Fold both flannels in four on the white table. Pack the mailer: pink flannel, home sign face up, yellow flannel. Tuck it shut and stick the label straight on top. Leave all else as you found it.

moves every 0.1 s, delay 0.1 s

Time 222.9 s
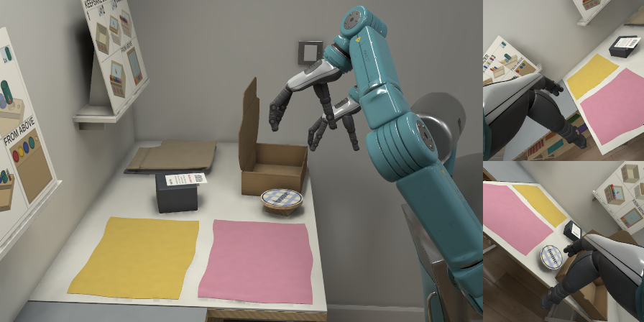C521 R563641636500600500400500502096t515488623i521606624m504606625e622645672 L532596544500600500600500498096t515512623i521394624m504394625e566587482

hold
B501495498
B505483491
B509468484
B512456477
B513449474
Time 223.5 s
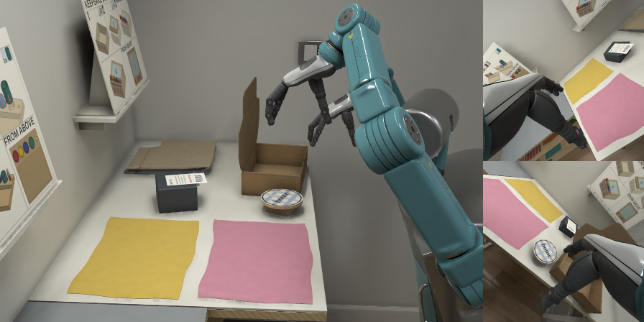C521 R564641648500600501400500506096t515488623i521606624m504606625e624645679 L530596557500600500600500494096t515512623i521394624m504394625e563587491

B513449474
B511455477
B509466483
B505482491
hold
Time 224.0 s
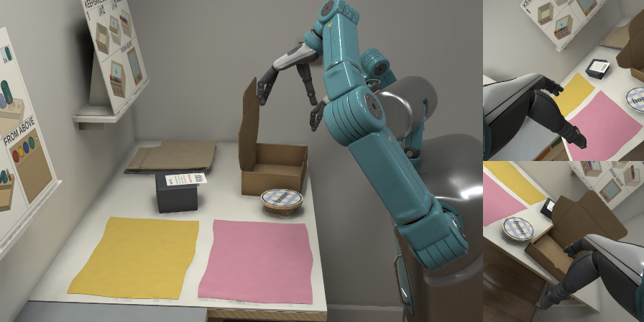C521 R569642679500600500401500514096t515488623i521606624m504606625e631645706 L527596591500600499599500486096t515512623i521394624m504394625e554587524

hold
hold
hold
hold
hold
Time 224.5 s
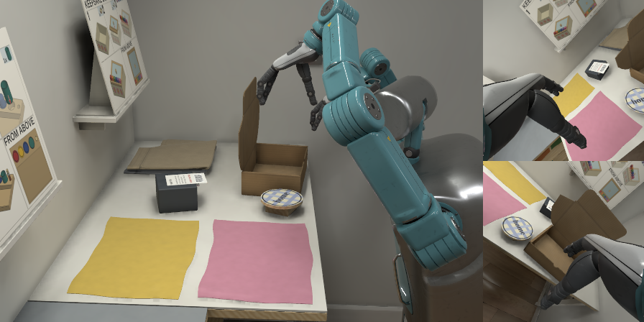C521 R569641679500600500401500514096t515488623i521606624m504606625e632645707 L527596591500600500599500486096t515512623i521394624m504394625e554587525

hold
R500499500
R500497500 L500501500
R501494500e497497501 Le499497497
R501492500e498494501 L499501500e498494496
R501490500e500491500 Le498493495
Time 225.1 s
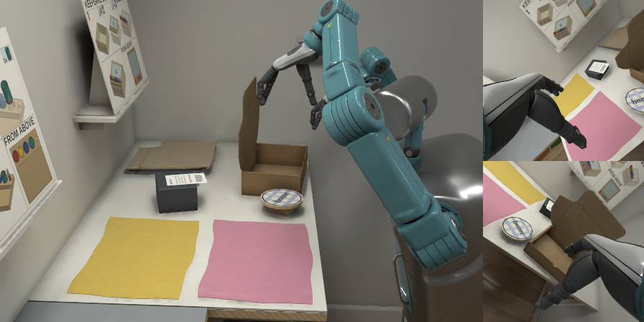C521 R569640679500600500401500514096t515488623i521606624m504606625e631645708 L527596591500600500599500486096t515512623i521394624m504394625e553586525

R500490500e501489500 Le498493495
R500488500500500500500e501487500 Le498492495
R500485500e501485500 Le499490494
R501483500e502483500 Le499489494
R500482500e503481500 Le499489493
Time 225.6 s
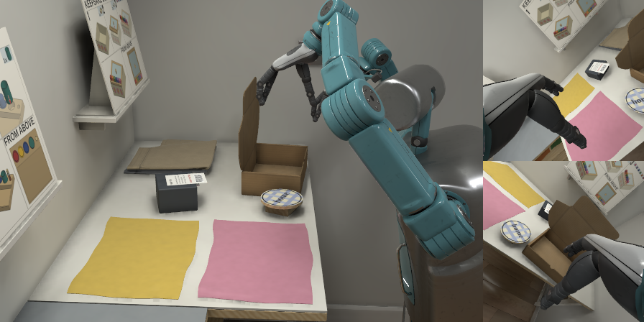C521 R570634679500600500401500514096t515488623i521606624m504606625e631638708 L527596591500600500599500486096t515512623i521394624m504394625e553582523

R500481500e503480500 Le499488493
R500480499e503478500 L500501500e499487494
R500478500e504477499 Le499487494
R500478500e504476499 Le499487494
R500477500e504476499 Le500487494
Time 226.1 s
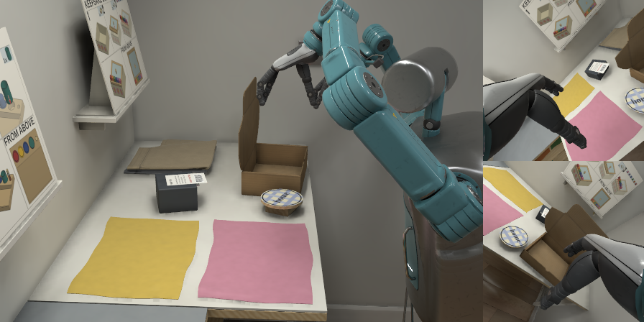C521 R570623679500600500401500514096t515488623i521606624m504606625e632627708 L527596591500600499599500486096t515512623i521394624m504394625e552575519

R500476500e503475499 Le500487495
R500477500e503475499 Le500487496
R500478500e504476499 Le500487496
R500479500e505476499 Le501487496
R500479500e505476499 Le501487496
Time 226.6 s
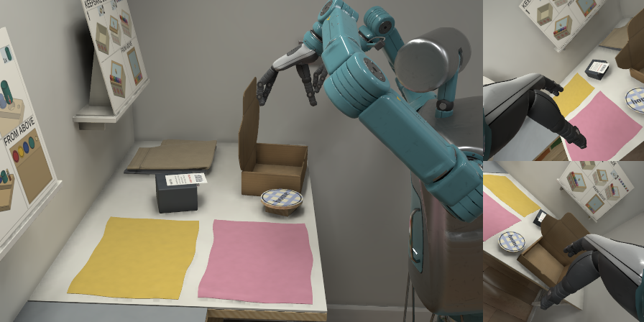C521 R570611679500600500401500514096t515488623i521606624m504606625e634614707 L527596591500600499599500486096t515512623i521394624m504394625e552569517

R499479500e505476499 Le501487496
R499480500e505477499 L500500500e501487497
R500481500e505477499 Le501487497
R500481500e506477499 Le501487497
R500481500e506476499 Le501486497
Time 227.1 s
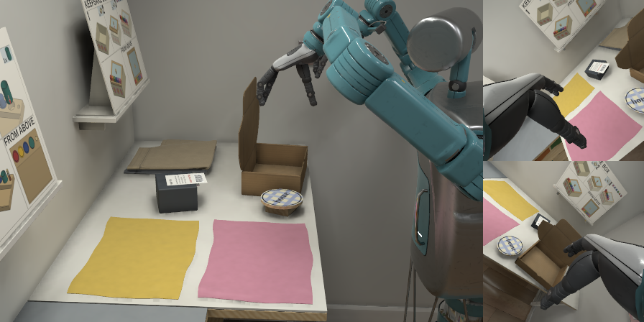C521 R570600679500600500401500514096t515488623i521606624m504606625e636602707 L527596591500600500599500486096t515512623i521394624m504394625e553562515

R500482500e507477499 L500500500e501486498
R499484500e506479499 Le501487498
R499486500e505482499 Le501489499
R499488500e503485499 L500499500e501492499
R500489500e503487499 Le502495499
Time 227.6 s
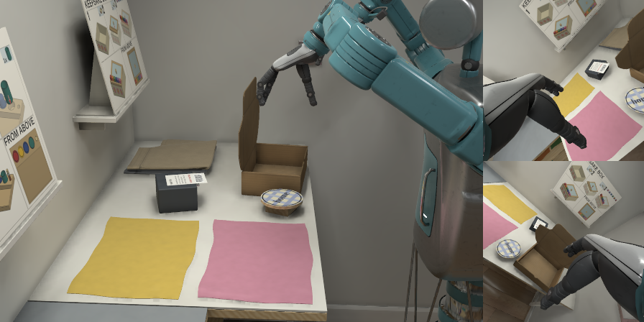C521 R569591679500600500401500514096t515488623i521606624m504606625e639590706 L527596591500600500599500486096t515512623i521394624m504394625e553555514

R500491500e502490499
R500492500e501491498
Re501494500
R500498500
hold
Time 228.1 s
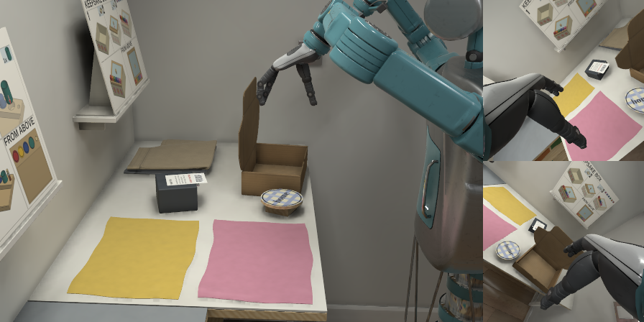C521 R569587679500600500401500514096t515488623i521606624m504606625e640585706 L527596591500600500599500486096t515512623i521394624m504394625e554552514

hold
hold
R500499500
L501500500
L500502500500502499500
L500505501501504499500e494510497
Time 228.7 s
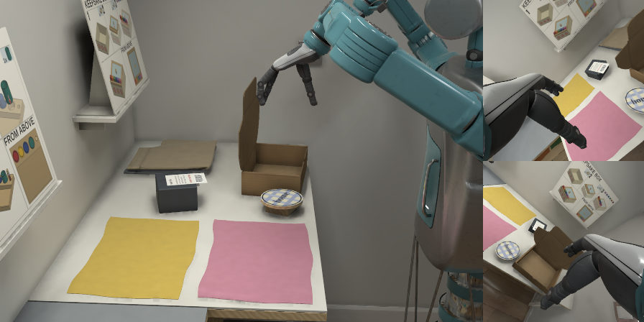C521 R569587679500600500401500514096t515488623i521606624m504606625e640585706 L527596591500600500599500486096t515512623i521394624m504394625e554552514

L499508501502505498500e489519497
L498511500502506498500e487525494
L497513500502507498500e487528493
L496515499503508498500e486535490
Re500500500 L494516497504508498500e487539489
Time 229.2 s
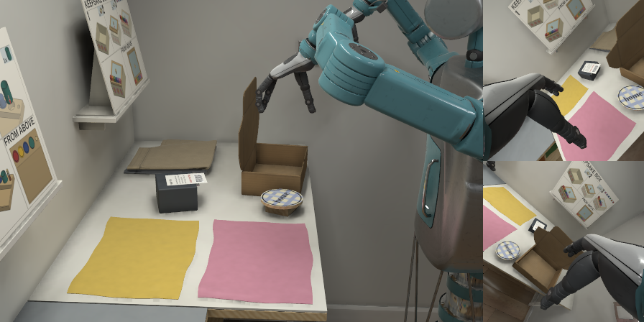C521 R569587679500600500401500514096t515488623i521606624m504606625e640585706 L527601591504600503597497475096t515512623i521394624m504394625e549562511

L491518494505507498500e488545486
L489519491505506499500e491547485
L487521487505504499500e494551484
L485523482505502500500e498554483
L483526477505500500500e503556480
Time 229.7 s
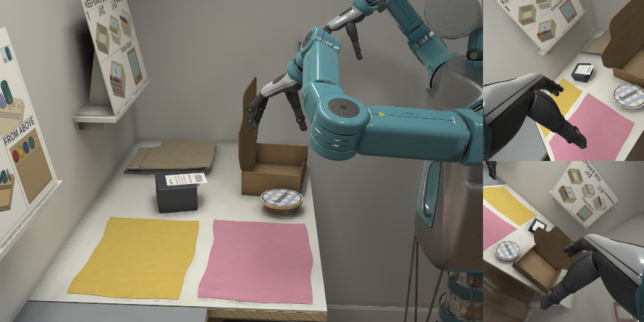C521 R569587679500600500401500514096t515488623i521606624m504606625e640585706 L521611587507599511594497465096t515512623i521394624m504394625e543585504

L481528471504499501500e508555480
L481530466503497502500e513554480
L482533462501495502500e517552480
L484534458499493501500e520547480
L486535455497492501500e523543480
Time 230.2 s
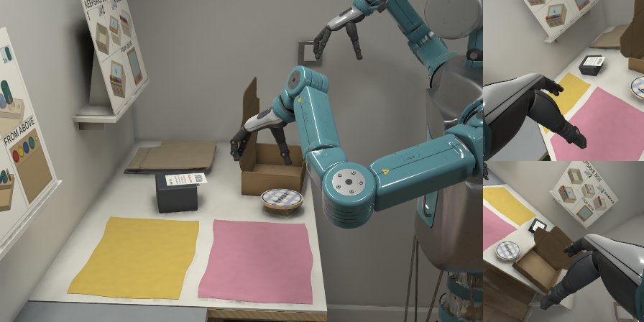C521 R569587679500600500401500514096t515488623i521606624m504606625e640585706 L512627570504599517595501469096t515512623i521394624m504394625e548614494

L489534453496492501500e525538481
L493533453495492501500e526534482
L496531454494492501500e526529483
L498527457493492501500e524523485
L500523461493493500500e522518487
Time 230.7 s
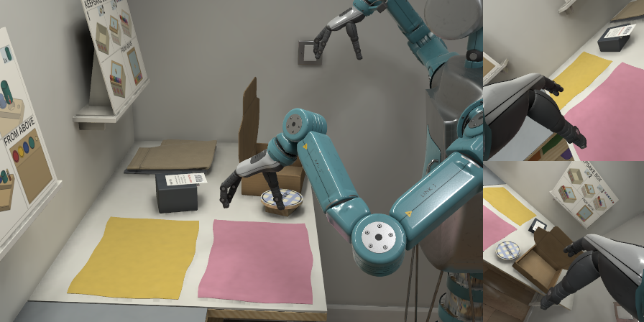C521 R569587679500600500401500514096t515488623i521606624m504606625e640585706 L507644546500600509599501483096t515512623i521394624m504394625e561633484

L502519467494494500500e519514490
L502515474495496500500e515510491
L502511481496497500500e511507494
L501506489e506504497
L501502496499499500500
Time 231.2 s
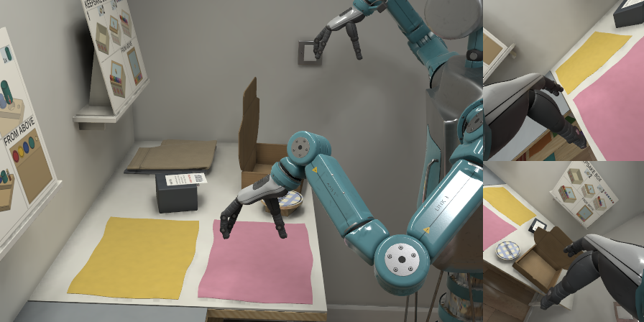C521 R569587679500600500401500514096t515488623i521606624m504606625e640585706 L507652531500600501600500492096t515512623i521394624m504394625e570640478

hold
L500500500
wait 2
R500500501
R500502502500501500500
R500505506499503499500
R500510510498505499500
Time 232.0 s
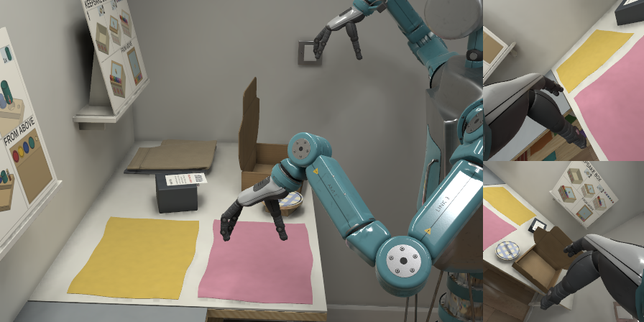C521 R569587679500600500401499514096t515488623i521606624m504606625e640585706 L508652530500600500600500492096t515512623i521394624m504394625e571640478

R499514514498506499500
R499519517498508499500
R499524519497509498500e504522500 Le500500500
R498530520496510498500e503527499
R496535519495510498500e502531498
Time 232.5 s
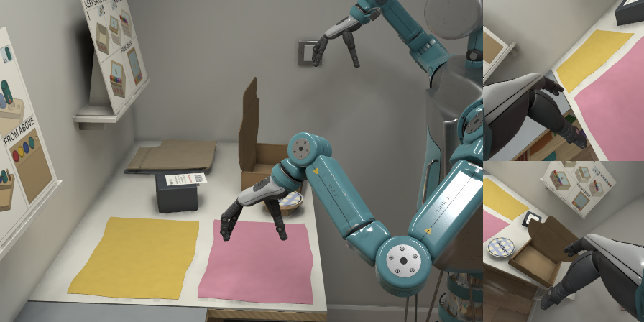C521 R569596686502600496403503526096t515488623i521606624m504606625e643593706 L508652530500600500600500492096t515512623i521394624m504394625e571640478

R495540516495510497500e501534497
R494544511494509496500e497536495
R490547505494508496500e493537493
R487550497495506495500e487540490
R483550489495504495500e481541488
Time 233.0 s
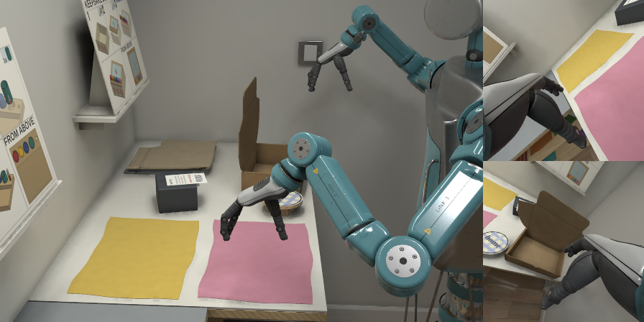C521 R566617693506599485409512541096t515488623i521606624m504606625e642610704 L508652531500600500600500492096t515512623i521394624m504394625e571640478

R478549479496502496500e477540485
R475547471497500497500e473538482
R472541462498498498500e469535479
R470535454499495498500e464531477
R468528447500493499500e461526475
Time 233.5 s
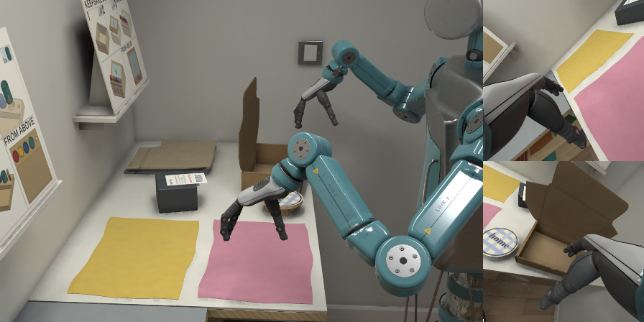C521 R555641681512597478412521542096t515488623i521606624m504606625e629630696 L508652531500600500600500492096t515512623i521394624m504394625e571640478

R469522443502492501500e461522473
R471515440503491503500e461517472
R474508439504490504500
R477502440505490505500
R480498443505490506500
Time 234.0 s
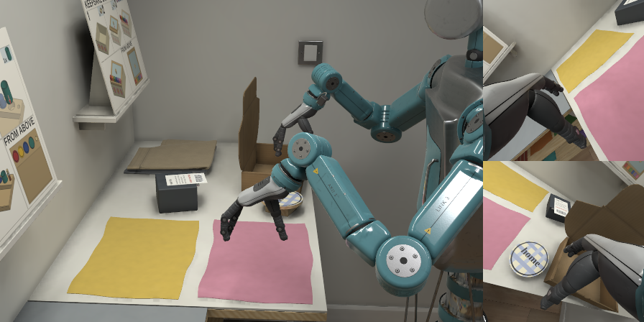C521 R539651652513598484406518529096t515488623i521606624m504606625e608641682 L508652531500600500600500492096t515512623i521394624m504394625e571640478

R484495447505490506500
R488493452505491506500e472498478
R491492458505492507500e476496481
R493492464504493506500e481496484
R495493471503495505500e485496486
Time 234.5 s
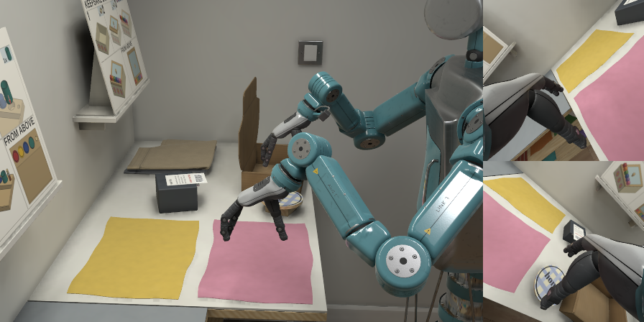C521 R530649625505600496401505514096t515488623i521606624m504606625e592641670 L508652530500600500600500492096t515512623i521394624m504394625e571641478

R497495479503496504500
R499497487502497503500
R499498494
R500499498
R500500500
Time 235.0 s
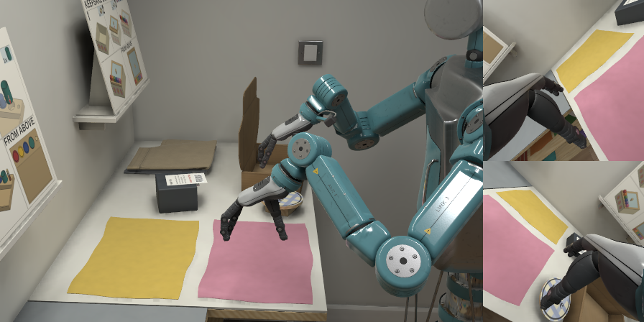C521 R529646616498600500400498508096t515488623i521606624m504606625e586639665 L508652531500600500600500492096t515512623i521394624m504394625e571640478

hold
hold
R496507500t500505501i500495501m500494500 L500505500t500495501i500505501m500506500
R492514499t500511501i500489501m500489500 L500511500t500489501i500511501m500511500
R490518498t500511501i500488501m500488500 L500514499t500489501i500512501m500512500
R490518498t500512500i500488500m500488500 L500514499t500487500i500512500m500512500
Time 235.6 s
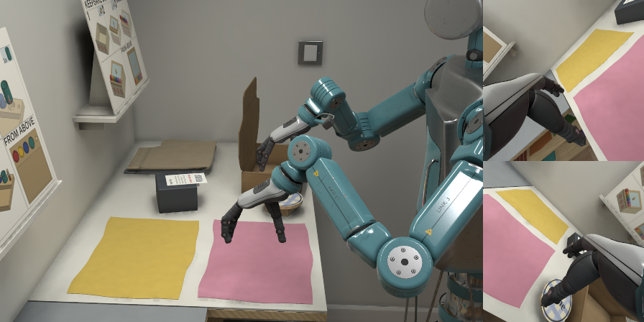C521 R527649615498600500400498508092t515493624i521600626m504601625e587640664 L508654531500600500600500492092t515507624i521400625m504399625e572641478

R490517498t500512500i500489500m500488500 L500514500t500488500i500511500m500512500
R490517498500500500500t500512500i500489500m500488500 L499514500t500488500i500511500m500512500
R490518498t500513500i500489500m500488500 L500514500t500487500i500511500m500512500
R490518498t500511500i500489500m500489500 L500513500t500489500i500511500m500511500
R490517498500500500500t500508499i500495499m500497499 L500513499t500491499i500505499m500503499
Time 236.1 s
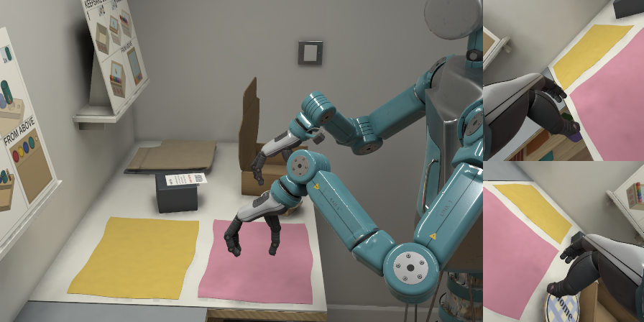C521 R522658614499600500400499508055t515512624i521581626m504582625e589643663 L507662530500600500600500492055t515488624i521419626m504418625e575644477

R490517498t500499500i500499500m500499500 L500514499t500501500i500501500m500501500
R490517499t500502500i500499500m500498500 L500514499t500499500i500501500m500502500
R490517499500500500500t501511499i500491499m500495500 L500514500t501489498i500510499m500506499
R490517498t500501500i500498500m500498500 L500514500t500499500i500502500m500501500
R490518498t500507499i500495499m500497499 L499513500t500492499i500505499m500503500
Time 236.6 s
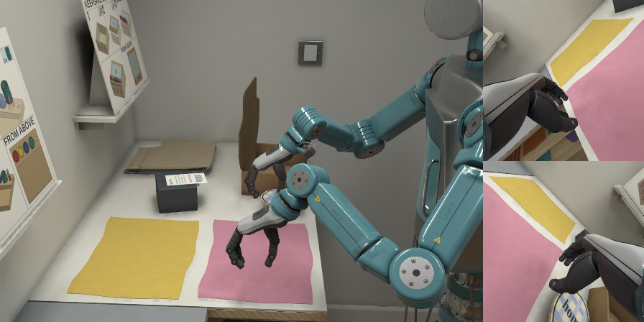C521 R516667614499600500400499508039t515520624i521573625m504575625e589645661 L507669530500600500600500492039t516480624i521427625m504425625e578646477

R490518498t499496500i500503500m500501500 L500513500t499505501i500496501m500499501
R491516499500500499500 L500512500
R495510499t500496501i500503501m500501501 L500508500
Li500499500
hold
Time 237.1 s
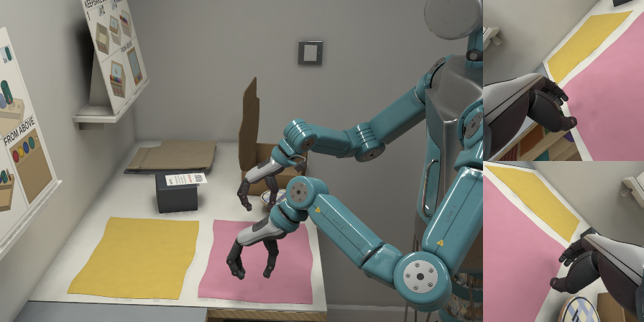C521 R512675613501600500400501508039t515520624i521573625m504575625e589646658 L507675530500600500600500492039t515480624i521426626m504426625e580647477

L500500500
hold
R500506500 L500506500
R499516500e504502502 L500516500
R499523500 L500523500
R499523501 L499523500
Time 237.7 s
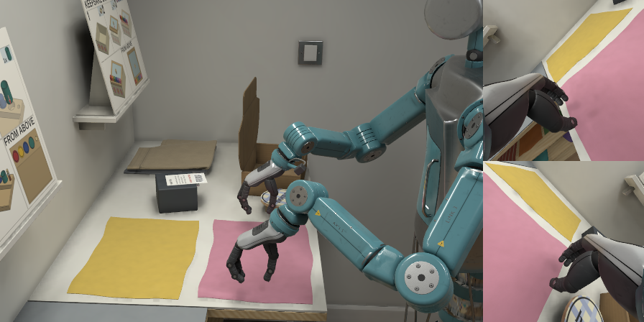C521 R512678613500600500400500508040t515520625i521574626m504574626e590646658 L507678530500600500600500492040t515481624i521426626m504426625e581648477

R500520500 L500521500
R501517500 L500517500
R500512500 L500511500
L500506500
Ri500501500
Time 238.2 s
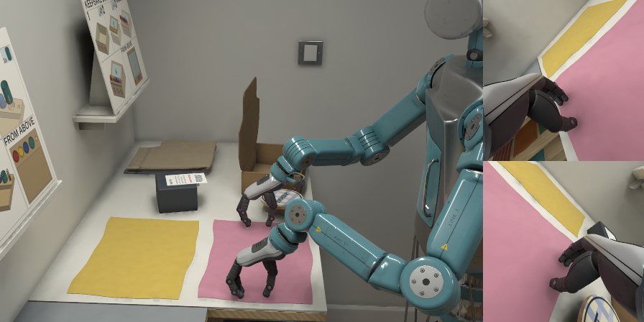C521 R511686613500600500400500508039t515519625i521573626m504574625e592648658 L507687530499600500600501492040t515481624i521426626m504426625e584650478

hold
hold
Rt500506500i500495500m500496500 Lt501495500i500505500m500505500
R501505500 L501504500
Ri500495500m500495500 Li500506500
R501504501500500500500t500506500i500495500m500496500 Lt500495500i500506500m500504500
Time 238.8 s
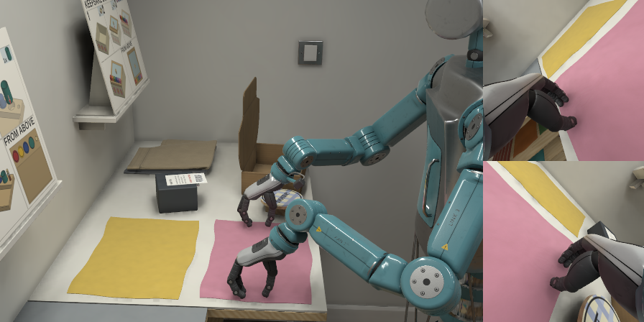C521 R511686613500600500400500508033t515522625i521569625m504570625e592648657 L507687530499600500600501492033t515478624i521430626m504430625e584650478

Rt500505500i500495500m500496500 Li500506500m500504500
R500504501t500506500i500495500m500496500 Lt500496500i500506500m500504500
Rt500506500i500494500m500496501 L500504499t500495500i500506500m500504500
Rt500506500i500494500m500496501 Li500506500m500504500
Rt500506500i500494500m500495500 Lt500495500i500506500m500504500
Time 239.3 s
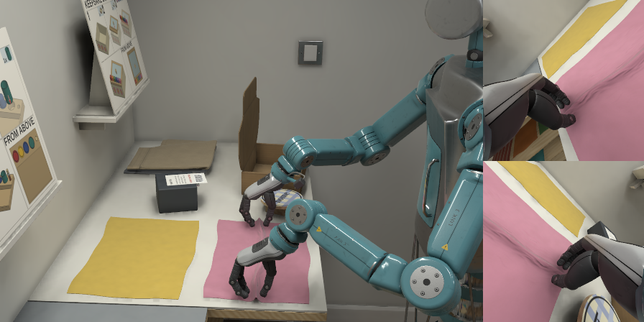C521 R512686613500600500400500508021t515528625i521562626m504564625e592648658 L507687530499600501600501492021t515473624i521438626m504436625e584650478

Rt500507500i500494500m500494500 L500505499499500499500t500495500i500506500m500504501
Rt500507500i500494500m500495500 Lt500495500i500506500m500504501
Rt500507500i500494500m500495500 L501505500t500495500i500507500m500505500
Rt500507499i500493499m500495500 Lt500495500i500507499m500505500
R500504501t500508499i500493499m500495500 Lt500495500i500507498m500505500
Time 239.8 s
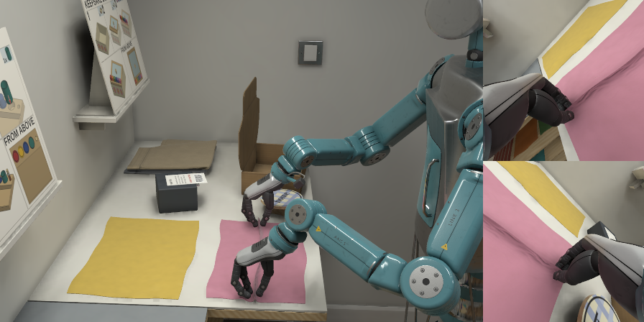C521 R512686613500600500400500508004t515536625i521553626m504556626e592648658 L507687530499600500600501492007t515466625i521447626m504443625e584650478

Rt500508500i500494499m500494500 L501504499t500495500m500505500
Rt500503499m500494499 L501504499i500504499m500505500
Rm500494499 Lt500499499m500503500
Rt502520493i498488496m500494497 Lt501483494i498511496m500505497
Rt504535485i497480490m501491494 Lt503468486i497520490m500510494
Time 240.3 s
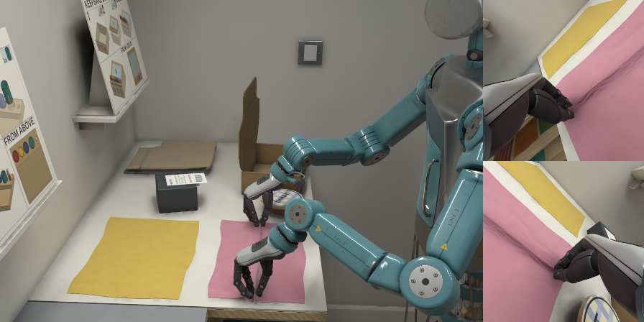C521 R511686613500600500400500508000t514536626i521549625m504550626e592648658 L507687530499600500600501492002t515466625i522450625m504448626e584650478

Rt506546476i496473485m501487492 Lt505457477i497526485m501513492
Lt506458478
R500504501 Lm502510494
Rt506542476
hold
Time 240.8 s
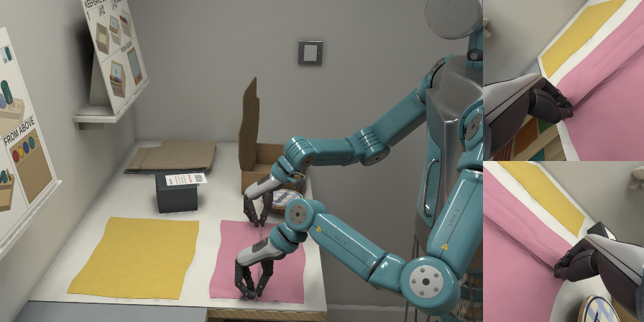C521 R512686613500600500400500508000t514539625i522550626m505550625e592648658 L507687530500600500600500492000t515462625i521450625m503451624e584650478

hold
R499491501 L499490499500500500500
R499477501500500501500 L498476499500500501500
R497463501500500503500 L497461499500499503500
R497457501501500503500 L497456499500499503500
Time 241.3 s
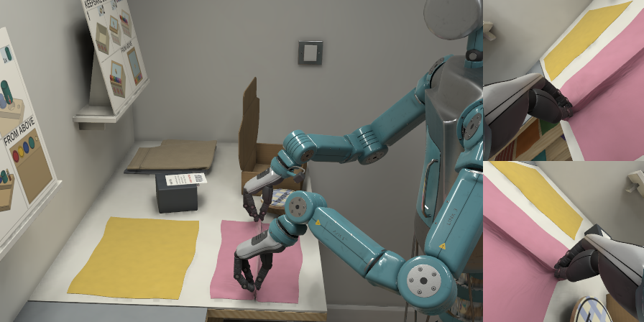C521 R511680613499600500400499508000t514540625i522550626m505550625e591648658 L507681530499600500600501492000t515462624i521450626m504451624e583650477

R491456501501500503500 L492455499500500503500
R485458501501500504500 L486457500500500504500
R479463501500499505500 L481462501500499505500
R477469501500499506500 L479468501500499506500
R486483501501499507500 L488483500500499507500
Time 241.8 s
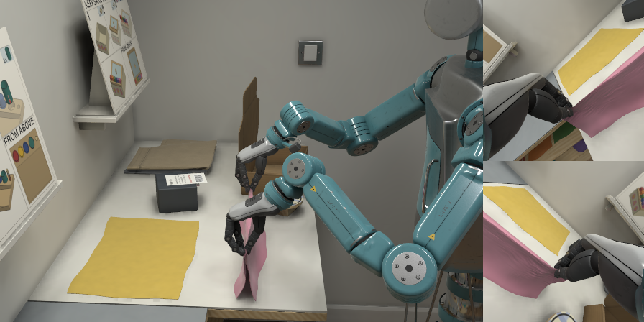C521 R504659613491600500401491507000t514540625i522550626m505550625e584641658 L500659531491600501599509493000t516461624i521450626m504451623e574644479

R500498500501499508500 L503498499501499508500
R517515499500499508500e520514513 L519514499501499508500
R528525499500500506500 L528525499500500506500
R532531499501500504500 L532531499500500504500e535511483
R531532498501500503500 L531533498500500503500
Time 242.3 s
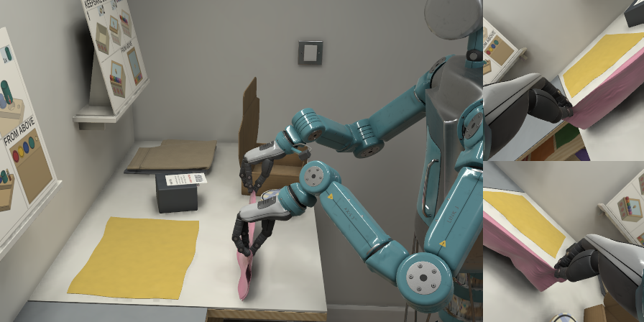C521 R509663612479598501402479506000t514540625i522550626m505550625e589644661 L506663530479598501598521495000t516461624i521450626m505452623e581647476

R531533499500500502500 L531533498500500502500
R531533499500500502500 L531533499500500502500
R530532499500500502500 L530531498
R528529499 L528529498500500501500
R524525499500500501500 L524525499
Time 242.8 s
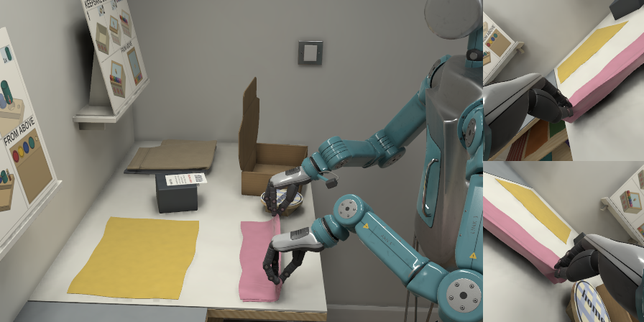C521 R525679612475597501403475506000t514540625i522550626m505550625e605653665 L522679529475597501597525495000t516461624i521450626m505452623e599651469

R518520500t506542477m500487492e516504505 L519519499t505462479
R510511500t505531485i497482491m500494495 L511511499t503472486i498518491m500503498
R504503500t502508495i499502499m499505498 Lt500493496i500497500m500492501
Rt501490499i499510499m499513500 L499500500t499508500i500488500m500485502
Rt501488500i499515500m499514501 Lt499511500i500485500m500485502
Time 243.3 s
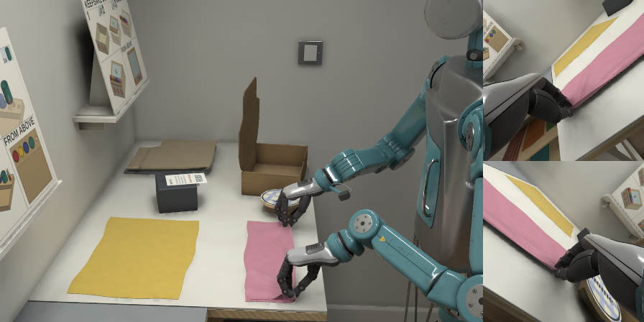C521 R531686611474597501404474506000t514540624i522552626m504554624e613655667 L528686529475597502597525495000t516461624i521447626m504447624e607652467

Rt501486500i499515499m500511501 Lt499513501i500487499m500489501
Ri500508501m500504501 L500500500t500506501i500494500m500496501
Rt501491500i500501500 Li500499500
Rt501493501m500499500 Li500502500m500501500
hold
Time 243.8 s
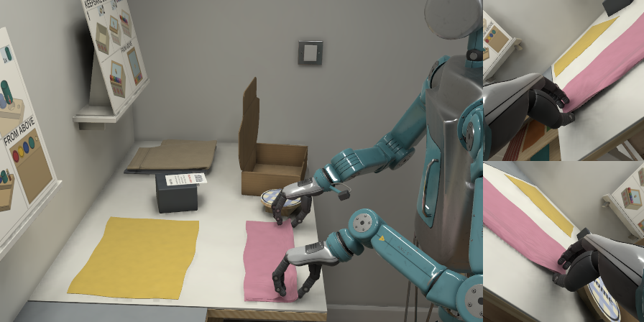C521 R531686611474597502404474506022t515529623i521566625m504566626e613655667 L528686529475597501597525495022t515471624i521434625m504434626e607652467

R500495499500497499500t500488502i500504500m500505500 L500494500500503499500t500507500i500496500m500496500
R499483499500492497500t500488502m500505500 L499482501500508498500t500508500i500495500m500495500
R498474497500488496500t500490501i500507500m500507500 L497474503499513497500t500505500
R499475493501485495500t500498500i500506500m500505500 L496476507499515496500t500505500i500494500m500494500
R499481489501483496500t500502500m500504500 L494481511499517496500
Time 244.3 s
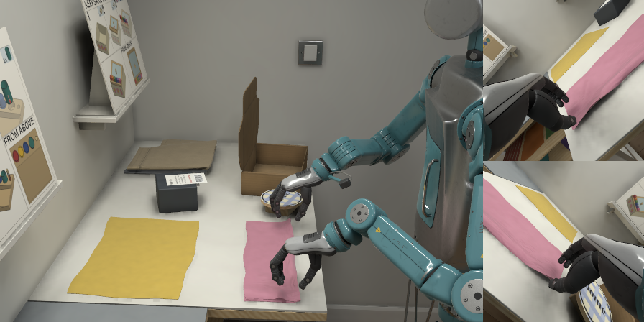C521 R531679610478598499403478494040t516517625i521571625m504571625e610652670 L527678530478598504596522482033t515478625i521430625m504430626e603649464

R499486486501482497500 L492486514499518497500
R499489485501481497500 L491490516498518497500
R499491484501481497500 L491491517499519497500
R498492483500481497500 L491492518499519498500
R499493482500481497500 L491492518499519498500
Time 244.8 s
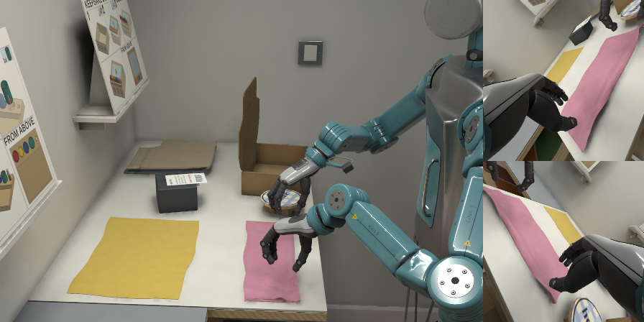C521 R531672603485599496409484462040t516519625i521574625m504574625e602645673 L524672538486599507586516451040t515480625i521426625m504426626e591642462

R499493482501481497500 L491493519499518498500
R499494482501482497500e481486498 L490494518499518497500
R499495482501482498500 L490495518499519497500
R499496482501481498500 L490496519499519498500
R499498482501481497500 L491498519498519498500
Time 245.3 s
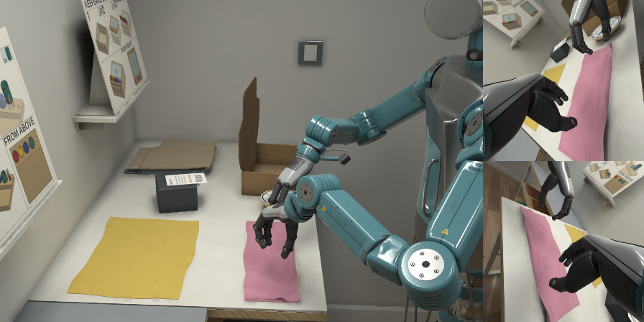C521 R530669593491599494426489433040t516519625i521574625m504574625e592639672 L519669548493599508565511425040t515481625i521426625m504426626e579638466

R499499482501481497500 L491500519498518498500
R499501481501481498500 L490502520498518499500
R499503480502481499500 L490503520498519499500
R499505479502482499500 L490504521498519499500
R499506480502482499500 L490506521497519500500
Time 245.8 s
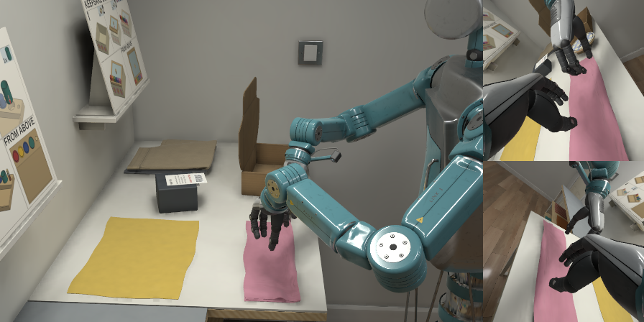C521 R530669583497600495453494412040t516519625i521574625m504574625e583635666 L514669558498600505537506407040t515481625i521426625m504426626e567635476

R499508480502481499500 L490508521497519500500
R500509480502481499500 L490509520497518500500
R500509480502481499500 L490510520498518500500
R500509481503482499500 L490510520498518500500
R500507485502486500500 L493508516498514500500
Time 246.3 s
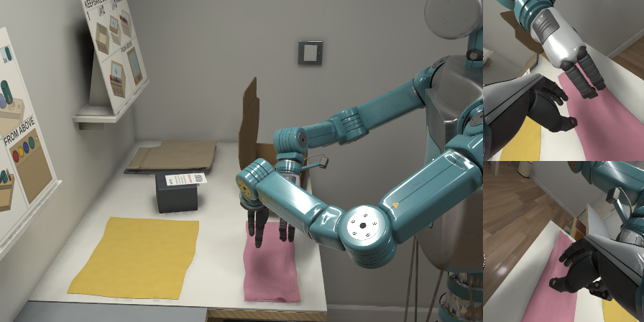C521 R530674573500600499485499401040t516519625i521574625m504574625e576633655 L509674569500600501504501400040t515481625i521426625m504426626e558633492

R500504493 L497503508499507500500
R500501498500498500500
hold
hold
L499501500
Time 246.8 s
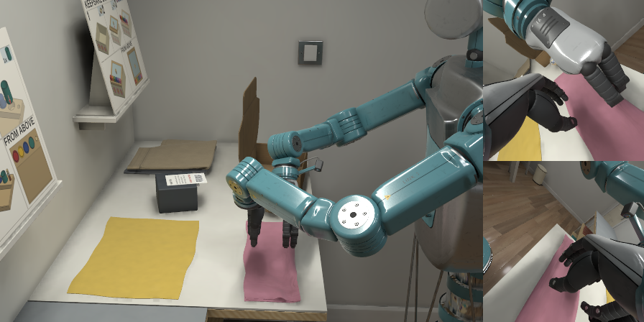C521 R530675570501600500495500400040t516519625i521574625m504574625e573632649 L508675572500600500494500400040t515481625i521426625m504426626e555631499

hold
R499506501 L499506500500499500500
R498515502500499500500 L498515500500498500500
R497522502500498500500 L498522500500498500500
R498521502500498501500 L498522500500498500500
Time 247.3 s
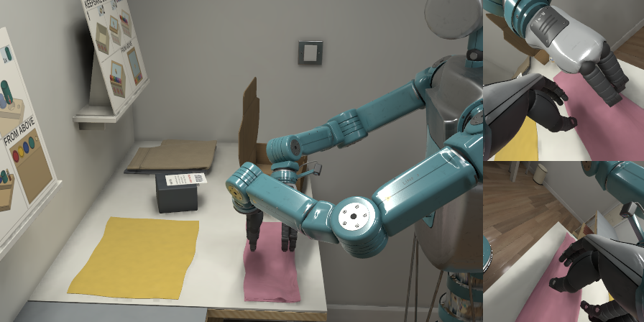C521 R529679571500600500495500400040t516519625i521574625m504574625e574633649 L508679572500600500496500400040t515481625i521426625m504426626e555632500

R499518501 L499519500
R500516501 L500516500
R500512500 L500511500
hold
hold
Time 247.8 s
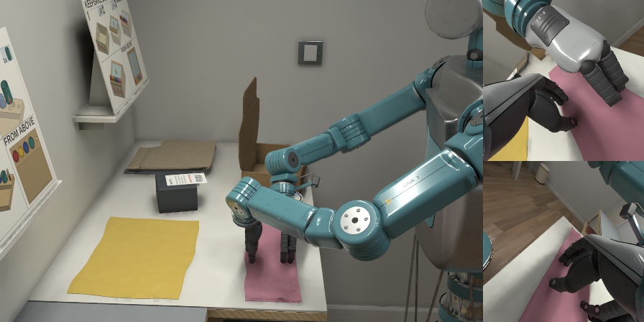C521 R529686571499600500497500400040t516519625i521574625m504574625e575636647 L507687572500600500498500400040t515481625i521426625m504426625e557635502

Rt499501499 L500504499
Lt501499500
Rt499505499i500498500m500497500 Lt501495500i500502500m500503500
Rt500505500i500496500m500495500 Lt500494500i500505500m500505500
hold
Rt500503500i500496500m500496500 Lt500494500i500505500m500505500
Rt500504500i500496500m500496500 Li500505500m500505500
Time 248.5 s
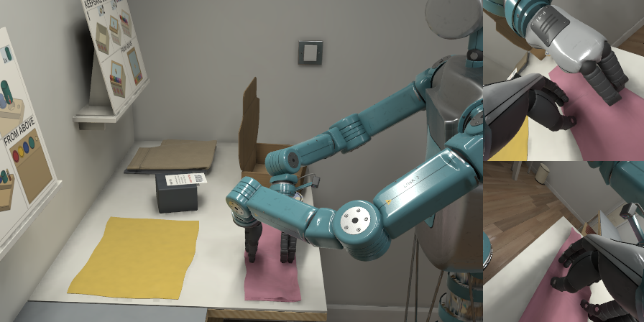C521 R529687571499600500497500400033t515522624i521571625m504570625e575636647 L507687572500600500498500400033t515477625i521430625m504430625e557635502

Rm500496500 Lt501495500i500505500m500505500
Rt500504500i500496500m500496500 Lt501495500i500505500m500505500
R500504501t500504500i500496500m500496500 Lt501494500i500505500m500505500
Rt500504500m500496500 Lt500494500i500505500m500505500
Rt500504500i500496500m500495500 Lt500495500i500505500m500505500
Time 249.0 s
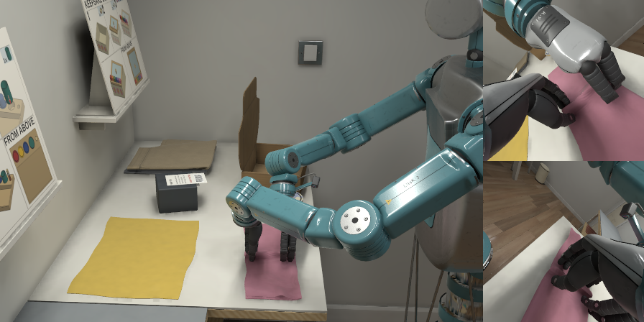C521 R529686571499600500497500400025t515526624i521565625m504564625e575636647 L507686572500600500498500400020t515471625i521437625m504437625e557635502

R500503501t500504500m500495500 Lt500494500i500505500m500505500
Rt500505500i500496500m500495500 Lt500494500i500506500m500505500
Rt500505500i500496500m500495500 Lt500493500i500506500m500505500
R500504500t500505500i500496500m500495500 L500504499t500498499i500507500m500505500
Rt500505500i501496500m500495500 Li500508499m500506500
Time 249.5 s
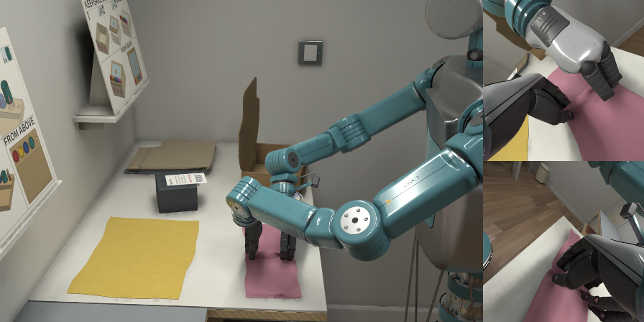C521 R529686571499600500497500400015t515530624i521560625m504558625e575636647 L507686572500600500498500400009t515467626i521443626m504444626e557635502

Rt500505500i501496500m500495500 L500504499i500509498m500506500
Rt500501500i500495500m500494500 Lm500506499
R501504501i500494500m500494500 Lt501490498i499507498m500502499
Ri500493499m500493499 Lt503475491i498515493m500506496
R500504502i500492499m500498499 L500504498t505462483i497523488m501510494
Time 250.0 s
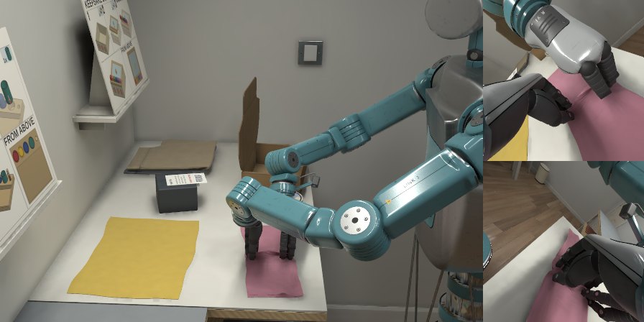C521 R528686571499600500497500400009t514531625i521556626m504552626e575636647 L507686572500600501498501400002t515468625i522451625m504451625e557635502

Ri500493498 Lt506458479i497526486m501512493
Rt501505499i499495499m501498499
Rt503520494i498488495m501492497 Li497526485
Rt505535486i497481490m501488494 Lt506458478m501512493
Rt507544479i497474485m501485492
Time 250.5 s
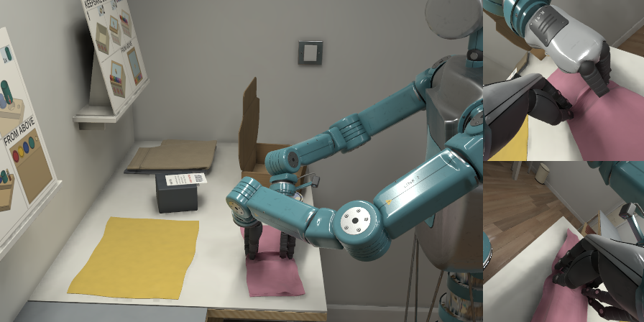C521 R528686571499600500497500400006t513529625i521551626m504550626e575636647 L507686572500600500498500400000t514465625i521452625m503453624e557635502

Rt507540480m502486492 Li496527484
Ri497477487
Rm502485492
Ri497476486m502484491
Rt507540479m502484491
R501497499i497475486 L500497498
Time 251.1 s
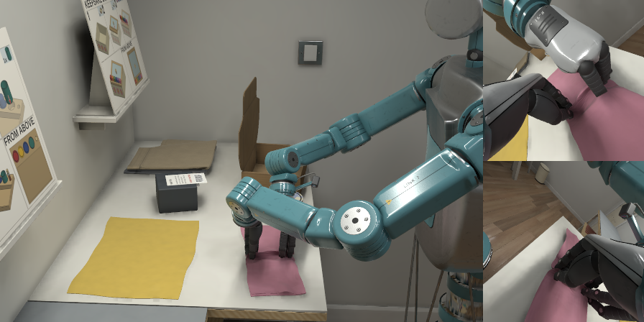C521 R528686571499600500497500400000t513534624i521549625m503549626e575636647 L507687572500600500498500400000t515465625i522451625m504452624e557635502

R501484496 L500484495
R500470492500499499500 L499469492
R500459489t507541479 L499458490
R500454487 L499454489
R500454486501500499500 L500454487
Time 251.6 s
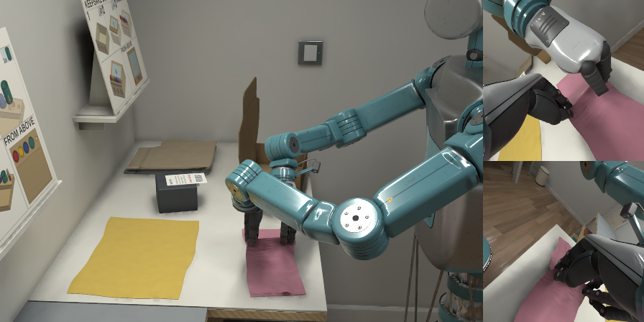C521 R529673568500600500497500400000t513534624i521548625m503549626e572632646 L507673568500600500498500400000t515464625i522451625m504453624e555632497

R499455484i497475486 L499454485499501500500
R499456482 L499455483
R499457480500501500500 L499456481500502499500
R499458478500502500500 L499458479
R499462482 L499463483500502500500
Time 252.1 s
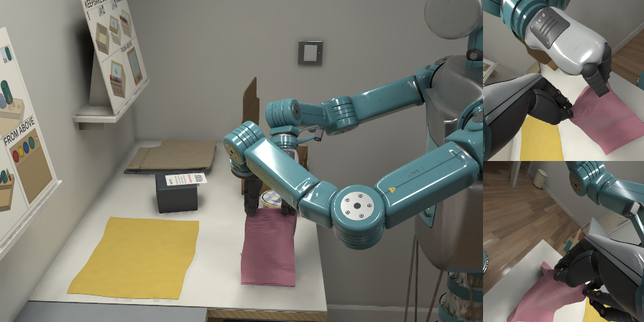C521 R528650559500600501497501400000t513534624i521548625m503549626e565621640 L507650560500600500496500400000t515464625i522451625m504453624e552623491

R499471490499502500500 L499472491
R500489504e498493506 L500489505
R501512521 L501511521
R501526532 L501526531
R502531536 L501531535
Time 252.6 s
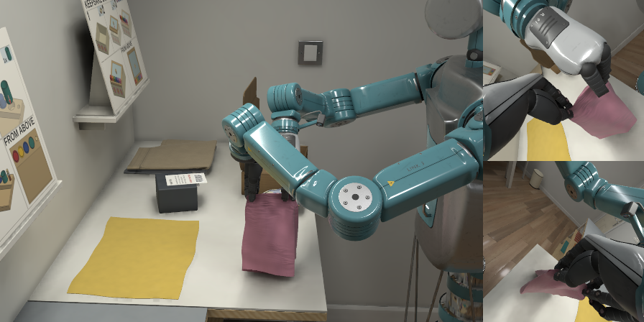C521 R528644560500600500494500400000t513534624i521548625m503549626e563615639 L507644561500600499495499400000t515464625i522451625m504453624e550619491

R502530536 L502530535
R502529536 L502529535e498508524
R502529535501500499500 L502530535
R502529534 L502530534
R502529533 L502529532
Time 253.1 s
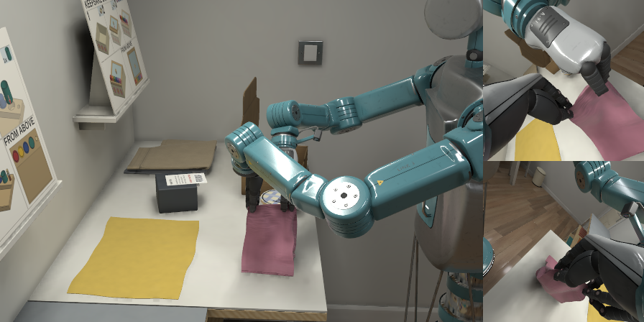C521 R529659579501600501494501400000t513534624i521548625m503549626e571625655 L508660580500600499494499400000t515464625i522451625m504453624e550624504

R502529533 L502529531
R502529532 L502529532
R502529532 L502529532
R502529531 L501529531
R502528530 L501528529
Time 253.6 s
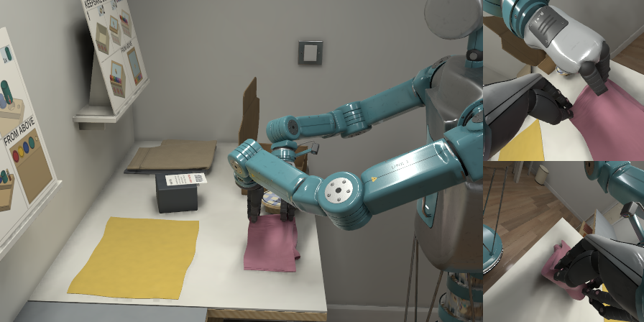C521 R530674595501600501494501400000t513534624i521548625m503549626e580631665 L509675596500600499494499400000t515464625i522451625m504453624e552628519

R502525527 L501525526
R501521522 L501521522e503493528
R501514515t506538482i497478488m502487492 L500514515t505463482i496524487m501509495e501491519
Rt504522492i499494496m501498496 Lt503479491i498509494m500498498e499494508
R500501502t502502499i500512501m501511499 L500501501t501500499i499491500m500486501
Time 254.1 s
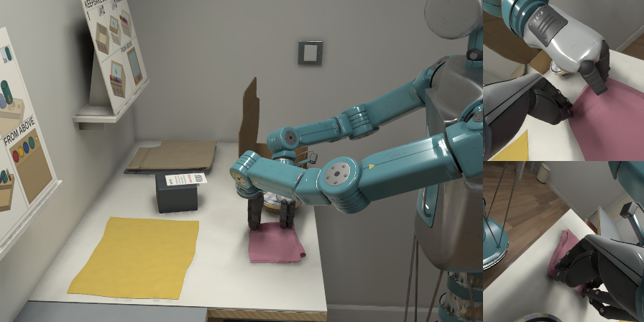C521 R531685607501600501494501400000t513534624i521548625m503549626e587634671 L509685608500600499494499400000t515464625i522451625m503453624e554626534

Rt502494500i500513500m501513499 Lt501508500i500487500m501486501
R500500500t502491501i500516500m501514500 Lt501511501i501486500m501485502
Rm500508500 Lm501492501
Rt500497500i500504500m500503500 Lt500503500i500496500m500496500
hold
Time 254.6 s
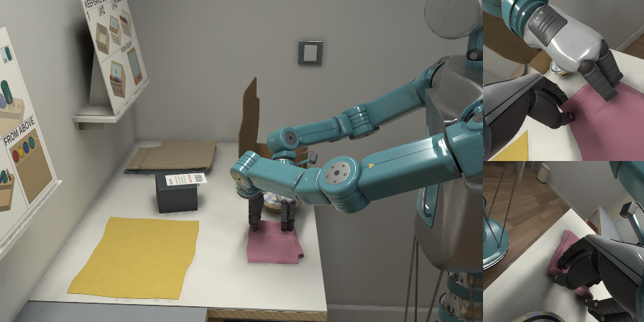C521 R531685607501600501494501400023t515528625i521566625m504566625e587634671 L509685608500600500494500400023t515472625i521434625m504435626e554626534

Li500501500m500501500
Li500501500
R500500499t500501500
Rt500507499i500497500m500499500
Rt501513497i500493498m500497499
Rt501515496i500491498m500495499
Rt499494502i500503501m500501501
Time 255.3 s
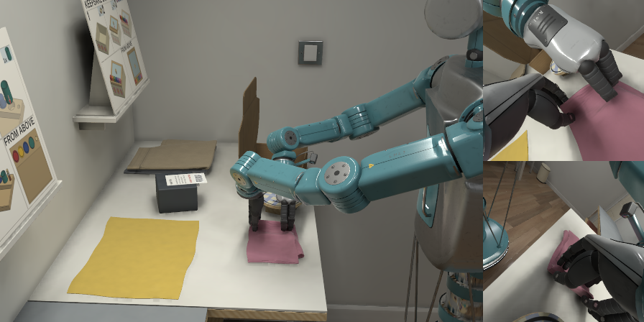C521 R531685607501600501494501400010t516537622i521560624m504563624e587634671 L509685608500600500494500400021t515471624i521435625m504436625e554626534

Rt499489503i500506502m500502501
hold
hold
Rt500499500
R500498500t500499500i500501500m500502500 L500498500t500503500i500497500m500496500
R499487500t500495500i500505500m500505500 L499486499t500505500i500495500m500495500e493492493
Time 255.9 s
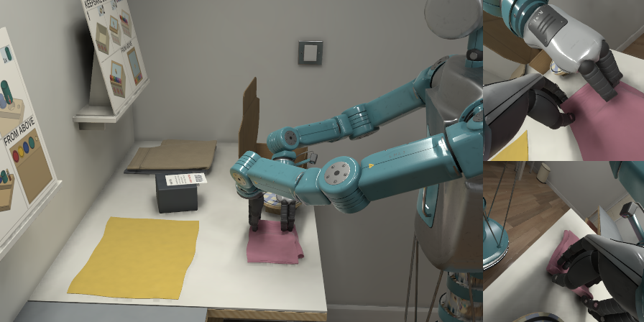C521 R531685607501600501494501400021t515529625i521565626m504565625e587634671 L509685608500600500494500400021t515471624i521435625m504436625e554626534

R497475500t500498500i500502500m500502500 L498473497t500503500i500497500m500497500e488485485
R492470500500505501500t500494500i500506500m500506500 L495469489500496500500t500506500i500494500m500494500e487486475
R486473500500510500500t500493500i500506500m500506500 L492472480500491499500t500505500i500495500m500494500
R481478500500515500500 L487478471500486499500
R478484500500518500500 L484483465500483500500i500498500m500498500
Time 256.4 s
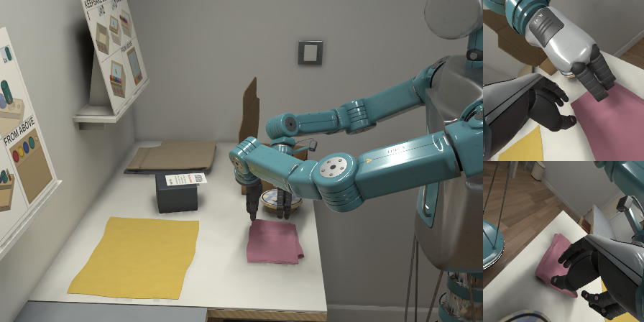C521 R528674607501600501488501401034t515523625i521571626m504571625e584630672 L507674603500600499500499400035t515478624i521428625m504428625e549621524

R477486500500520500500 L482487462500482500500
R476488500500520500500e492492498 L482487462500482500500t500501500
R475489500500519501500 L482488462500482500500
R475490500500519501500 L482489462500482500500
R475491500500519500500 L482491461500482500500
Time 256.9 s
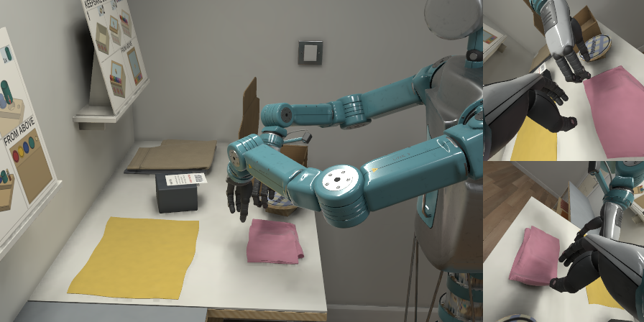C521 R516667607501600500455501411040t515519625i521574626m504574625e581627671 L498666584500600499532499405040t515480624i521426625m504426625e548620505

R475493500500519500500 L482493462500482500500e504494472
R477495500501519501500 L484495465500482500500e504494476
R479497501501520501500 L485496468500482500500e504496480
R481498501500520500500 L486498469500482500500e505498482
R481499500500519500500 L486500469500482500500
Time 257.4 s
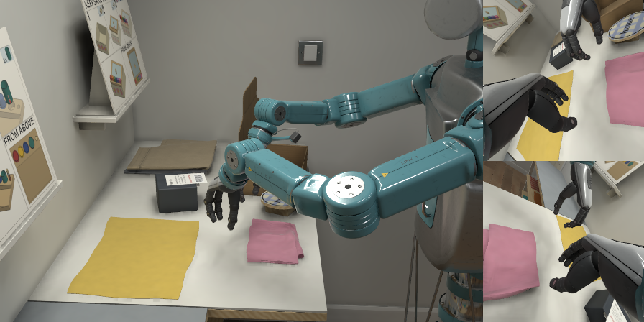C521 R503663607501600501427501432040t515519625i521574626m504574625e577625666 L489662566500600500561500421040t515480624i521426625m504426625e550617491

R481500500501519501500 L485501469500482500500
R481501500501519501500 L485501469500482500500
R480501500500519500500 L485501469500482500500
R480502500500519500500 L486502469500482500500
R480502501501520501500 L486502469500482500500
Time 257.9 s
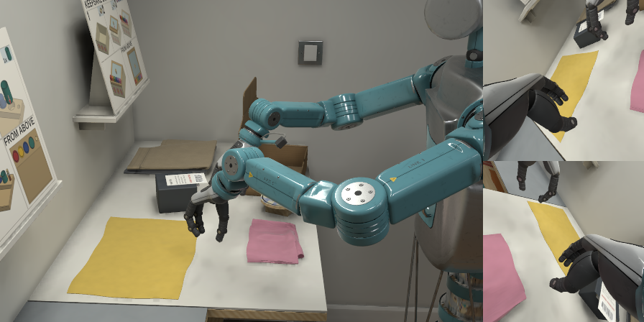C521 R493663607501600500408501460040t515519625i521574626m504574625e573624660 L482663550500600500583500445040t515480624i521426625m504426625e552617484

R481502500501520501500 L486502469500482500500
R480502500500519501500 L485502469500482500500
R480502500500519500500 L485502469499482500500
R481501500501518500500 L486502471499483500500
R484501500501516501500 L488501474500485500500e500496497
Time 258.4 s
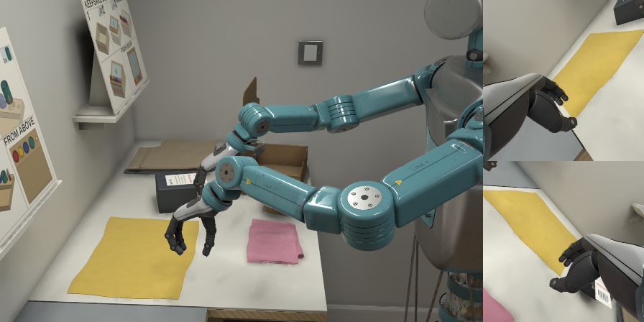C521 R483664607501600500400501495040t515519625i521574626m504574625e568622649 L474664533501600500597499474040t515480624i521426625m504426625e554617481

R490502500500510501500 L493501483500490500500
R496500500500504500500
hold
hold
hold
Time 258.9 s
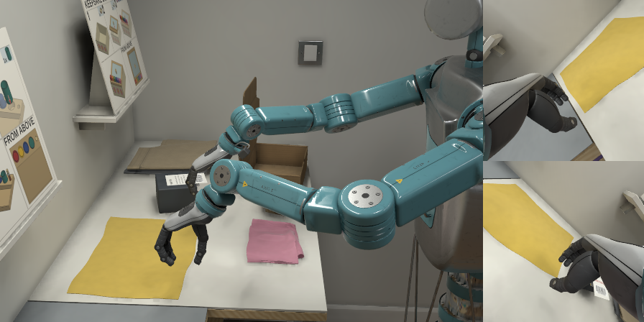C521 R478664607501600500401501511040t515519625i521574626m504574625e565619642 L471664526501600500599499489040t515480624i521426625m504426625e554616480

hold
B501500500
B508499501
B522496502
R498502501 B537492504
B548489505
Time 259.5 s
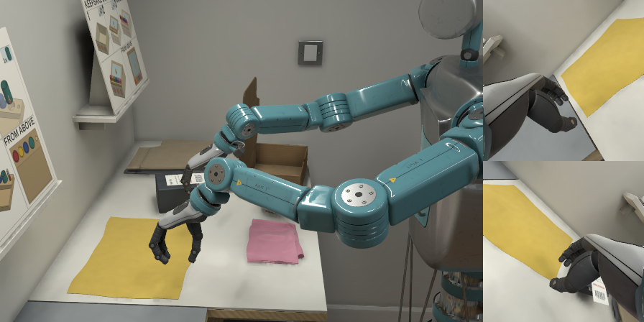C521 R473664608501600501400501510040t515519625i521574626m504574625e561620643 L465663527500600500599500489040t515480624i521426625m504426625e550616481

B554488506
B554488506
B549489505
B540491504
B527494503
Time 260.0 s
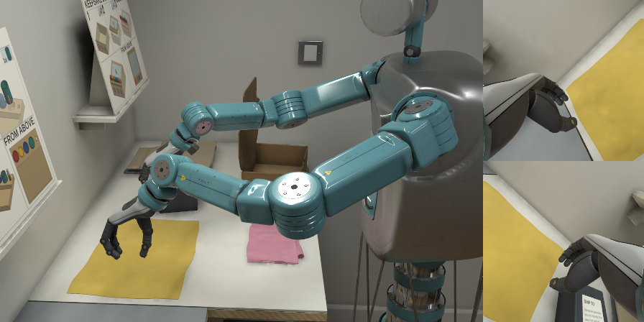C521 R444665615501600501400501508040t515519625i521574626m504574625e533620651 L439664534501600500600499491040t515480624i521426625m504426625e525616489

B512498501
hold
hold
hold
hold
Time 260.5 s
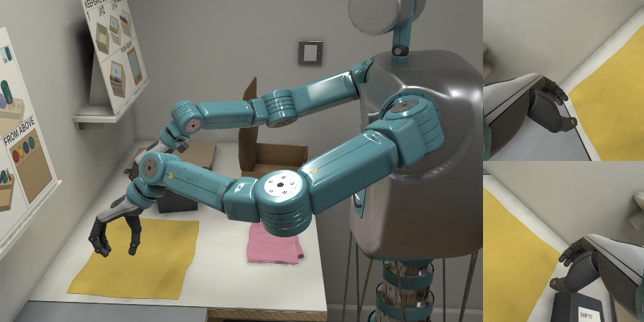C521 R440664616501600501400501507040t515519625i521574626m504574625e526620653 L435664534500600500600500492040t515480624i521426625m504426625e519616491

hold
hold
R500511500 L500511500
R499524501 L500525500
R499537500 L501538500
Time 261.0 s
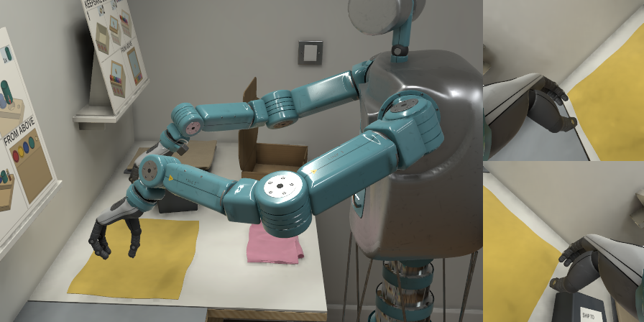C521 R440667616501600501400501508040t515519625i521574626m504574625e526620653 L434667535501600500600499492040t515480624i521426625m504426625e519617491

R499541500499500501500 L501541500500499501500
R500536501 L501537500
R500527501 L501528500
R500519500 L500520500
R501515500 L500515500
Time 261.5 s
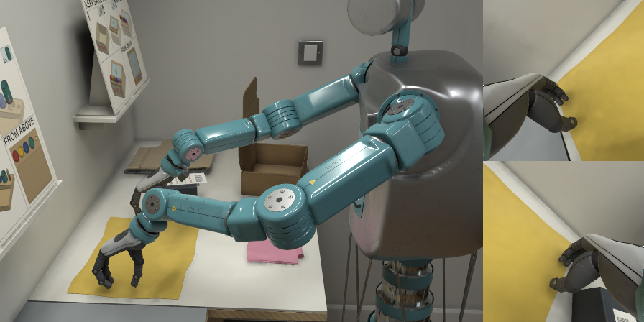C521 R439685616501600500400501508040t515519625i521574626m504574625e528626648 L435685535500600500600500493040t515480624i521426625m504426625e521624494

R500508500 L500509500
hold
Ri500501500
Rm500501501
Rt501501500
Rt500506500i500495500m500496501 Lt500495500i500505500m500505500
hold
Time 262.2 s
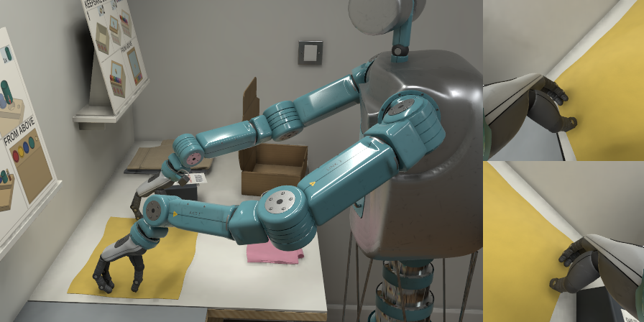C521 R439686616500600500400500507039t515519625i521573625m504573625e528627647 L435687535499600500600501493039t515480624i521426625m504426625e521626496

Rt500506500i500495500m500495500 L500504499i500505500
Rt500506500i500495500m500495500 Lt500496500i500505500m500504500
Ri500495500m500495500 Li500505500m500504500
Rt500506500i500495500m500495500 L500505500t500496500i500505500m500504500
Rt500506500i500495500m500495500 Lt500496500i500505500m500504500
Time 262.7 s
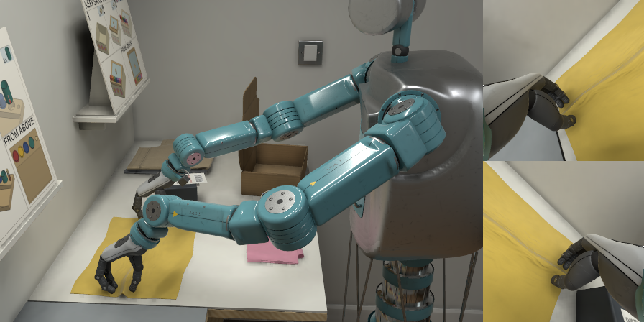C521 R439686616500600500400500507024t515526625i521565625m504565625e528627646 L435687535500600500600500493027t515476624i521434625m504434625e521626496

R500504501t501506499i500495500m500495500 Lt501496500i500505500m500504500
Rt501507499i500494500m500495500 Lt501495500i500505500m500504500
Ri500494500m500495500 L501504499i500505500m500504500
Rt500504500i500494500m500496500 L501504499t500495500i500505500m500504500
R501504501t500503500i500494500m500496500 Lt500495500i500505500m500504500
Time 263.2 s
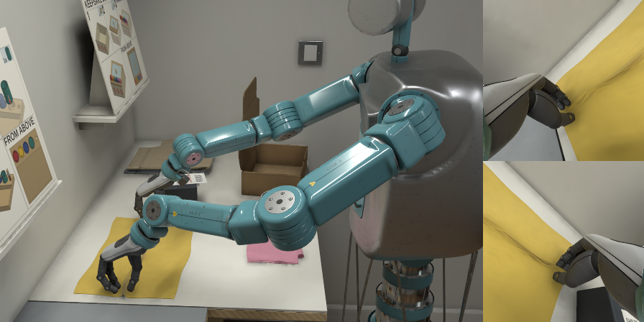C521 R439686616500600500400500507009t515534624i521557626m504557625e528627647 L435687535500600500600500492015t515471624i521441626m504440625e521626496

Rt500504500i500494499m500496500 Lt500495500i500506500m500504500
R501505501t500504500i500494499m500496500 Lt500495500i500506500m500504500
Rt500505500i500494499m500496500 L500505499t500495500i500506499m500504500
Rt500502500m500495500 Lt500495500i500506498m500504500
Rt500500499m500495500 Lt500495500m500504501
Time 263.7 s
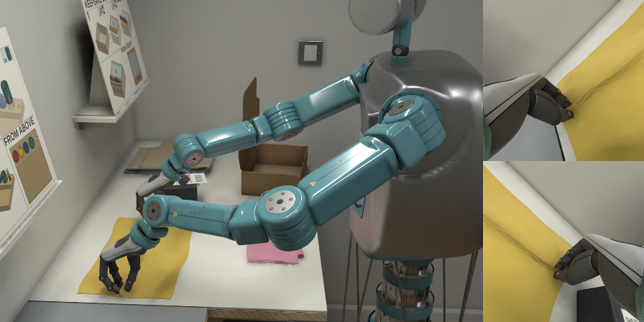C521 R439686616500600499400500507000t515537625i521551626m504552625e528627647 L435687535499600500600501493002t515464625i521449626m504446625e521626496

R500505501t500500499i500498499m500495500 Lt500499500m500504500
Rt501517495i499489496m500497498 Lm500505500
Rt503532487i497481491m501493495 L501505499t501491498i499503499m500502499
R501504501t505543478i496475486m501490493 L501504499t502476491i498512494m500506496
Rm501489493 Lt505463482i497522489m501510493
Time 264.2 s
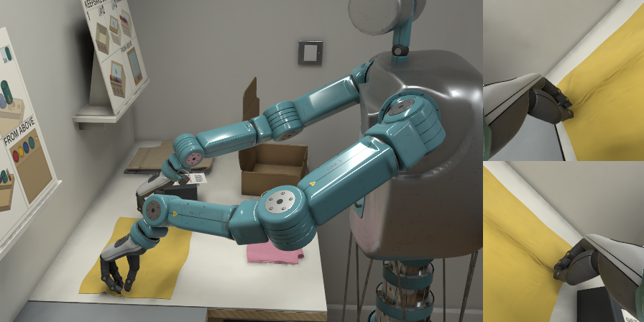C521 R439686616500600499400500507000t515537625i522548625m505549625e528627646 L435687535500600500600500492000t515463625i522449625m504450625e521626496

Lt505460478i497525486m501512493
Rt507540478i496474485m502489493 L500504499m500512493
Rt507540478 Li497525486
hold
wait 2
R500491503501501501500 L501491498500500500500
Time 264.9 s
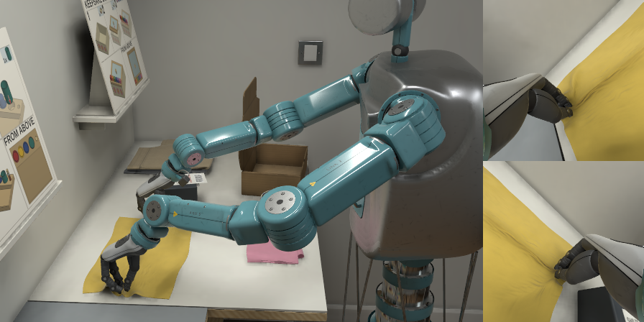C521 R440686616500600499400500507000t514539624i521548625m503548624e528627647 L435687535500600500600500493000t515461624i521450625m504451624e521626496

R501478503501501502500 L502478498500500501500
R502465502501500503500 L503463498500500503500
R504459502501500503500 L505458498500500503500
R507457502501500503500 L507456497500500503500
R511458501501500503500 L511457497499500503500
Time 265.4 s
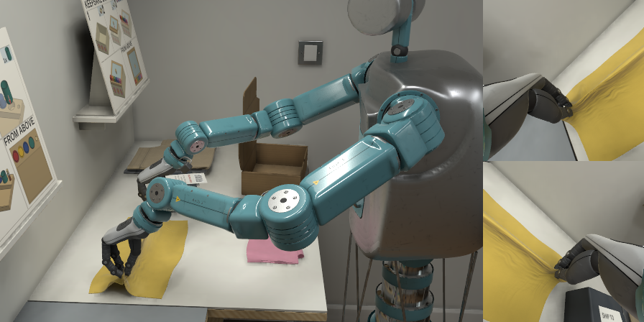C521 R440674616496600500400496508000t514539624i521548625m503548624e529626653 L436675535497600501600503492000t515461624i521450625m504451624e522622490

R517461501501500504500 L519460498499499504500
R522465500501499505500e505498525 L526464498500499506500e513488475
R530475500500499506500 L533474497501499506500e518491472
R535486499500499506500 L538486497500499506500e522496473
R538503499501500506500 L540502497500499506500e524502476
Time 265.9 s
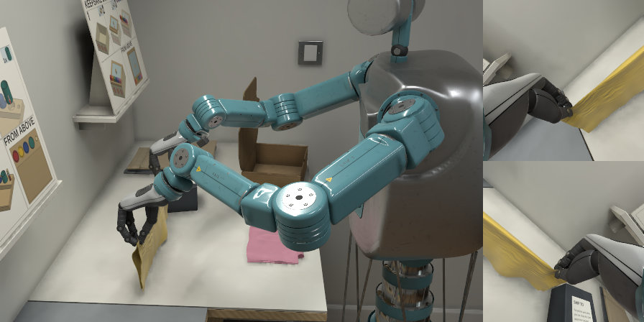C521 R450656616487599501401487506000t513539624i521548625m503548624e531626665 L446656534488599501599512493000t515461624i521450625m504451624e527617479

R537515499501500505500 L538514497500499505500
R536523499501500504500 L536522497500500504500
R534526499501500503500 L534525497500500503500
R532529499500500502500 L533529497500500502500
R530530500500500502500 L531530497500500502500
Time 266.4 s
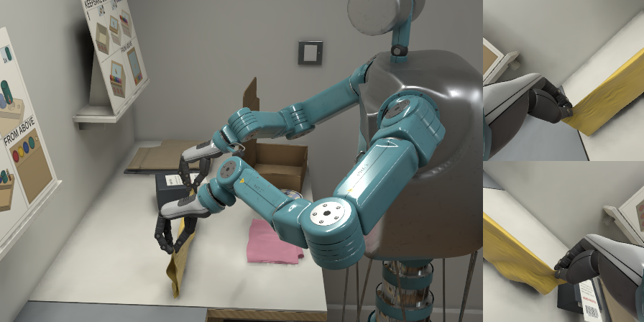C521 R468663614478598502403478506000t513539624i521548625m503548624e541636673 L465663533479598501598521494000t515461624i521450625m504451624e539620469

R529531500500500502500 L529531497500500502500
R529531500501500502500e520514508 L529531498500500502500
R527529499 L528530497
R525527500501500501500 L527527497500500501500
R522524500500500501500 L523523497500500501500
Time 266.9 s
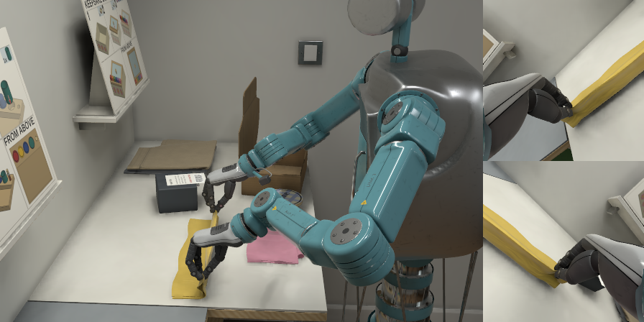C521 R483678614475597502403475506000t513539624i521548625m503548624e552644677 L480678532475597502597525494000t515461624i521450625m504451624e549625465

R518519500 L518519498
R510511500t505529486i498484491m502495496 L510511498t504472486i498516491m501505496
R503504501t503508496i499504500m501507500 L504504499t501493496i499499498m500493500
Rt502492500i500511500m500515501 Lt500508500i500485501m500485501
Rt502489500i500516500m501515501 Lt500512500i500486500m500485501
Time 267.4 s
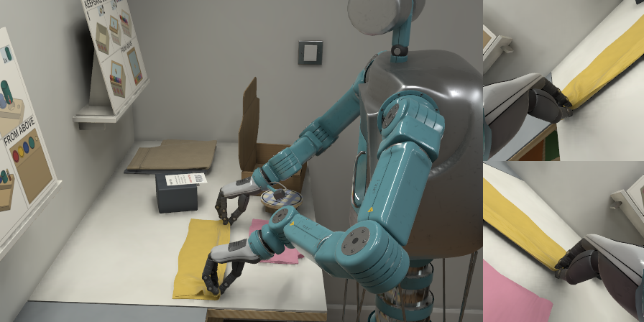C521 R491686613474597502404474506000t513539624i521550625m503551624e558648678 L488686532474597502596526494000t515460624i521448625m504449624e553627464

Rt501487501i500515499m501512501 Lt500514501i500488500
Rt500493501i500508501m501504501 Lt500507501i500496500m500496501
Rt500495501i500501500 Lt500501500
Rm500499500 Li500501500m500501500
Rt500496501 Lt500499500i500501500
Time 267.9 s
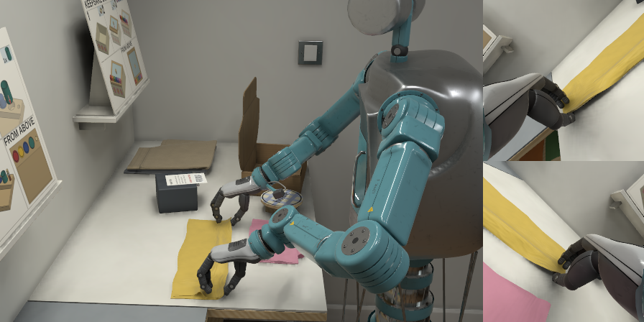C521 R490685614474597502404474506021t515530624i521566625m504565626e558648678 L488686531474597502596526494023t515472624i521434625m504434626e553627464

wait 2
R501489498500495498500t500490501i500505501m500505500 L499487500500505498500t500505500i500495500m500495500e497487494
R501477497500489496500t500491501i500503501m500503500 L498475502499510497500t500504500i500497500m500497500e495477490
R499472494500485496500t500491500i500508500m500508500 L497472505499514496500t500508500i500492500m500492500
R499477491500484496500t500496500 L496478509499515496500t500506500
R499484487501483496500t500499500 L493483512499517497500
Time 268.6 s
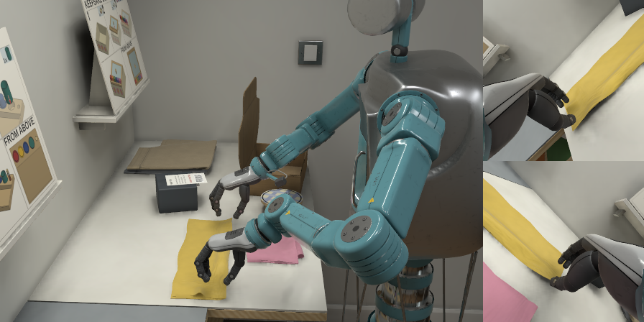C521 R491678612478598499403478493034t515521625i521569626m504569625e555644682 L487678533478598504596522482030t515476624i521431625m504431625e552620461

R499488486501482497500 L491488515498518497500
R499491485501481497500e487484504 L491490516498519498500
R499492484501481497500t500500499 L491491518499519498500
R499492482501481497500 L491492518499519498500
R498492481501481497500 L490493519499519497500
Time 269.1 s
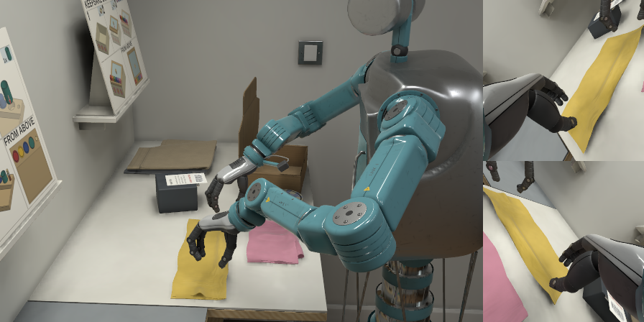C521 R491672605484599495409484462040t515519625i521574625m504574625e549636684 L484671540485599506586516452039t515480624i521426625m504426625e547616462

R499493482501481497500 L490493518498519497500
R499495483501482497500 L490494518498519498500
R499496482501482497500 L491496518499519498500
R499497482501481497500 L491497519499518498500
R499499482501481498500 L490499519498518498500
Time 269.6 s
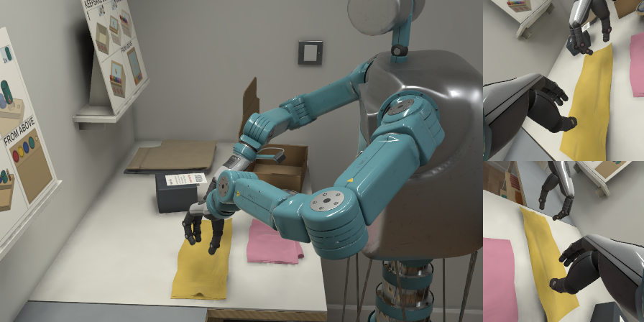C521 R490669595492599494426490433040t515519624i521574625m504574625e541630681 L479668550492599508565511425039t515480624i521426625m504426625e537613468

R499500481501481498500 L490500520497519498500
R499501481502481499500e485488485 L490502520497519499500
R499503480502481499500e485489483 L490504520498519499500
R499505480502481499500 L490506520498519499500e479502527
R499508480502481499500 L490507521497519500500e480502529
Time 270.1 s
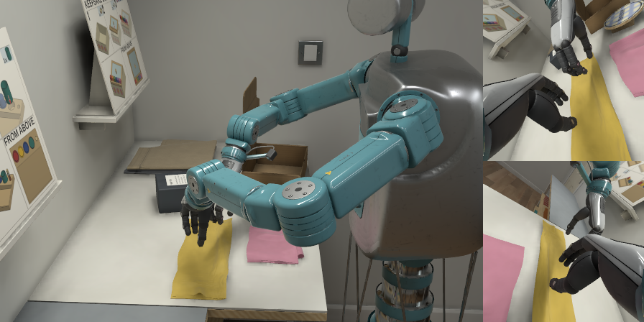C521 R490669585497600495453494412040t515519624i521574625m504574625e534624674 L474669560497600505537506407039t515480624i521426625m504426625e526614479

R499509480503481499500 L490509521497519500500
R500510480503481499500 L491510521497519500500
R500509481502482499500 L490510520498518500500
R500509482502483499500 L491509518498517500500
R500505489501489500500 L494505512498511500500
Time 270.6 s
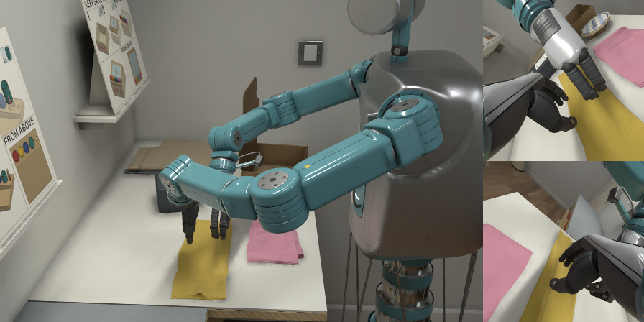C521 R490674575500600499485499401040t515519624i521574625m504574625e528623660 L469673571500600501504501400039t515480624i521426625m504426625e516616496

hold
R500500500 L500500500
hold
hold
hold
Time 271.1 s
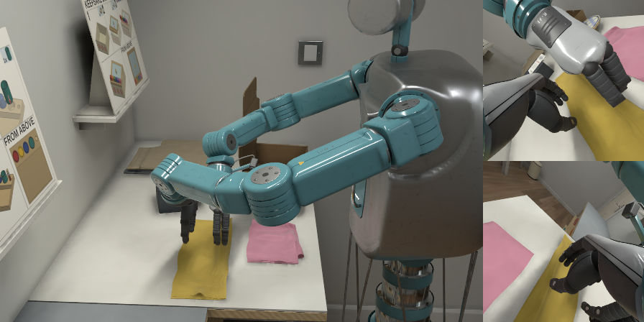C521 R490675572500600500494500400040t515519624i521574625m504574625e528623656 L468675574500600500494500400039t515480624i521426625m504426625e514617502

hold
R500500501
hold
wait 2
R499511501500499500500 L499511501500499500500
R498520502 L499521501
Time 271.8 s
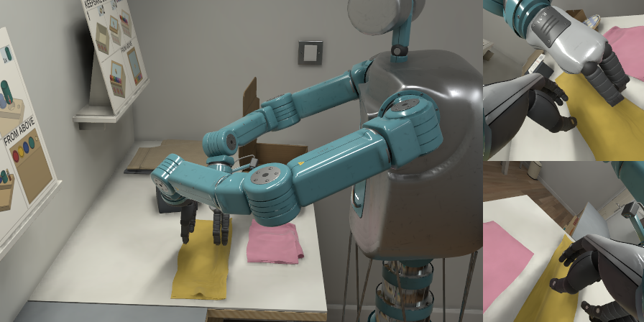C521 R490675572500600500494500400040t515519624i521574625m504574625e528623656 L468675574500600500494500400039t515480624i521426625m504426625e514617502

R499523502500499499500 L498524500500499500500
R498520501500499500500 L498521500500499500500
R499517500500499500500 L499517500
R500514500 L500515500
R501508500 L500508500
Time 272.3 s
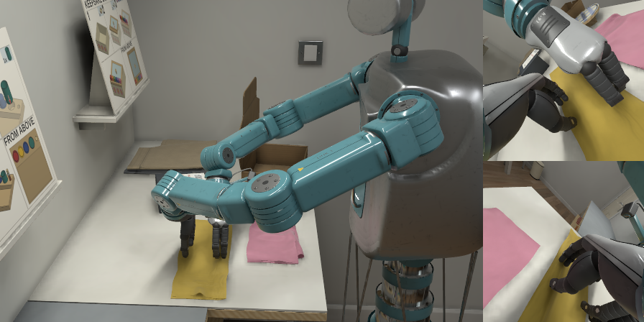C521 R489685573500600500496500400040t515519624i521574625m504574625e529627653 L467685574500600500496500400039t515480624i521426625m504426625e515622505

hold
R500503501 Lm500499500
Li500499500
Rt500501501m500501501 Lt500501500
Rt500504500i500496500m500496500 L500503499t500495500i500504500m500504500
Rt500505500
Rt500505500i500496500m500495500 Li500504500
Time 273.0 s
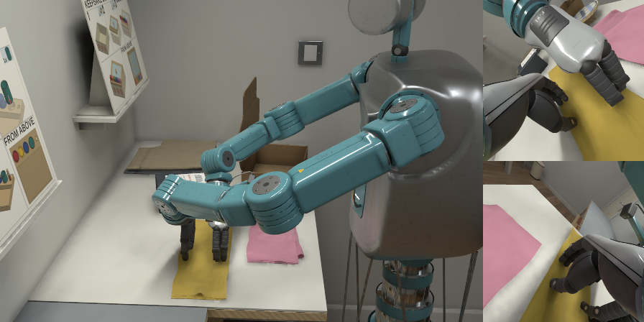C521 R489686573500600500496500400039t515519624i521573625m504573625e530628653 L467687574500600500496500400038t515480624i521427625m504427625e516623506

Rt500505500i500496500m500496500 L500504499t500496500i500504500m500504500
R500504501i500496500m500496500 Lt500496500i500504500m500504500
Rt500505500i500496500m500495500 Li500504500m500504500
Ri500496500 Lt500496500i500504500m500504500
Rt501505500i500496500m500496500 Lt500496500i500504500m500504500
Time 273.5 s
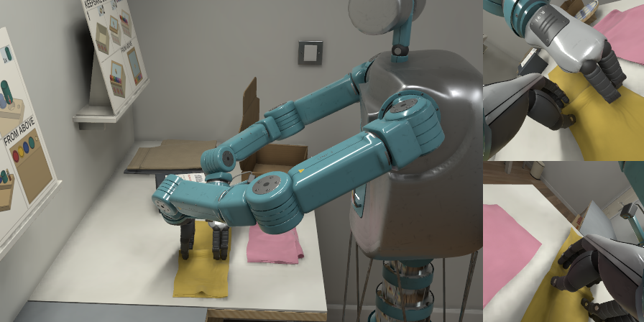C521 R489687573500600500496500400028t515524624i521566625m504566625e530628653 L467687574500600500496500400026t515474624i521433625m504433625e516623506

R500503500t501506500i500496500m500495500 Lt500496500i500504500m500504500
Ri500495500 Lt500496500i500504500m500504500
Rt500506500i500495500m500495500 Lt500496500i500504500m500504500
R501504501t500506500i500495500m500495500 Lt500496500i500504500m500504500
Rt500507500i500495500m500495500 Lt500496500i500504500m500504500
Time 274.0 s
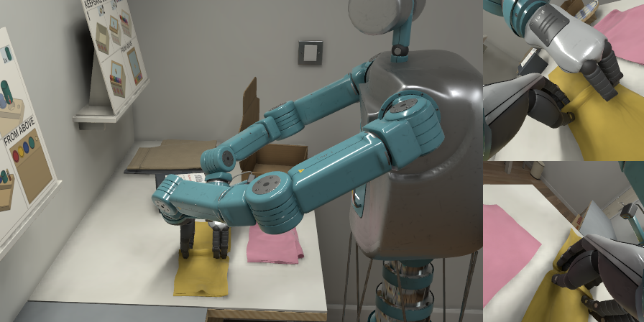C521 R489686573500600500496500400017t515529625i521561625m504560625e530628653 L467687574500600500496500400016t515469624i521439625m504439625e516623506

R500504501t501507499i500495500m500495500 Lt500495500i500505500m500504500
Rt501503499i500495500m500494500 L501504499t500495500i500505500m500504500
Ri500494500m500494500 Lt500494500i500505500m500504500
Ri500495500m500494500 L501504499t500498499i500506499m500505500
Ri500494499m500494500 Li500502499m500505500
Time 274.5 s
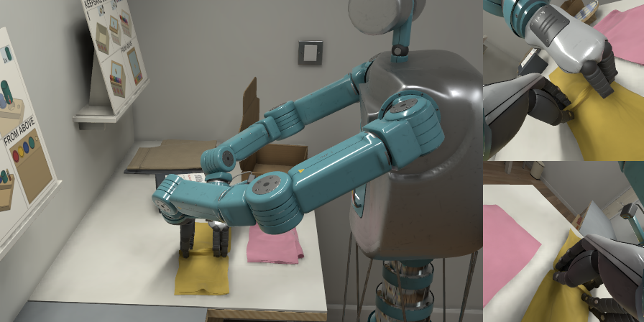C521 R489686573500600500496500400006t515533625i521553626m504553626e530628653 L467686574500600500496500400009t515467625i521443626m504444625e516623506

Rt501510498i500494498m500497498 Lm500505500
Rt502525491i499485493m501493495 Lm500506499
Rt505538482i497477487m501488492 Lm500506500
Rt506540479i498474485m501486492 Lt501484495i499509496m501504497
Lt503470488i498518492m501508495
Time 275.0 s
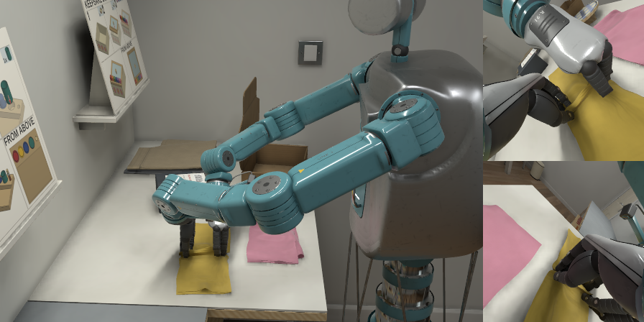C521 R489686573500600500497500400000t514534624i519549625m505550625e530628653 L467686575499600500496500400005t515467625i521445625m504451626e516623506

Ri498475486 L500504499t505461480i498524488m501511493
Rt506540480
Ri497474486 Lm501511493
Rm501485492 Lt504462480i499523488m501512493
Rt506540479i497473485 L501504499t504462480m501512493
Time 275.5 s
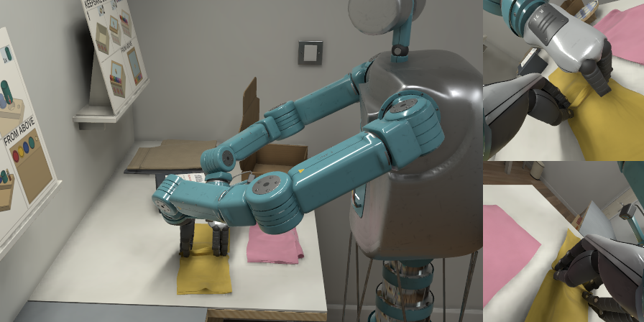C521 R489686573500600500496500400000t515535624i521549625m504550626e530628653 L467687574499600500496500400000t516464624i520448624m504452624e516623506

Li498524488
R501504501 Lt504461480
Lm501512493
Li498524487
Rm500485491 Lt504460479m501513493
R501502500 L501502498
R501492496 L501492493i498525487
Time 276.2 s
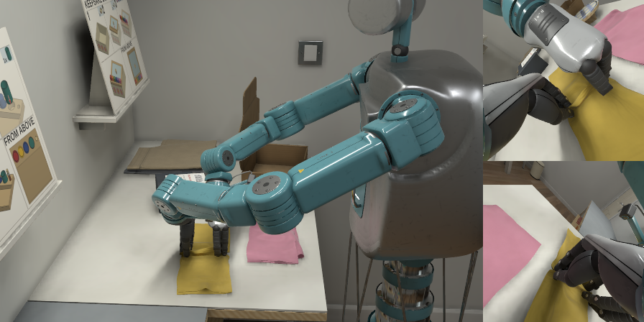C521 R489686573500600500496500400000t515534624i521548625m505550626e530628653 L467687574500600500496500400000t517464624i521449625m504452625e516623506

R501478489 L501478488
R500464483t506541479 L501464483t504459478i498526486
R501457480 L502457480m502513493
R501457478 L502456477
R501458475m501484491 L501457475500500499500
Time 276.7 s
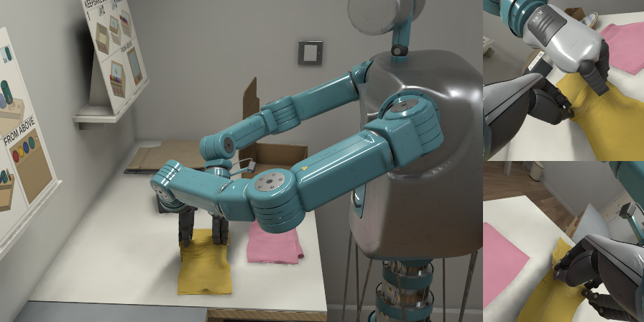C521 R489673567500600500496500400000t515535624i521548625m504550626e527623650 L467674568500600500496500400000t517464625i521449625m504453625e516617497

R501460471e489470478 L501459473m502513492e505479477
R501461469500501500500e489461476 L502461470e506479477
R501463467e491456473 L502464467e508481478
R502465465e495460468 L502466465
R501467463500501500500 L501467464500501500500
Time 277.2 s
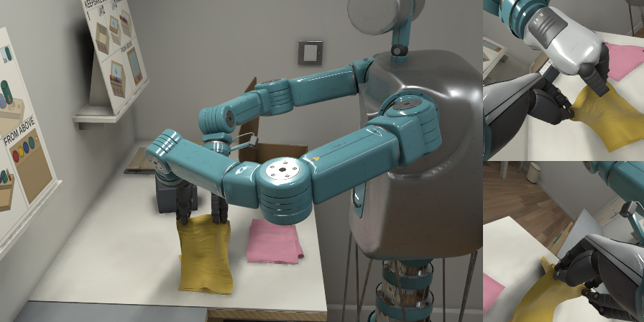C521 R489653552500600501496501400000t515535625i521548625m505550626e521606639 L468653553500600500496500400000t517465625i521449625m504454625e519607485

R501470465 L501469465
R502480476 L502479476500501499500
R503493492 L502494491500501499500
R502511512500501500500 L502512512
R501525528 L501525528
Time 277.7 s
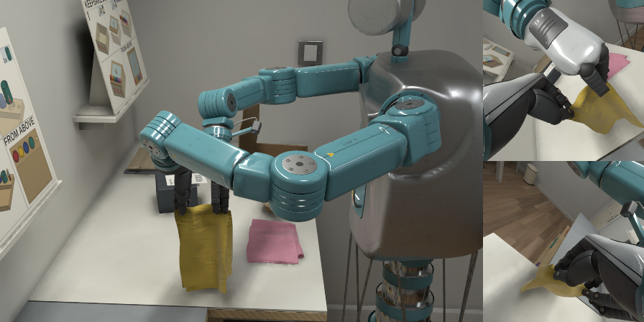C521 R490641538500600501495501400000t515535625i521548625m505550626e523596625 L469640539500600500495500400000t517465625i521449625m504454625e523602478

R501531536 L502530536
R502530538 L502530537
R503529537 L502530537e491512519
R503529536 L502530537e490511521
R502529536 L502529536
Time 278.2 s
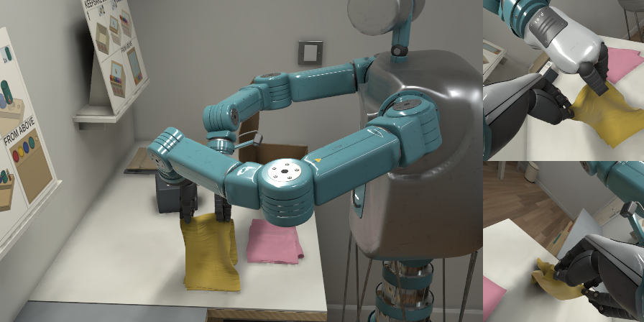C521 R492655555500600501494501400000t515535625i521548625m505550626e521605643 L470655556501600500494500400000t517465625i521449625m504454625e519609486

R502529536 L502529535
R501528535 L501528534
R502528535 L502528534
R502528535 L502528535
R502528534 L502528535
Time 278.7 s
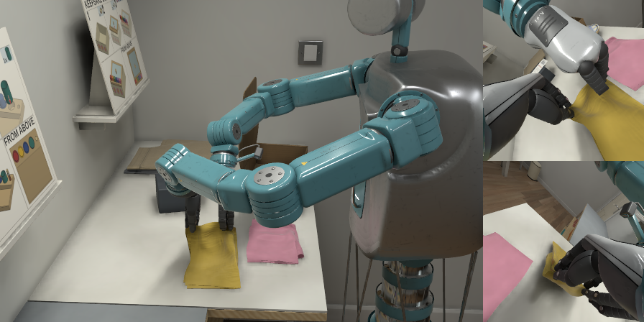C521 R493669574500600501494501400000t515535625i521548625m505550626e525614660 L471670574501600500494500400000t517465625i521449625m504454625e515616499

R502527533 L501527533
R502525531 L501525530e497508528
R501521526 L501521525e498507524
R501516521t505540480 L501515521t504459478m502512492e500506520
R500509512t504531486i498483491m500491494 L501509512t502469486i499516491m501505495
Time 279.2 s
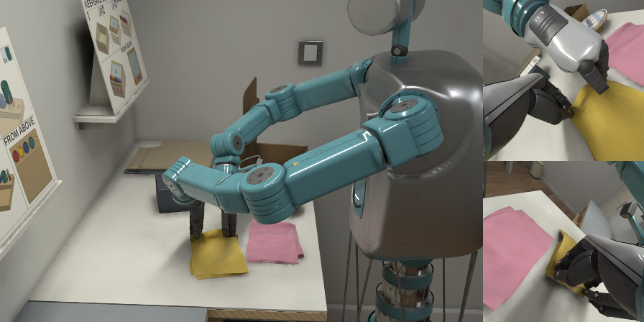C521 R494683590500600501494501400000t515535625i521548625m505550626e531621672 L472683591501600500494500400000t517465625i521449625m504454625e513622514

R500503505t501511496i500502498m499505498 Lt500489495i500500498m500492499
Rt500496500i500514501m499514500 Lt499505499i501487500m501487499
R500500500t500493500i500519501m500514500 L500500500t499508500i502487501m501484501
Rt500490501i500515500m500512500 Lt498511501i501488500m501485501
Rt500494501i500505500m500505500 Lt499506501i500495500m500493501
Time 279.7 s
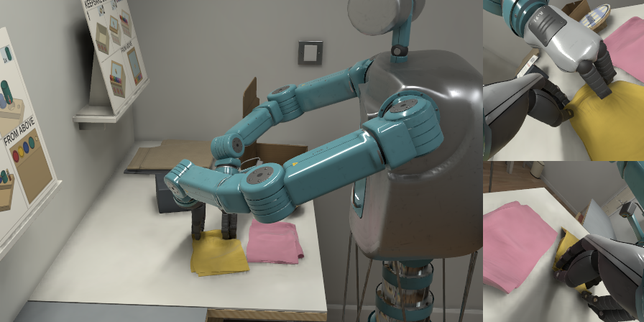C521 R494685593501600501494501400013t515534624i521560626m504561625e533621674 L472685594501600500494500400011t516466624i521439625m504441624e513623517

Rt500498500m500501500 Lt500502500i500499500m500499500
Ri500498500m500499500 Lt500499500i500501500
Rt500501500 Li500501500
hold
R500498500t500497500i500503500m500503500 L500498500t500504500i500497500m500496500
R500486500t500495500i500505500m500505500e497490503 L500486500t500505500i500495500m500495500
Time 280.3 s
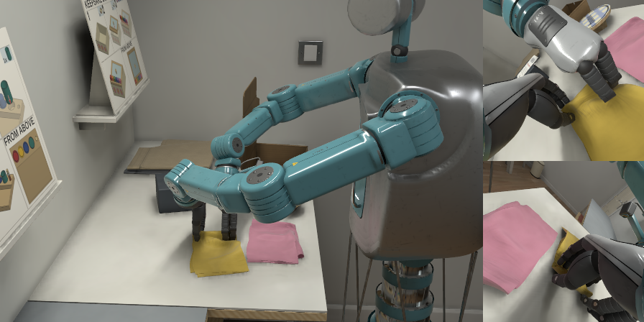C521 R494685593501600501494501400022t515529624i521565625m504565625e533621674 L472685594501600500494500400022t515471624i521435625m505435625e513623517

R502473501t500497500i500502500m500502500e497484507 L500473498t500503500i500497500m500497500
R510465507t500494500i500506500m500506500e501481517 L502461490t500506500i500494500m500494500
R521466515499499500500t500495500m500505500e508482527 L506456481t500506500i500494500m500494500
R532477524499498500500i500505500 L509457471
R540490529499498500500 L511461464t500503500
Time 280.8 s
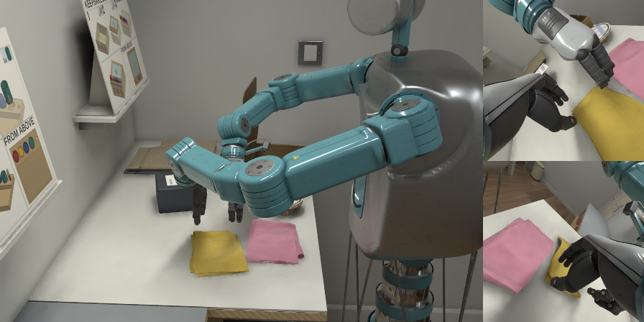C521 R500670597500600500495500400037t515521624i521573625m504573625e533614681 L474668588500600500495500400038t515479624i521426625m504426625e512616510

R545499532499498500500 L512464460
R543501531 L512466460
R534506524499499499500 L512470463500499499500
R523511516 L510475466500497500500
R512509508500499499500 L508481472501491500500
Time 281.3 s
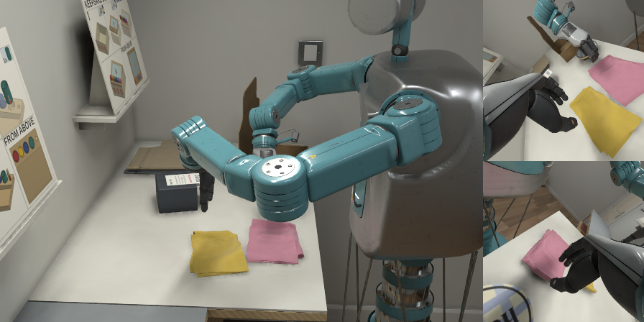C521 R520671611500600498497498400039t515520624i521574625m504574625e548612699 L480650569500600500496500400041t515481624i521425625m504425625e517608489

R504504503 L506486477502485500500e518489470
L506487480503482501500
L506487480503481501500
L507488479502481501500
L507489479502482501500
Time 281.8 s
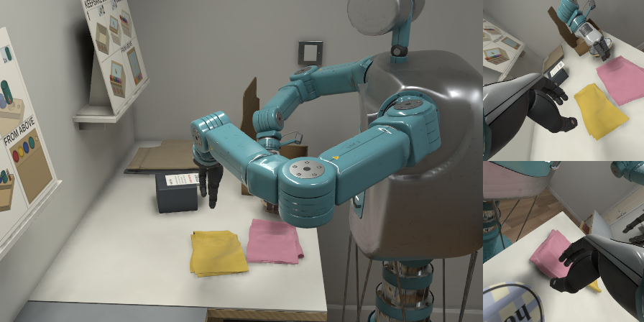C521 R522672613500600498498498400039t515520624i521574625m504574625e551613701 L483643557497600504524504403041t515481624i521425625m504425625e527603474

L507489480503482502500
L507489479503482502500
L507489479503481501500
L507490479502481501500
L506490479502482501500
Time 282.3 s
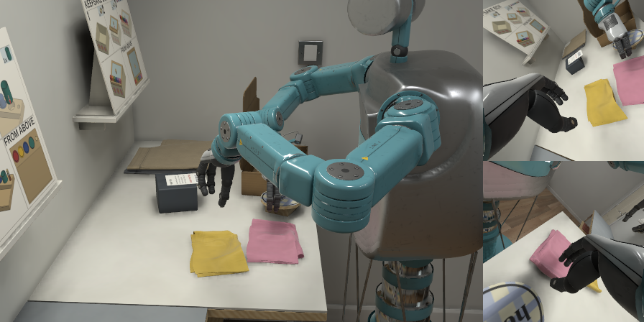C521 R522672613500600498498498400039t515520624i521574625m504574625e551613701 L487637546493599507555510417041t515481624i521425625m504425625e539599462

L506491481502484501500
L504494488502489501500
hold
hold
hold
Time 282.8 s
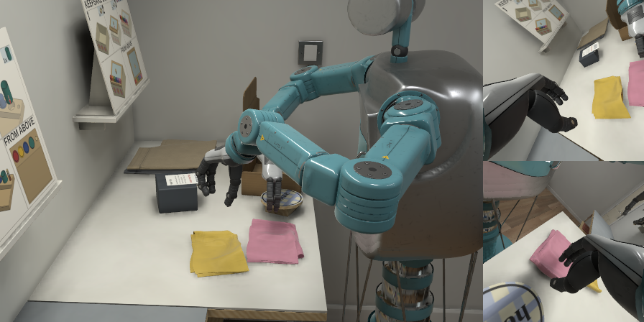C521 R522672613500600498498498400039t515520624i521574625m504574625e551613701 L488634540489599508570513429041t515481624i521425625m504425625e548597457

R500512497499501500500
R501524494499502500500e499510495
R501529494499503500500
R500525495
R500521497
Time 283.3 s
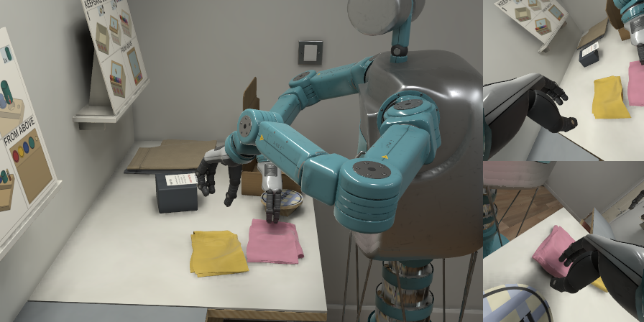C521 R522681611500600497495497400039t515520624i521574625m504574625e550617699 L488634540489599508570513429041t515481624i521425625m504425625e548597457

R500516499
R500510500
hold
Rm500501501
R501502501500500500500t501499500
hold
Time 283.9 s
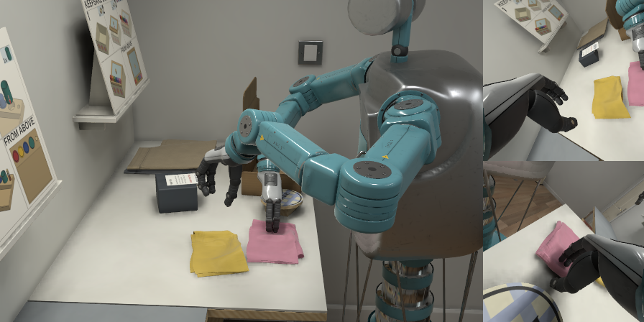C521 R522687610500600496495496400039t515520624i521574625m504573625e551620698 L488634540489599508569513429041t515481624i521425625m504425625e548597457

Rm500502501
Rt500505500i500496500m500496500
hold
Rt500505500i500495500m500495500
Rt500504500i500495500m500496500
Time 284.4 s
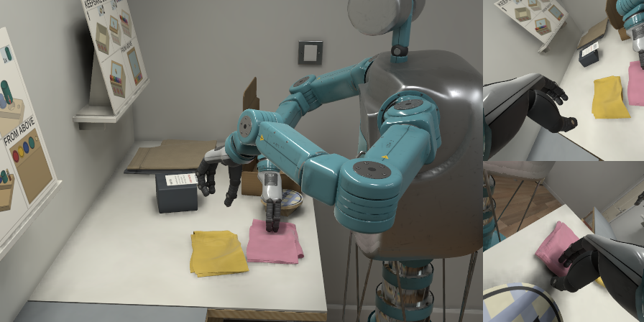C521 R522686610499600496495496400033t515523624i521571625m504570625e551620698 L488634540489599508569513429041t515481624i521425625m504425625e548597457

Rt500504500i500495500m500496500
Rt500504500i500495500m500496500
Rt500504500i500495500m500496501
R500503501t500504500i500495500m500496501
Rt500504500i500495500m500496500
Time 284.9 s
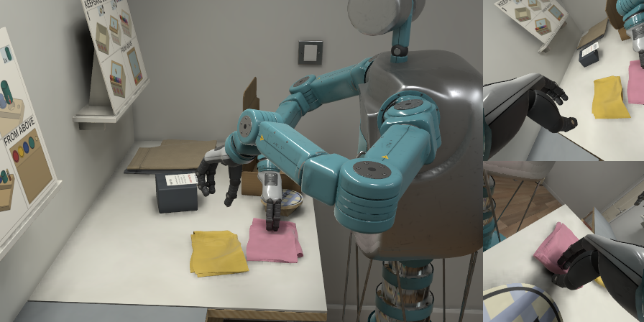C521 R522686610500600496495496400021t515529624i521565626m504564625e551620698 L488634540489599508569513429041t515481624i521425625m504425625e548597457

Rt500504500i500494500m500495500
Rt500504500i500494500m500495500
Rt500505500i500494500m500495500
Rt500505500i500493500m500495500
Rt500506499i500498499m500495500
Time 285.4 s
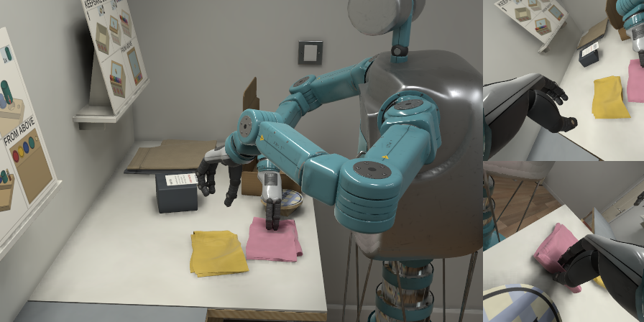C521 R522686609499600495495495400010t515533625i521558626m504558625e551620698 L488634540489599508569513429041t515481624i521425625m504425625e548597457

Rt500506499i500500499m500495500
Rt500506500m500495500
Rm500499500
Rt500503499i500499500m500499500
Rt502518493i499489496m500493497
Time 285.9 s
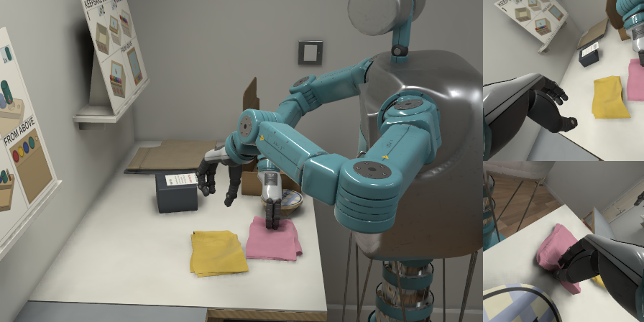C521 R522686610499600496495496400004t515537626i521558625m504554626e551620698 L488634540489599508569513429041t515481624i521425625m504425625e548597457

R501503502t504531485i498479491m501488494
Rt506540477i498474487m501485492
Rt505540478
R501503500i494479489
Ri496477488m499486493
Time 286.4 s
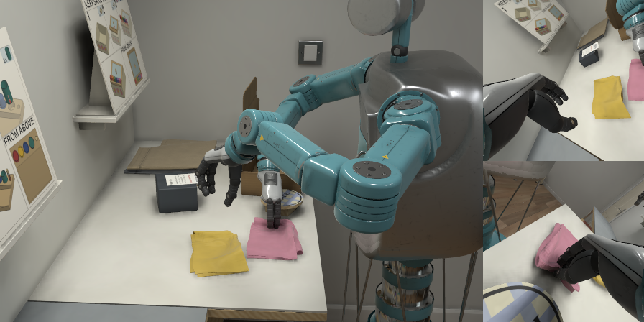C521 R522686610499600496495496400000t516539625i522554625m506552625e551620698 L488634540489599508569513429041t515481624i521425625m504425625e548597457

hold
hold
hold
hold
R500490501
R500476501
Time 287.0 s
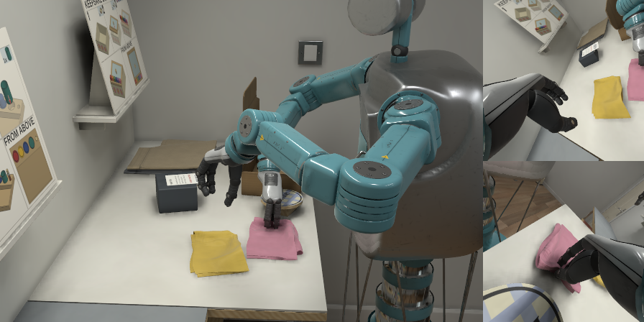C521 R522686610500600496495496400000t514538625i521554625m501551625e551620698 L488634540489599508569513429041t515481624i521425625m504425625e548597457

R499462500500501500500
R500454500
R500451500
R500452501
R499452504e498475505
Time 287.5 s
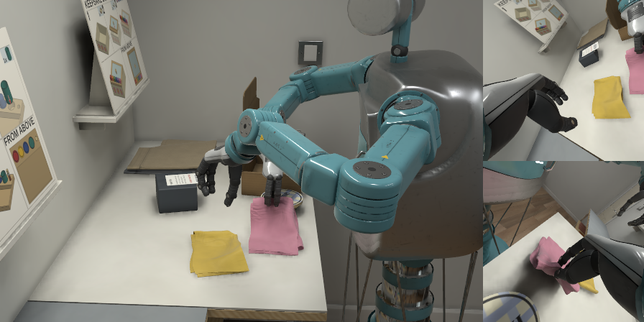C521 R522667610499600496494496400000t514538625i521554625m501552625e550612701 L488634540489599508569513429041t515481624i521425625m504425625e548597457

R497453508e500474506
R493454515501503500500e505476509
R490456521502506499500e509477511
R488459528502507499500e514478513
R488463534502507499500
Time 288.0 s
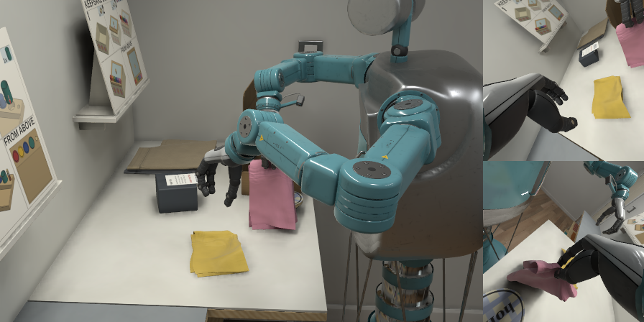C521 R519643616500600498490498401000t514538625i521553625m501552625e552600705 L488634540489599508569513429041t515481624i521425625m504425625e548597457

R492472541501505500500
R497481545501503500500
R502491541501502500500
R504498532
R503501519
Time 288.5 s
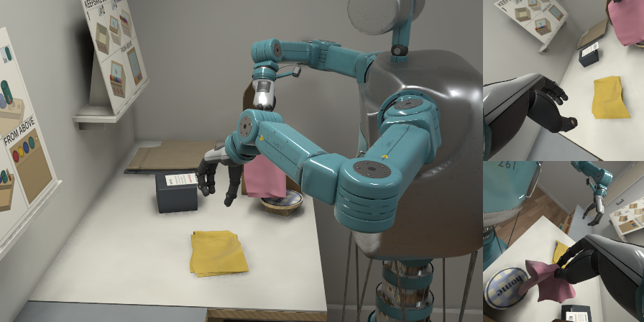C521 R517630637500600500482500402000t514538625i521553625m501552625e565594713 L488634540489599508569513429041t515481624i521425625m504425625e548597457

hold
hold
hold
hold
hold
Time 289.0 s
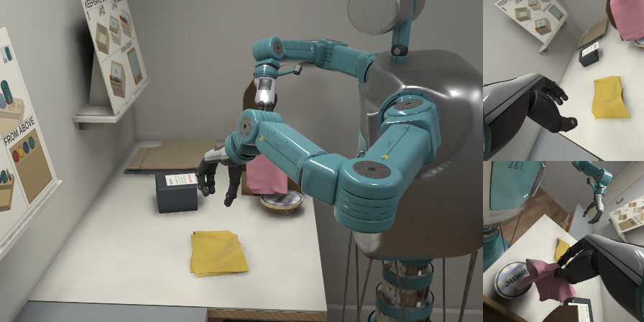C521 R517631641500600500481500402000t514538625i521553625m501552625e569594715 L488634540489599508569513429041t515481624i521425625m504425625e548597457

hold
hold
hold
hold
hold
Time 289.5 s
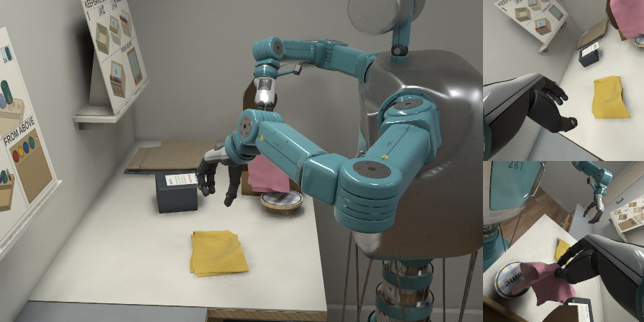C521 R517631641500600500481500402000t514538625i521553625m501552625e569594715 L488634540489599508569513429041t515481624i521425625m504425625e548597457

hold
hold
hold
hold
hold
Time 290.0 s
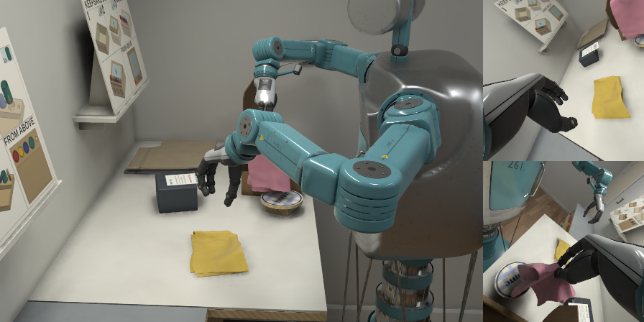C521 R517631641500600500481500402000t514538625i521553625m501552625e569594715 L488634540489599508569513429041t515481624i521425625m504425625e548597457

hold
hold
hold
hold
hold
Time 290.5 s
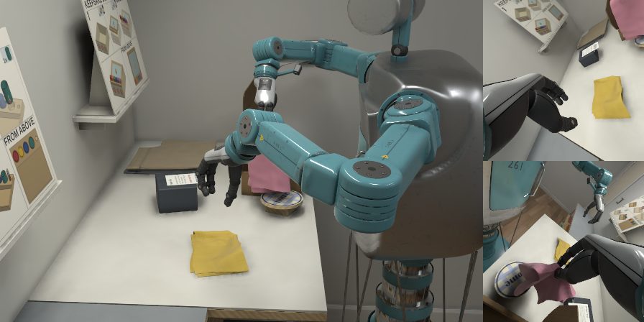C521 R517631641500600500481500402000t514538625i521553625m501552625e569594715 L488634540489599508569513429041t515481624i521425625m504425625e548597457

hold
hold
hold
hold
hold
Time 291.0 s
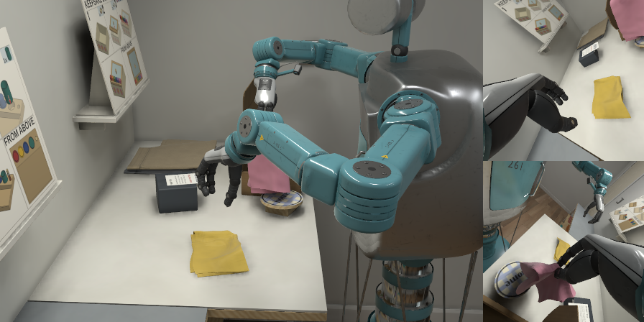C521 R517631641500600500481500402000t514538625i521553625m501552625e569594715 L488634540489599508569513429041t515481624i521425625m504425625e548597457

hold
hold
hold
hold
hold
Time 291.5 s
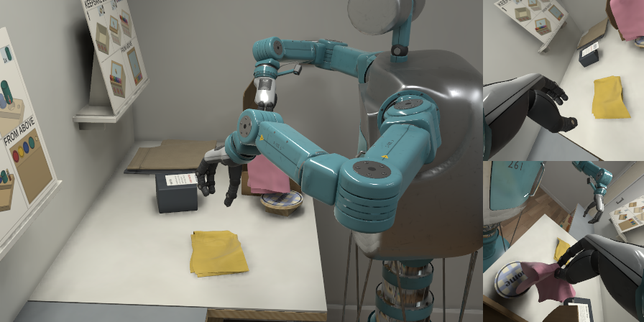C521 R517631641500600500481500402000t514538625i521553625m501552625e569594715 L488634540489599508569513429041t515481624i521425625m504425625e548597457

hold
hold
hold
hold
hold
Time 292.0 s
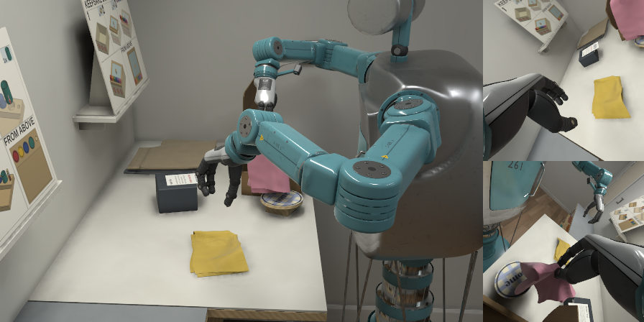C521 R517631641500600500481500402000t514538625i521553625m501552625e569594715 L488634540489599508569513429041t515481624i521425625m504425625e548597457

hold
hold
hold
hold
hold
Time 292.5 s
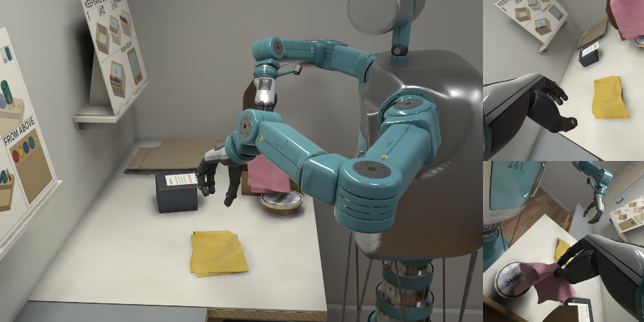C521 R517631641500600500481500402000t514538625i521553625m501552625e569594715 L488634540489599508569513429041t515481624i521425625m504425625e548597457

hold
hold
hold
hold
hold
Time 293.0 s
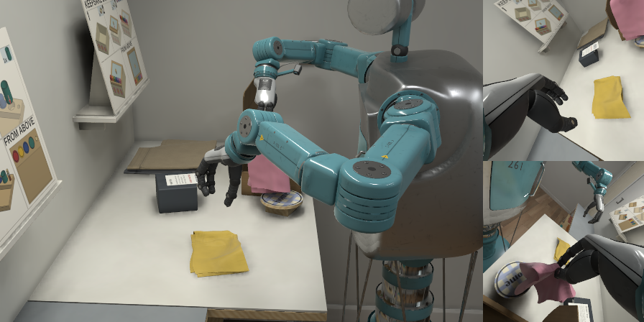C521 R517631641500600500481500402000t514538625i521553625m501552625e569594715 L488634540489599508569513429041t515481624i521425625m504425625e548597457

hold
hold
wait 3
R502506511
R505512523499500502500
R507517533499500503500
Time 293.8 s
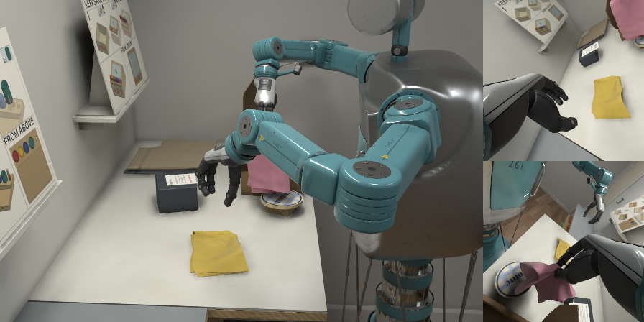C521 R518631643500600500481500402000t514538625i521553625m501552625e570594715 L488634540489599508569513429041t515481624i521425625m504425625e548597457

R508520538499500503500
R507522540499500503500
R508522540499500503500
R508522538500500503500
R507524536500500504500
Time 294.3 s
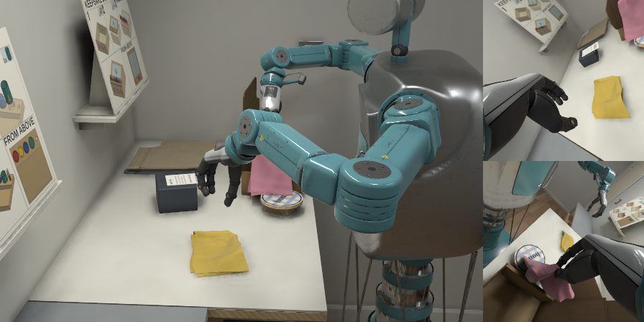C521 R521642662494600498481497402000t514538625i521553625m501552625e589594719 L488634540489599508569513429041t515481624i521425625m504425625e548597457

R506525534499500504500
R507525533499500504500
R507526532499500504500
R506526532499500504500
R506526531499500504500
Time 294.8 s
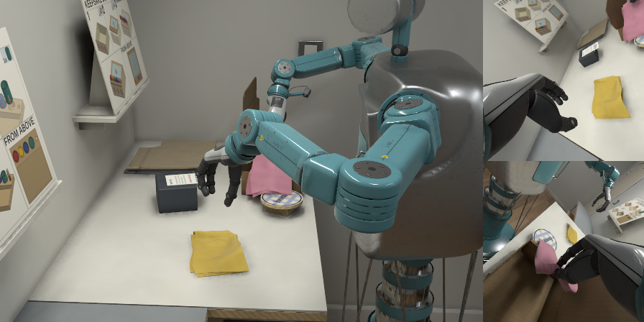C521 R525655679487599496482494402000t514538625i521553625m501552625e600593720 L488634540489599508569513429041t515481624i521425625m504425625e548597457

R506526531500501503500
R506525529500500503500
R505525528500500503500
R505525527500500503500
R505525527500500502500
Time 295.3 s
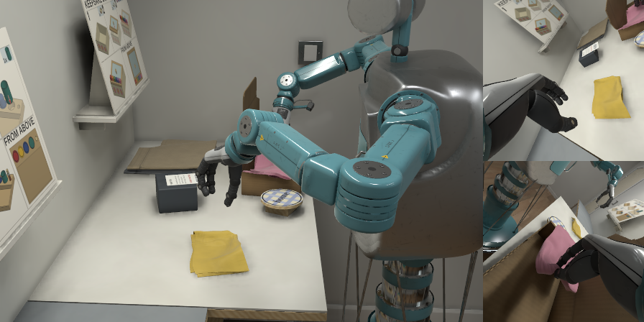C521 R528668695481598495482491402000t514538625i521553625m501552625e602593719 L488634540489599508569513429041t515481624i521425625m504425625e548597457

R505524526499500502500
R504523524
R504522520500500501500
R503518515
R502510508t505529486i498485493m503492495
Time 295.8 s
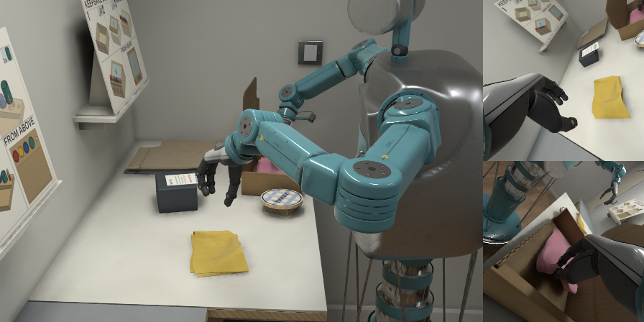C521 R530680708478597493482489402000t514538625i521553625m501552625e598597720 L488634540489599508569513429041t515481624i521425625m504425625e548597457

Rt502508495i499500498m502503498
Rt501492500i500510501m502512500
Rt502490500i502511501m502513501
Rt501487501i502511501m502511501
Rt500494500i501504500m501504500
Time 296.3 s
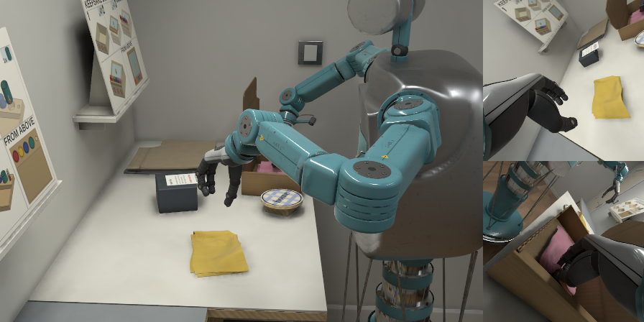C521 R531683710478597494482490402013t515534624i521561625m503562625e596598720 L488634540489599508569513429041t515481624i521425625m504425625e548597457

hold
Rt500501500i499499500m500499500
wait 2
R500487500t500493500i500507500m500507500
R500473499
R500459498
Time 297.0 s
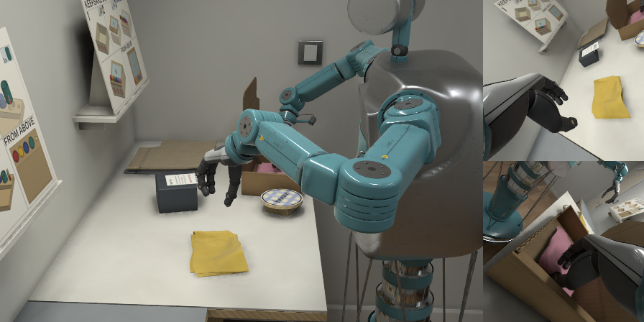C521 R530681710478597494482490402024t515528624i521566625m505567625e597597720 L488634540489599508569513429041t515481624i521425625m504425625e548597457

R500453494
R498458481t500494500i500506500m500506500e519490498 Le500499500
R496468466t500489500i500511500m500511500
R493481455t500484500i500515500m500515500
R493490450t500482500i500517500m500517500
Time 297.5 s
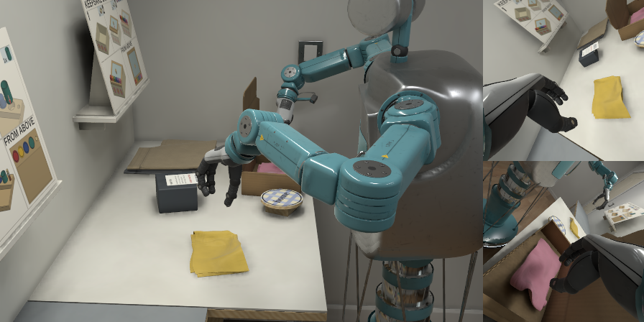C521 R530661702478597494482490402045t515517624i521577625m504577625e606591719 L488634540489599508569513429041t515481624i521425625m504425625e548596457

R493496447t500482500i500517500m500518500
R493496447t500482499i500517499m500518500
R495499448t500487499i500512499m500513500
R497501449500501500500
R499504454500506497500
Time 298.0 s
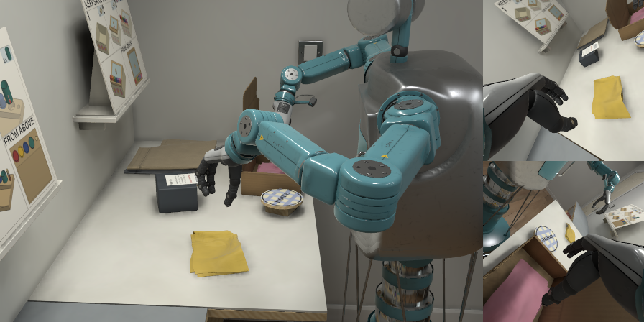C521 R526658675478597494482490402096t515490624i521604625m504604626e603592719 L488634540489599508569513429041t515481624i521425625m504425625e548596457

R500506460500512494500
R501509464500516492500
R502510465500517492500
R504511465500517492500
R505512465500516492500
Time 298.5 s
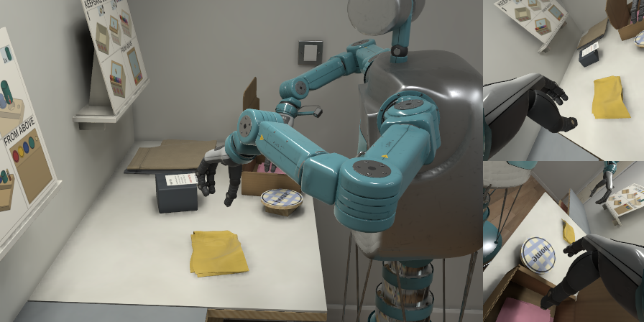C521 R526661654487599499462494408096t515488623i521604625m504606625e595596720 L488634540489599508569513429041t515481624i521425625m504425625e548596457

R504511468500515492500e472512496
R503510473500514493500e474512495
R501506484500509496500
hold
R500500499
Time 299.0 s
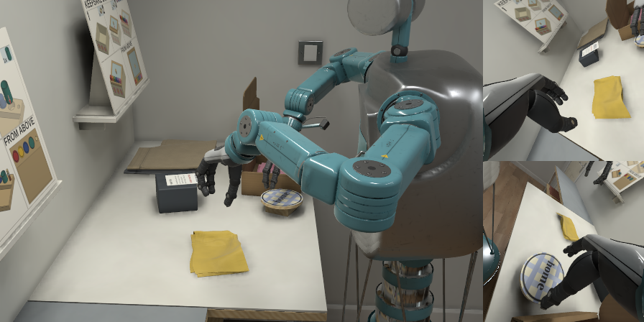C521 R529666640499600500441500419096t515488623i521604625m504606625e582603718 L488634540489599508569513429041t515481624i521425625m504425625e548596457

hold
hold
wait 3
Rt500499500i500503499
Rt500494498i500509496m500504498
Rt500486493i500517490m500512493
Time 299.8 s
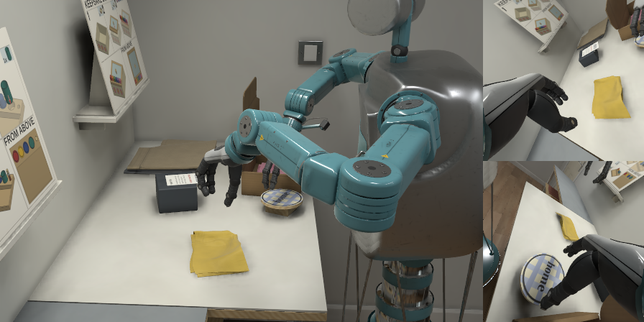C521 R529666639500600500440500420096t515487623i521605624m504607625e582603718 L488634540489599508569513429041t515481624i521425625m504425625e548596457

Rt500481488i500519488m500517489
Rt502482486i500517487m500516488
Rt500489490i500511490m500512490
Rt500495494m500508493
hold
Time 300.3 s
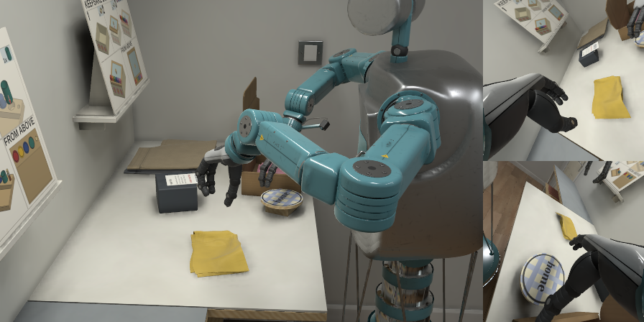C521 R529666639500600500440500420096t516465608i521628609m504627611e582603718 L488634540489599508569513429041t515481624i521425625m504425625e548596457

hold
R500504500500508500500t500504505i500496504m500496504
R500508500500515500500t500502502i500498502m500498501
R500512500500514500500i500498502m500498502
R500517500500510500500t500501499i500498501m500499500
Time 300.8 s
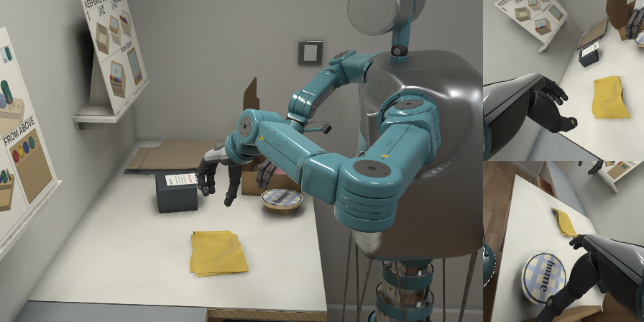C521 R529668639500600500430500428096t516466609i521627610m504628611e582604718 L488634540489599508569513429041t515481624i521425625m504425625e548596457

R500522500t500505503i500495503m500497502
R500526500t500501501i500498501m500499500
R500526500t500502502i500497502m500499501
R500524500t500499500i500501499
R500515500t500501501i500499501
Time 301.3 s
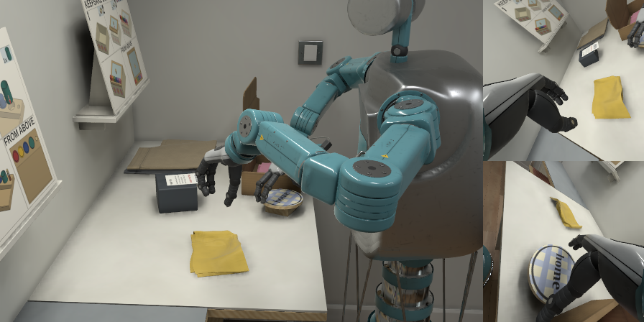C521 R529680639500600500426500432096t516469611i521623612m504626612e581610716 L488634540489599508569513429041t515481624i521425625m504425625e548596457

Rt500505503i500496502m500497501
Rt499499500i500501500m500500501
R500500500t499500501i500500501m500498502
Rt500504504i500495505m500494506
Rt500511507i500488509m500488509
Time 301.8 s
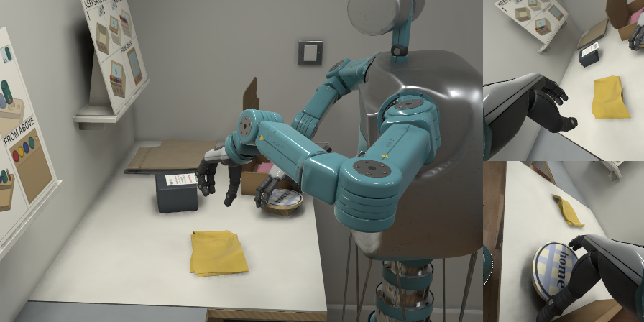C521 R529683639500600500426500432096t515470613i521623613m504624614e581611716 L488634540489599508569513429041t515481624i521425625m504425625e548596457

Ri500486509m500488508
Rt500508504i500486507m500487507
Rt500499499i500495502m500500499
Ri500494502m500502498
Rt500501499
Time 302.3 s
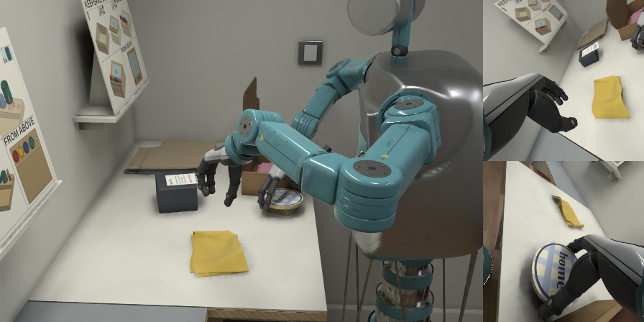C521 R529683639500600500426500432096t515475616i521613621m504611622e581611716 L488634540489599508569513429041t515481624i521425625m504425625e548596457

Rt500507503i500493503m500497502
Rt500508503m500496502
Rt501508504i499492504m500496502
Rt501507503i499490504
R500494500500499500500i499488504m500498500
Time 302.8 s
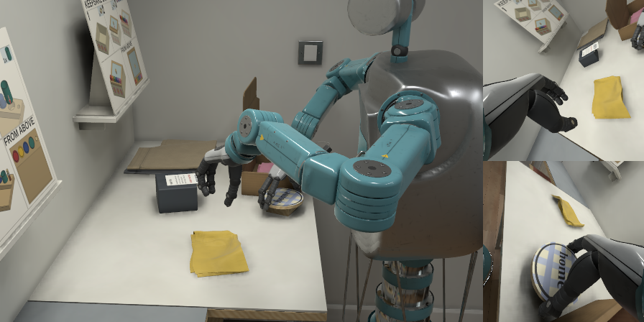C521 R529683639500600500426500432096t515479618i521614621m504609623e581611716 L488634540489599508569513429041t515481624i521425625m504425625e548596457

R500481500500495500500t500507502m500498500
R500467500500491500500t499508502i499488504
R500458499500489500500t498509503i499487505m500497501
R499457505500488500500t498511503i499486505m500492502
R499461517500488499500
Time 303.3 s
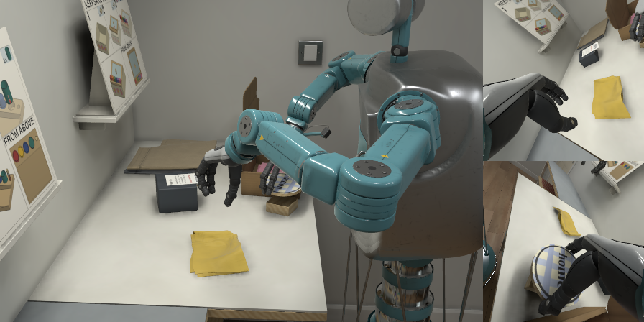C521 R529669639499600500436499423096t516481619i521612622m504610623e582605717 L488634540489599508569513429041t515481624i521425625m504425625e548596457

R498471531500490499500
R497485543500493500500
R497495551500495500500
R497499555500496500500m501491502
R496500555500497500500
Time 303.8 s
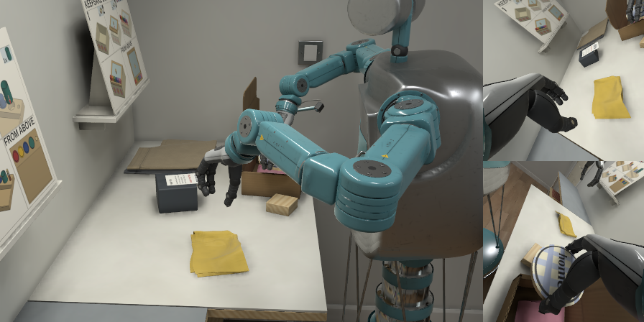C521 R527659660499600500447500415096t516482620i521612621m504610623e595595720 L488634540489599508569513429041t515481624i521425625m504425625e548596457

R496500554500497500500
R496500549500496500500
R497500542
R498500528500498500500
R500500513
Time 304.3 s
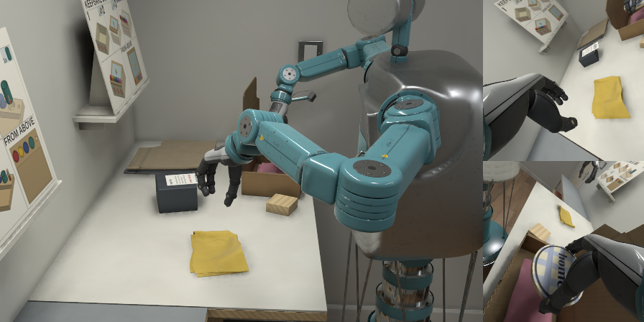C521 R526659685499600500451499413096t516482620i521612621m504610624e602592719 L488634540489599508569513429041t515481624i521425625m504425625e548596457

R500500503
Rt497509502m502490502
hold
R500500501
R502504510
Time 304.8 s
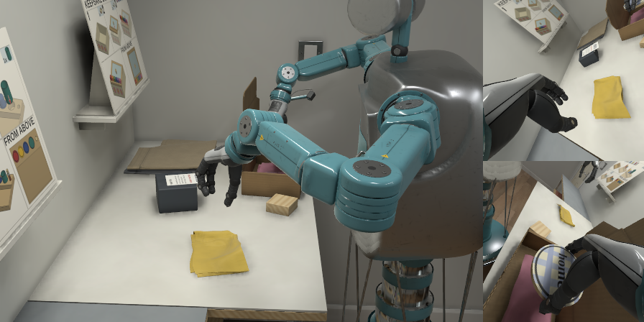C521 R526659686499600500452499412096t515482620i522612622m505610624e602592719 L488634540489599508569513429041t515481624i521425625m504425625e548596457

R504509520
R504520523
R503529520
R502536511t499509502i498486505
R501536504501500500500
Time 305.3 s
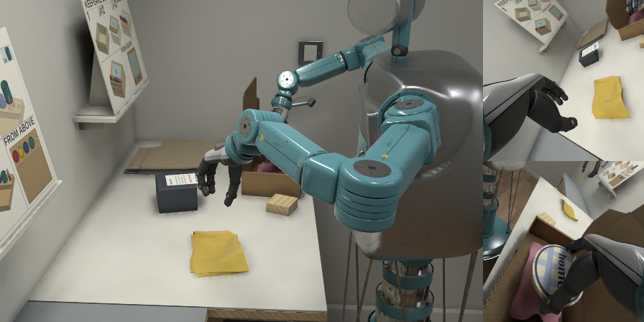C521 R527668696499600499452499412096t515482620i522612622m505610624e602592719 L488634540489599508569513429041t515481624i521425625m504425625e548596457

R500531500
R500524500
R500519500
R500517500t498507502i499491503m500492501
Rt500502501i499497502m500497501
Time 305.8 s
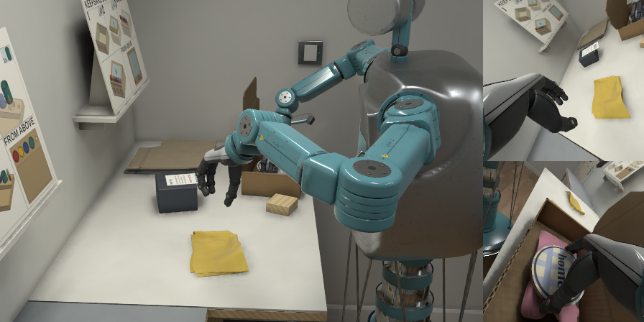C521 R527682696500600500452500412096t515482620i522612622m505610624e597597720 L488634540489599508569513429041t515481624i521425625m504425625e548596457

Rt500499500i500501500m500501500
Rt500499499i500502499m500502499
Rt500499499i500502499
R500500500t499498499i500502499m500502498
Rt500495497i500506496m500507495
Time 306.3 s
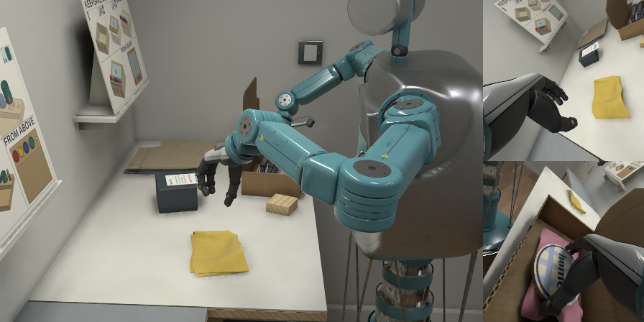C521 R527684696500600500452500412096t515480619i522614621m504613623e596598720 L488634540489599508569513429041t515481624i521425625m504425625e548596457

Rt500491495i500511492m500510492
Ri500508494m500508494
Rt499497498i500503497
Rt500500499m500501499
Ri500498500
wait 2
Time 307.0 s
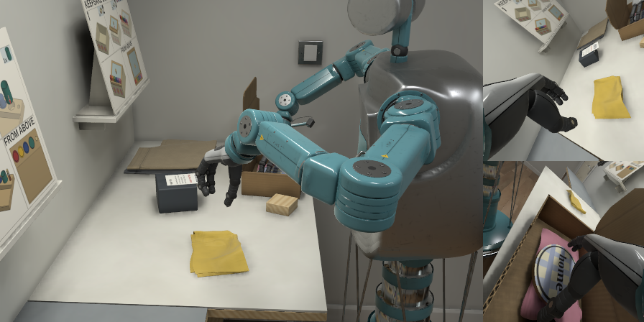C521 R527684696500600500452500412096t515472614i522621614m504622615e596598720 L488634540489599508569513429041t515481624i521425625m504425625e548596457

R500499500
hold
hold
hold
R500486500
R500470500t501503502i500498502m500497502
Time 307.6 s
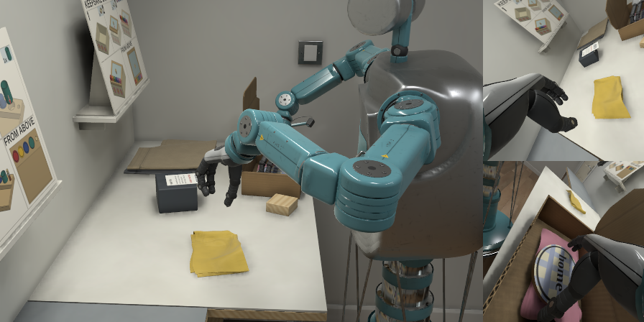C521 R527683696500600500452500412096t514472614i522621614m504622615e596597720 L488634540489599508569513429041t515481624i521425625m504425625e548596457

R500455500t501507505i500493506m500492506
R500449497t501512507i500489508m500488508
R500452486500499500500i500486508m500488507
R500461472t500506503i500485506m500487505
R499477458499498500500t500504502i500486503m500488502
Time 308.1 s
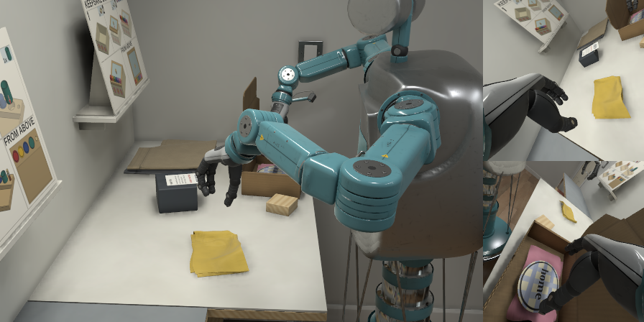C521 R527660692499600501452500412096t515483620i522609623m504609624e603591719 L488634540489599508569513429041t515481624i521425625m504425625e548596457

R498492448499497500500t500504503i500490502m500489501
R497499444499497501500t500506502i500492500m500489500
R497500443500498501500t500510502i500489500m500487500
R496501443500498501500t500514502i500488500m500488500
R494502443499497501500t500514501i500487500m500488500
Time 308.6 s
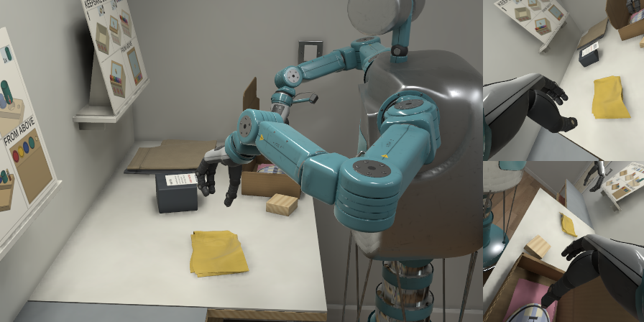C521 R526656665498600501456500410084t515492624i521590625m504590625e598593720 L488634540489599508569513429041t515481624i521425625m504425625e548596457

R489503445499497501500i500487500m500488500
R485504446500496501500t500506499i500494500m500489500e450521490
R480505447500494502500t500509500i500495500m500495500e446520485
R476506449500492503500t500512500i500497500m500497500
R472507452499492503500t500511500
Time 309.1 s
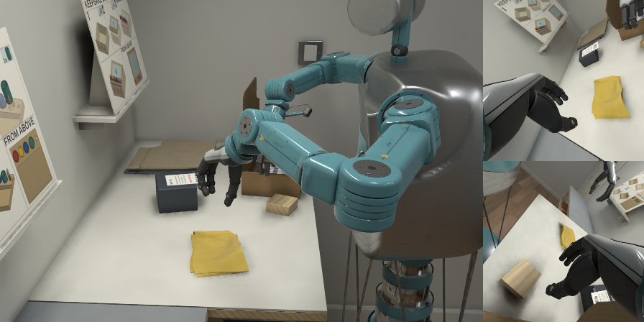C521 R518658637496600500464499407052t515509625i521576625m504575625e575604716 L488634540489599508569513429041t515481624i521425625m504425625e548596457

R469508454499492502500t500499500
R466509456500492502500t500508499i500493499m500496499
R466509456500492503500t500502500i500499500m499500500
R466509456500491504500t500505500i500501500m500501500e460509461
R466509456499491503500
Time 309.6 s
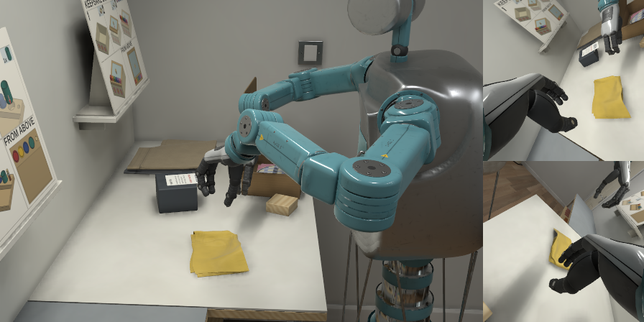C521 R501663613492600499478498402040t515518624i521571625m504573625e549614699 L488634540489599508570513429041t515481624i521425625m504425625e548596457

R466510457499492503500
R467511460500493503500
R473517475500494503500
R481522491
R490517501
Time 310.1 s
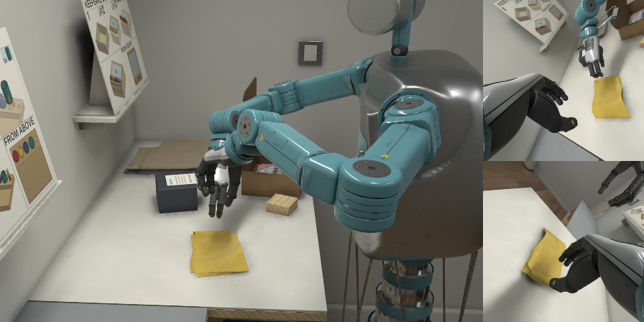C521 R485670595488599498492497400040t516519625i521574625m504574625e533618678 L488634539489599508569513429041t515481624i521425625m504425625e548596457

hold
hold
hold
R500512500500499500500
R500524500
R501528500
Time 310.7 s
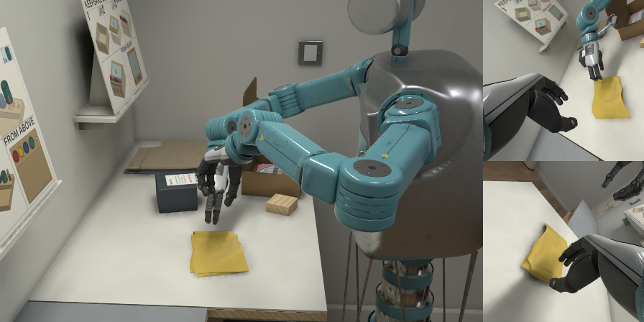C521 R483674595487599498492496400040t516519625i521574625m504574625e533621676 L488634540489599508569513429041t515481624i521425625m504425625e548596457

R501525500
R501520500
R500516500e500504497
R500509500
R500503500
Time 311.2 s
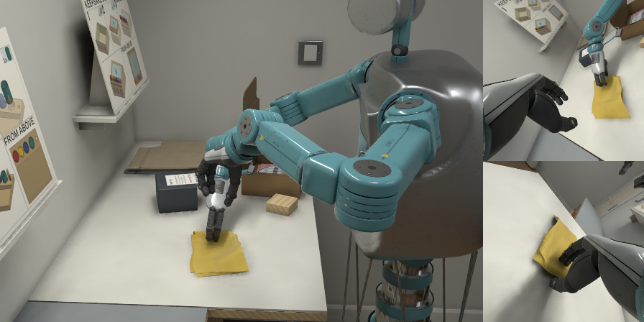C521 R483686595487599497493496400040t516519625i521574625m504574625e535626673 L488634540489599508569513429041t515481624i521425625m504425625e548596457

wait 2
Rt500505499i500496500m500496500
Rt500505500
Rt500505500i500496500m500496500
Rt500504500i500496500m500496500
Rt500504500i500496500m500496500
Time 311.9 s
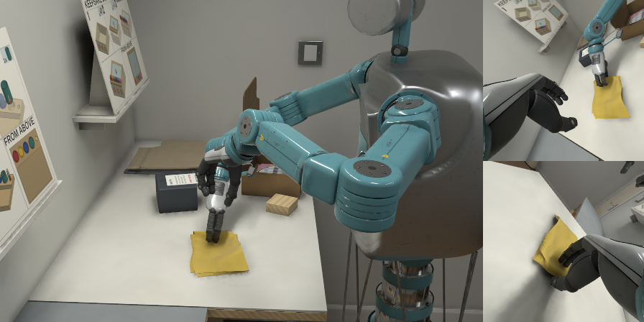C521 R483686595487599497493496400033t515523624i521571625m504571625e535626673 L488634540489599508569513429041t515481624i521425625m504425625e548596457

Rt500504500i500496500m500496500
R500503501t500504500i500496500m500496500
Rt500504500i500495500m500496500
Rt500505500m500496500
R500504502i500495500m500496500
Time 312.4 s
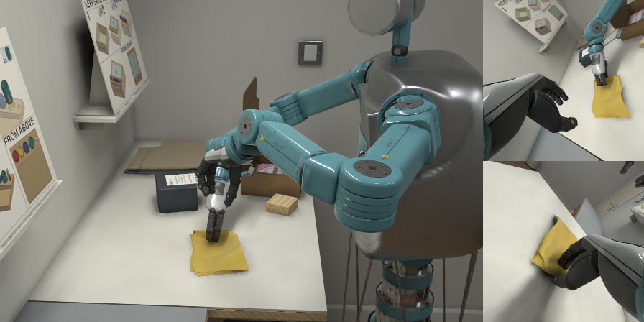C521 R483686595487599497493496400023t515528624i521567625m505565625e535626673 L488634540489599508569513429041t515481624i521425625m504425625e548596457

Rt500505500i500495500m500496500
Rt500505500i500494500m500496500
Rt500505500i500499500m500495500
Rt500505499m500495500
Rt500506499m500495500
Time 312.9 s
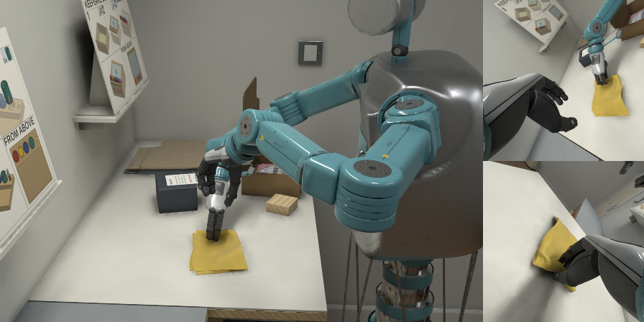C521 R483686595487599496493495400011t515534625i521563626m505558625e535626673 L488634540489599508569513429041t515481624i521425625m504425625e548596457

Rt500505500m500495500
R500505502i500501500m500494500
Rt500505500m500496499
Rt500508499m500499499
R501504502t500509499
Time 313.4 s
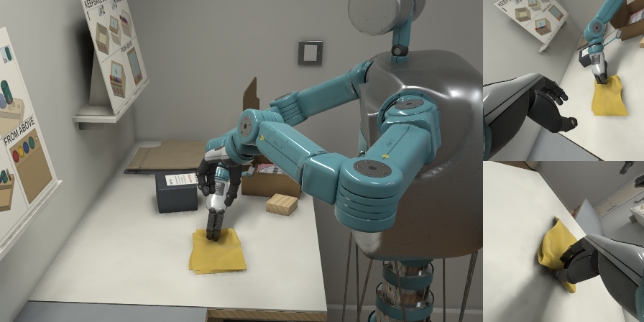C521 R483686595487599497493496400007t515537625i521563625m504554627e535626673 L488634540489599508569513429041t515481624i521425625m504425625e548596457

Rt501510497i500495499m500495498
Rt503524489i499485495m500489495
Rt505536480i499476490m501484492
Rt506539477i499476489m501483491
R500504501
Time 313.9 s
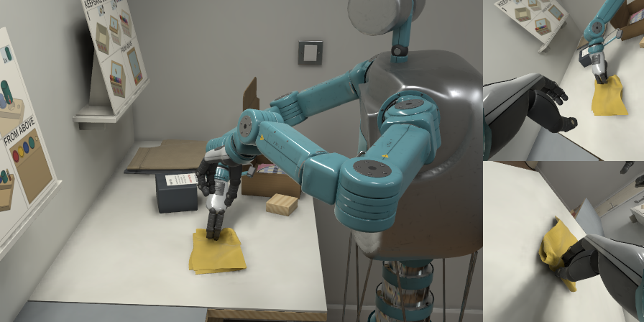C521 R483686595487599497493496400000t515542625i520558624m505555626e535626673 L488634540489599508569513429041t515481624i521425625m504425625e548596457

hold
Ri497480491
hold
hold
Ri494483491
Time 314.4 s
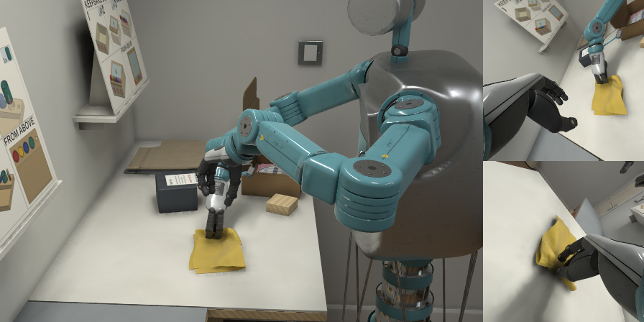C521 R483686595487599497492496400000t517542625i526555624m504555626e535626673 L488634540489599508569513429041t515481624i521425625m504425625e548596457

Rt504539477i493484492
hold
hold
Ri498481491
hold
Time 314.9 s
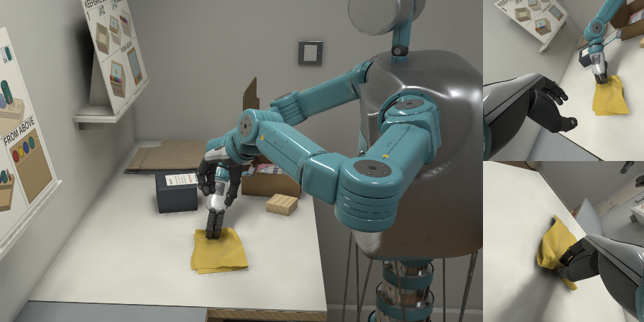C521 R483686595487599497493496400000t514542625i521556623m503554626e535626673 L488634540489599508569513429041t515481624i521425625m504425625e548596457

hold
Rm502484492
hold
R500496501
R500483501
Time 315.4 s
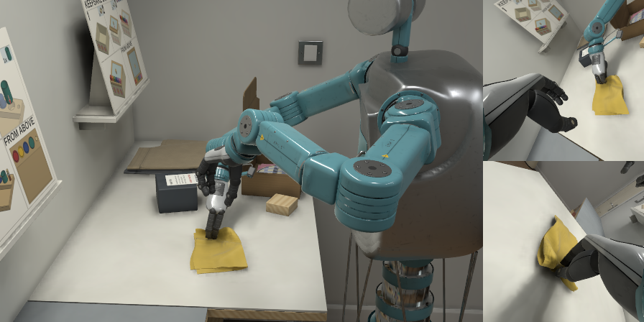C521 R483687595487599497493496400000t514542624i516556623m503553626e535626673 L488634540489599508569513429041t515481624i521425625m504425625e548596457

R500467500t506537480i504483492m502486493
R501455499t505530485i504487495m502488494
R501451498t503523490i502491497m503491496
R501450498501500499500t500520492i497494498
R501449498501499498500e491472502
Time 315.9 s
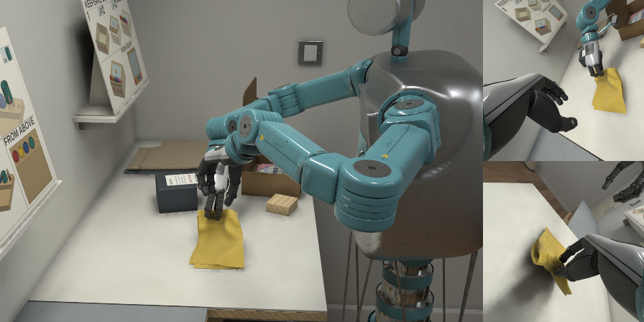C521 R484670595487599497493496400000t517542625i522556624m502552626e533619676 L488634540489599508569513429041t515481624i521425625m504425625e548596457

R502448497501499497500i499492497e490471499
R502448495501500495500e490472495
R502447494501500493500e489472490
R502450494501500492500e490473487
R502458494501499493500e492477487
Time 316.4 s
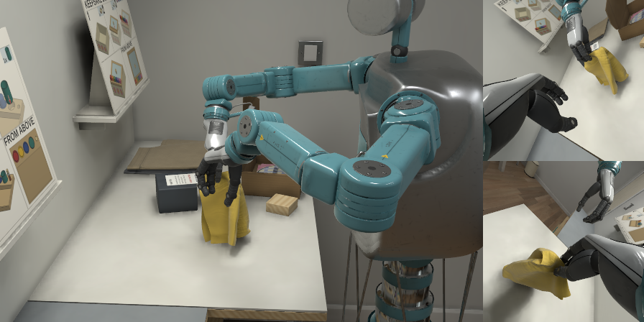C521 R485643593494600499493499400000t517542625i521557624m504552626e528604675 L488634540489599508569513429041t515481624i521425625m504425625e548596457

R501472496501500496500
R501488498501500498500
hold
hold
hold
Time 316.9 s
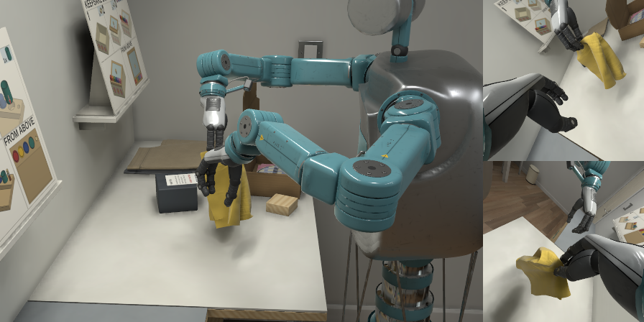C521 R486630591501600501493501400000t517542625i521557624m504552626e525597671 L488634540489599508569513429041t515481624i521425625m504425625e548596457

hold
hold
hold
hold
hold
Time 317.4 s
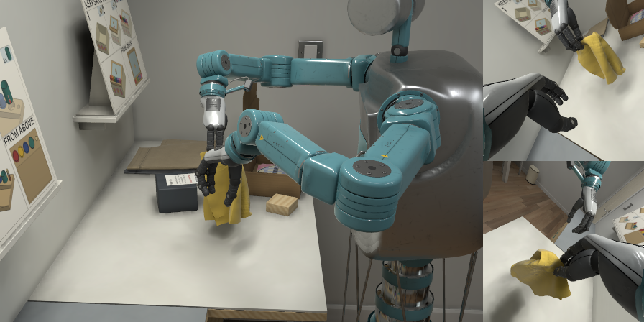C521 R486630591501600501493501400000t517542625i521557624m504552626e525598671 L488634540489599508569513429041t515481624i521425625m504425625e548596457

B497498493
B491494479
B484490462
B479486448
B475483438
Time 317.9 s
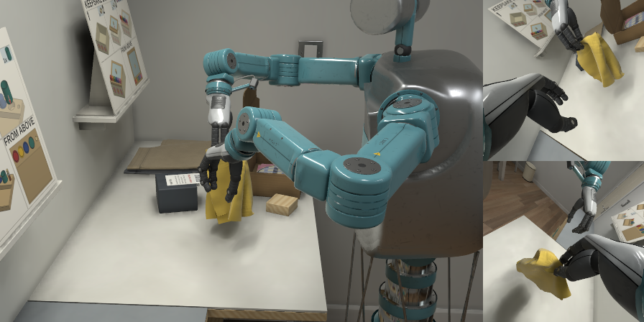C521 R490631600501600501487501401000t517542625i521557624m504552626e535598678 L489634548490599509565513425041t515481624i521425625m504425625e544596463

B473482434
B473483436
B476485442
B481488453
B488492468
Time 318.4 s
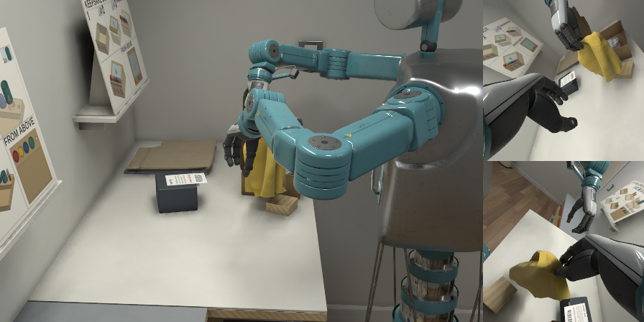C521 R513630634501600501464501407000t517542625i521557624m504552626e574598698 L501634584492599510546513412041t515481624i521425625m504425625e533596487

B495496485
hold
hold
hold
hold
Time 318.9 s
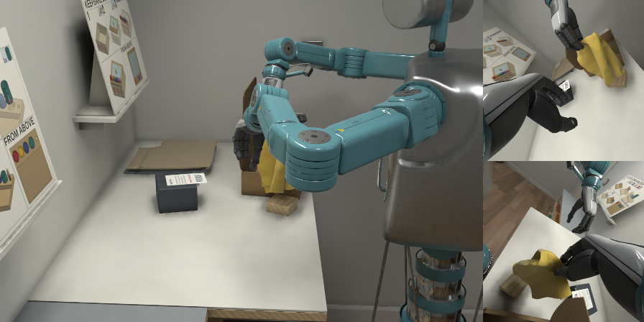C521 R520631641501600501459501409000t517542625i521557624m504552626e585598702 L504634592493599511540513409041t515481624i521425625m504425625e531596494

hold
hold
hold
hold
hold
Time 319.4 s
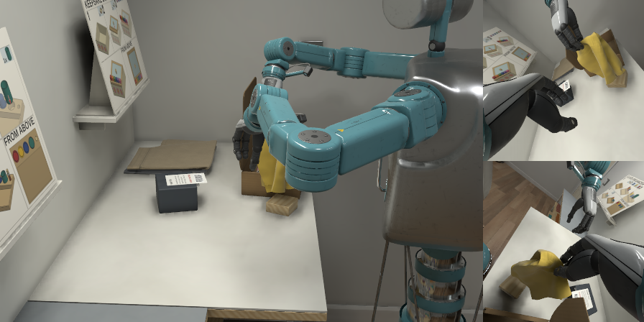C521 R520630641501600501459501409000t517542625i521557624m504552626e585598702 L504634592493599511540513409041t515481624i521425625m504425625e531596494

hold
hold
hold
hold
hold
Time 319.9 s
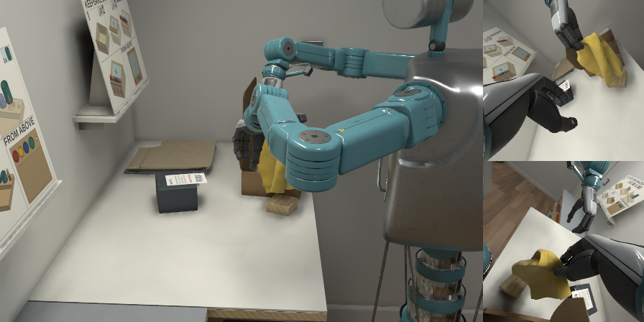C521 R520630641501600501459501409000t517542625i521557624m504552626e585598702 L504634592493599511540513409041t515481624i521425625m504425625e531596494

hold
hold
hold
hold
hold
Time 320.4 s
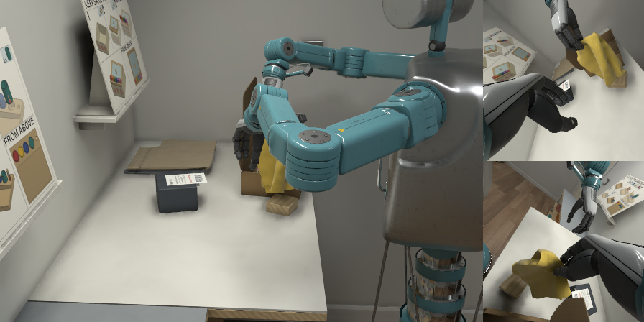C521 R520630641501600501459501409000t517542625i521557624m504552626e585598702 L504634592493599511540513409041t515481624i521425625m504425625e531596494

hold
hold
hold
hold
hold
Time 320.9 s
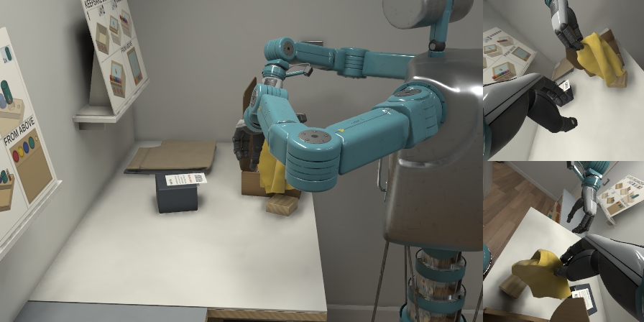C521 R520630641501600501459501409000t517542625i521557624m504552626e585598702 L504634592493599511540513409041t515481624i521425625m504425625e531596494

hold
hold
hold
hold
hold
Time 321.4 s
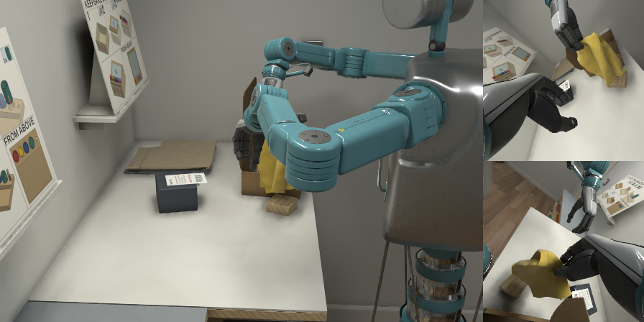C521 R520630641501600501459501409000t517542625i521557624m504552626e585598702 L504634592493599511540513409041t515481624i521425625m504425625e531596494

hold
hold
hold
hold
hold
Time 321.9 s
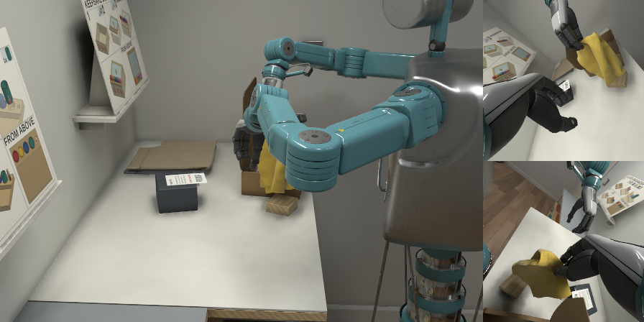C521 R520630641501600501459501409000t517542625i521557624m504552626e585598702 L504634592493599511540513409041t515481624i521425625m504425625e531596494

hold
hold
R501506512500497501500 L498498512500496500500t500495500i500504500m500504500
R503514525499493502500 L495496525500491499500
R503520537499491503500 L494494534499488499500i500504500m500504500
R504522542499489504500 L494494535499487499500t501492499i500505500
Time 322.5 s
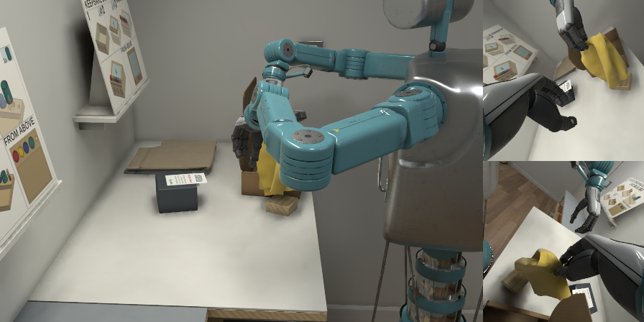C521 R520633645499600500463500407000t517542625i521557624m504552626e587600704 L503633596493599511546513412035t515478624i521428625m504428625e527597498

R505523542499488504500 L494494534499487499500t500499500i500501500
R505524542499489504500 L494494534500487499500t500492498i500504499m500503499
R505525541499493504500 L493495535500487499500t500503500i500499500m500500501
R505525539499496505500e517510511 L494495535499487499500m500500501
R506525536499498505500e518509511 L495495535499487499500t500505501
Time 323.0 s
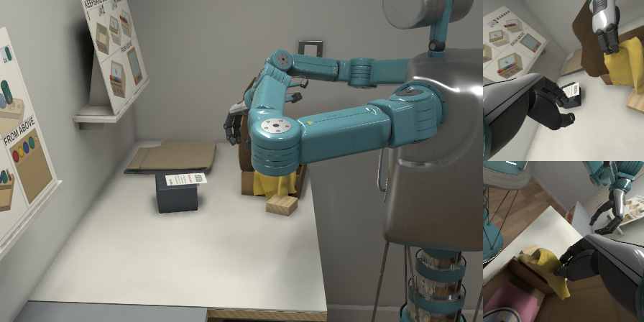C521 R522645667492600497480496402000t517542625i521557624m504552626e595608710 L500630614493599508565510425025t515471623i521432625m504431625e515599520

R507526535500500504500 L496496535499487499500
R507527535499500504500 L497497533500487499500e494494544
R507526535499500504500 L499498531500488500500
R506525534499501504500 L500498529500488500500
R506524533500501503500 L500499528499488499500
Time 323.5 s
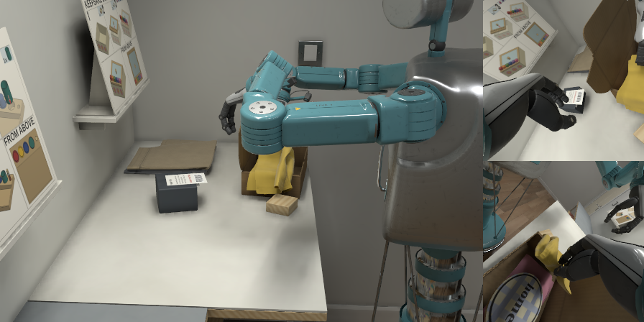C521 R526659686484599495482492402000t517542625i521557624m504552626e604614714 L498628632494600505581508442031t515476624i521430625m504430626e511596543

R506524532500500503500 L500499529499489499500
R506523531499500503500 L501499529500489499500
R506524530499500503500 L502500528500489499500
R505523528 L502500525500490500500
R504522522500501501500 L501500515500494500500
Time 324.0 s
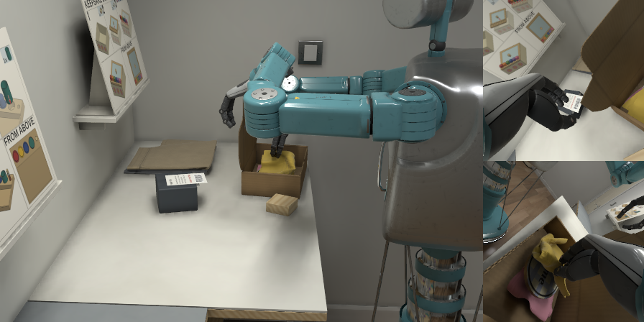C521 R529671702479598493482490402000t517542625i521557624m504552626e607618714 L499628647495600502592505460031t515476624i521430625m504430626e514595564

R503519515m501492496 L500500505
R502511508t499512495i500496499m500497498
R500502503t498498498i500502500m500506499
Rt498488500i500507501m500511500
Rt498486500i500507501m500512500
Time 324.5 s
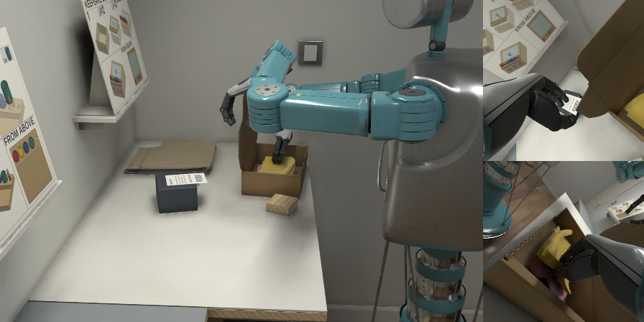C521 R530679709478597493482489402000t517542624i521558625m504554625e605620712 L499628650495600502594505465031t515476624i521430625m504430626e515595569

R500500500m500508500
Rt499495500m500503500
Rt500499500
hold
hold
R499500500 L499500500
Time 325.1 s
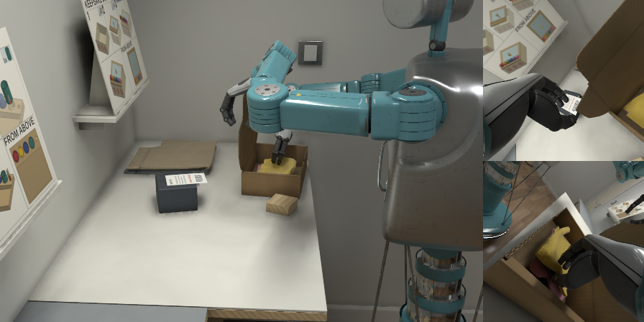C521 R530678709478597494482490402022t515528624i521565626m504565625e605620712 L499628650495600502594505465031t515476624i521430625m504430626e515595569

hold
L499500500
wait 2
R500501500
R500506500
R500511500
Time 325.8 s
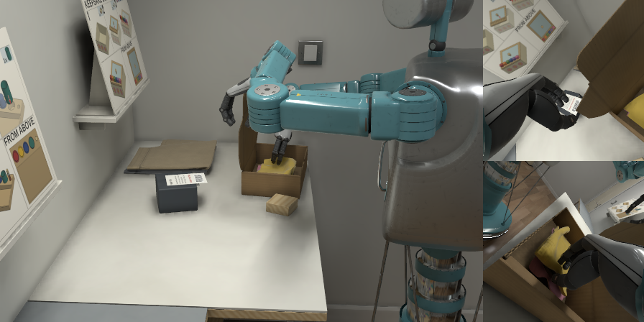C521 R530679709478597494482490402022t515529624i521565626m504565625e605620712 L499628650495600502594505465031t515476624i521430625m504430626e515595569

R500512499
R500511500
R500509500
R500508500
R500507500
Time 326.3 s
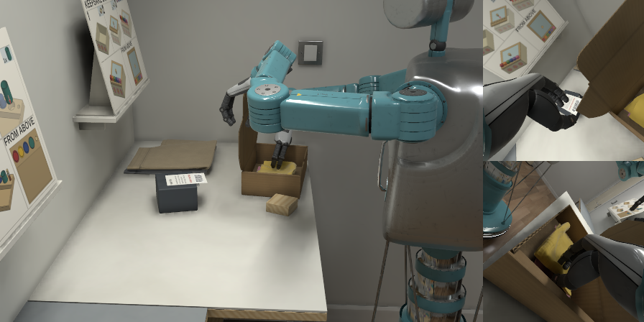C521 R530682709478597493482489402021t515529624i521564625m504565625e603622710 L499628650495600502594505465031t515476624i521430625m504430626e515595569

R500508501
Ri500502501
hold
R501506501501500500500i500502501
hold
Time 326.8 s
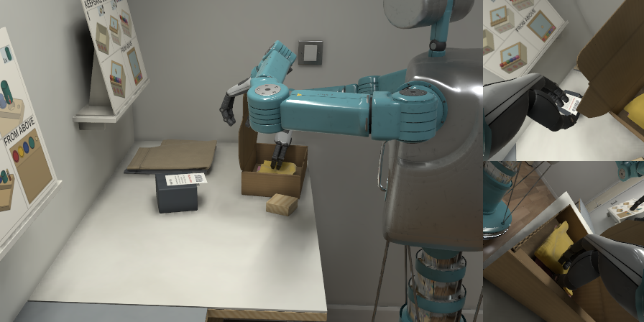C521 R529683709477597493482488402021t515528624i521564625m504565625e603622710 L499628650495600502594505465031t515476624i521430625m504430626e515595569

hold
R500508500
Ri501502501 L500507500
R500509501i501503501 L500519500e499507497
R500509501 L500532500e500514498
L500539500e500518496
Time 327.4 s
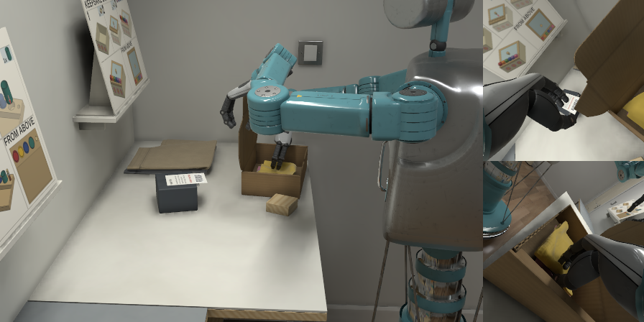C521 R529683709477597492482488402021t515528624i521564625m504565625e603622710 L499631650495600502594505465031t515476624i521430625m504430626e515596568

L500540500
L500537500
Ri500504501 L505526500
L514513498
L520505498
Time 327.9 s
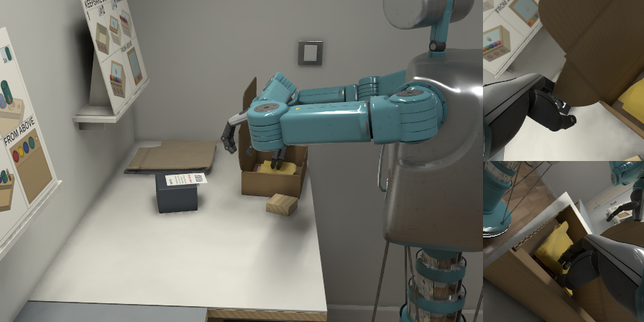C521 R529683709477597492482488402021t515528624i521564625m504565625e603623710 L500649650495600502594505465031t515476624i521430625m504430626e516605567

L523504497501500500500
R501510500 L524506499503500502500
Ri501504501 L523507501505500504500
L522508505508501506500e503508502
L520507511511501509500i500503500
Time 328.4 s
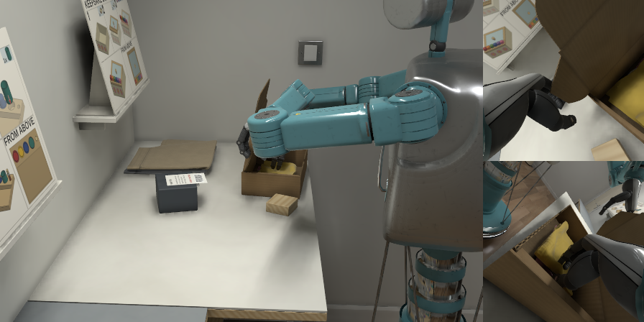C521 R530683709477597492482488402021t515528624i521564625m504565625e603623710 L512652648492599506593510466032t515476624i521428625m504430626e516609567

L517505517512502511500i500504500
Ri500505502 L512503524512502513500
L505500529510502515500
L498499531507501516500
L491499530504500516500i500499500e512498527
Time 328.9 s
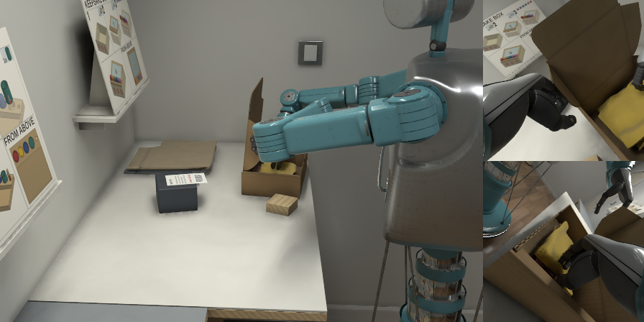C521 R530683709477597492482488402021t515528624i521564625m504565625e603622710 L518653658472592526588536468030t515476624i521433625m504430626e520614572

L486500529501498515500i500498500e513496528
Ri501506501 L482502526499497514500i501497500e514498527
L480505524498496513500i501496501e515503522
L478507520498496511500i501496501e516510517
L478508517498497509500i501496501e516515513
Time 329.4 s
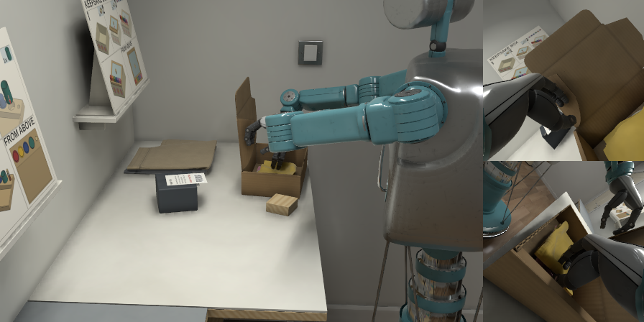C521 R530683709477597492482488402022t515528624i521564625m504565625e603623710 L511653672448581526576558472030t515476624i521433625m504430626e527614586

Ri501505502 L482507511498498506500e511512508
L490505506i500497500
L502501501m500498499
L515499498500500498500e503509498
L525497497499500496500m499498500e506515498
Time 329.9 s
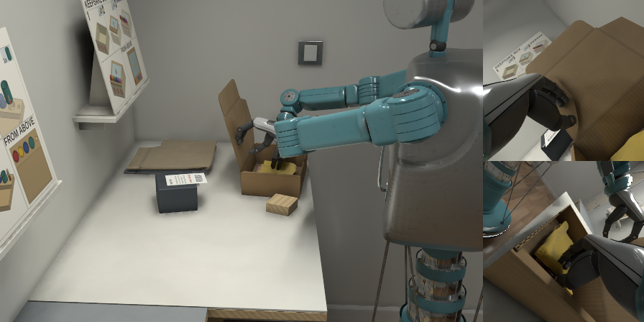C521 R530683709477597492482488402022t515528624i521564625m504565625e603622710 L505655676439576522572565473031t515476624i521430625m504431625e532618590

L531495498498500495500e508512502
R500510500 L532495501498500494500i500500501
L531496504497500493500
L523498504497500494500m501501500
Ri501506502 L511499502i500501499
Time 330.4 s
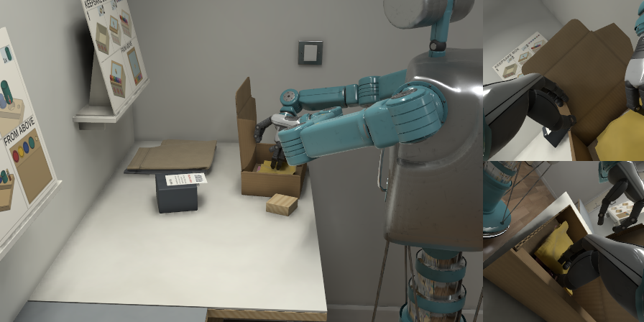C521 R529683709477597492482488402022t515528624i521564625m504565625e603622710 L520652676447582520577557472033t515476624i521428626m503429625e536623592

Li500502499
Ri501506501
hold
hold
hold
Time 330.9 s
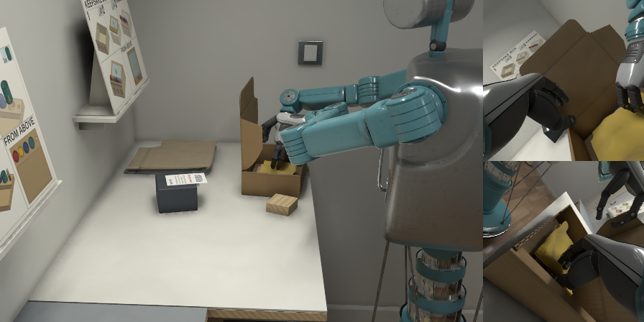C521 R529683709477597492482488402022t515528624i521565625m504565625e603622710 L523652676449584519578555471032t515476624i521430625m504430625e537623593

L499501501
L498501502
hold
Ri500506502 L499501501
hold
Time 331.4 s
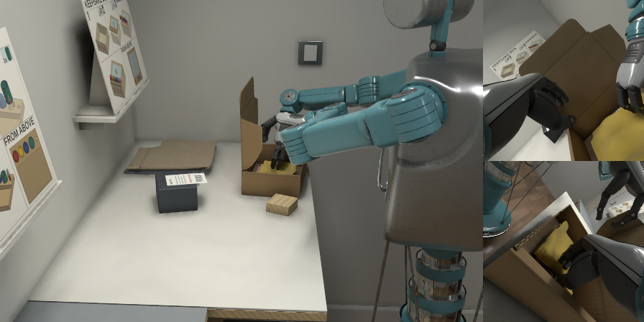C521 R529683709477597492482488402022t515528624i521565625m504565625e603622710 L523652676449584519578555471031t515476624i521430625m504430625e537623593

hold
R501496500t500495500i500512501m500505500 L502505504498505495500
R500482500i501513501 L504508507495511490500
R499465499i501511500 L505509508493514489500
R500456499i500499499 L506508507494515489500
R501463500500504499500i499494499 L506509507494514489500e491495493
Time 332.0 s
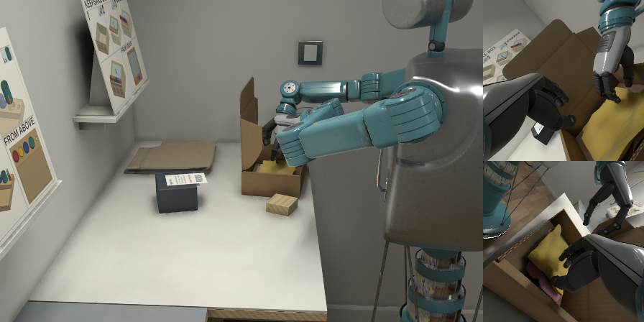C521 R529673709477597494482489402035t515524624i522577626m504570625e606620713 L525656679462591519579542455031t515476624i521430625m504430625e535623591

R501475501499509499500i499493499 L505511508494514489500
R501483501498514499500 L504514509494515490500
R502486500498517498500i500498500e520494511 L504517510493516491500
R502486500498518498500 L503521510493516493500
R501486501498519498500 L503523511493517494500
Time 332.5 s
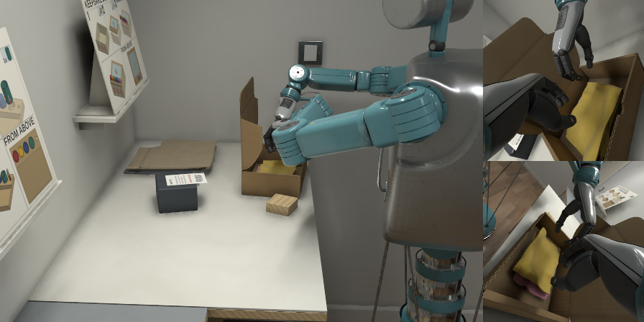C521 R530661709479598497461489409032t515524624i521570625m504570625e614616718 L529663683484598514569522431031t515476624i521430625m504430625e532622588

R501487501498519498500 L502526511493517494500
R501487501498519498500 L501526511493517494500
R502487501498518498500 L500525510494516495500
R501487501498518498500 L500522510495515495500
R501487502498519498500 L500514506497509497500
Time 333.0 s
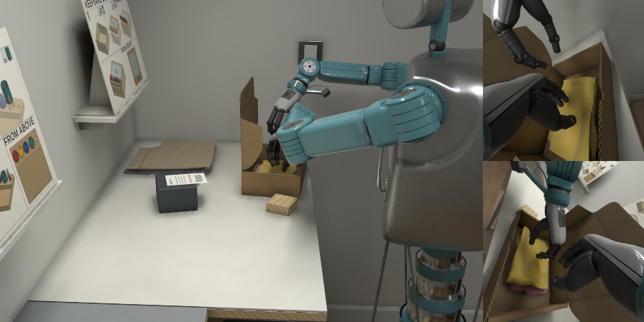C521 R531654710482598500433488427032t515524624i521570625m504570625e623613723 L530676688497600505547506412031t515476624i521430625m504430625e535622591

R500487503498519499500
R500487503498519499500
R500487504498519498500
R500487506498519498500
R499486508499519498500e504488503
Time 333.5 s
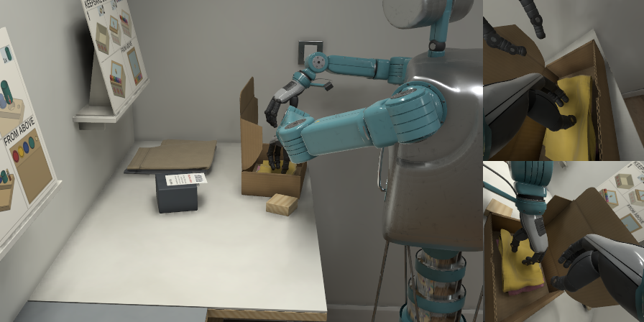C521 R531647712485599503412488454032t515524624i521570625m504570625e629609725 L530678689499600503542504409031t515476624i521430625m504430625e537622593

R498482512498519498500
R497480516498518498500
R495480520498518498500
R494481522498519498500
R494481523498519498500
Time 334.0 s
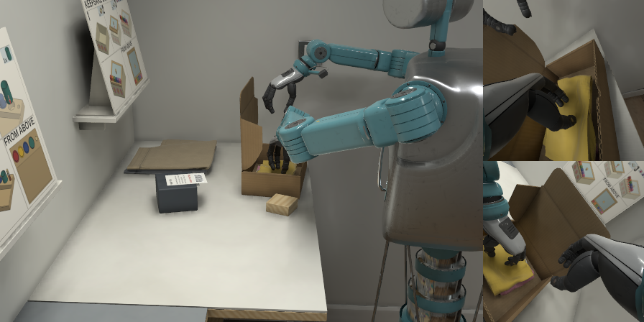C521 R530638720490599503401490486032t515524624i521570625m504570625e630604726 L530678689499600503542504409031t515476624i521430625m504430625e537622593

R494481523499519498500
R493482524499519498500
R491484524499518498500
R485488525499515498500
R479492527499511499500
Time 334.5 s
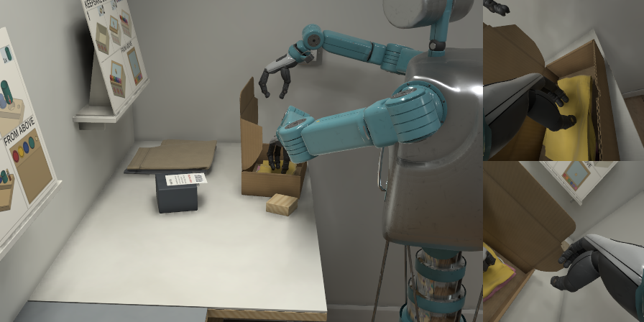C521 R526629732495600503402494520032t515524624i521570625m504570625e624599725 L530678689499600503542504409031t515476624i521430625m504430625e537622593

R475499525499506499500
R476504520
R485504511
R494502504501500501500
hold
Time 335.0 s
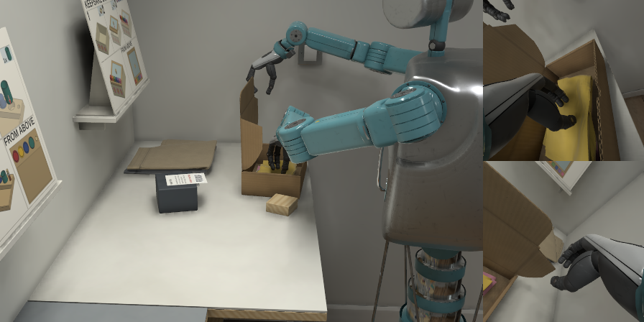C521 R516629742496600502404496528032t515524624i521570625m504570625e610598721 L530678689499600503542504409031t515476624i521430625m504430625e537622593

R500500500
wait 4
L501499499
hold
L500500500
hold
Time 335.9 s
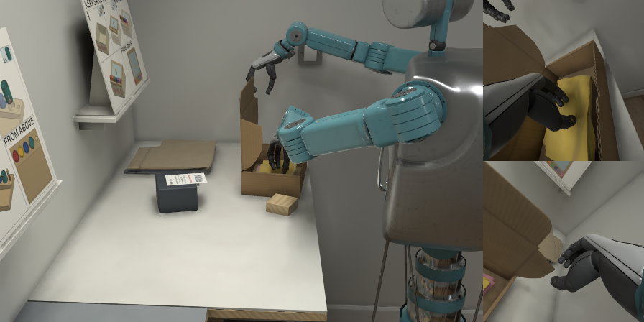C521 R516629742496600503404495528032t515524624i521570625m504570625e610598721 L530678689499600503542504409031t515476624i521430625m504430625e537622593

hold
L500503500
L500509500
L500512500
L501512500
L501510500
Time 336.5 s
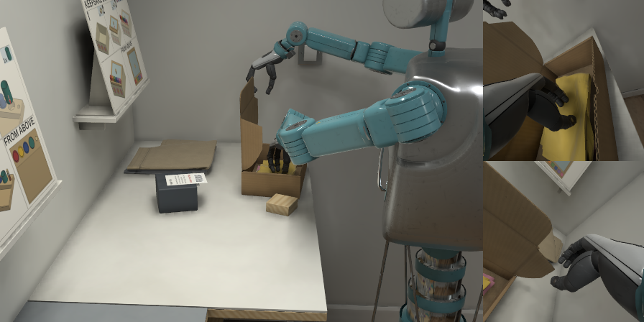C521 R516629742496600503404495528032t515524624i521570625m504570625e610598721 L530681689499600503542504409031t515476624i521430625m504430625e538623593

L500508500
L499508499i500499500
L499508499
L499509499
Lm499499501
Li500498501
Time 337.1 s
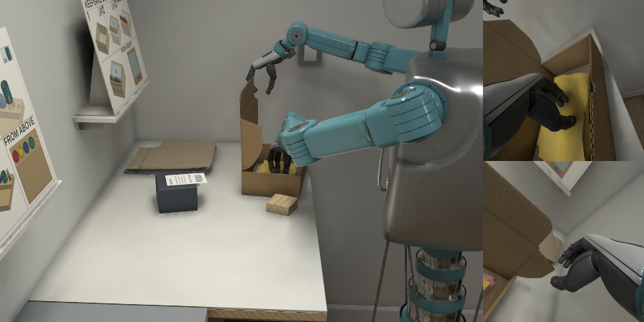C521 R516628742496600503404495528032t515524624i521570625m504570625e610598721 L531683690498600504542504409031t515477624i521431625m504431624e539624594

Lm499498502
hold
R499503501 Lt501498501i500497501
R500513502
R500525502e505507502 Lm500497501
R501535502 Lm501497501
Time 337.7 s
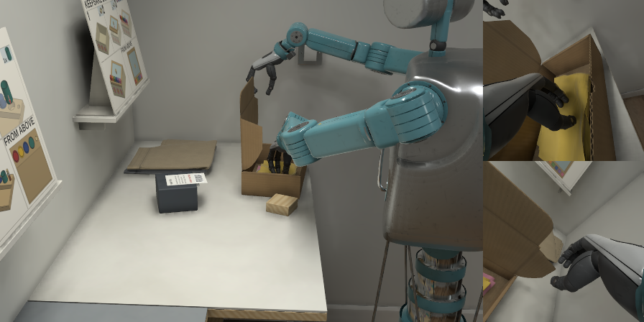C521 R516630742496600503404495527032t515524624i521570625m504570625e611599721 L531683690498600504542504409031t515477625i521431626m504431625e539624594

R501539503499501500500 Li501497500
R501538502 Lm501497501
R502532502499500501500 Lt501499499m500497501
R509520500
R517508498 Li500497500
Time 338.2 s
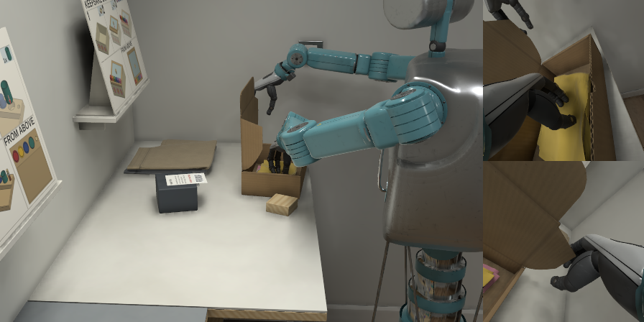C521 R517648742495600502404495528032t515524624i521570625m504570625e613606721 L531683690498600504542504409031t515476625i521430625m504430625e538624594

R522504497 Li500497501
R523505496499500502500 Lm500497502
R522507494498500505500
R521508492497500507500 Lm500497502
R518508487496499511500i500496499
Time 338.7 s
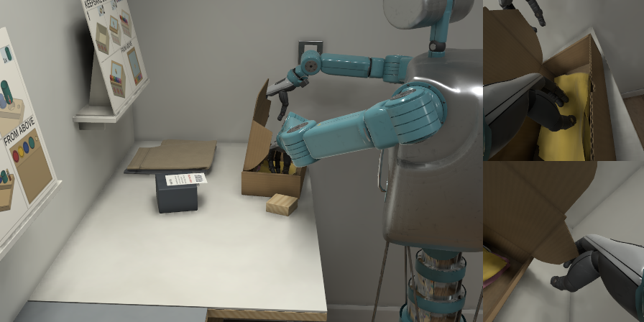C521 R527651740491600501404491528033t515524624i521573626m504570625e627608725 L531683690498600504542504409031t515476624i521430625m504430625e538624594

R513507483496498515500
R506504478497498518500i500495499 Lm500496501
R499501474499498518500
R491500472502499517500i501497500
R484499473505499516500 Lt501498501
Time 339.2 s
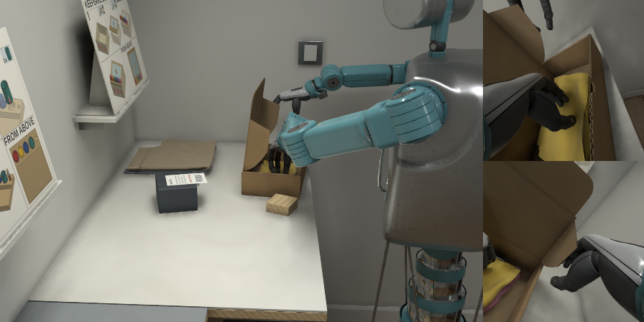C521 R532653730465594496409467527031t515524624i521568625m504570625e643611725 L531683690498600504542504409031t515476624i521430625m504430625e538624593

R478501476507501514500
R475502480508502513500i501501501
R472504485509504511500i501502501 L499509499i500496500
R471506488509504509500
R472508492508504506500i500503500 Lm499497502
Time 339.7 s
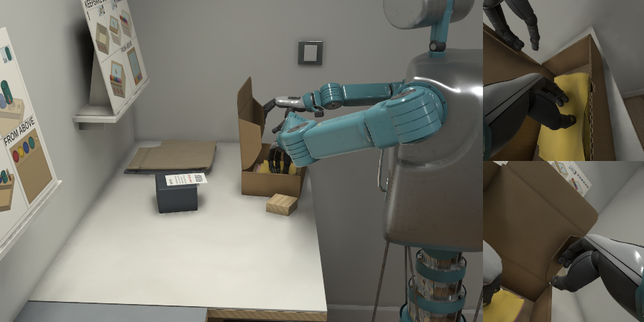C521 R521653719443582508421443523030t515524624i521567625m504570625e640626720 L531683690498600504542504409031t515476625i521430625m504430625e538624594

R475509495506504504500 Lt502499500
R484507498504503502500i500504500
R494504499 Lt502500500i501498501
R508500499500500499500i501505501e507495504 Li501499501
R519497497499500498500 Lt502500499
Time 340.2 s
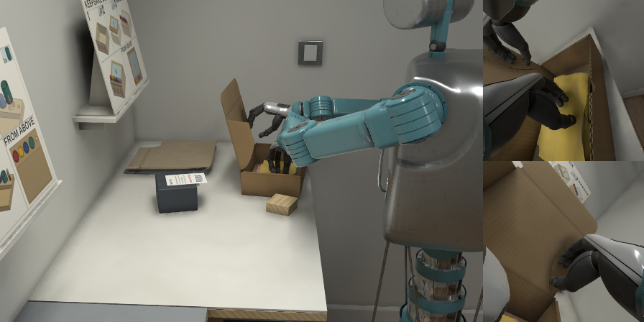C521 R512655716438577518426436521031t515524624i521568625m504570625e632636713 L531683690498600504542504409032t515476625i521428625m504430625e538624594

R528496495499500496500 Li500499500m500497501
R531496492499500494500i500503500 Li500499500
R530496490498501492500i500502500
R525496489498501492500
R515499493i500499500 Lt501498500i500502500m500500501
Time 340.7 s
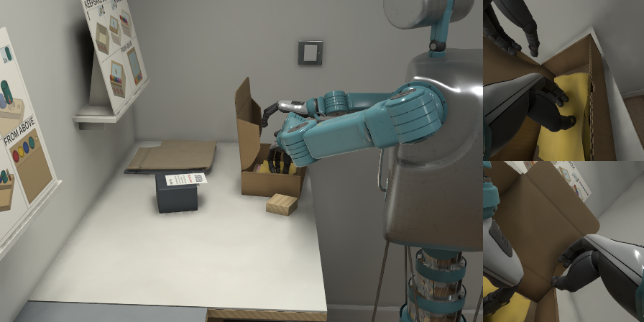C521 R526653712444581516422442523033t515524624i522572625m504570625e642630717 L531683690498600504542504409032t515477624i521429625m504430625e539624594

Ri499498500 L499510499t501494499i500505499m500502499
hold
R500501502i500498500 Lm500501500
Ri500499500
hold
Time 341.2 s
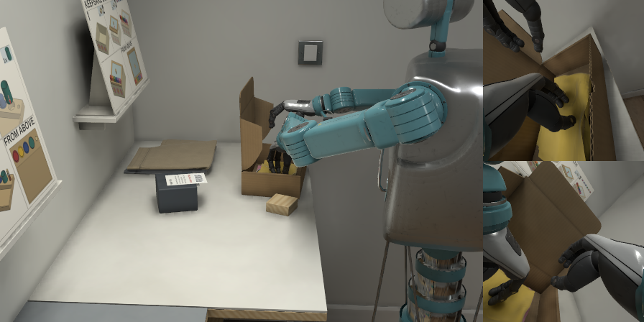C521 R530652710448584516420445524032t515524624i521570625m504570625e645628718 L531683690498600504542504409029t515476624i521432625m504432624e539624594

hold
hold
R496488499
R493475496
R491463494e485485508
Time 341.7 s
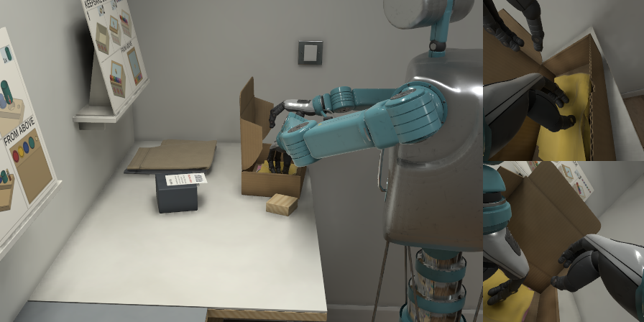C521 R530651709448584516420445524032t515524624i521570625m504570625e644628719 L531683690498600504542504409029t515476624i521433625m504433624e539624594

R490456495499499499500e482481509
R489451498499497498500
R488449501499495498500
R488449503499494498500
R487451504499494497500
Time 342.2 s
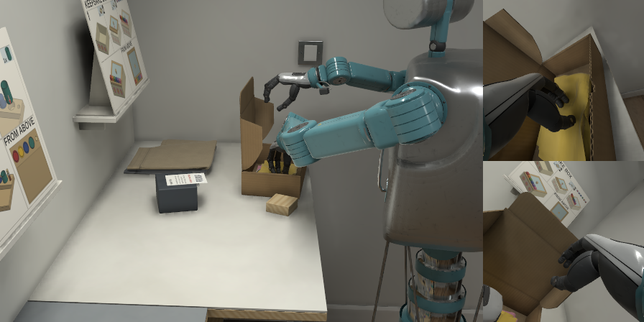C521 R525628707449585513418447521032t515524624i521570625m504570625e635619723 L531683690498600504542504409029t515476624i521433625m504433624e539624594

R480460505499495498500
R472472506500497498500
R466488507500499499500
R466500506
R477513504
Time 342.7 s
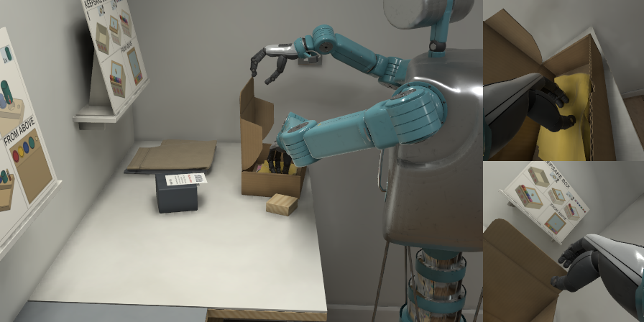C521 R513609710451587509415450516032t515524624i521570625m504570625e621611723 L531683690498600504542504409028t515476624i521433625m504433624e539624594

R490519503
R497515502
hold
L499509498
Rt500503500i500497500m500497500
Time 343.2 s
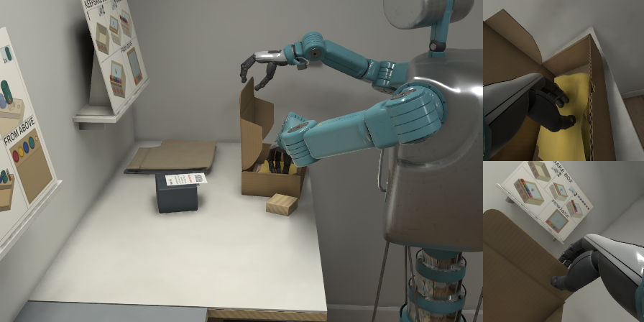C521 R507615710451587509415450516032t515524624i521570625m504570625e617613720 L531683690498600504542504409028t515476624i521433625m504433624e539624594

Rt500505500i500495500m500495500
Ri500495500m500495500
Rt500504500i500495500m500495500
Rt500504500i500495500m500495500 Lt501495500
Rt500504500i500494500m500495500
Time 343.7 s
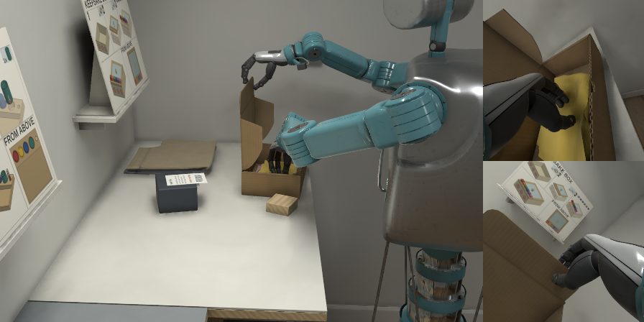C521 R507615710451587509415450516020t515529624i521564626m504564625e617613720 L531683690498600504542504409028t515476624i521433625m504433624e539624594

Rt500504500i500494500m500495500
Rt500504500i500494500m500494500 Lt501496499
Rt500504500i500494500m500494500 Lt501497500i500501501
Rt500504500i500494500m500494500 Lt501498500i500500501
Rt500505500i500494500m500494500 Lt501499500
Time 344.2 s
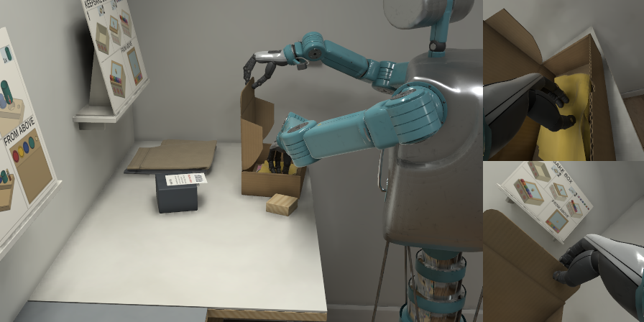C521 R507615710451587509415450516006t516535624i521555626m504555626e617613720 L531683690498600504542504409028t514476624i521433625m504433624e539624594

Rt500501499i500497499m500499499 Lt501498500
Rt501515494i499489495m501496497
Rt503529487i498481490m501492495 Lt501499500
Rt505538480i498476487m501488494
Rt505536481m500489494 Li500499500
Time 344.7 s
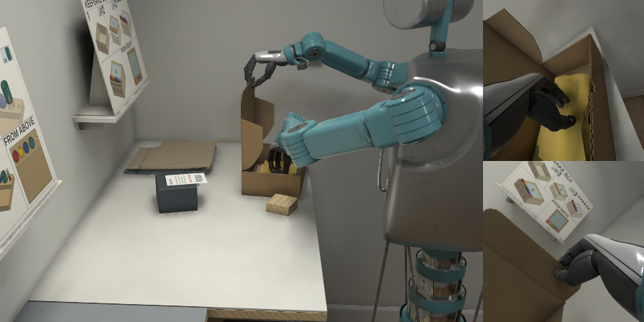C521 R507615710451587509415450516000t516538624i521551625m505552625e617613720 L531683690498600504542504409028t514476624i521433625m504433624e539624594

Rm500488493
Ri498476487
hold
hold
R503501502500500504500
R507502502501499507500
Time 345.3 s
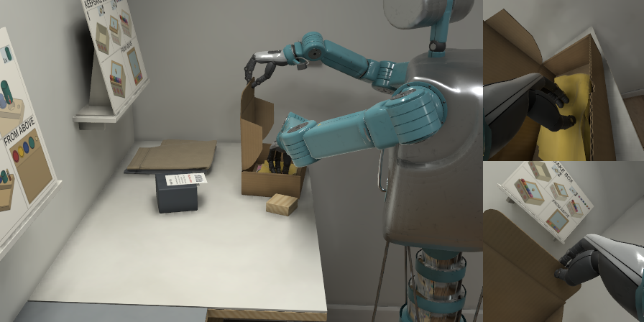C521 R507615710451587509415450516000t515539623i521551625m501551625e617613720 L531683690498600504542504409029t514476624i521433625m504433624e539624594

R511503502501500509500e521506504
R513504501502500510500
R515507501502500511500
R516510500502501513500
R516513500503501514500
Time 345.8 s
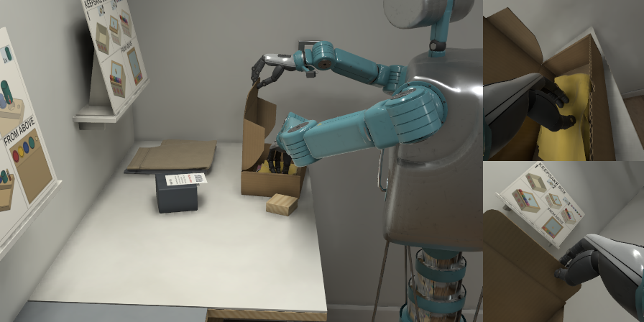C521 R513615709438578510423437513000t515539623i521551625m501551625e627617722 L531683690498600504542504409029t514476624i521433625m504433624e539624594

R515517500503500514500
R513521501502500514500 L499510499
R510524501502500513500
R506528502502501512500
R502530502501501511500 L499510499
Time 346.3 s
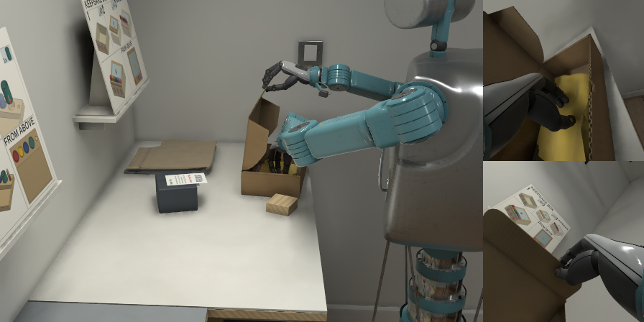C521 R520618708420558514443418509000t515540623i521552625m501552625e641630717 L531683690498600504542505409029t514476624i521432625m504433624e539624594

R499529503501501509500
R496525503501501506500
R494523504500501504500t505534481m503489495 L499510498
R493523504499501503500t503527487i498482491m503491496
R495522504499501501500t501510497i500494498m501497499
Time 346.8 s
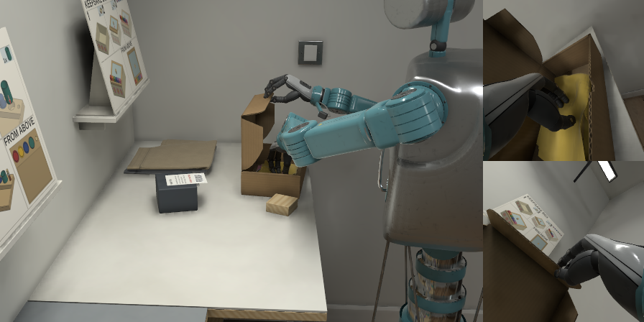C521 R521626708411543516458410507000t516539624i521550625m501552624e643647704 L531683690498600504542505409029t514476624i521432625m504433624e539624594

R496520504t500501499i500501500m499500500
R495519504498500496500t499500499i499502500m499501500
R494518505498500494500t500500499i499501499m500500499
R494516504498500492500t500501499i499501499m501499498
R494515504498501491500t500499499i499505499m500503498
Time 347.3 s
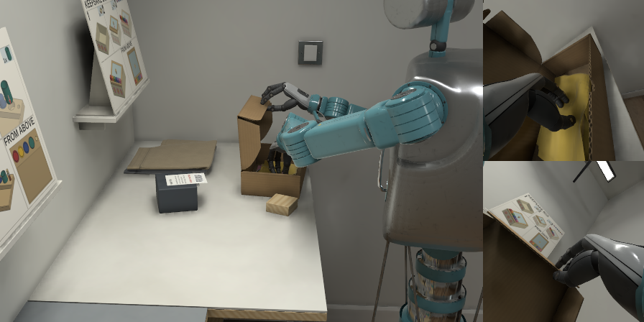C521 R519632709411542515458409507008t516533624i521555626m500558626e642651699 L531683690498600505542505409029t514476624i521432625m504433624e539624594

R494515504498501491500t500493499i500512499m502508499
R493514504498501491500t500488499i500516499m502512499
R492513504498500491500t500490500i500514499m504511499
R491512503498500491500t500496500i500506500m504506499
R489511502497500490500t500501501i500499501m504501500
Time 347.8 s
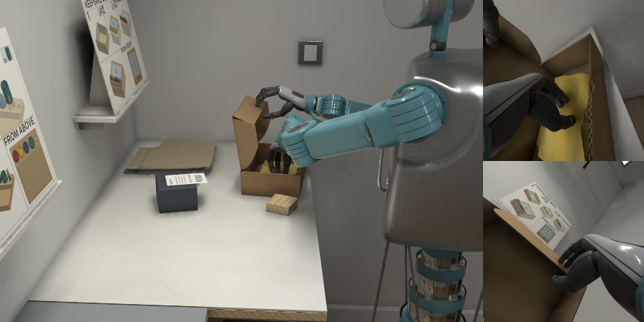C521 R517637710417554515447416509035t515523623i521572624m502573624e640645706 L531683690498600504542505409029t514476624i521433625m504433624e539624594

R489512502497500489500i500496501m503497501e488479517
R488513502498500489500i500494501m501496501e487479516
R488514503498500489500i500493500m501495500
R487513503498500489500i500493499m500496500
R487512503498500489500i500493499m498497500
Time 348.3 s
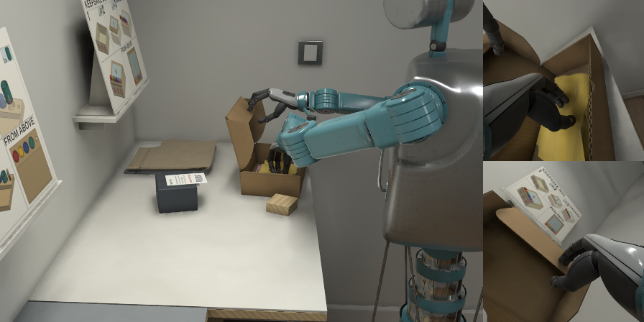C521 R512641710427567513434426512035t516524624i521573626m506573625e634635714 L531683690498600504542505409029t514476624i521433625m504433624e539624594

R487510503498500491500i501494499
R488509503498500493500
R491507502499500495500
Ri500501500
R498503501
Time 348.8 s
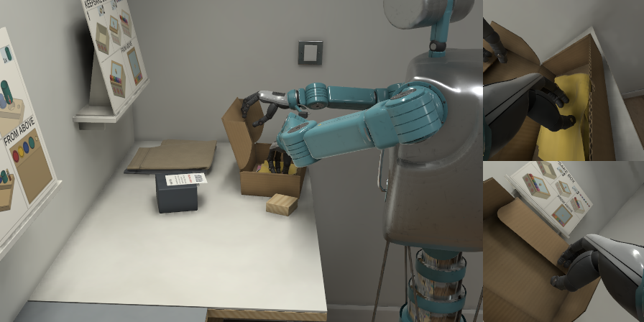C521 R507644711436576511425435513029t516524625i522566625m504569625e627629716 L531683690498600504542505409029t514476624i521433625m504433624e539624594

Ri499502500
Ri499503500m499501501
R504500500
R512497498i500504501
R520494497500500499500m500501501
R524492497499501498500i500503501
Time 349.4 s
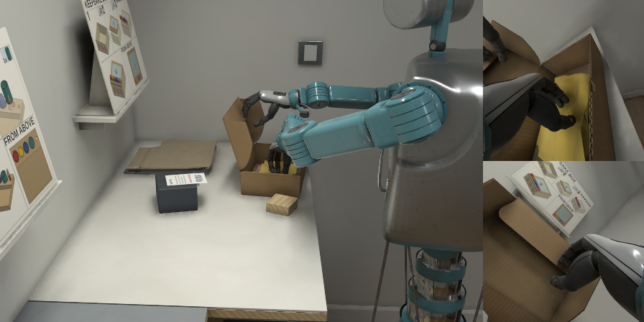C521 R509644711436576511425435513031t516524625i521568625m504570625e629629717 L530683690498600505542505409029t514476624i521433625m504433624e539624594

R524490496499501497500
R522488497499500495500
R521484497499500493500m500499499 L500503498
R520482497498500492500e511473512 L502491497
R517480498498500491500i500499500 L503475496
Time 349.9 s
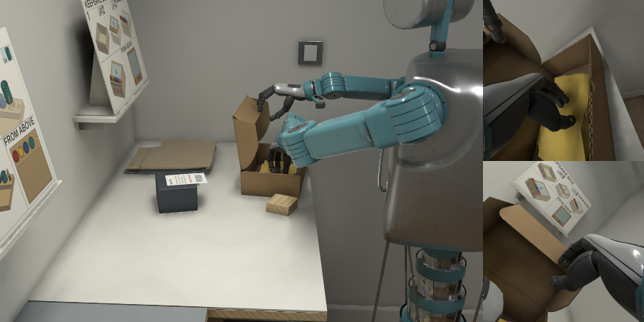C521 R521638709442581511421441515032t516524625i521571626m504570626e638622721 L531683690498600504542504409028t514475624i521432625m504433624e538624593

R513476498498500489500 L505457494e482477494
R504474496498500487500t499495500i500504500m500506501 L504456486501498501500t500497500i500502500m500501500e476474486
R492474494497499487500t499489500i500511500m500511501 L503466474504494503500t500499500e474484476
R490483494498499492500m500510500 L501484478t500499500i500501500m500500501
Rt500493500 L500495490502498501500t500501500
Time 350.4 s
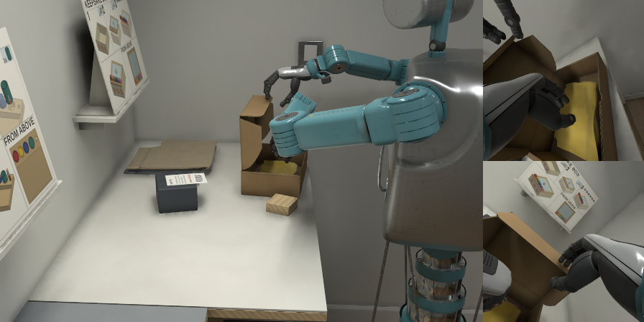C521 R526626707459591507411458517041t515520625i521575626m504575626e634611725 L532665683496600506545507411026t515474624i521433625m504433625e529616587

Lt500499500i500501500
Lt500495499i500504499m500502499
Lt500494499
L500500499t500500501i500499501m500501500
R496495499500500497500 L500497490502497502500t500500501i500500501m500501500
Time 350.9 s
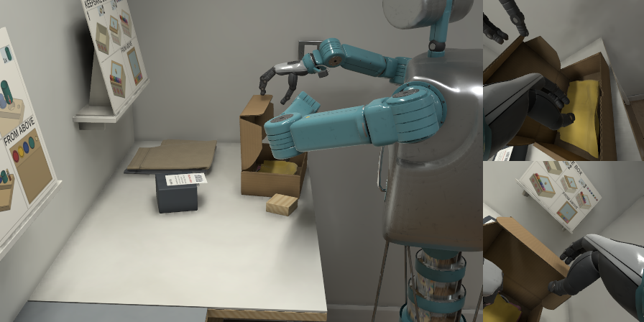C521 R525624706461592507410460517053t515513625i521581626m504581625e631610725 L532664681495600508547509412020t515470623i521437625m504434625e527616584

R490488497499500494500 L500493476505494504500t500503501i500498501m500500501
R482485494498500491500 L499490461507490505500t500501500i500499500
R478488493498500488500 L499488452509487507500
R476495495498500487500 L499487449510486508500e488509461
R476502496498500487500 L499487449510486508500e491508463
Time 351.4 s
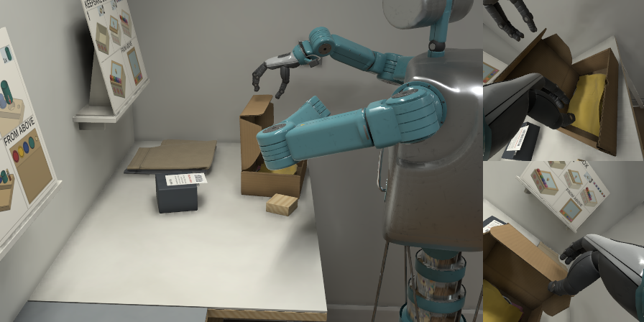C521 R519619704472596505406472517053t515513625i521581626m504581625e619606723 L532660667486598516557522421023t515472624i521434626m504434626e522620572

R477506496498500488500 L494489453510486508500e494508467
R478507496498500489500 L488492459509485508500e497509471
R485505498499500492500 L481497469507485509500e500508481
L476499479505484509500e502507491
L471502487504483509500e502506498
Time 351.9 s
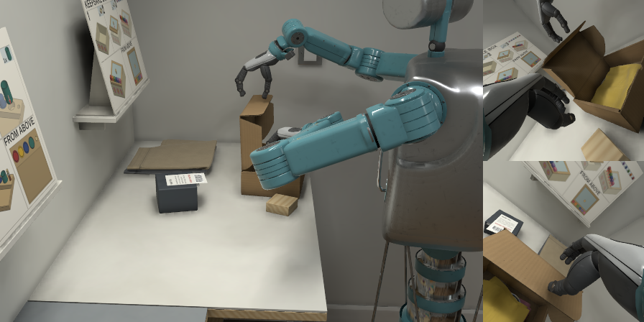C521 R509622702493600501402493518053t515513625i521581626m504581625e602602716 L526654645466590527570544443023t515472624i521434626m504434626e519624556

R500500501 L466504492504483509500e503505502
L462506495503483510500e503505505
L460507497503483510500e504505508
L460507498504483509500e504505509
L460506498504483509500e505505511
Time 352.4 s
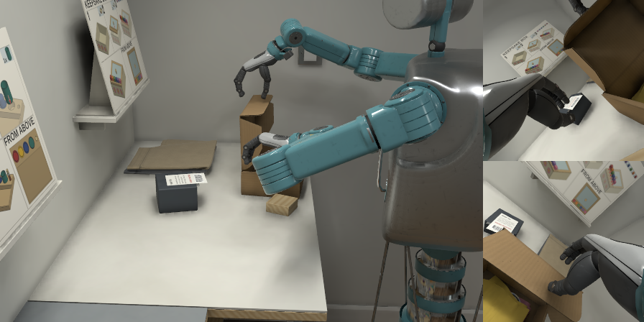C521 R508622702493600501402493518053t515513625i521581626m504581625e601602716 L507656640445581520575559469023t515472624i521434626m504434626e520626557

L462506498503485509500e505505512
L466505498503486508500e505504512
L478504498502491506500
L491501499501496503500
hold
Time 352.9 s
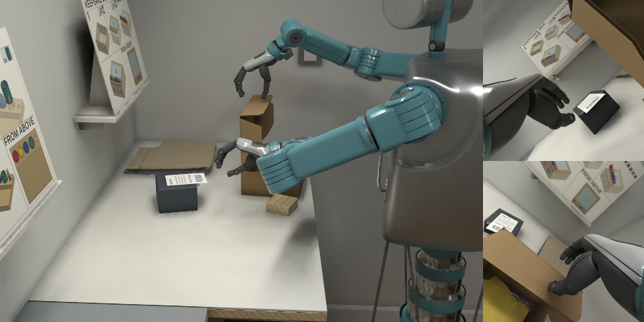C521 R508622703493600501402493518053t515513625i521581626m504581625e601602716 L489658639430571508571570491023t515472624i521434626m504434626e523629563

L500500500
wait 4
L501500501
hold
hold
hold
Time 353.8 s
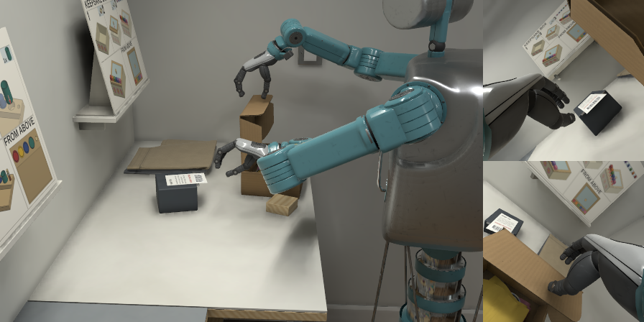C521 R508622703493600501402493518053t515513625i521581626m504581625e601602716 L489658639430571508570571492023t515472624i521434626m504434626e523629563

R501510500499500495500
R503520500498500490500
R510524498498500488500
R517523497498500488500
R521522496498500488500 L500500500
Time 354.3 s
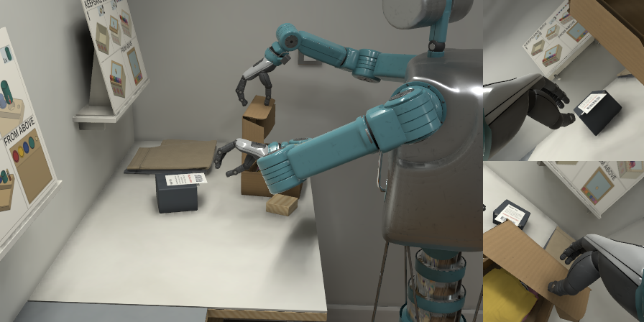C521 R512629702506600499402506518054t515513625i521581626m504581625e600602714 L489658639430571508570571492023t515472624i521434626m504434626e523629563

R521521496498500488500
R520522496498500489500
R520522497498501491500
R520521497
R521520497500500499500
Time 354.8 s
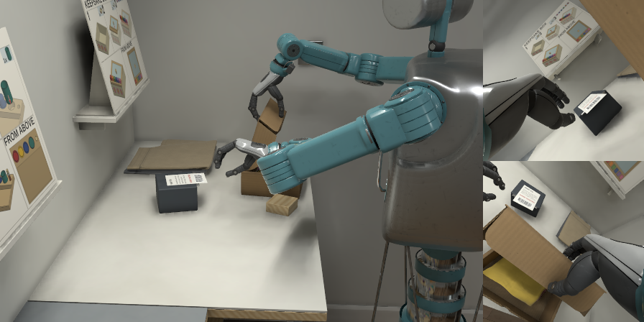C521 R523640700524597495405524518056t515511625i521582626m504582625e602606715 L489658639430571508570571492023t515472624i521434626m504434626e523629563

R520519497501500506500t501503499i501498499m501499500
R519518497502500513500e538512515
R519518498503500517500t501505500
R518519497503500517500i500499500m500498500
R517520497503500517500t500504500m500499500
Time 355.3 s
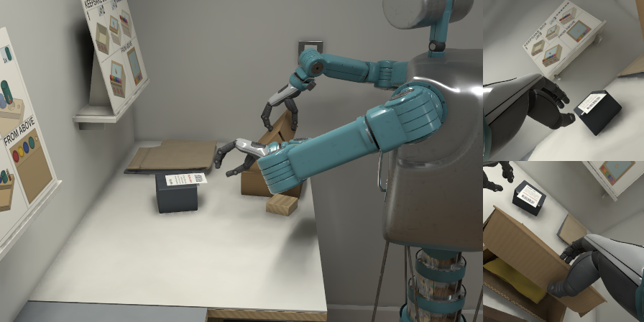C521 R532648698505600499402505518056t516511624i522581625m505582625e618612721 L489658639430571508570571492023t515472624i521434626m504434626e523629563

R515521498503500517500t500508499i499496500m500498500
R514521498503500517500i499495500
R512520498503500516500t500507500
R508513499502500510500
Rt500504500i500497500
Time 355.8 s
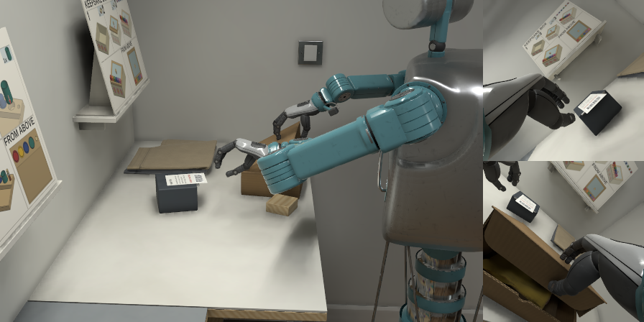C521 R538657697476597505405475518052t515514624i521579625m505582625e638618723 L489658639430571508570571492023t515472624i521434626m504434626e523629563

Rt500502500
Rt499501500i500498500m500499500
Rt499500500i500499500
R501505500500500503500m499500500
R504513500501500508500t499500500i500499500
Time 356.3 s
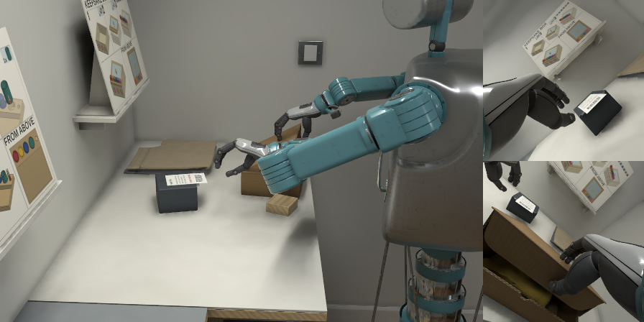C521 R538658697474596505405474518053t515513624i521580625m505582625e640619723 L489658639430571508570571492023t515472624i521434626m504434626e523629563

R507516499501499507500t500501500
R507512499500499499500t500501500i500501500m501500500
R505508499498500490500t501500500i500501500m501501500
R504505499497500485500t500499500i500502500m501501500
R504505499497500483500t500498500i500502500m500501500
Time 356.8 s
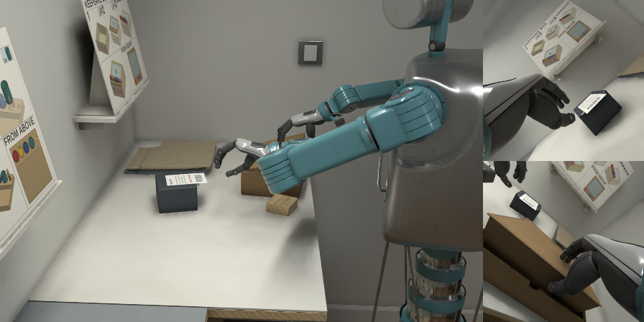C521 R541663696476597504405475518058t515511624i521582625m504585625e643620722 L489658639430571508570571492023t515472624i521434626m504434626e523629563

R505506499497500482500t500497500i500502500m500501500
R504507499497500482500i500502500 L498504505
R502508499497500482500 L494509513
R501510499497500482500 L489516523
R500512500496500482500m500497500 L485521530
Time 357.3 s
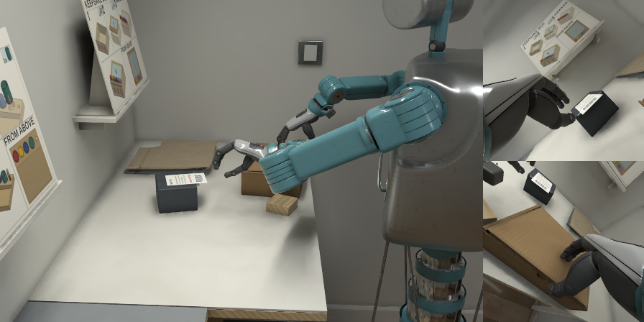C521 R544667696507600499402507518064t515508625i521585625m504589625e633618723 L487661643430570508570571492023t515472624i521434626m504434626e524629565

R500510500497500487500 L483521529
R502510500498500492500m501498501 L482518522
L481513512
L481507504e501496506
L480504498
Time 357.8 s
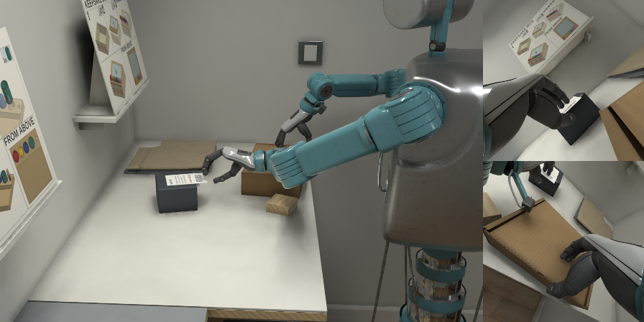C521 R544667696519598496404520518062t515508625i521584625m504586624e626618721 L478670653430571508570571492023t515472624i521434626m504434626e531632577

L480503497
Ri500502501 L485503497
L492501499
Ri500503501m501500502
hold
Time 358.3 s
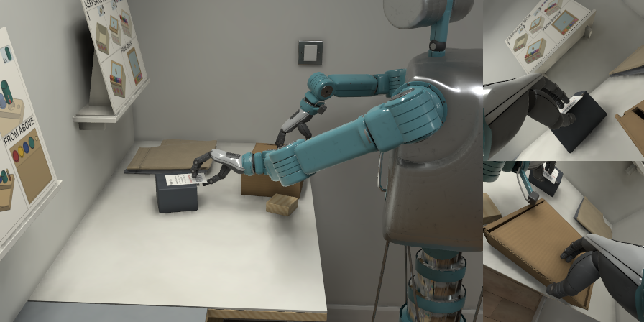C521 R544667696519598496403519518062t515508625i521584625m505586625e626618721 L471671652430571508570571492023t515472624i521434626m504434626e530630578

Lt500495500i500506500m500506500
Ri500503500
Ri500504500 Lt500495500i500506499m500506499
Lt500496500i500507499m500506499
Rm500501501 Lt500496500m500506500
Lt500496500i500504500m500501500
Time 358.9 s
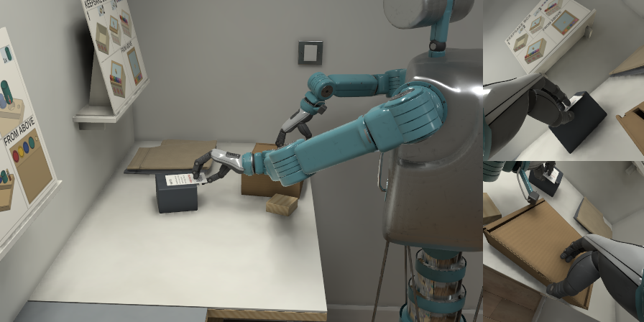C521 R544667696519598496403519518062t515508625i521584625m505586625e626618721 L471671652429570508570571492011t515467624i521441625m504441625e530630578

Ri500504500 Lt500495500i500499500m500500499
Lt500497499i500502499m500503498
Ri500504500 Lt501494497i499505498m500505498
Lt501494498
Rm501501502 Lm501504499
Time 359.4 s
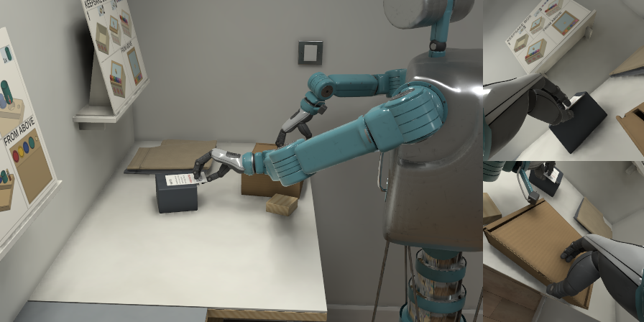C521 R544667696519598496403519518063t515508625i521584625m505587625e626618721 L471670652429570508570571492007t515464624i521443625m504442625e530630578

Lt501497499
hold
Ri500505500 L499503501500500499500t500497499m500504499
Li500505499
hold
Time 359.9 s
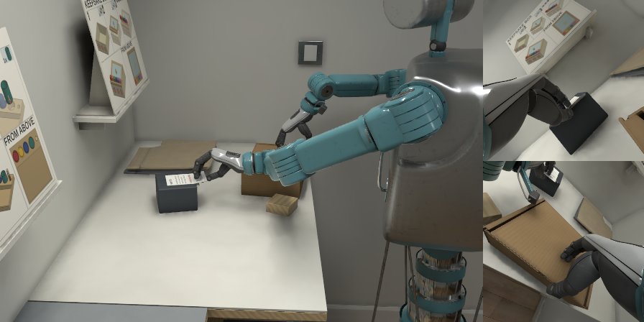C521 R544667696519598496403519518063t515508625i521584625m505587625e626618721 L471670652429570508570571492005t516463623i521444625m504443625e530630577

hold
Lm500503499
Li500504498
hold
Ri500505499
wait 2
Ri500503500m500501502
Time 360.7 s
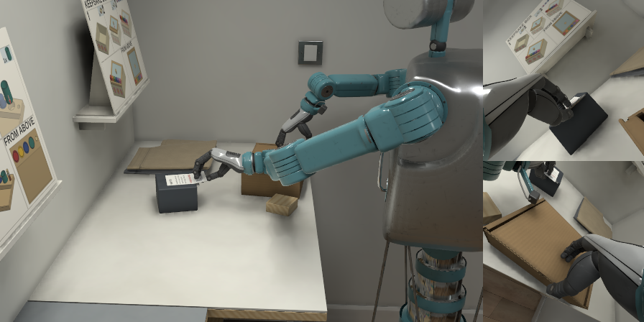C521 R544667696519598496403519518064t515508625i521586624m505587625e626618721 L471670652429570508570571492005t515463624i521444625m504443626e530630578

hold
Ri500502501
Ri500501501
hold
Ri500501500
Ri501500500
hold
Rm500502501
Ri500499500
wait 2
R503500500 L502497501
R503490502499499496500t500502500i500495501m500498501e497491503 L505491502
R500486506499494498500t500508500i500490501m500490500 L510483503
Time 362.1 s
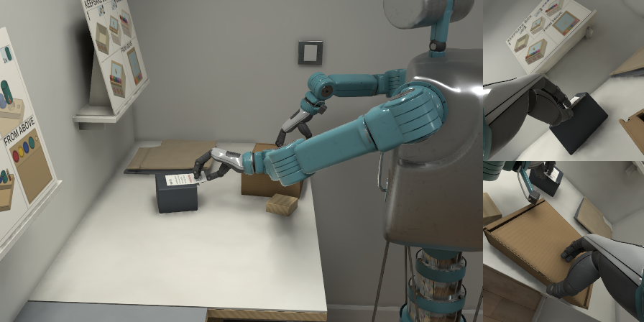C521 R544667696520598496404520518064t515508624i521586625m504588625e626618721 L471670652429570508570571492003t515462623i521444625m504444625e530630577

R497486509499488501500t500512500i500487500m500488499 L515476504i500504499m500502499
R496492512499484502500t500511500i500488500m500487500 L516474503t501498499i500501500
R494495515499482502500t500510500i500487500m500488500 L515475503e495489501
R494497517499481503500t500510500i500488500m500488500 L515474504t500498500e495488502
R495497517499481503500t500510500i500494500m500488500 L515473504e496489503
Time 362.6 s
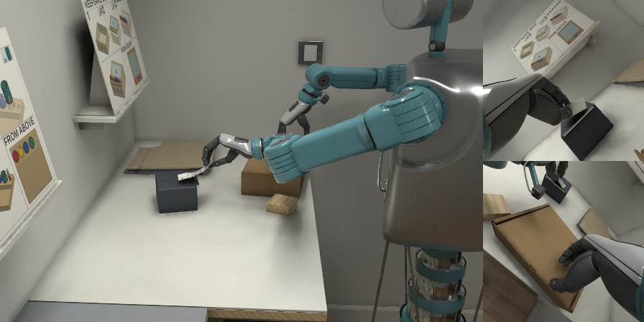C521 R543662701520598499402520496035t515521625i521570626m505572626e627614723 L478658654430571508570571492000t515460623i521447624m504447624e527626576

R496499516499481503500t500511500i500494500m500494500 L516472504e496490503
R495498516499481503500t500505500m500495500 L516471504t500497499i500501500
R494498516499481502500t500504500 L517473506500501500500i500502500
R495498516500481502500t500506498i500495498m500496499 L517478508500503499500
R495498516500480503500t500502500i500499500m500499500 L515485509499509498500
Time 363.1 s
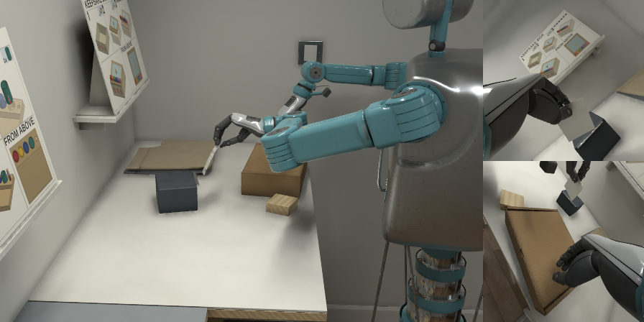C521 R540660709515599503408515463013t515532625i521560626m505560626e626613723 L486644656430571509570571491000t515460623i521447625m504447624e525621577

R495498516499480503500i500501500 L514491510498515497500m500501500
R495498516499481503500 L514496511498518496500e490493485
R495498516499481502500 L514497513498519496500e490492485
R495498516500481502500 L514498513498520496500i499502499e491493486
R495498515500482502500 L514499513498519496500e493494486
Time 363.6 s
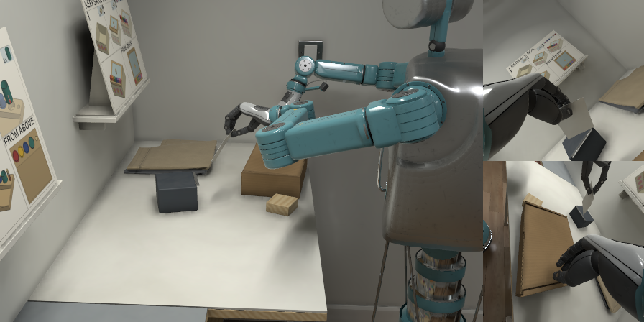C521 R538659718509599505426510434010t515534625i521560625m505559626e619613721 L494639662438575523569566472000t515460623i521448625m504447625e521617573

R497499509500488502500 L514499513499519496500e494494488
L514498514499519496500
R500500500500499500500 L514499514498519496500
R500500500 L514499514499520497500
L513499513500520498500
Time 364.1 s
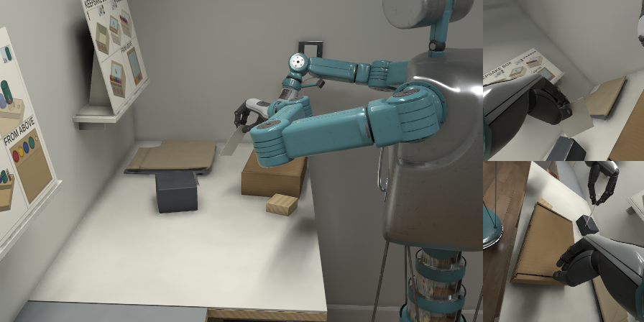C521 R536658722505600506438508422010t515534625i521560625m505559626e613612719 L503638670454580539560560447000t515460623i520448624m504447625e518614567

L512499512501519499500
L512500512502519500500e496494492
L512501512502520501500
L512501512502520501500
L512500512502519500500
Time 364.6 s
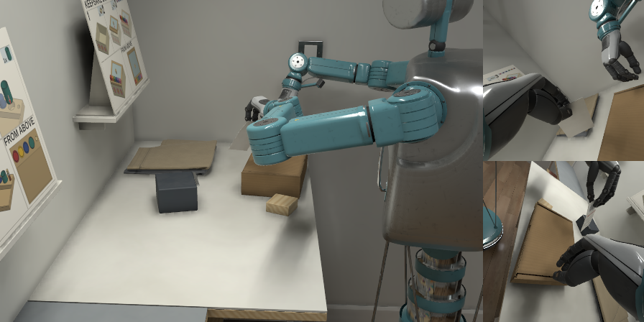C521 R536658722506600506438508422010t515534625i521560625m505559626e613612719 L510638677471579554538561430000t515460623i520448624m504447625e516612563

L512500513502519500500
L512500513502520500500
L512500513502520501500
L512500513502519501500
L511501512505518500500
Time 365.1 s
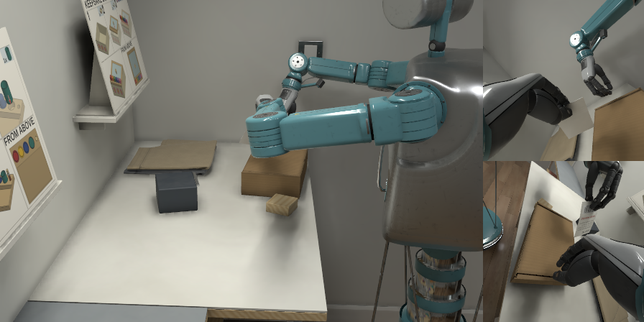C521 R536658722506600506438508422010t515534625i521560625m505559626e613612719 L517638684491577563511563424000t515460623i520448624m504447625e515608564

L509501510508517498500
L507502507511515497500
L507502507512515497500
L507502507513514497500
L506501507514514497500
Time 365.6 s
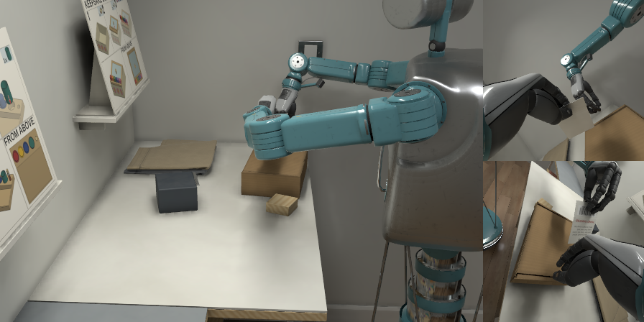C521 R536658722506600506438508422010t515534625i521560625m505559626e613612719 L522638689513567573492574433000t515460623i520448624m504447625e518612569

L506503507514514496500
L506503507513514496500
L506502507511512497500
L505501506510510498500
L504501505508509498500
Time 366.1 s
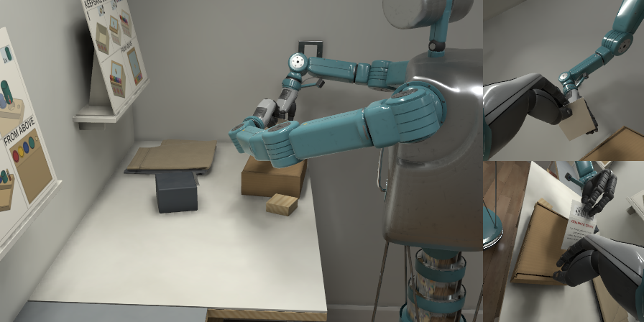C521 R536658722506600506438508422010t515534625i521560625m505559626e613612719 L526639693535548580483588455000t515460623i520448624m504447625e527620582

L503501503505506499500
hold
hold
hold
Li500503499
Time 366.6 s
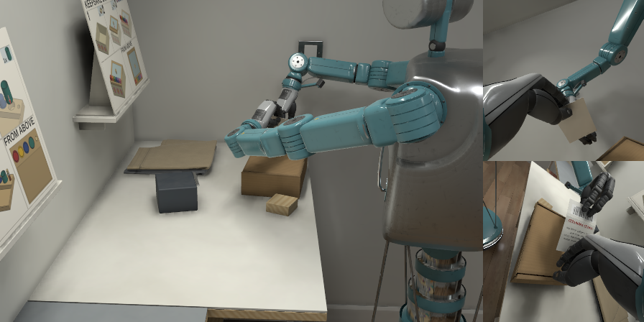C521 R536658722506600506438508422010t515534625i521560625m505559626e613612719 L528638695543541581481591464000t515460623i520448624m504447625e536620593

hold
hold
R500500501 Li500502499
hold
hold
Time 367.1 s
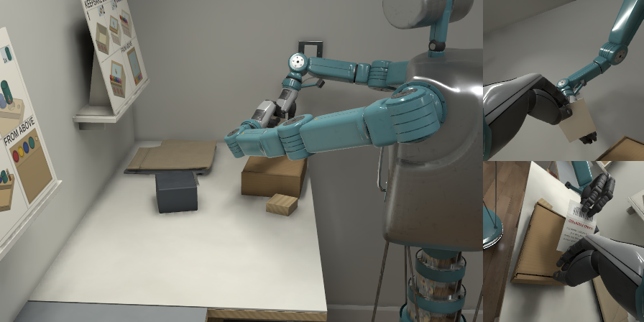C521 R536658722506600506438508422010t515534625i521560625m505559626e613612719 L528639695543541581481591464000t515460623i521448624m504447625e536620593

R500500500
hold
hold
L502509498
L504517496
L505522493
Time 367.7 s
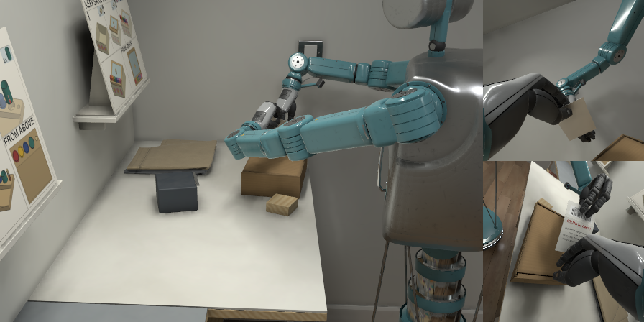C521 R536658722506600506438508422010t515534625i521560625m505559626e613612719 L528641694543541581481591464000t515460623i521448624m504447625e536620593

L503521491499499501500
L500520488497499501500
L498519486496500502500
L498519486496500502500
L499520487495500503500
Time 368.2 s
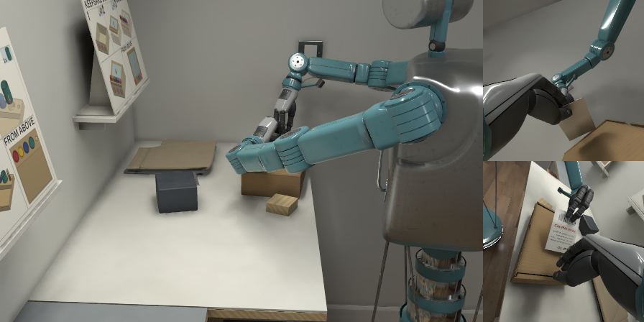C521 R536658722506600506438508422010t515534625i521560625m505559626e613612719 L529652689541545579479589460000t515460623i521448624m504447625e534626587

L498520488494500503500
L498520489494501503500
L499520492494500503500
L499519495494500503500
L500512497496500502500t500497499
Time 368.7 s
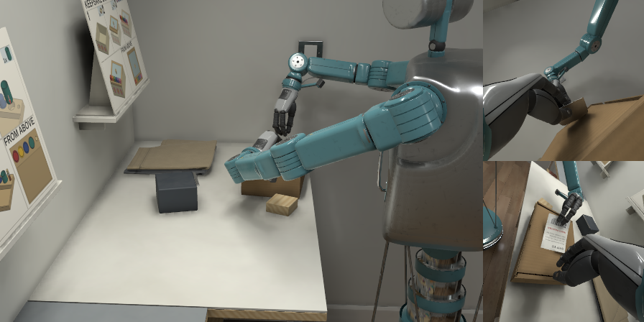C521 R536658722506600506438508422010t515534625i521560625m505559626e613612719 L528662683539555574475584452000t515460623i521448624m504447625e531628581

hold
L500501500
hold
hold
R500503488 L502500500500498500500
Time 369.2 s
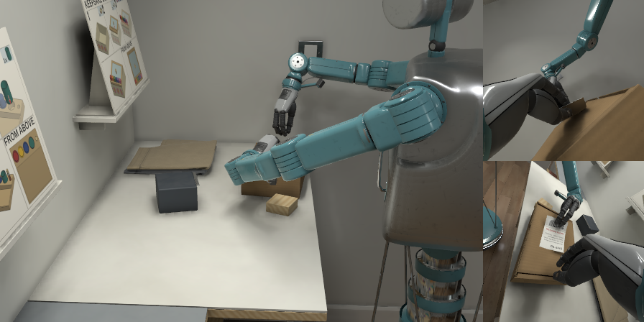C521 R536658722506600506438508422010t515534625i521560625m505559626e613612719 L528665683538557573473582450000t515460623i521448624m504447625e531628581

R499505476 L503500499500497500500
R498507468500501500500 L502500499500497500500
R497507467
R498509471 L500500500
R498509477
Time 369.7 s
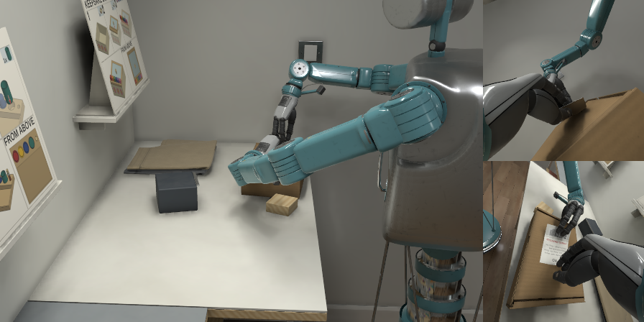C521 R535661709506600506438509422010t515534625i521560625m505559626e615615719 L529665682535557574475582449000t515460623i521448624m504447625e530629578

R499511487
R499512495
R500512499500500500500
R500512500
R500512500
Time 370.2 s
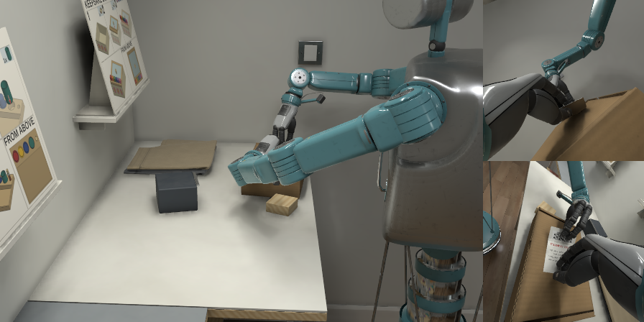C521 R535667704506600506437509422010t515534625i521560625m505559626e615618718 L529665682535557574475582449000t515460623i521448624m504447625e530629577

R500512500 Lt500498500
R501510501m499502500 Lt500499500i500501500
Lt500500499i500499500m500499500
Rm499504501 Lt500501500m500498501
Ri500503502 Lt500502500i500498500m500497501
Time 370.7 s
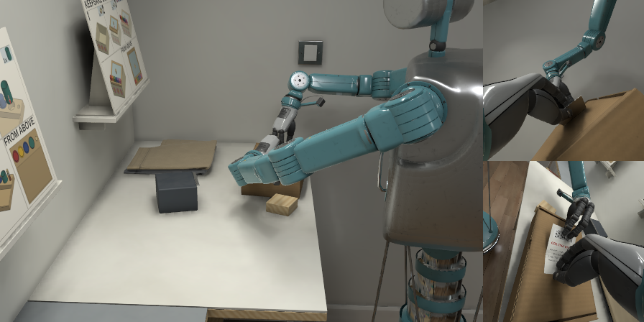C521 R534669704505600506437507422009t515534625i521557624m504558624e615619718 L529665682535557574475582449000t514462623i521447624m504447624e530629577

Ri500504502 Lt500502500i500497500m500496500
Rm500503502 Lt501506500i500493500m500492500
Ri500505502m500503502 Lt501513500i500488501m500488500
Ri501506502 Lt501515500
Lt501513500i500493501
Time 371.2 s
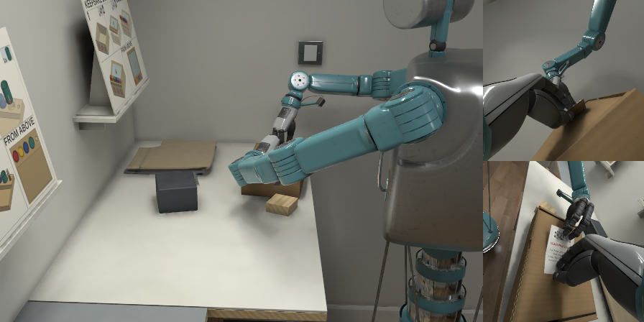C521 R534668704504600505437507422009t515534625i521557625m504559625e615619718 L529665682535557574475582449020t515471624i521437625m504436625e530629578

Ri501506502 Lt501509500
Ri500507502m500503502 L498500499
hold
Lt501504501
Ri500508502 L498501499499500500500t501503501
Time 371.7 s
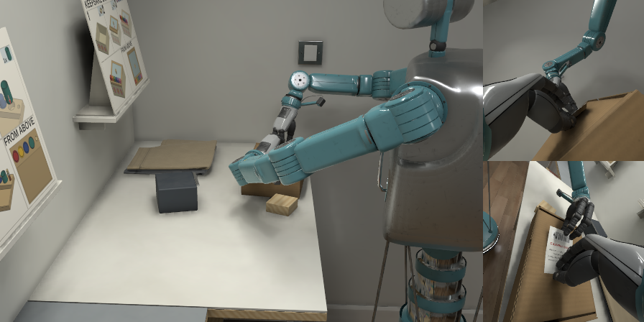C521 R534668704504600506437507422010t515534625i521558625m504560625e615619718 L529664683536557574475582449031t515478623i521433625m504433625e530629578

Lt501502501
Lt500501501i500499500
Ri500509501m501503502
L498500497t500500501
Ri500509502 L497498491
L497496486t499500500
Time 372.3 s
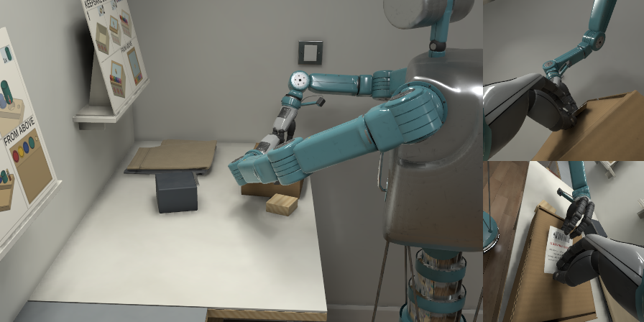C521 R534668704504600506437507422011t515534625i521559625m505559625e615619718 L529664682535557574475582448031t516478625i521432626m504433625e529629576

L496495485t499498500
L496496484498497500500i500498500m500497500
Ri501507502m499503502 L497497481495492501500
L497498478493488502500m500498500
L497499477492486502500t500500499
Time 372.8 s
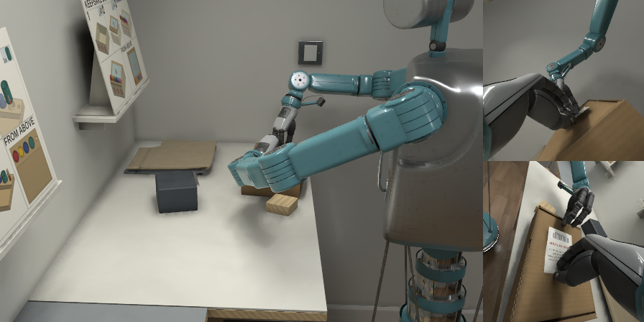C521 R534668704504600506437507422011t515534625i521560625m505560625e615619718 L527662673531560574477580444031t515476625i521431626m504430625e523628563

L498499478491485502500
L498499479491485502500
Rm500503503 L498502482490486502500
L498508487488490502500
L499514494487494502500
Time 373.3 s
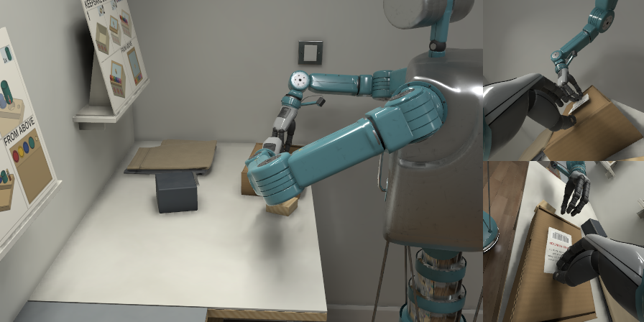C521 R534668704504600506437507422011t515534625i521560625m504559625e615619718 L525662661509572568491569428032t515476624i521430626m504430625e519626543

L499519500487497501500
L500519503490499501500
Rm499504502 L499517503
Ri500506502 L499515501498500500500
L500514500
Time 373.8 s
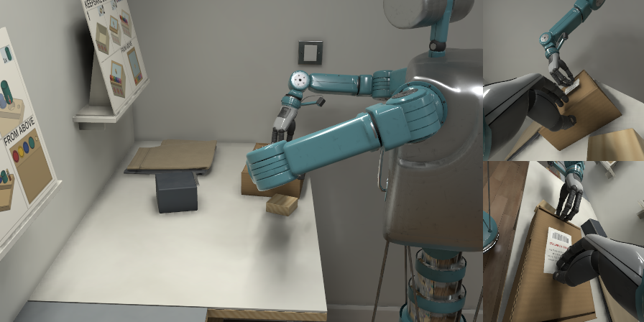C521 R534668704504600506437507422011t515534625i521560625m504559626e615619718 L524671660503584555494555417032t515476624i521430626m504430625e517620546

L500512500
Rm500504502
hold
Lm501503502
Ri501505502
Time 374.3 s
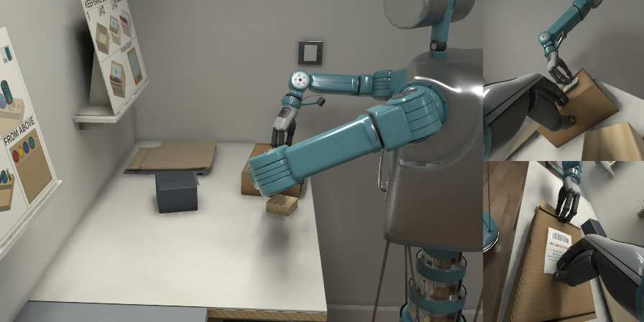C521 R534668704504600506437507422011t515534625i521560626m504559626e615619718 L524673659503583556494556417033t515476624i521429626m504428624e518623546

R503511500 Li501501500m501504502
R508510495501498498500m500504501e506499503
R513510488501496498500m500504501
R510509479i501506501 Lm500504502
R503509473500498498500 Li499500500
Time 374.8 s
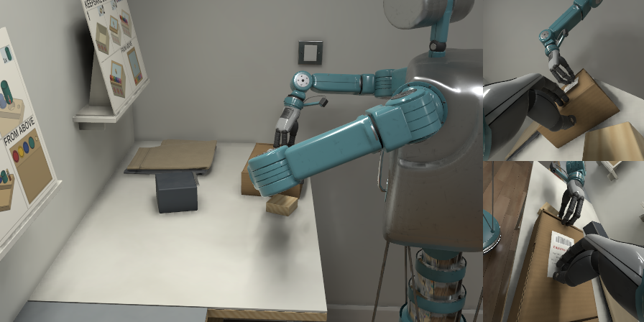C521 R537668701504600507439508421011t515534625i521558626m504561626e617618719 L524672659503583556494556417032t515476624i522430626m505429625e517623545

R497509469
R496508468i501510502 L500512501
R495508468i501511502m500505502
R493507470i501511502
R485507481i501511503
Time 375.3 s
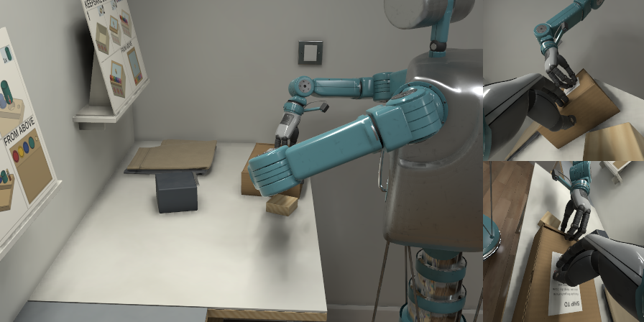C521 R535669686504600507440508420009t515534625i521557624m504558624e615620717 L524672659503583556494556418032t515476624i521430626m504430626e518623545

R478507495i501511503m500506503 Lm500504501
R481507512
R489508523i500511503m500506503
R497509532 Lm500504500
R502510535i499505501
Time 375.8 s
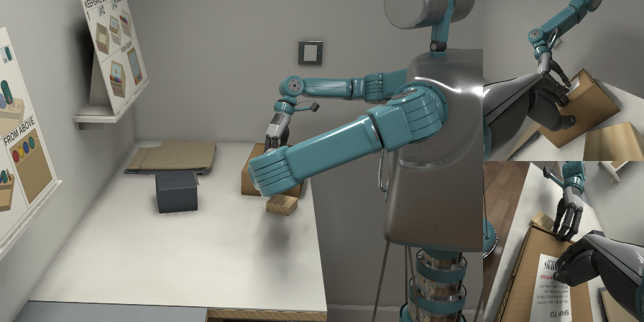C521 R528668687504600506441507420015t515534625i522565627m504563626e608621714 L524672659502583556494556418032t515476624i521430626m504429626e518623545

R505511537i499500500m500501500 Lm500505500
R506512537i498494499m500499499
R506512536i498489499m500497499
R506512534i498486498m500496499 Lm500506500
R505512524i499485497
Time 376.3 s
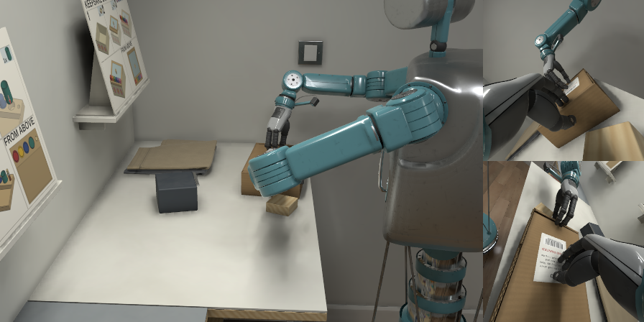C521 R530668702503600504441506420018t515534625i522571628m504563626e610619715 L524672659503583556494556418032t515476624i521430626m504429626e518623545

Ri499485496m500498499
Ri499487496
Ri499492498 Lm501506500
hold
R502501504t500494500i500508501m499508502 L500506501t500506500i500494500m501499500
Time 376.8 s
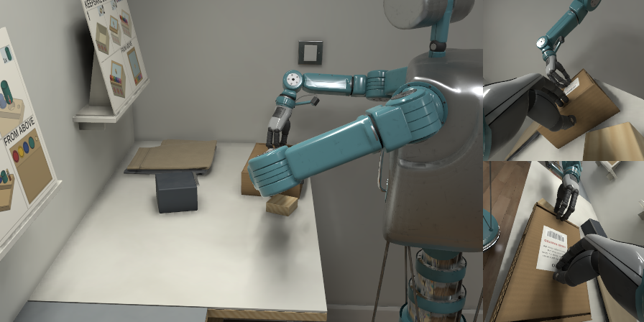C521 R530669706504600506440507420007t515534625i520554624m504558624e610619716 L524672659503583556494556418032t515476624i521430626m504429625e518623545

R502489504t500488500i501517501m499515502e501490504 L501496501t500512501i500488500m500492501
R503476504499502500500t500484499i501522501m500518501 L501481500t500515501i500486500m500486501
R507464502498504502500t500482500i501521501m500520500 L500464498t500511500m500486500
R515463502496507504500t500484500i500517501m500515500 L500459489500498500500m500492499
R521467503494511506500m500508500 L500462478501493500500
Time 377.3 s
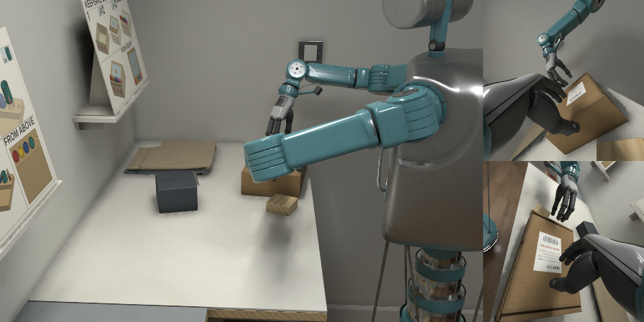C521 R533658707503600505437506422049t515516625i521578625m504581625e613615718 L524663659503584555494555416061t515491625i521416626m504416626e515615545

R525470504492513507500 L500468469502489499500
R527470503492514508500 L501471465502487500500
R525473503492513507500 L500475467501488500500
R522476503493511506500 L500480474501491500500
R516483503495508505500 L500488483501494500500
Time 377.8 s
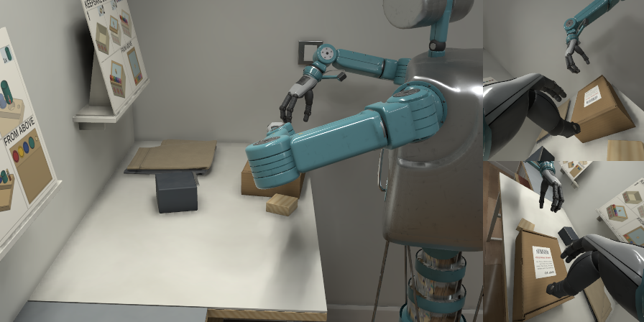C521 R545642708490599493422487439063t515508625i521585626m504586625e635611725 L524647643492582556511557418063t515492624i521415626m504414625e516610527

R508492501 L500496492
hold
hold
hold
hold
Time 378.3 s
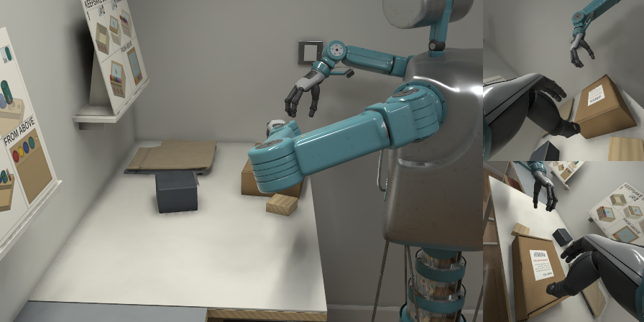C521 R548639708486598490419483444063t515508625i521585626m504586625e643609726 L524645640490582556514557419063t515492624i521415626m504414625e517610522

hold
hold
hold
L500500500
hold
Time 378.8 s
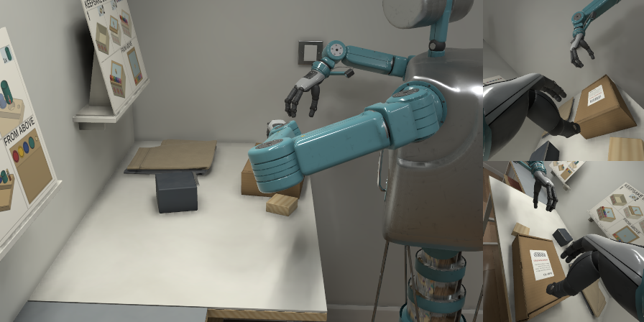C521 R548639708486599490419483444063t515508625i521585626m504586625e642609726 L524645640490582556514557419063t515492624i521415626m504414625e517610522

hold
hold
hold
hold
hold
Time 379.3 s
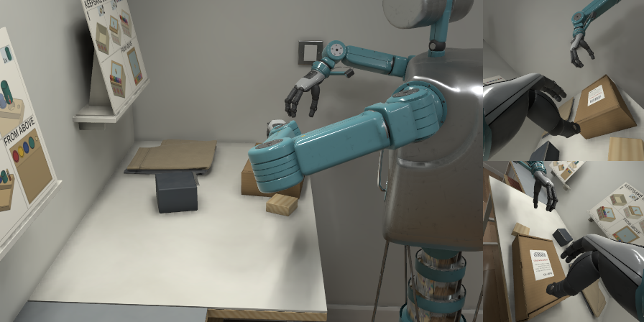C521 R548639708486599490419483444063t515508625i521585626m504586625e642609726 L524645640490582556514557419063t515492624i521415626m504414625e517610522

done
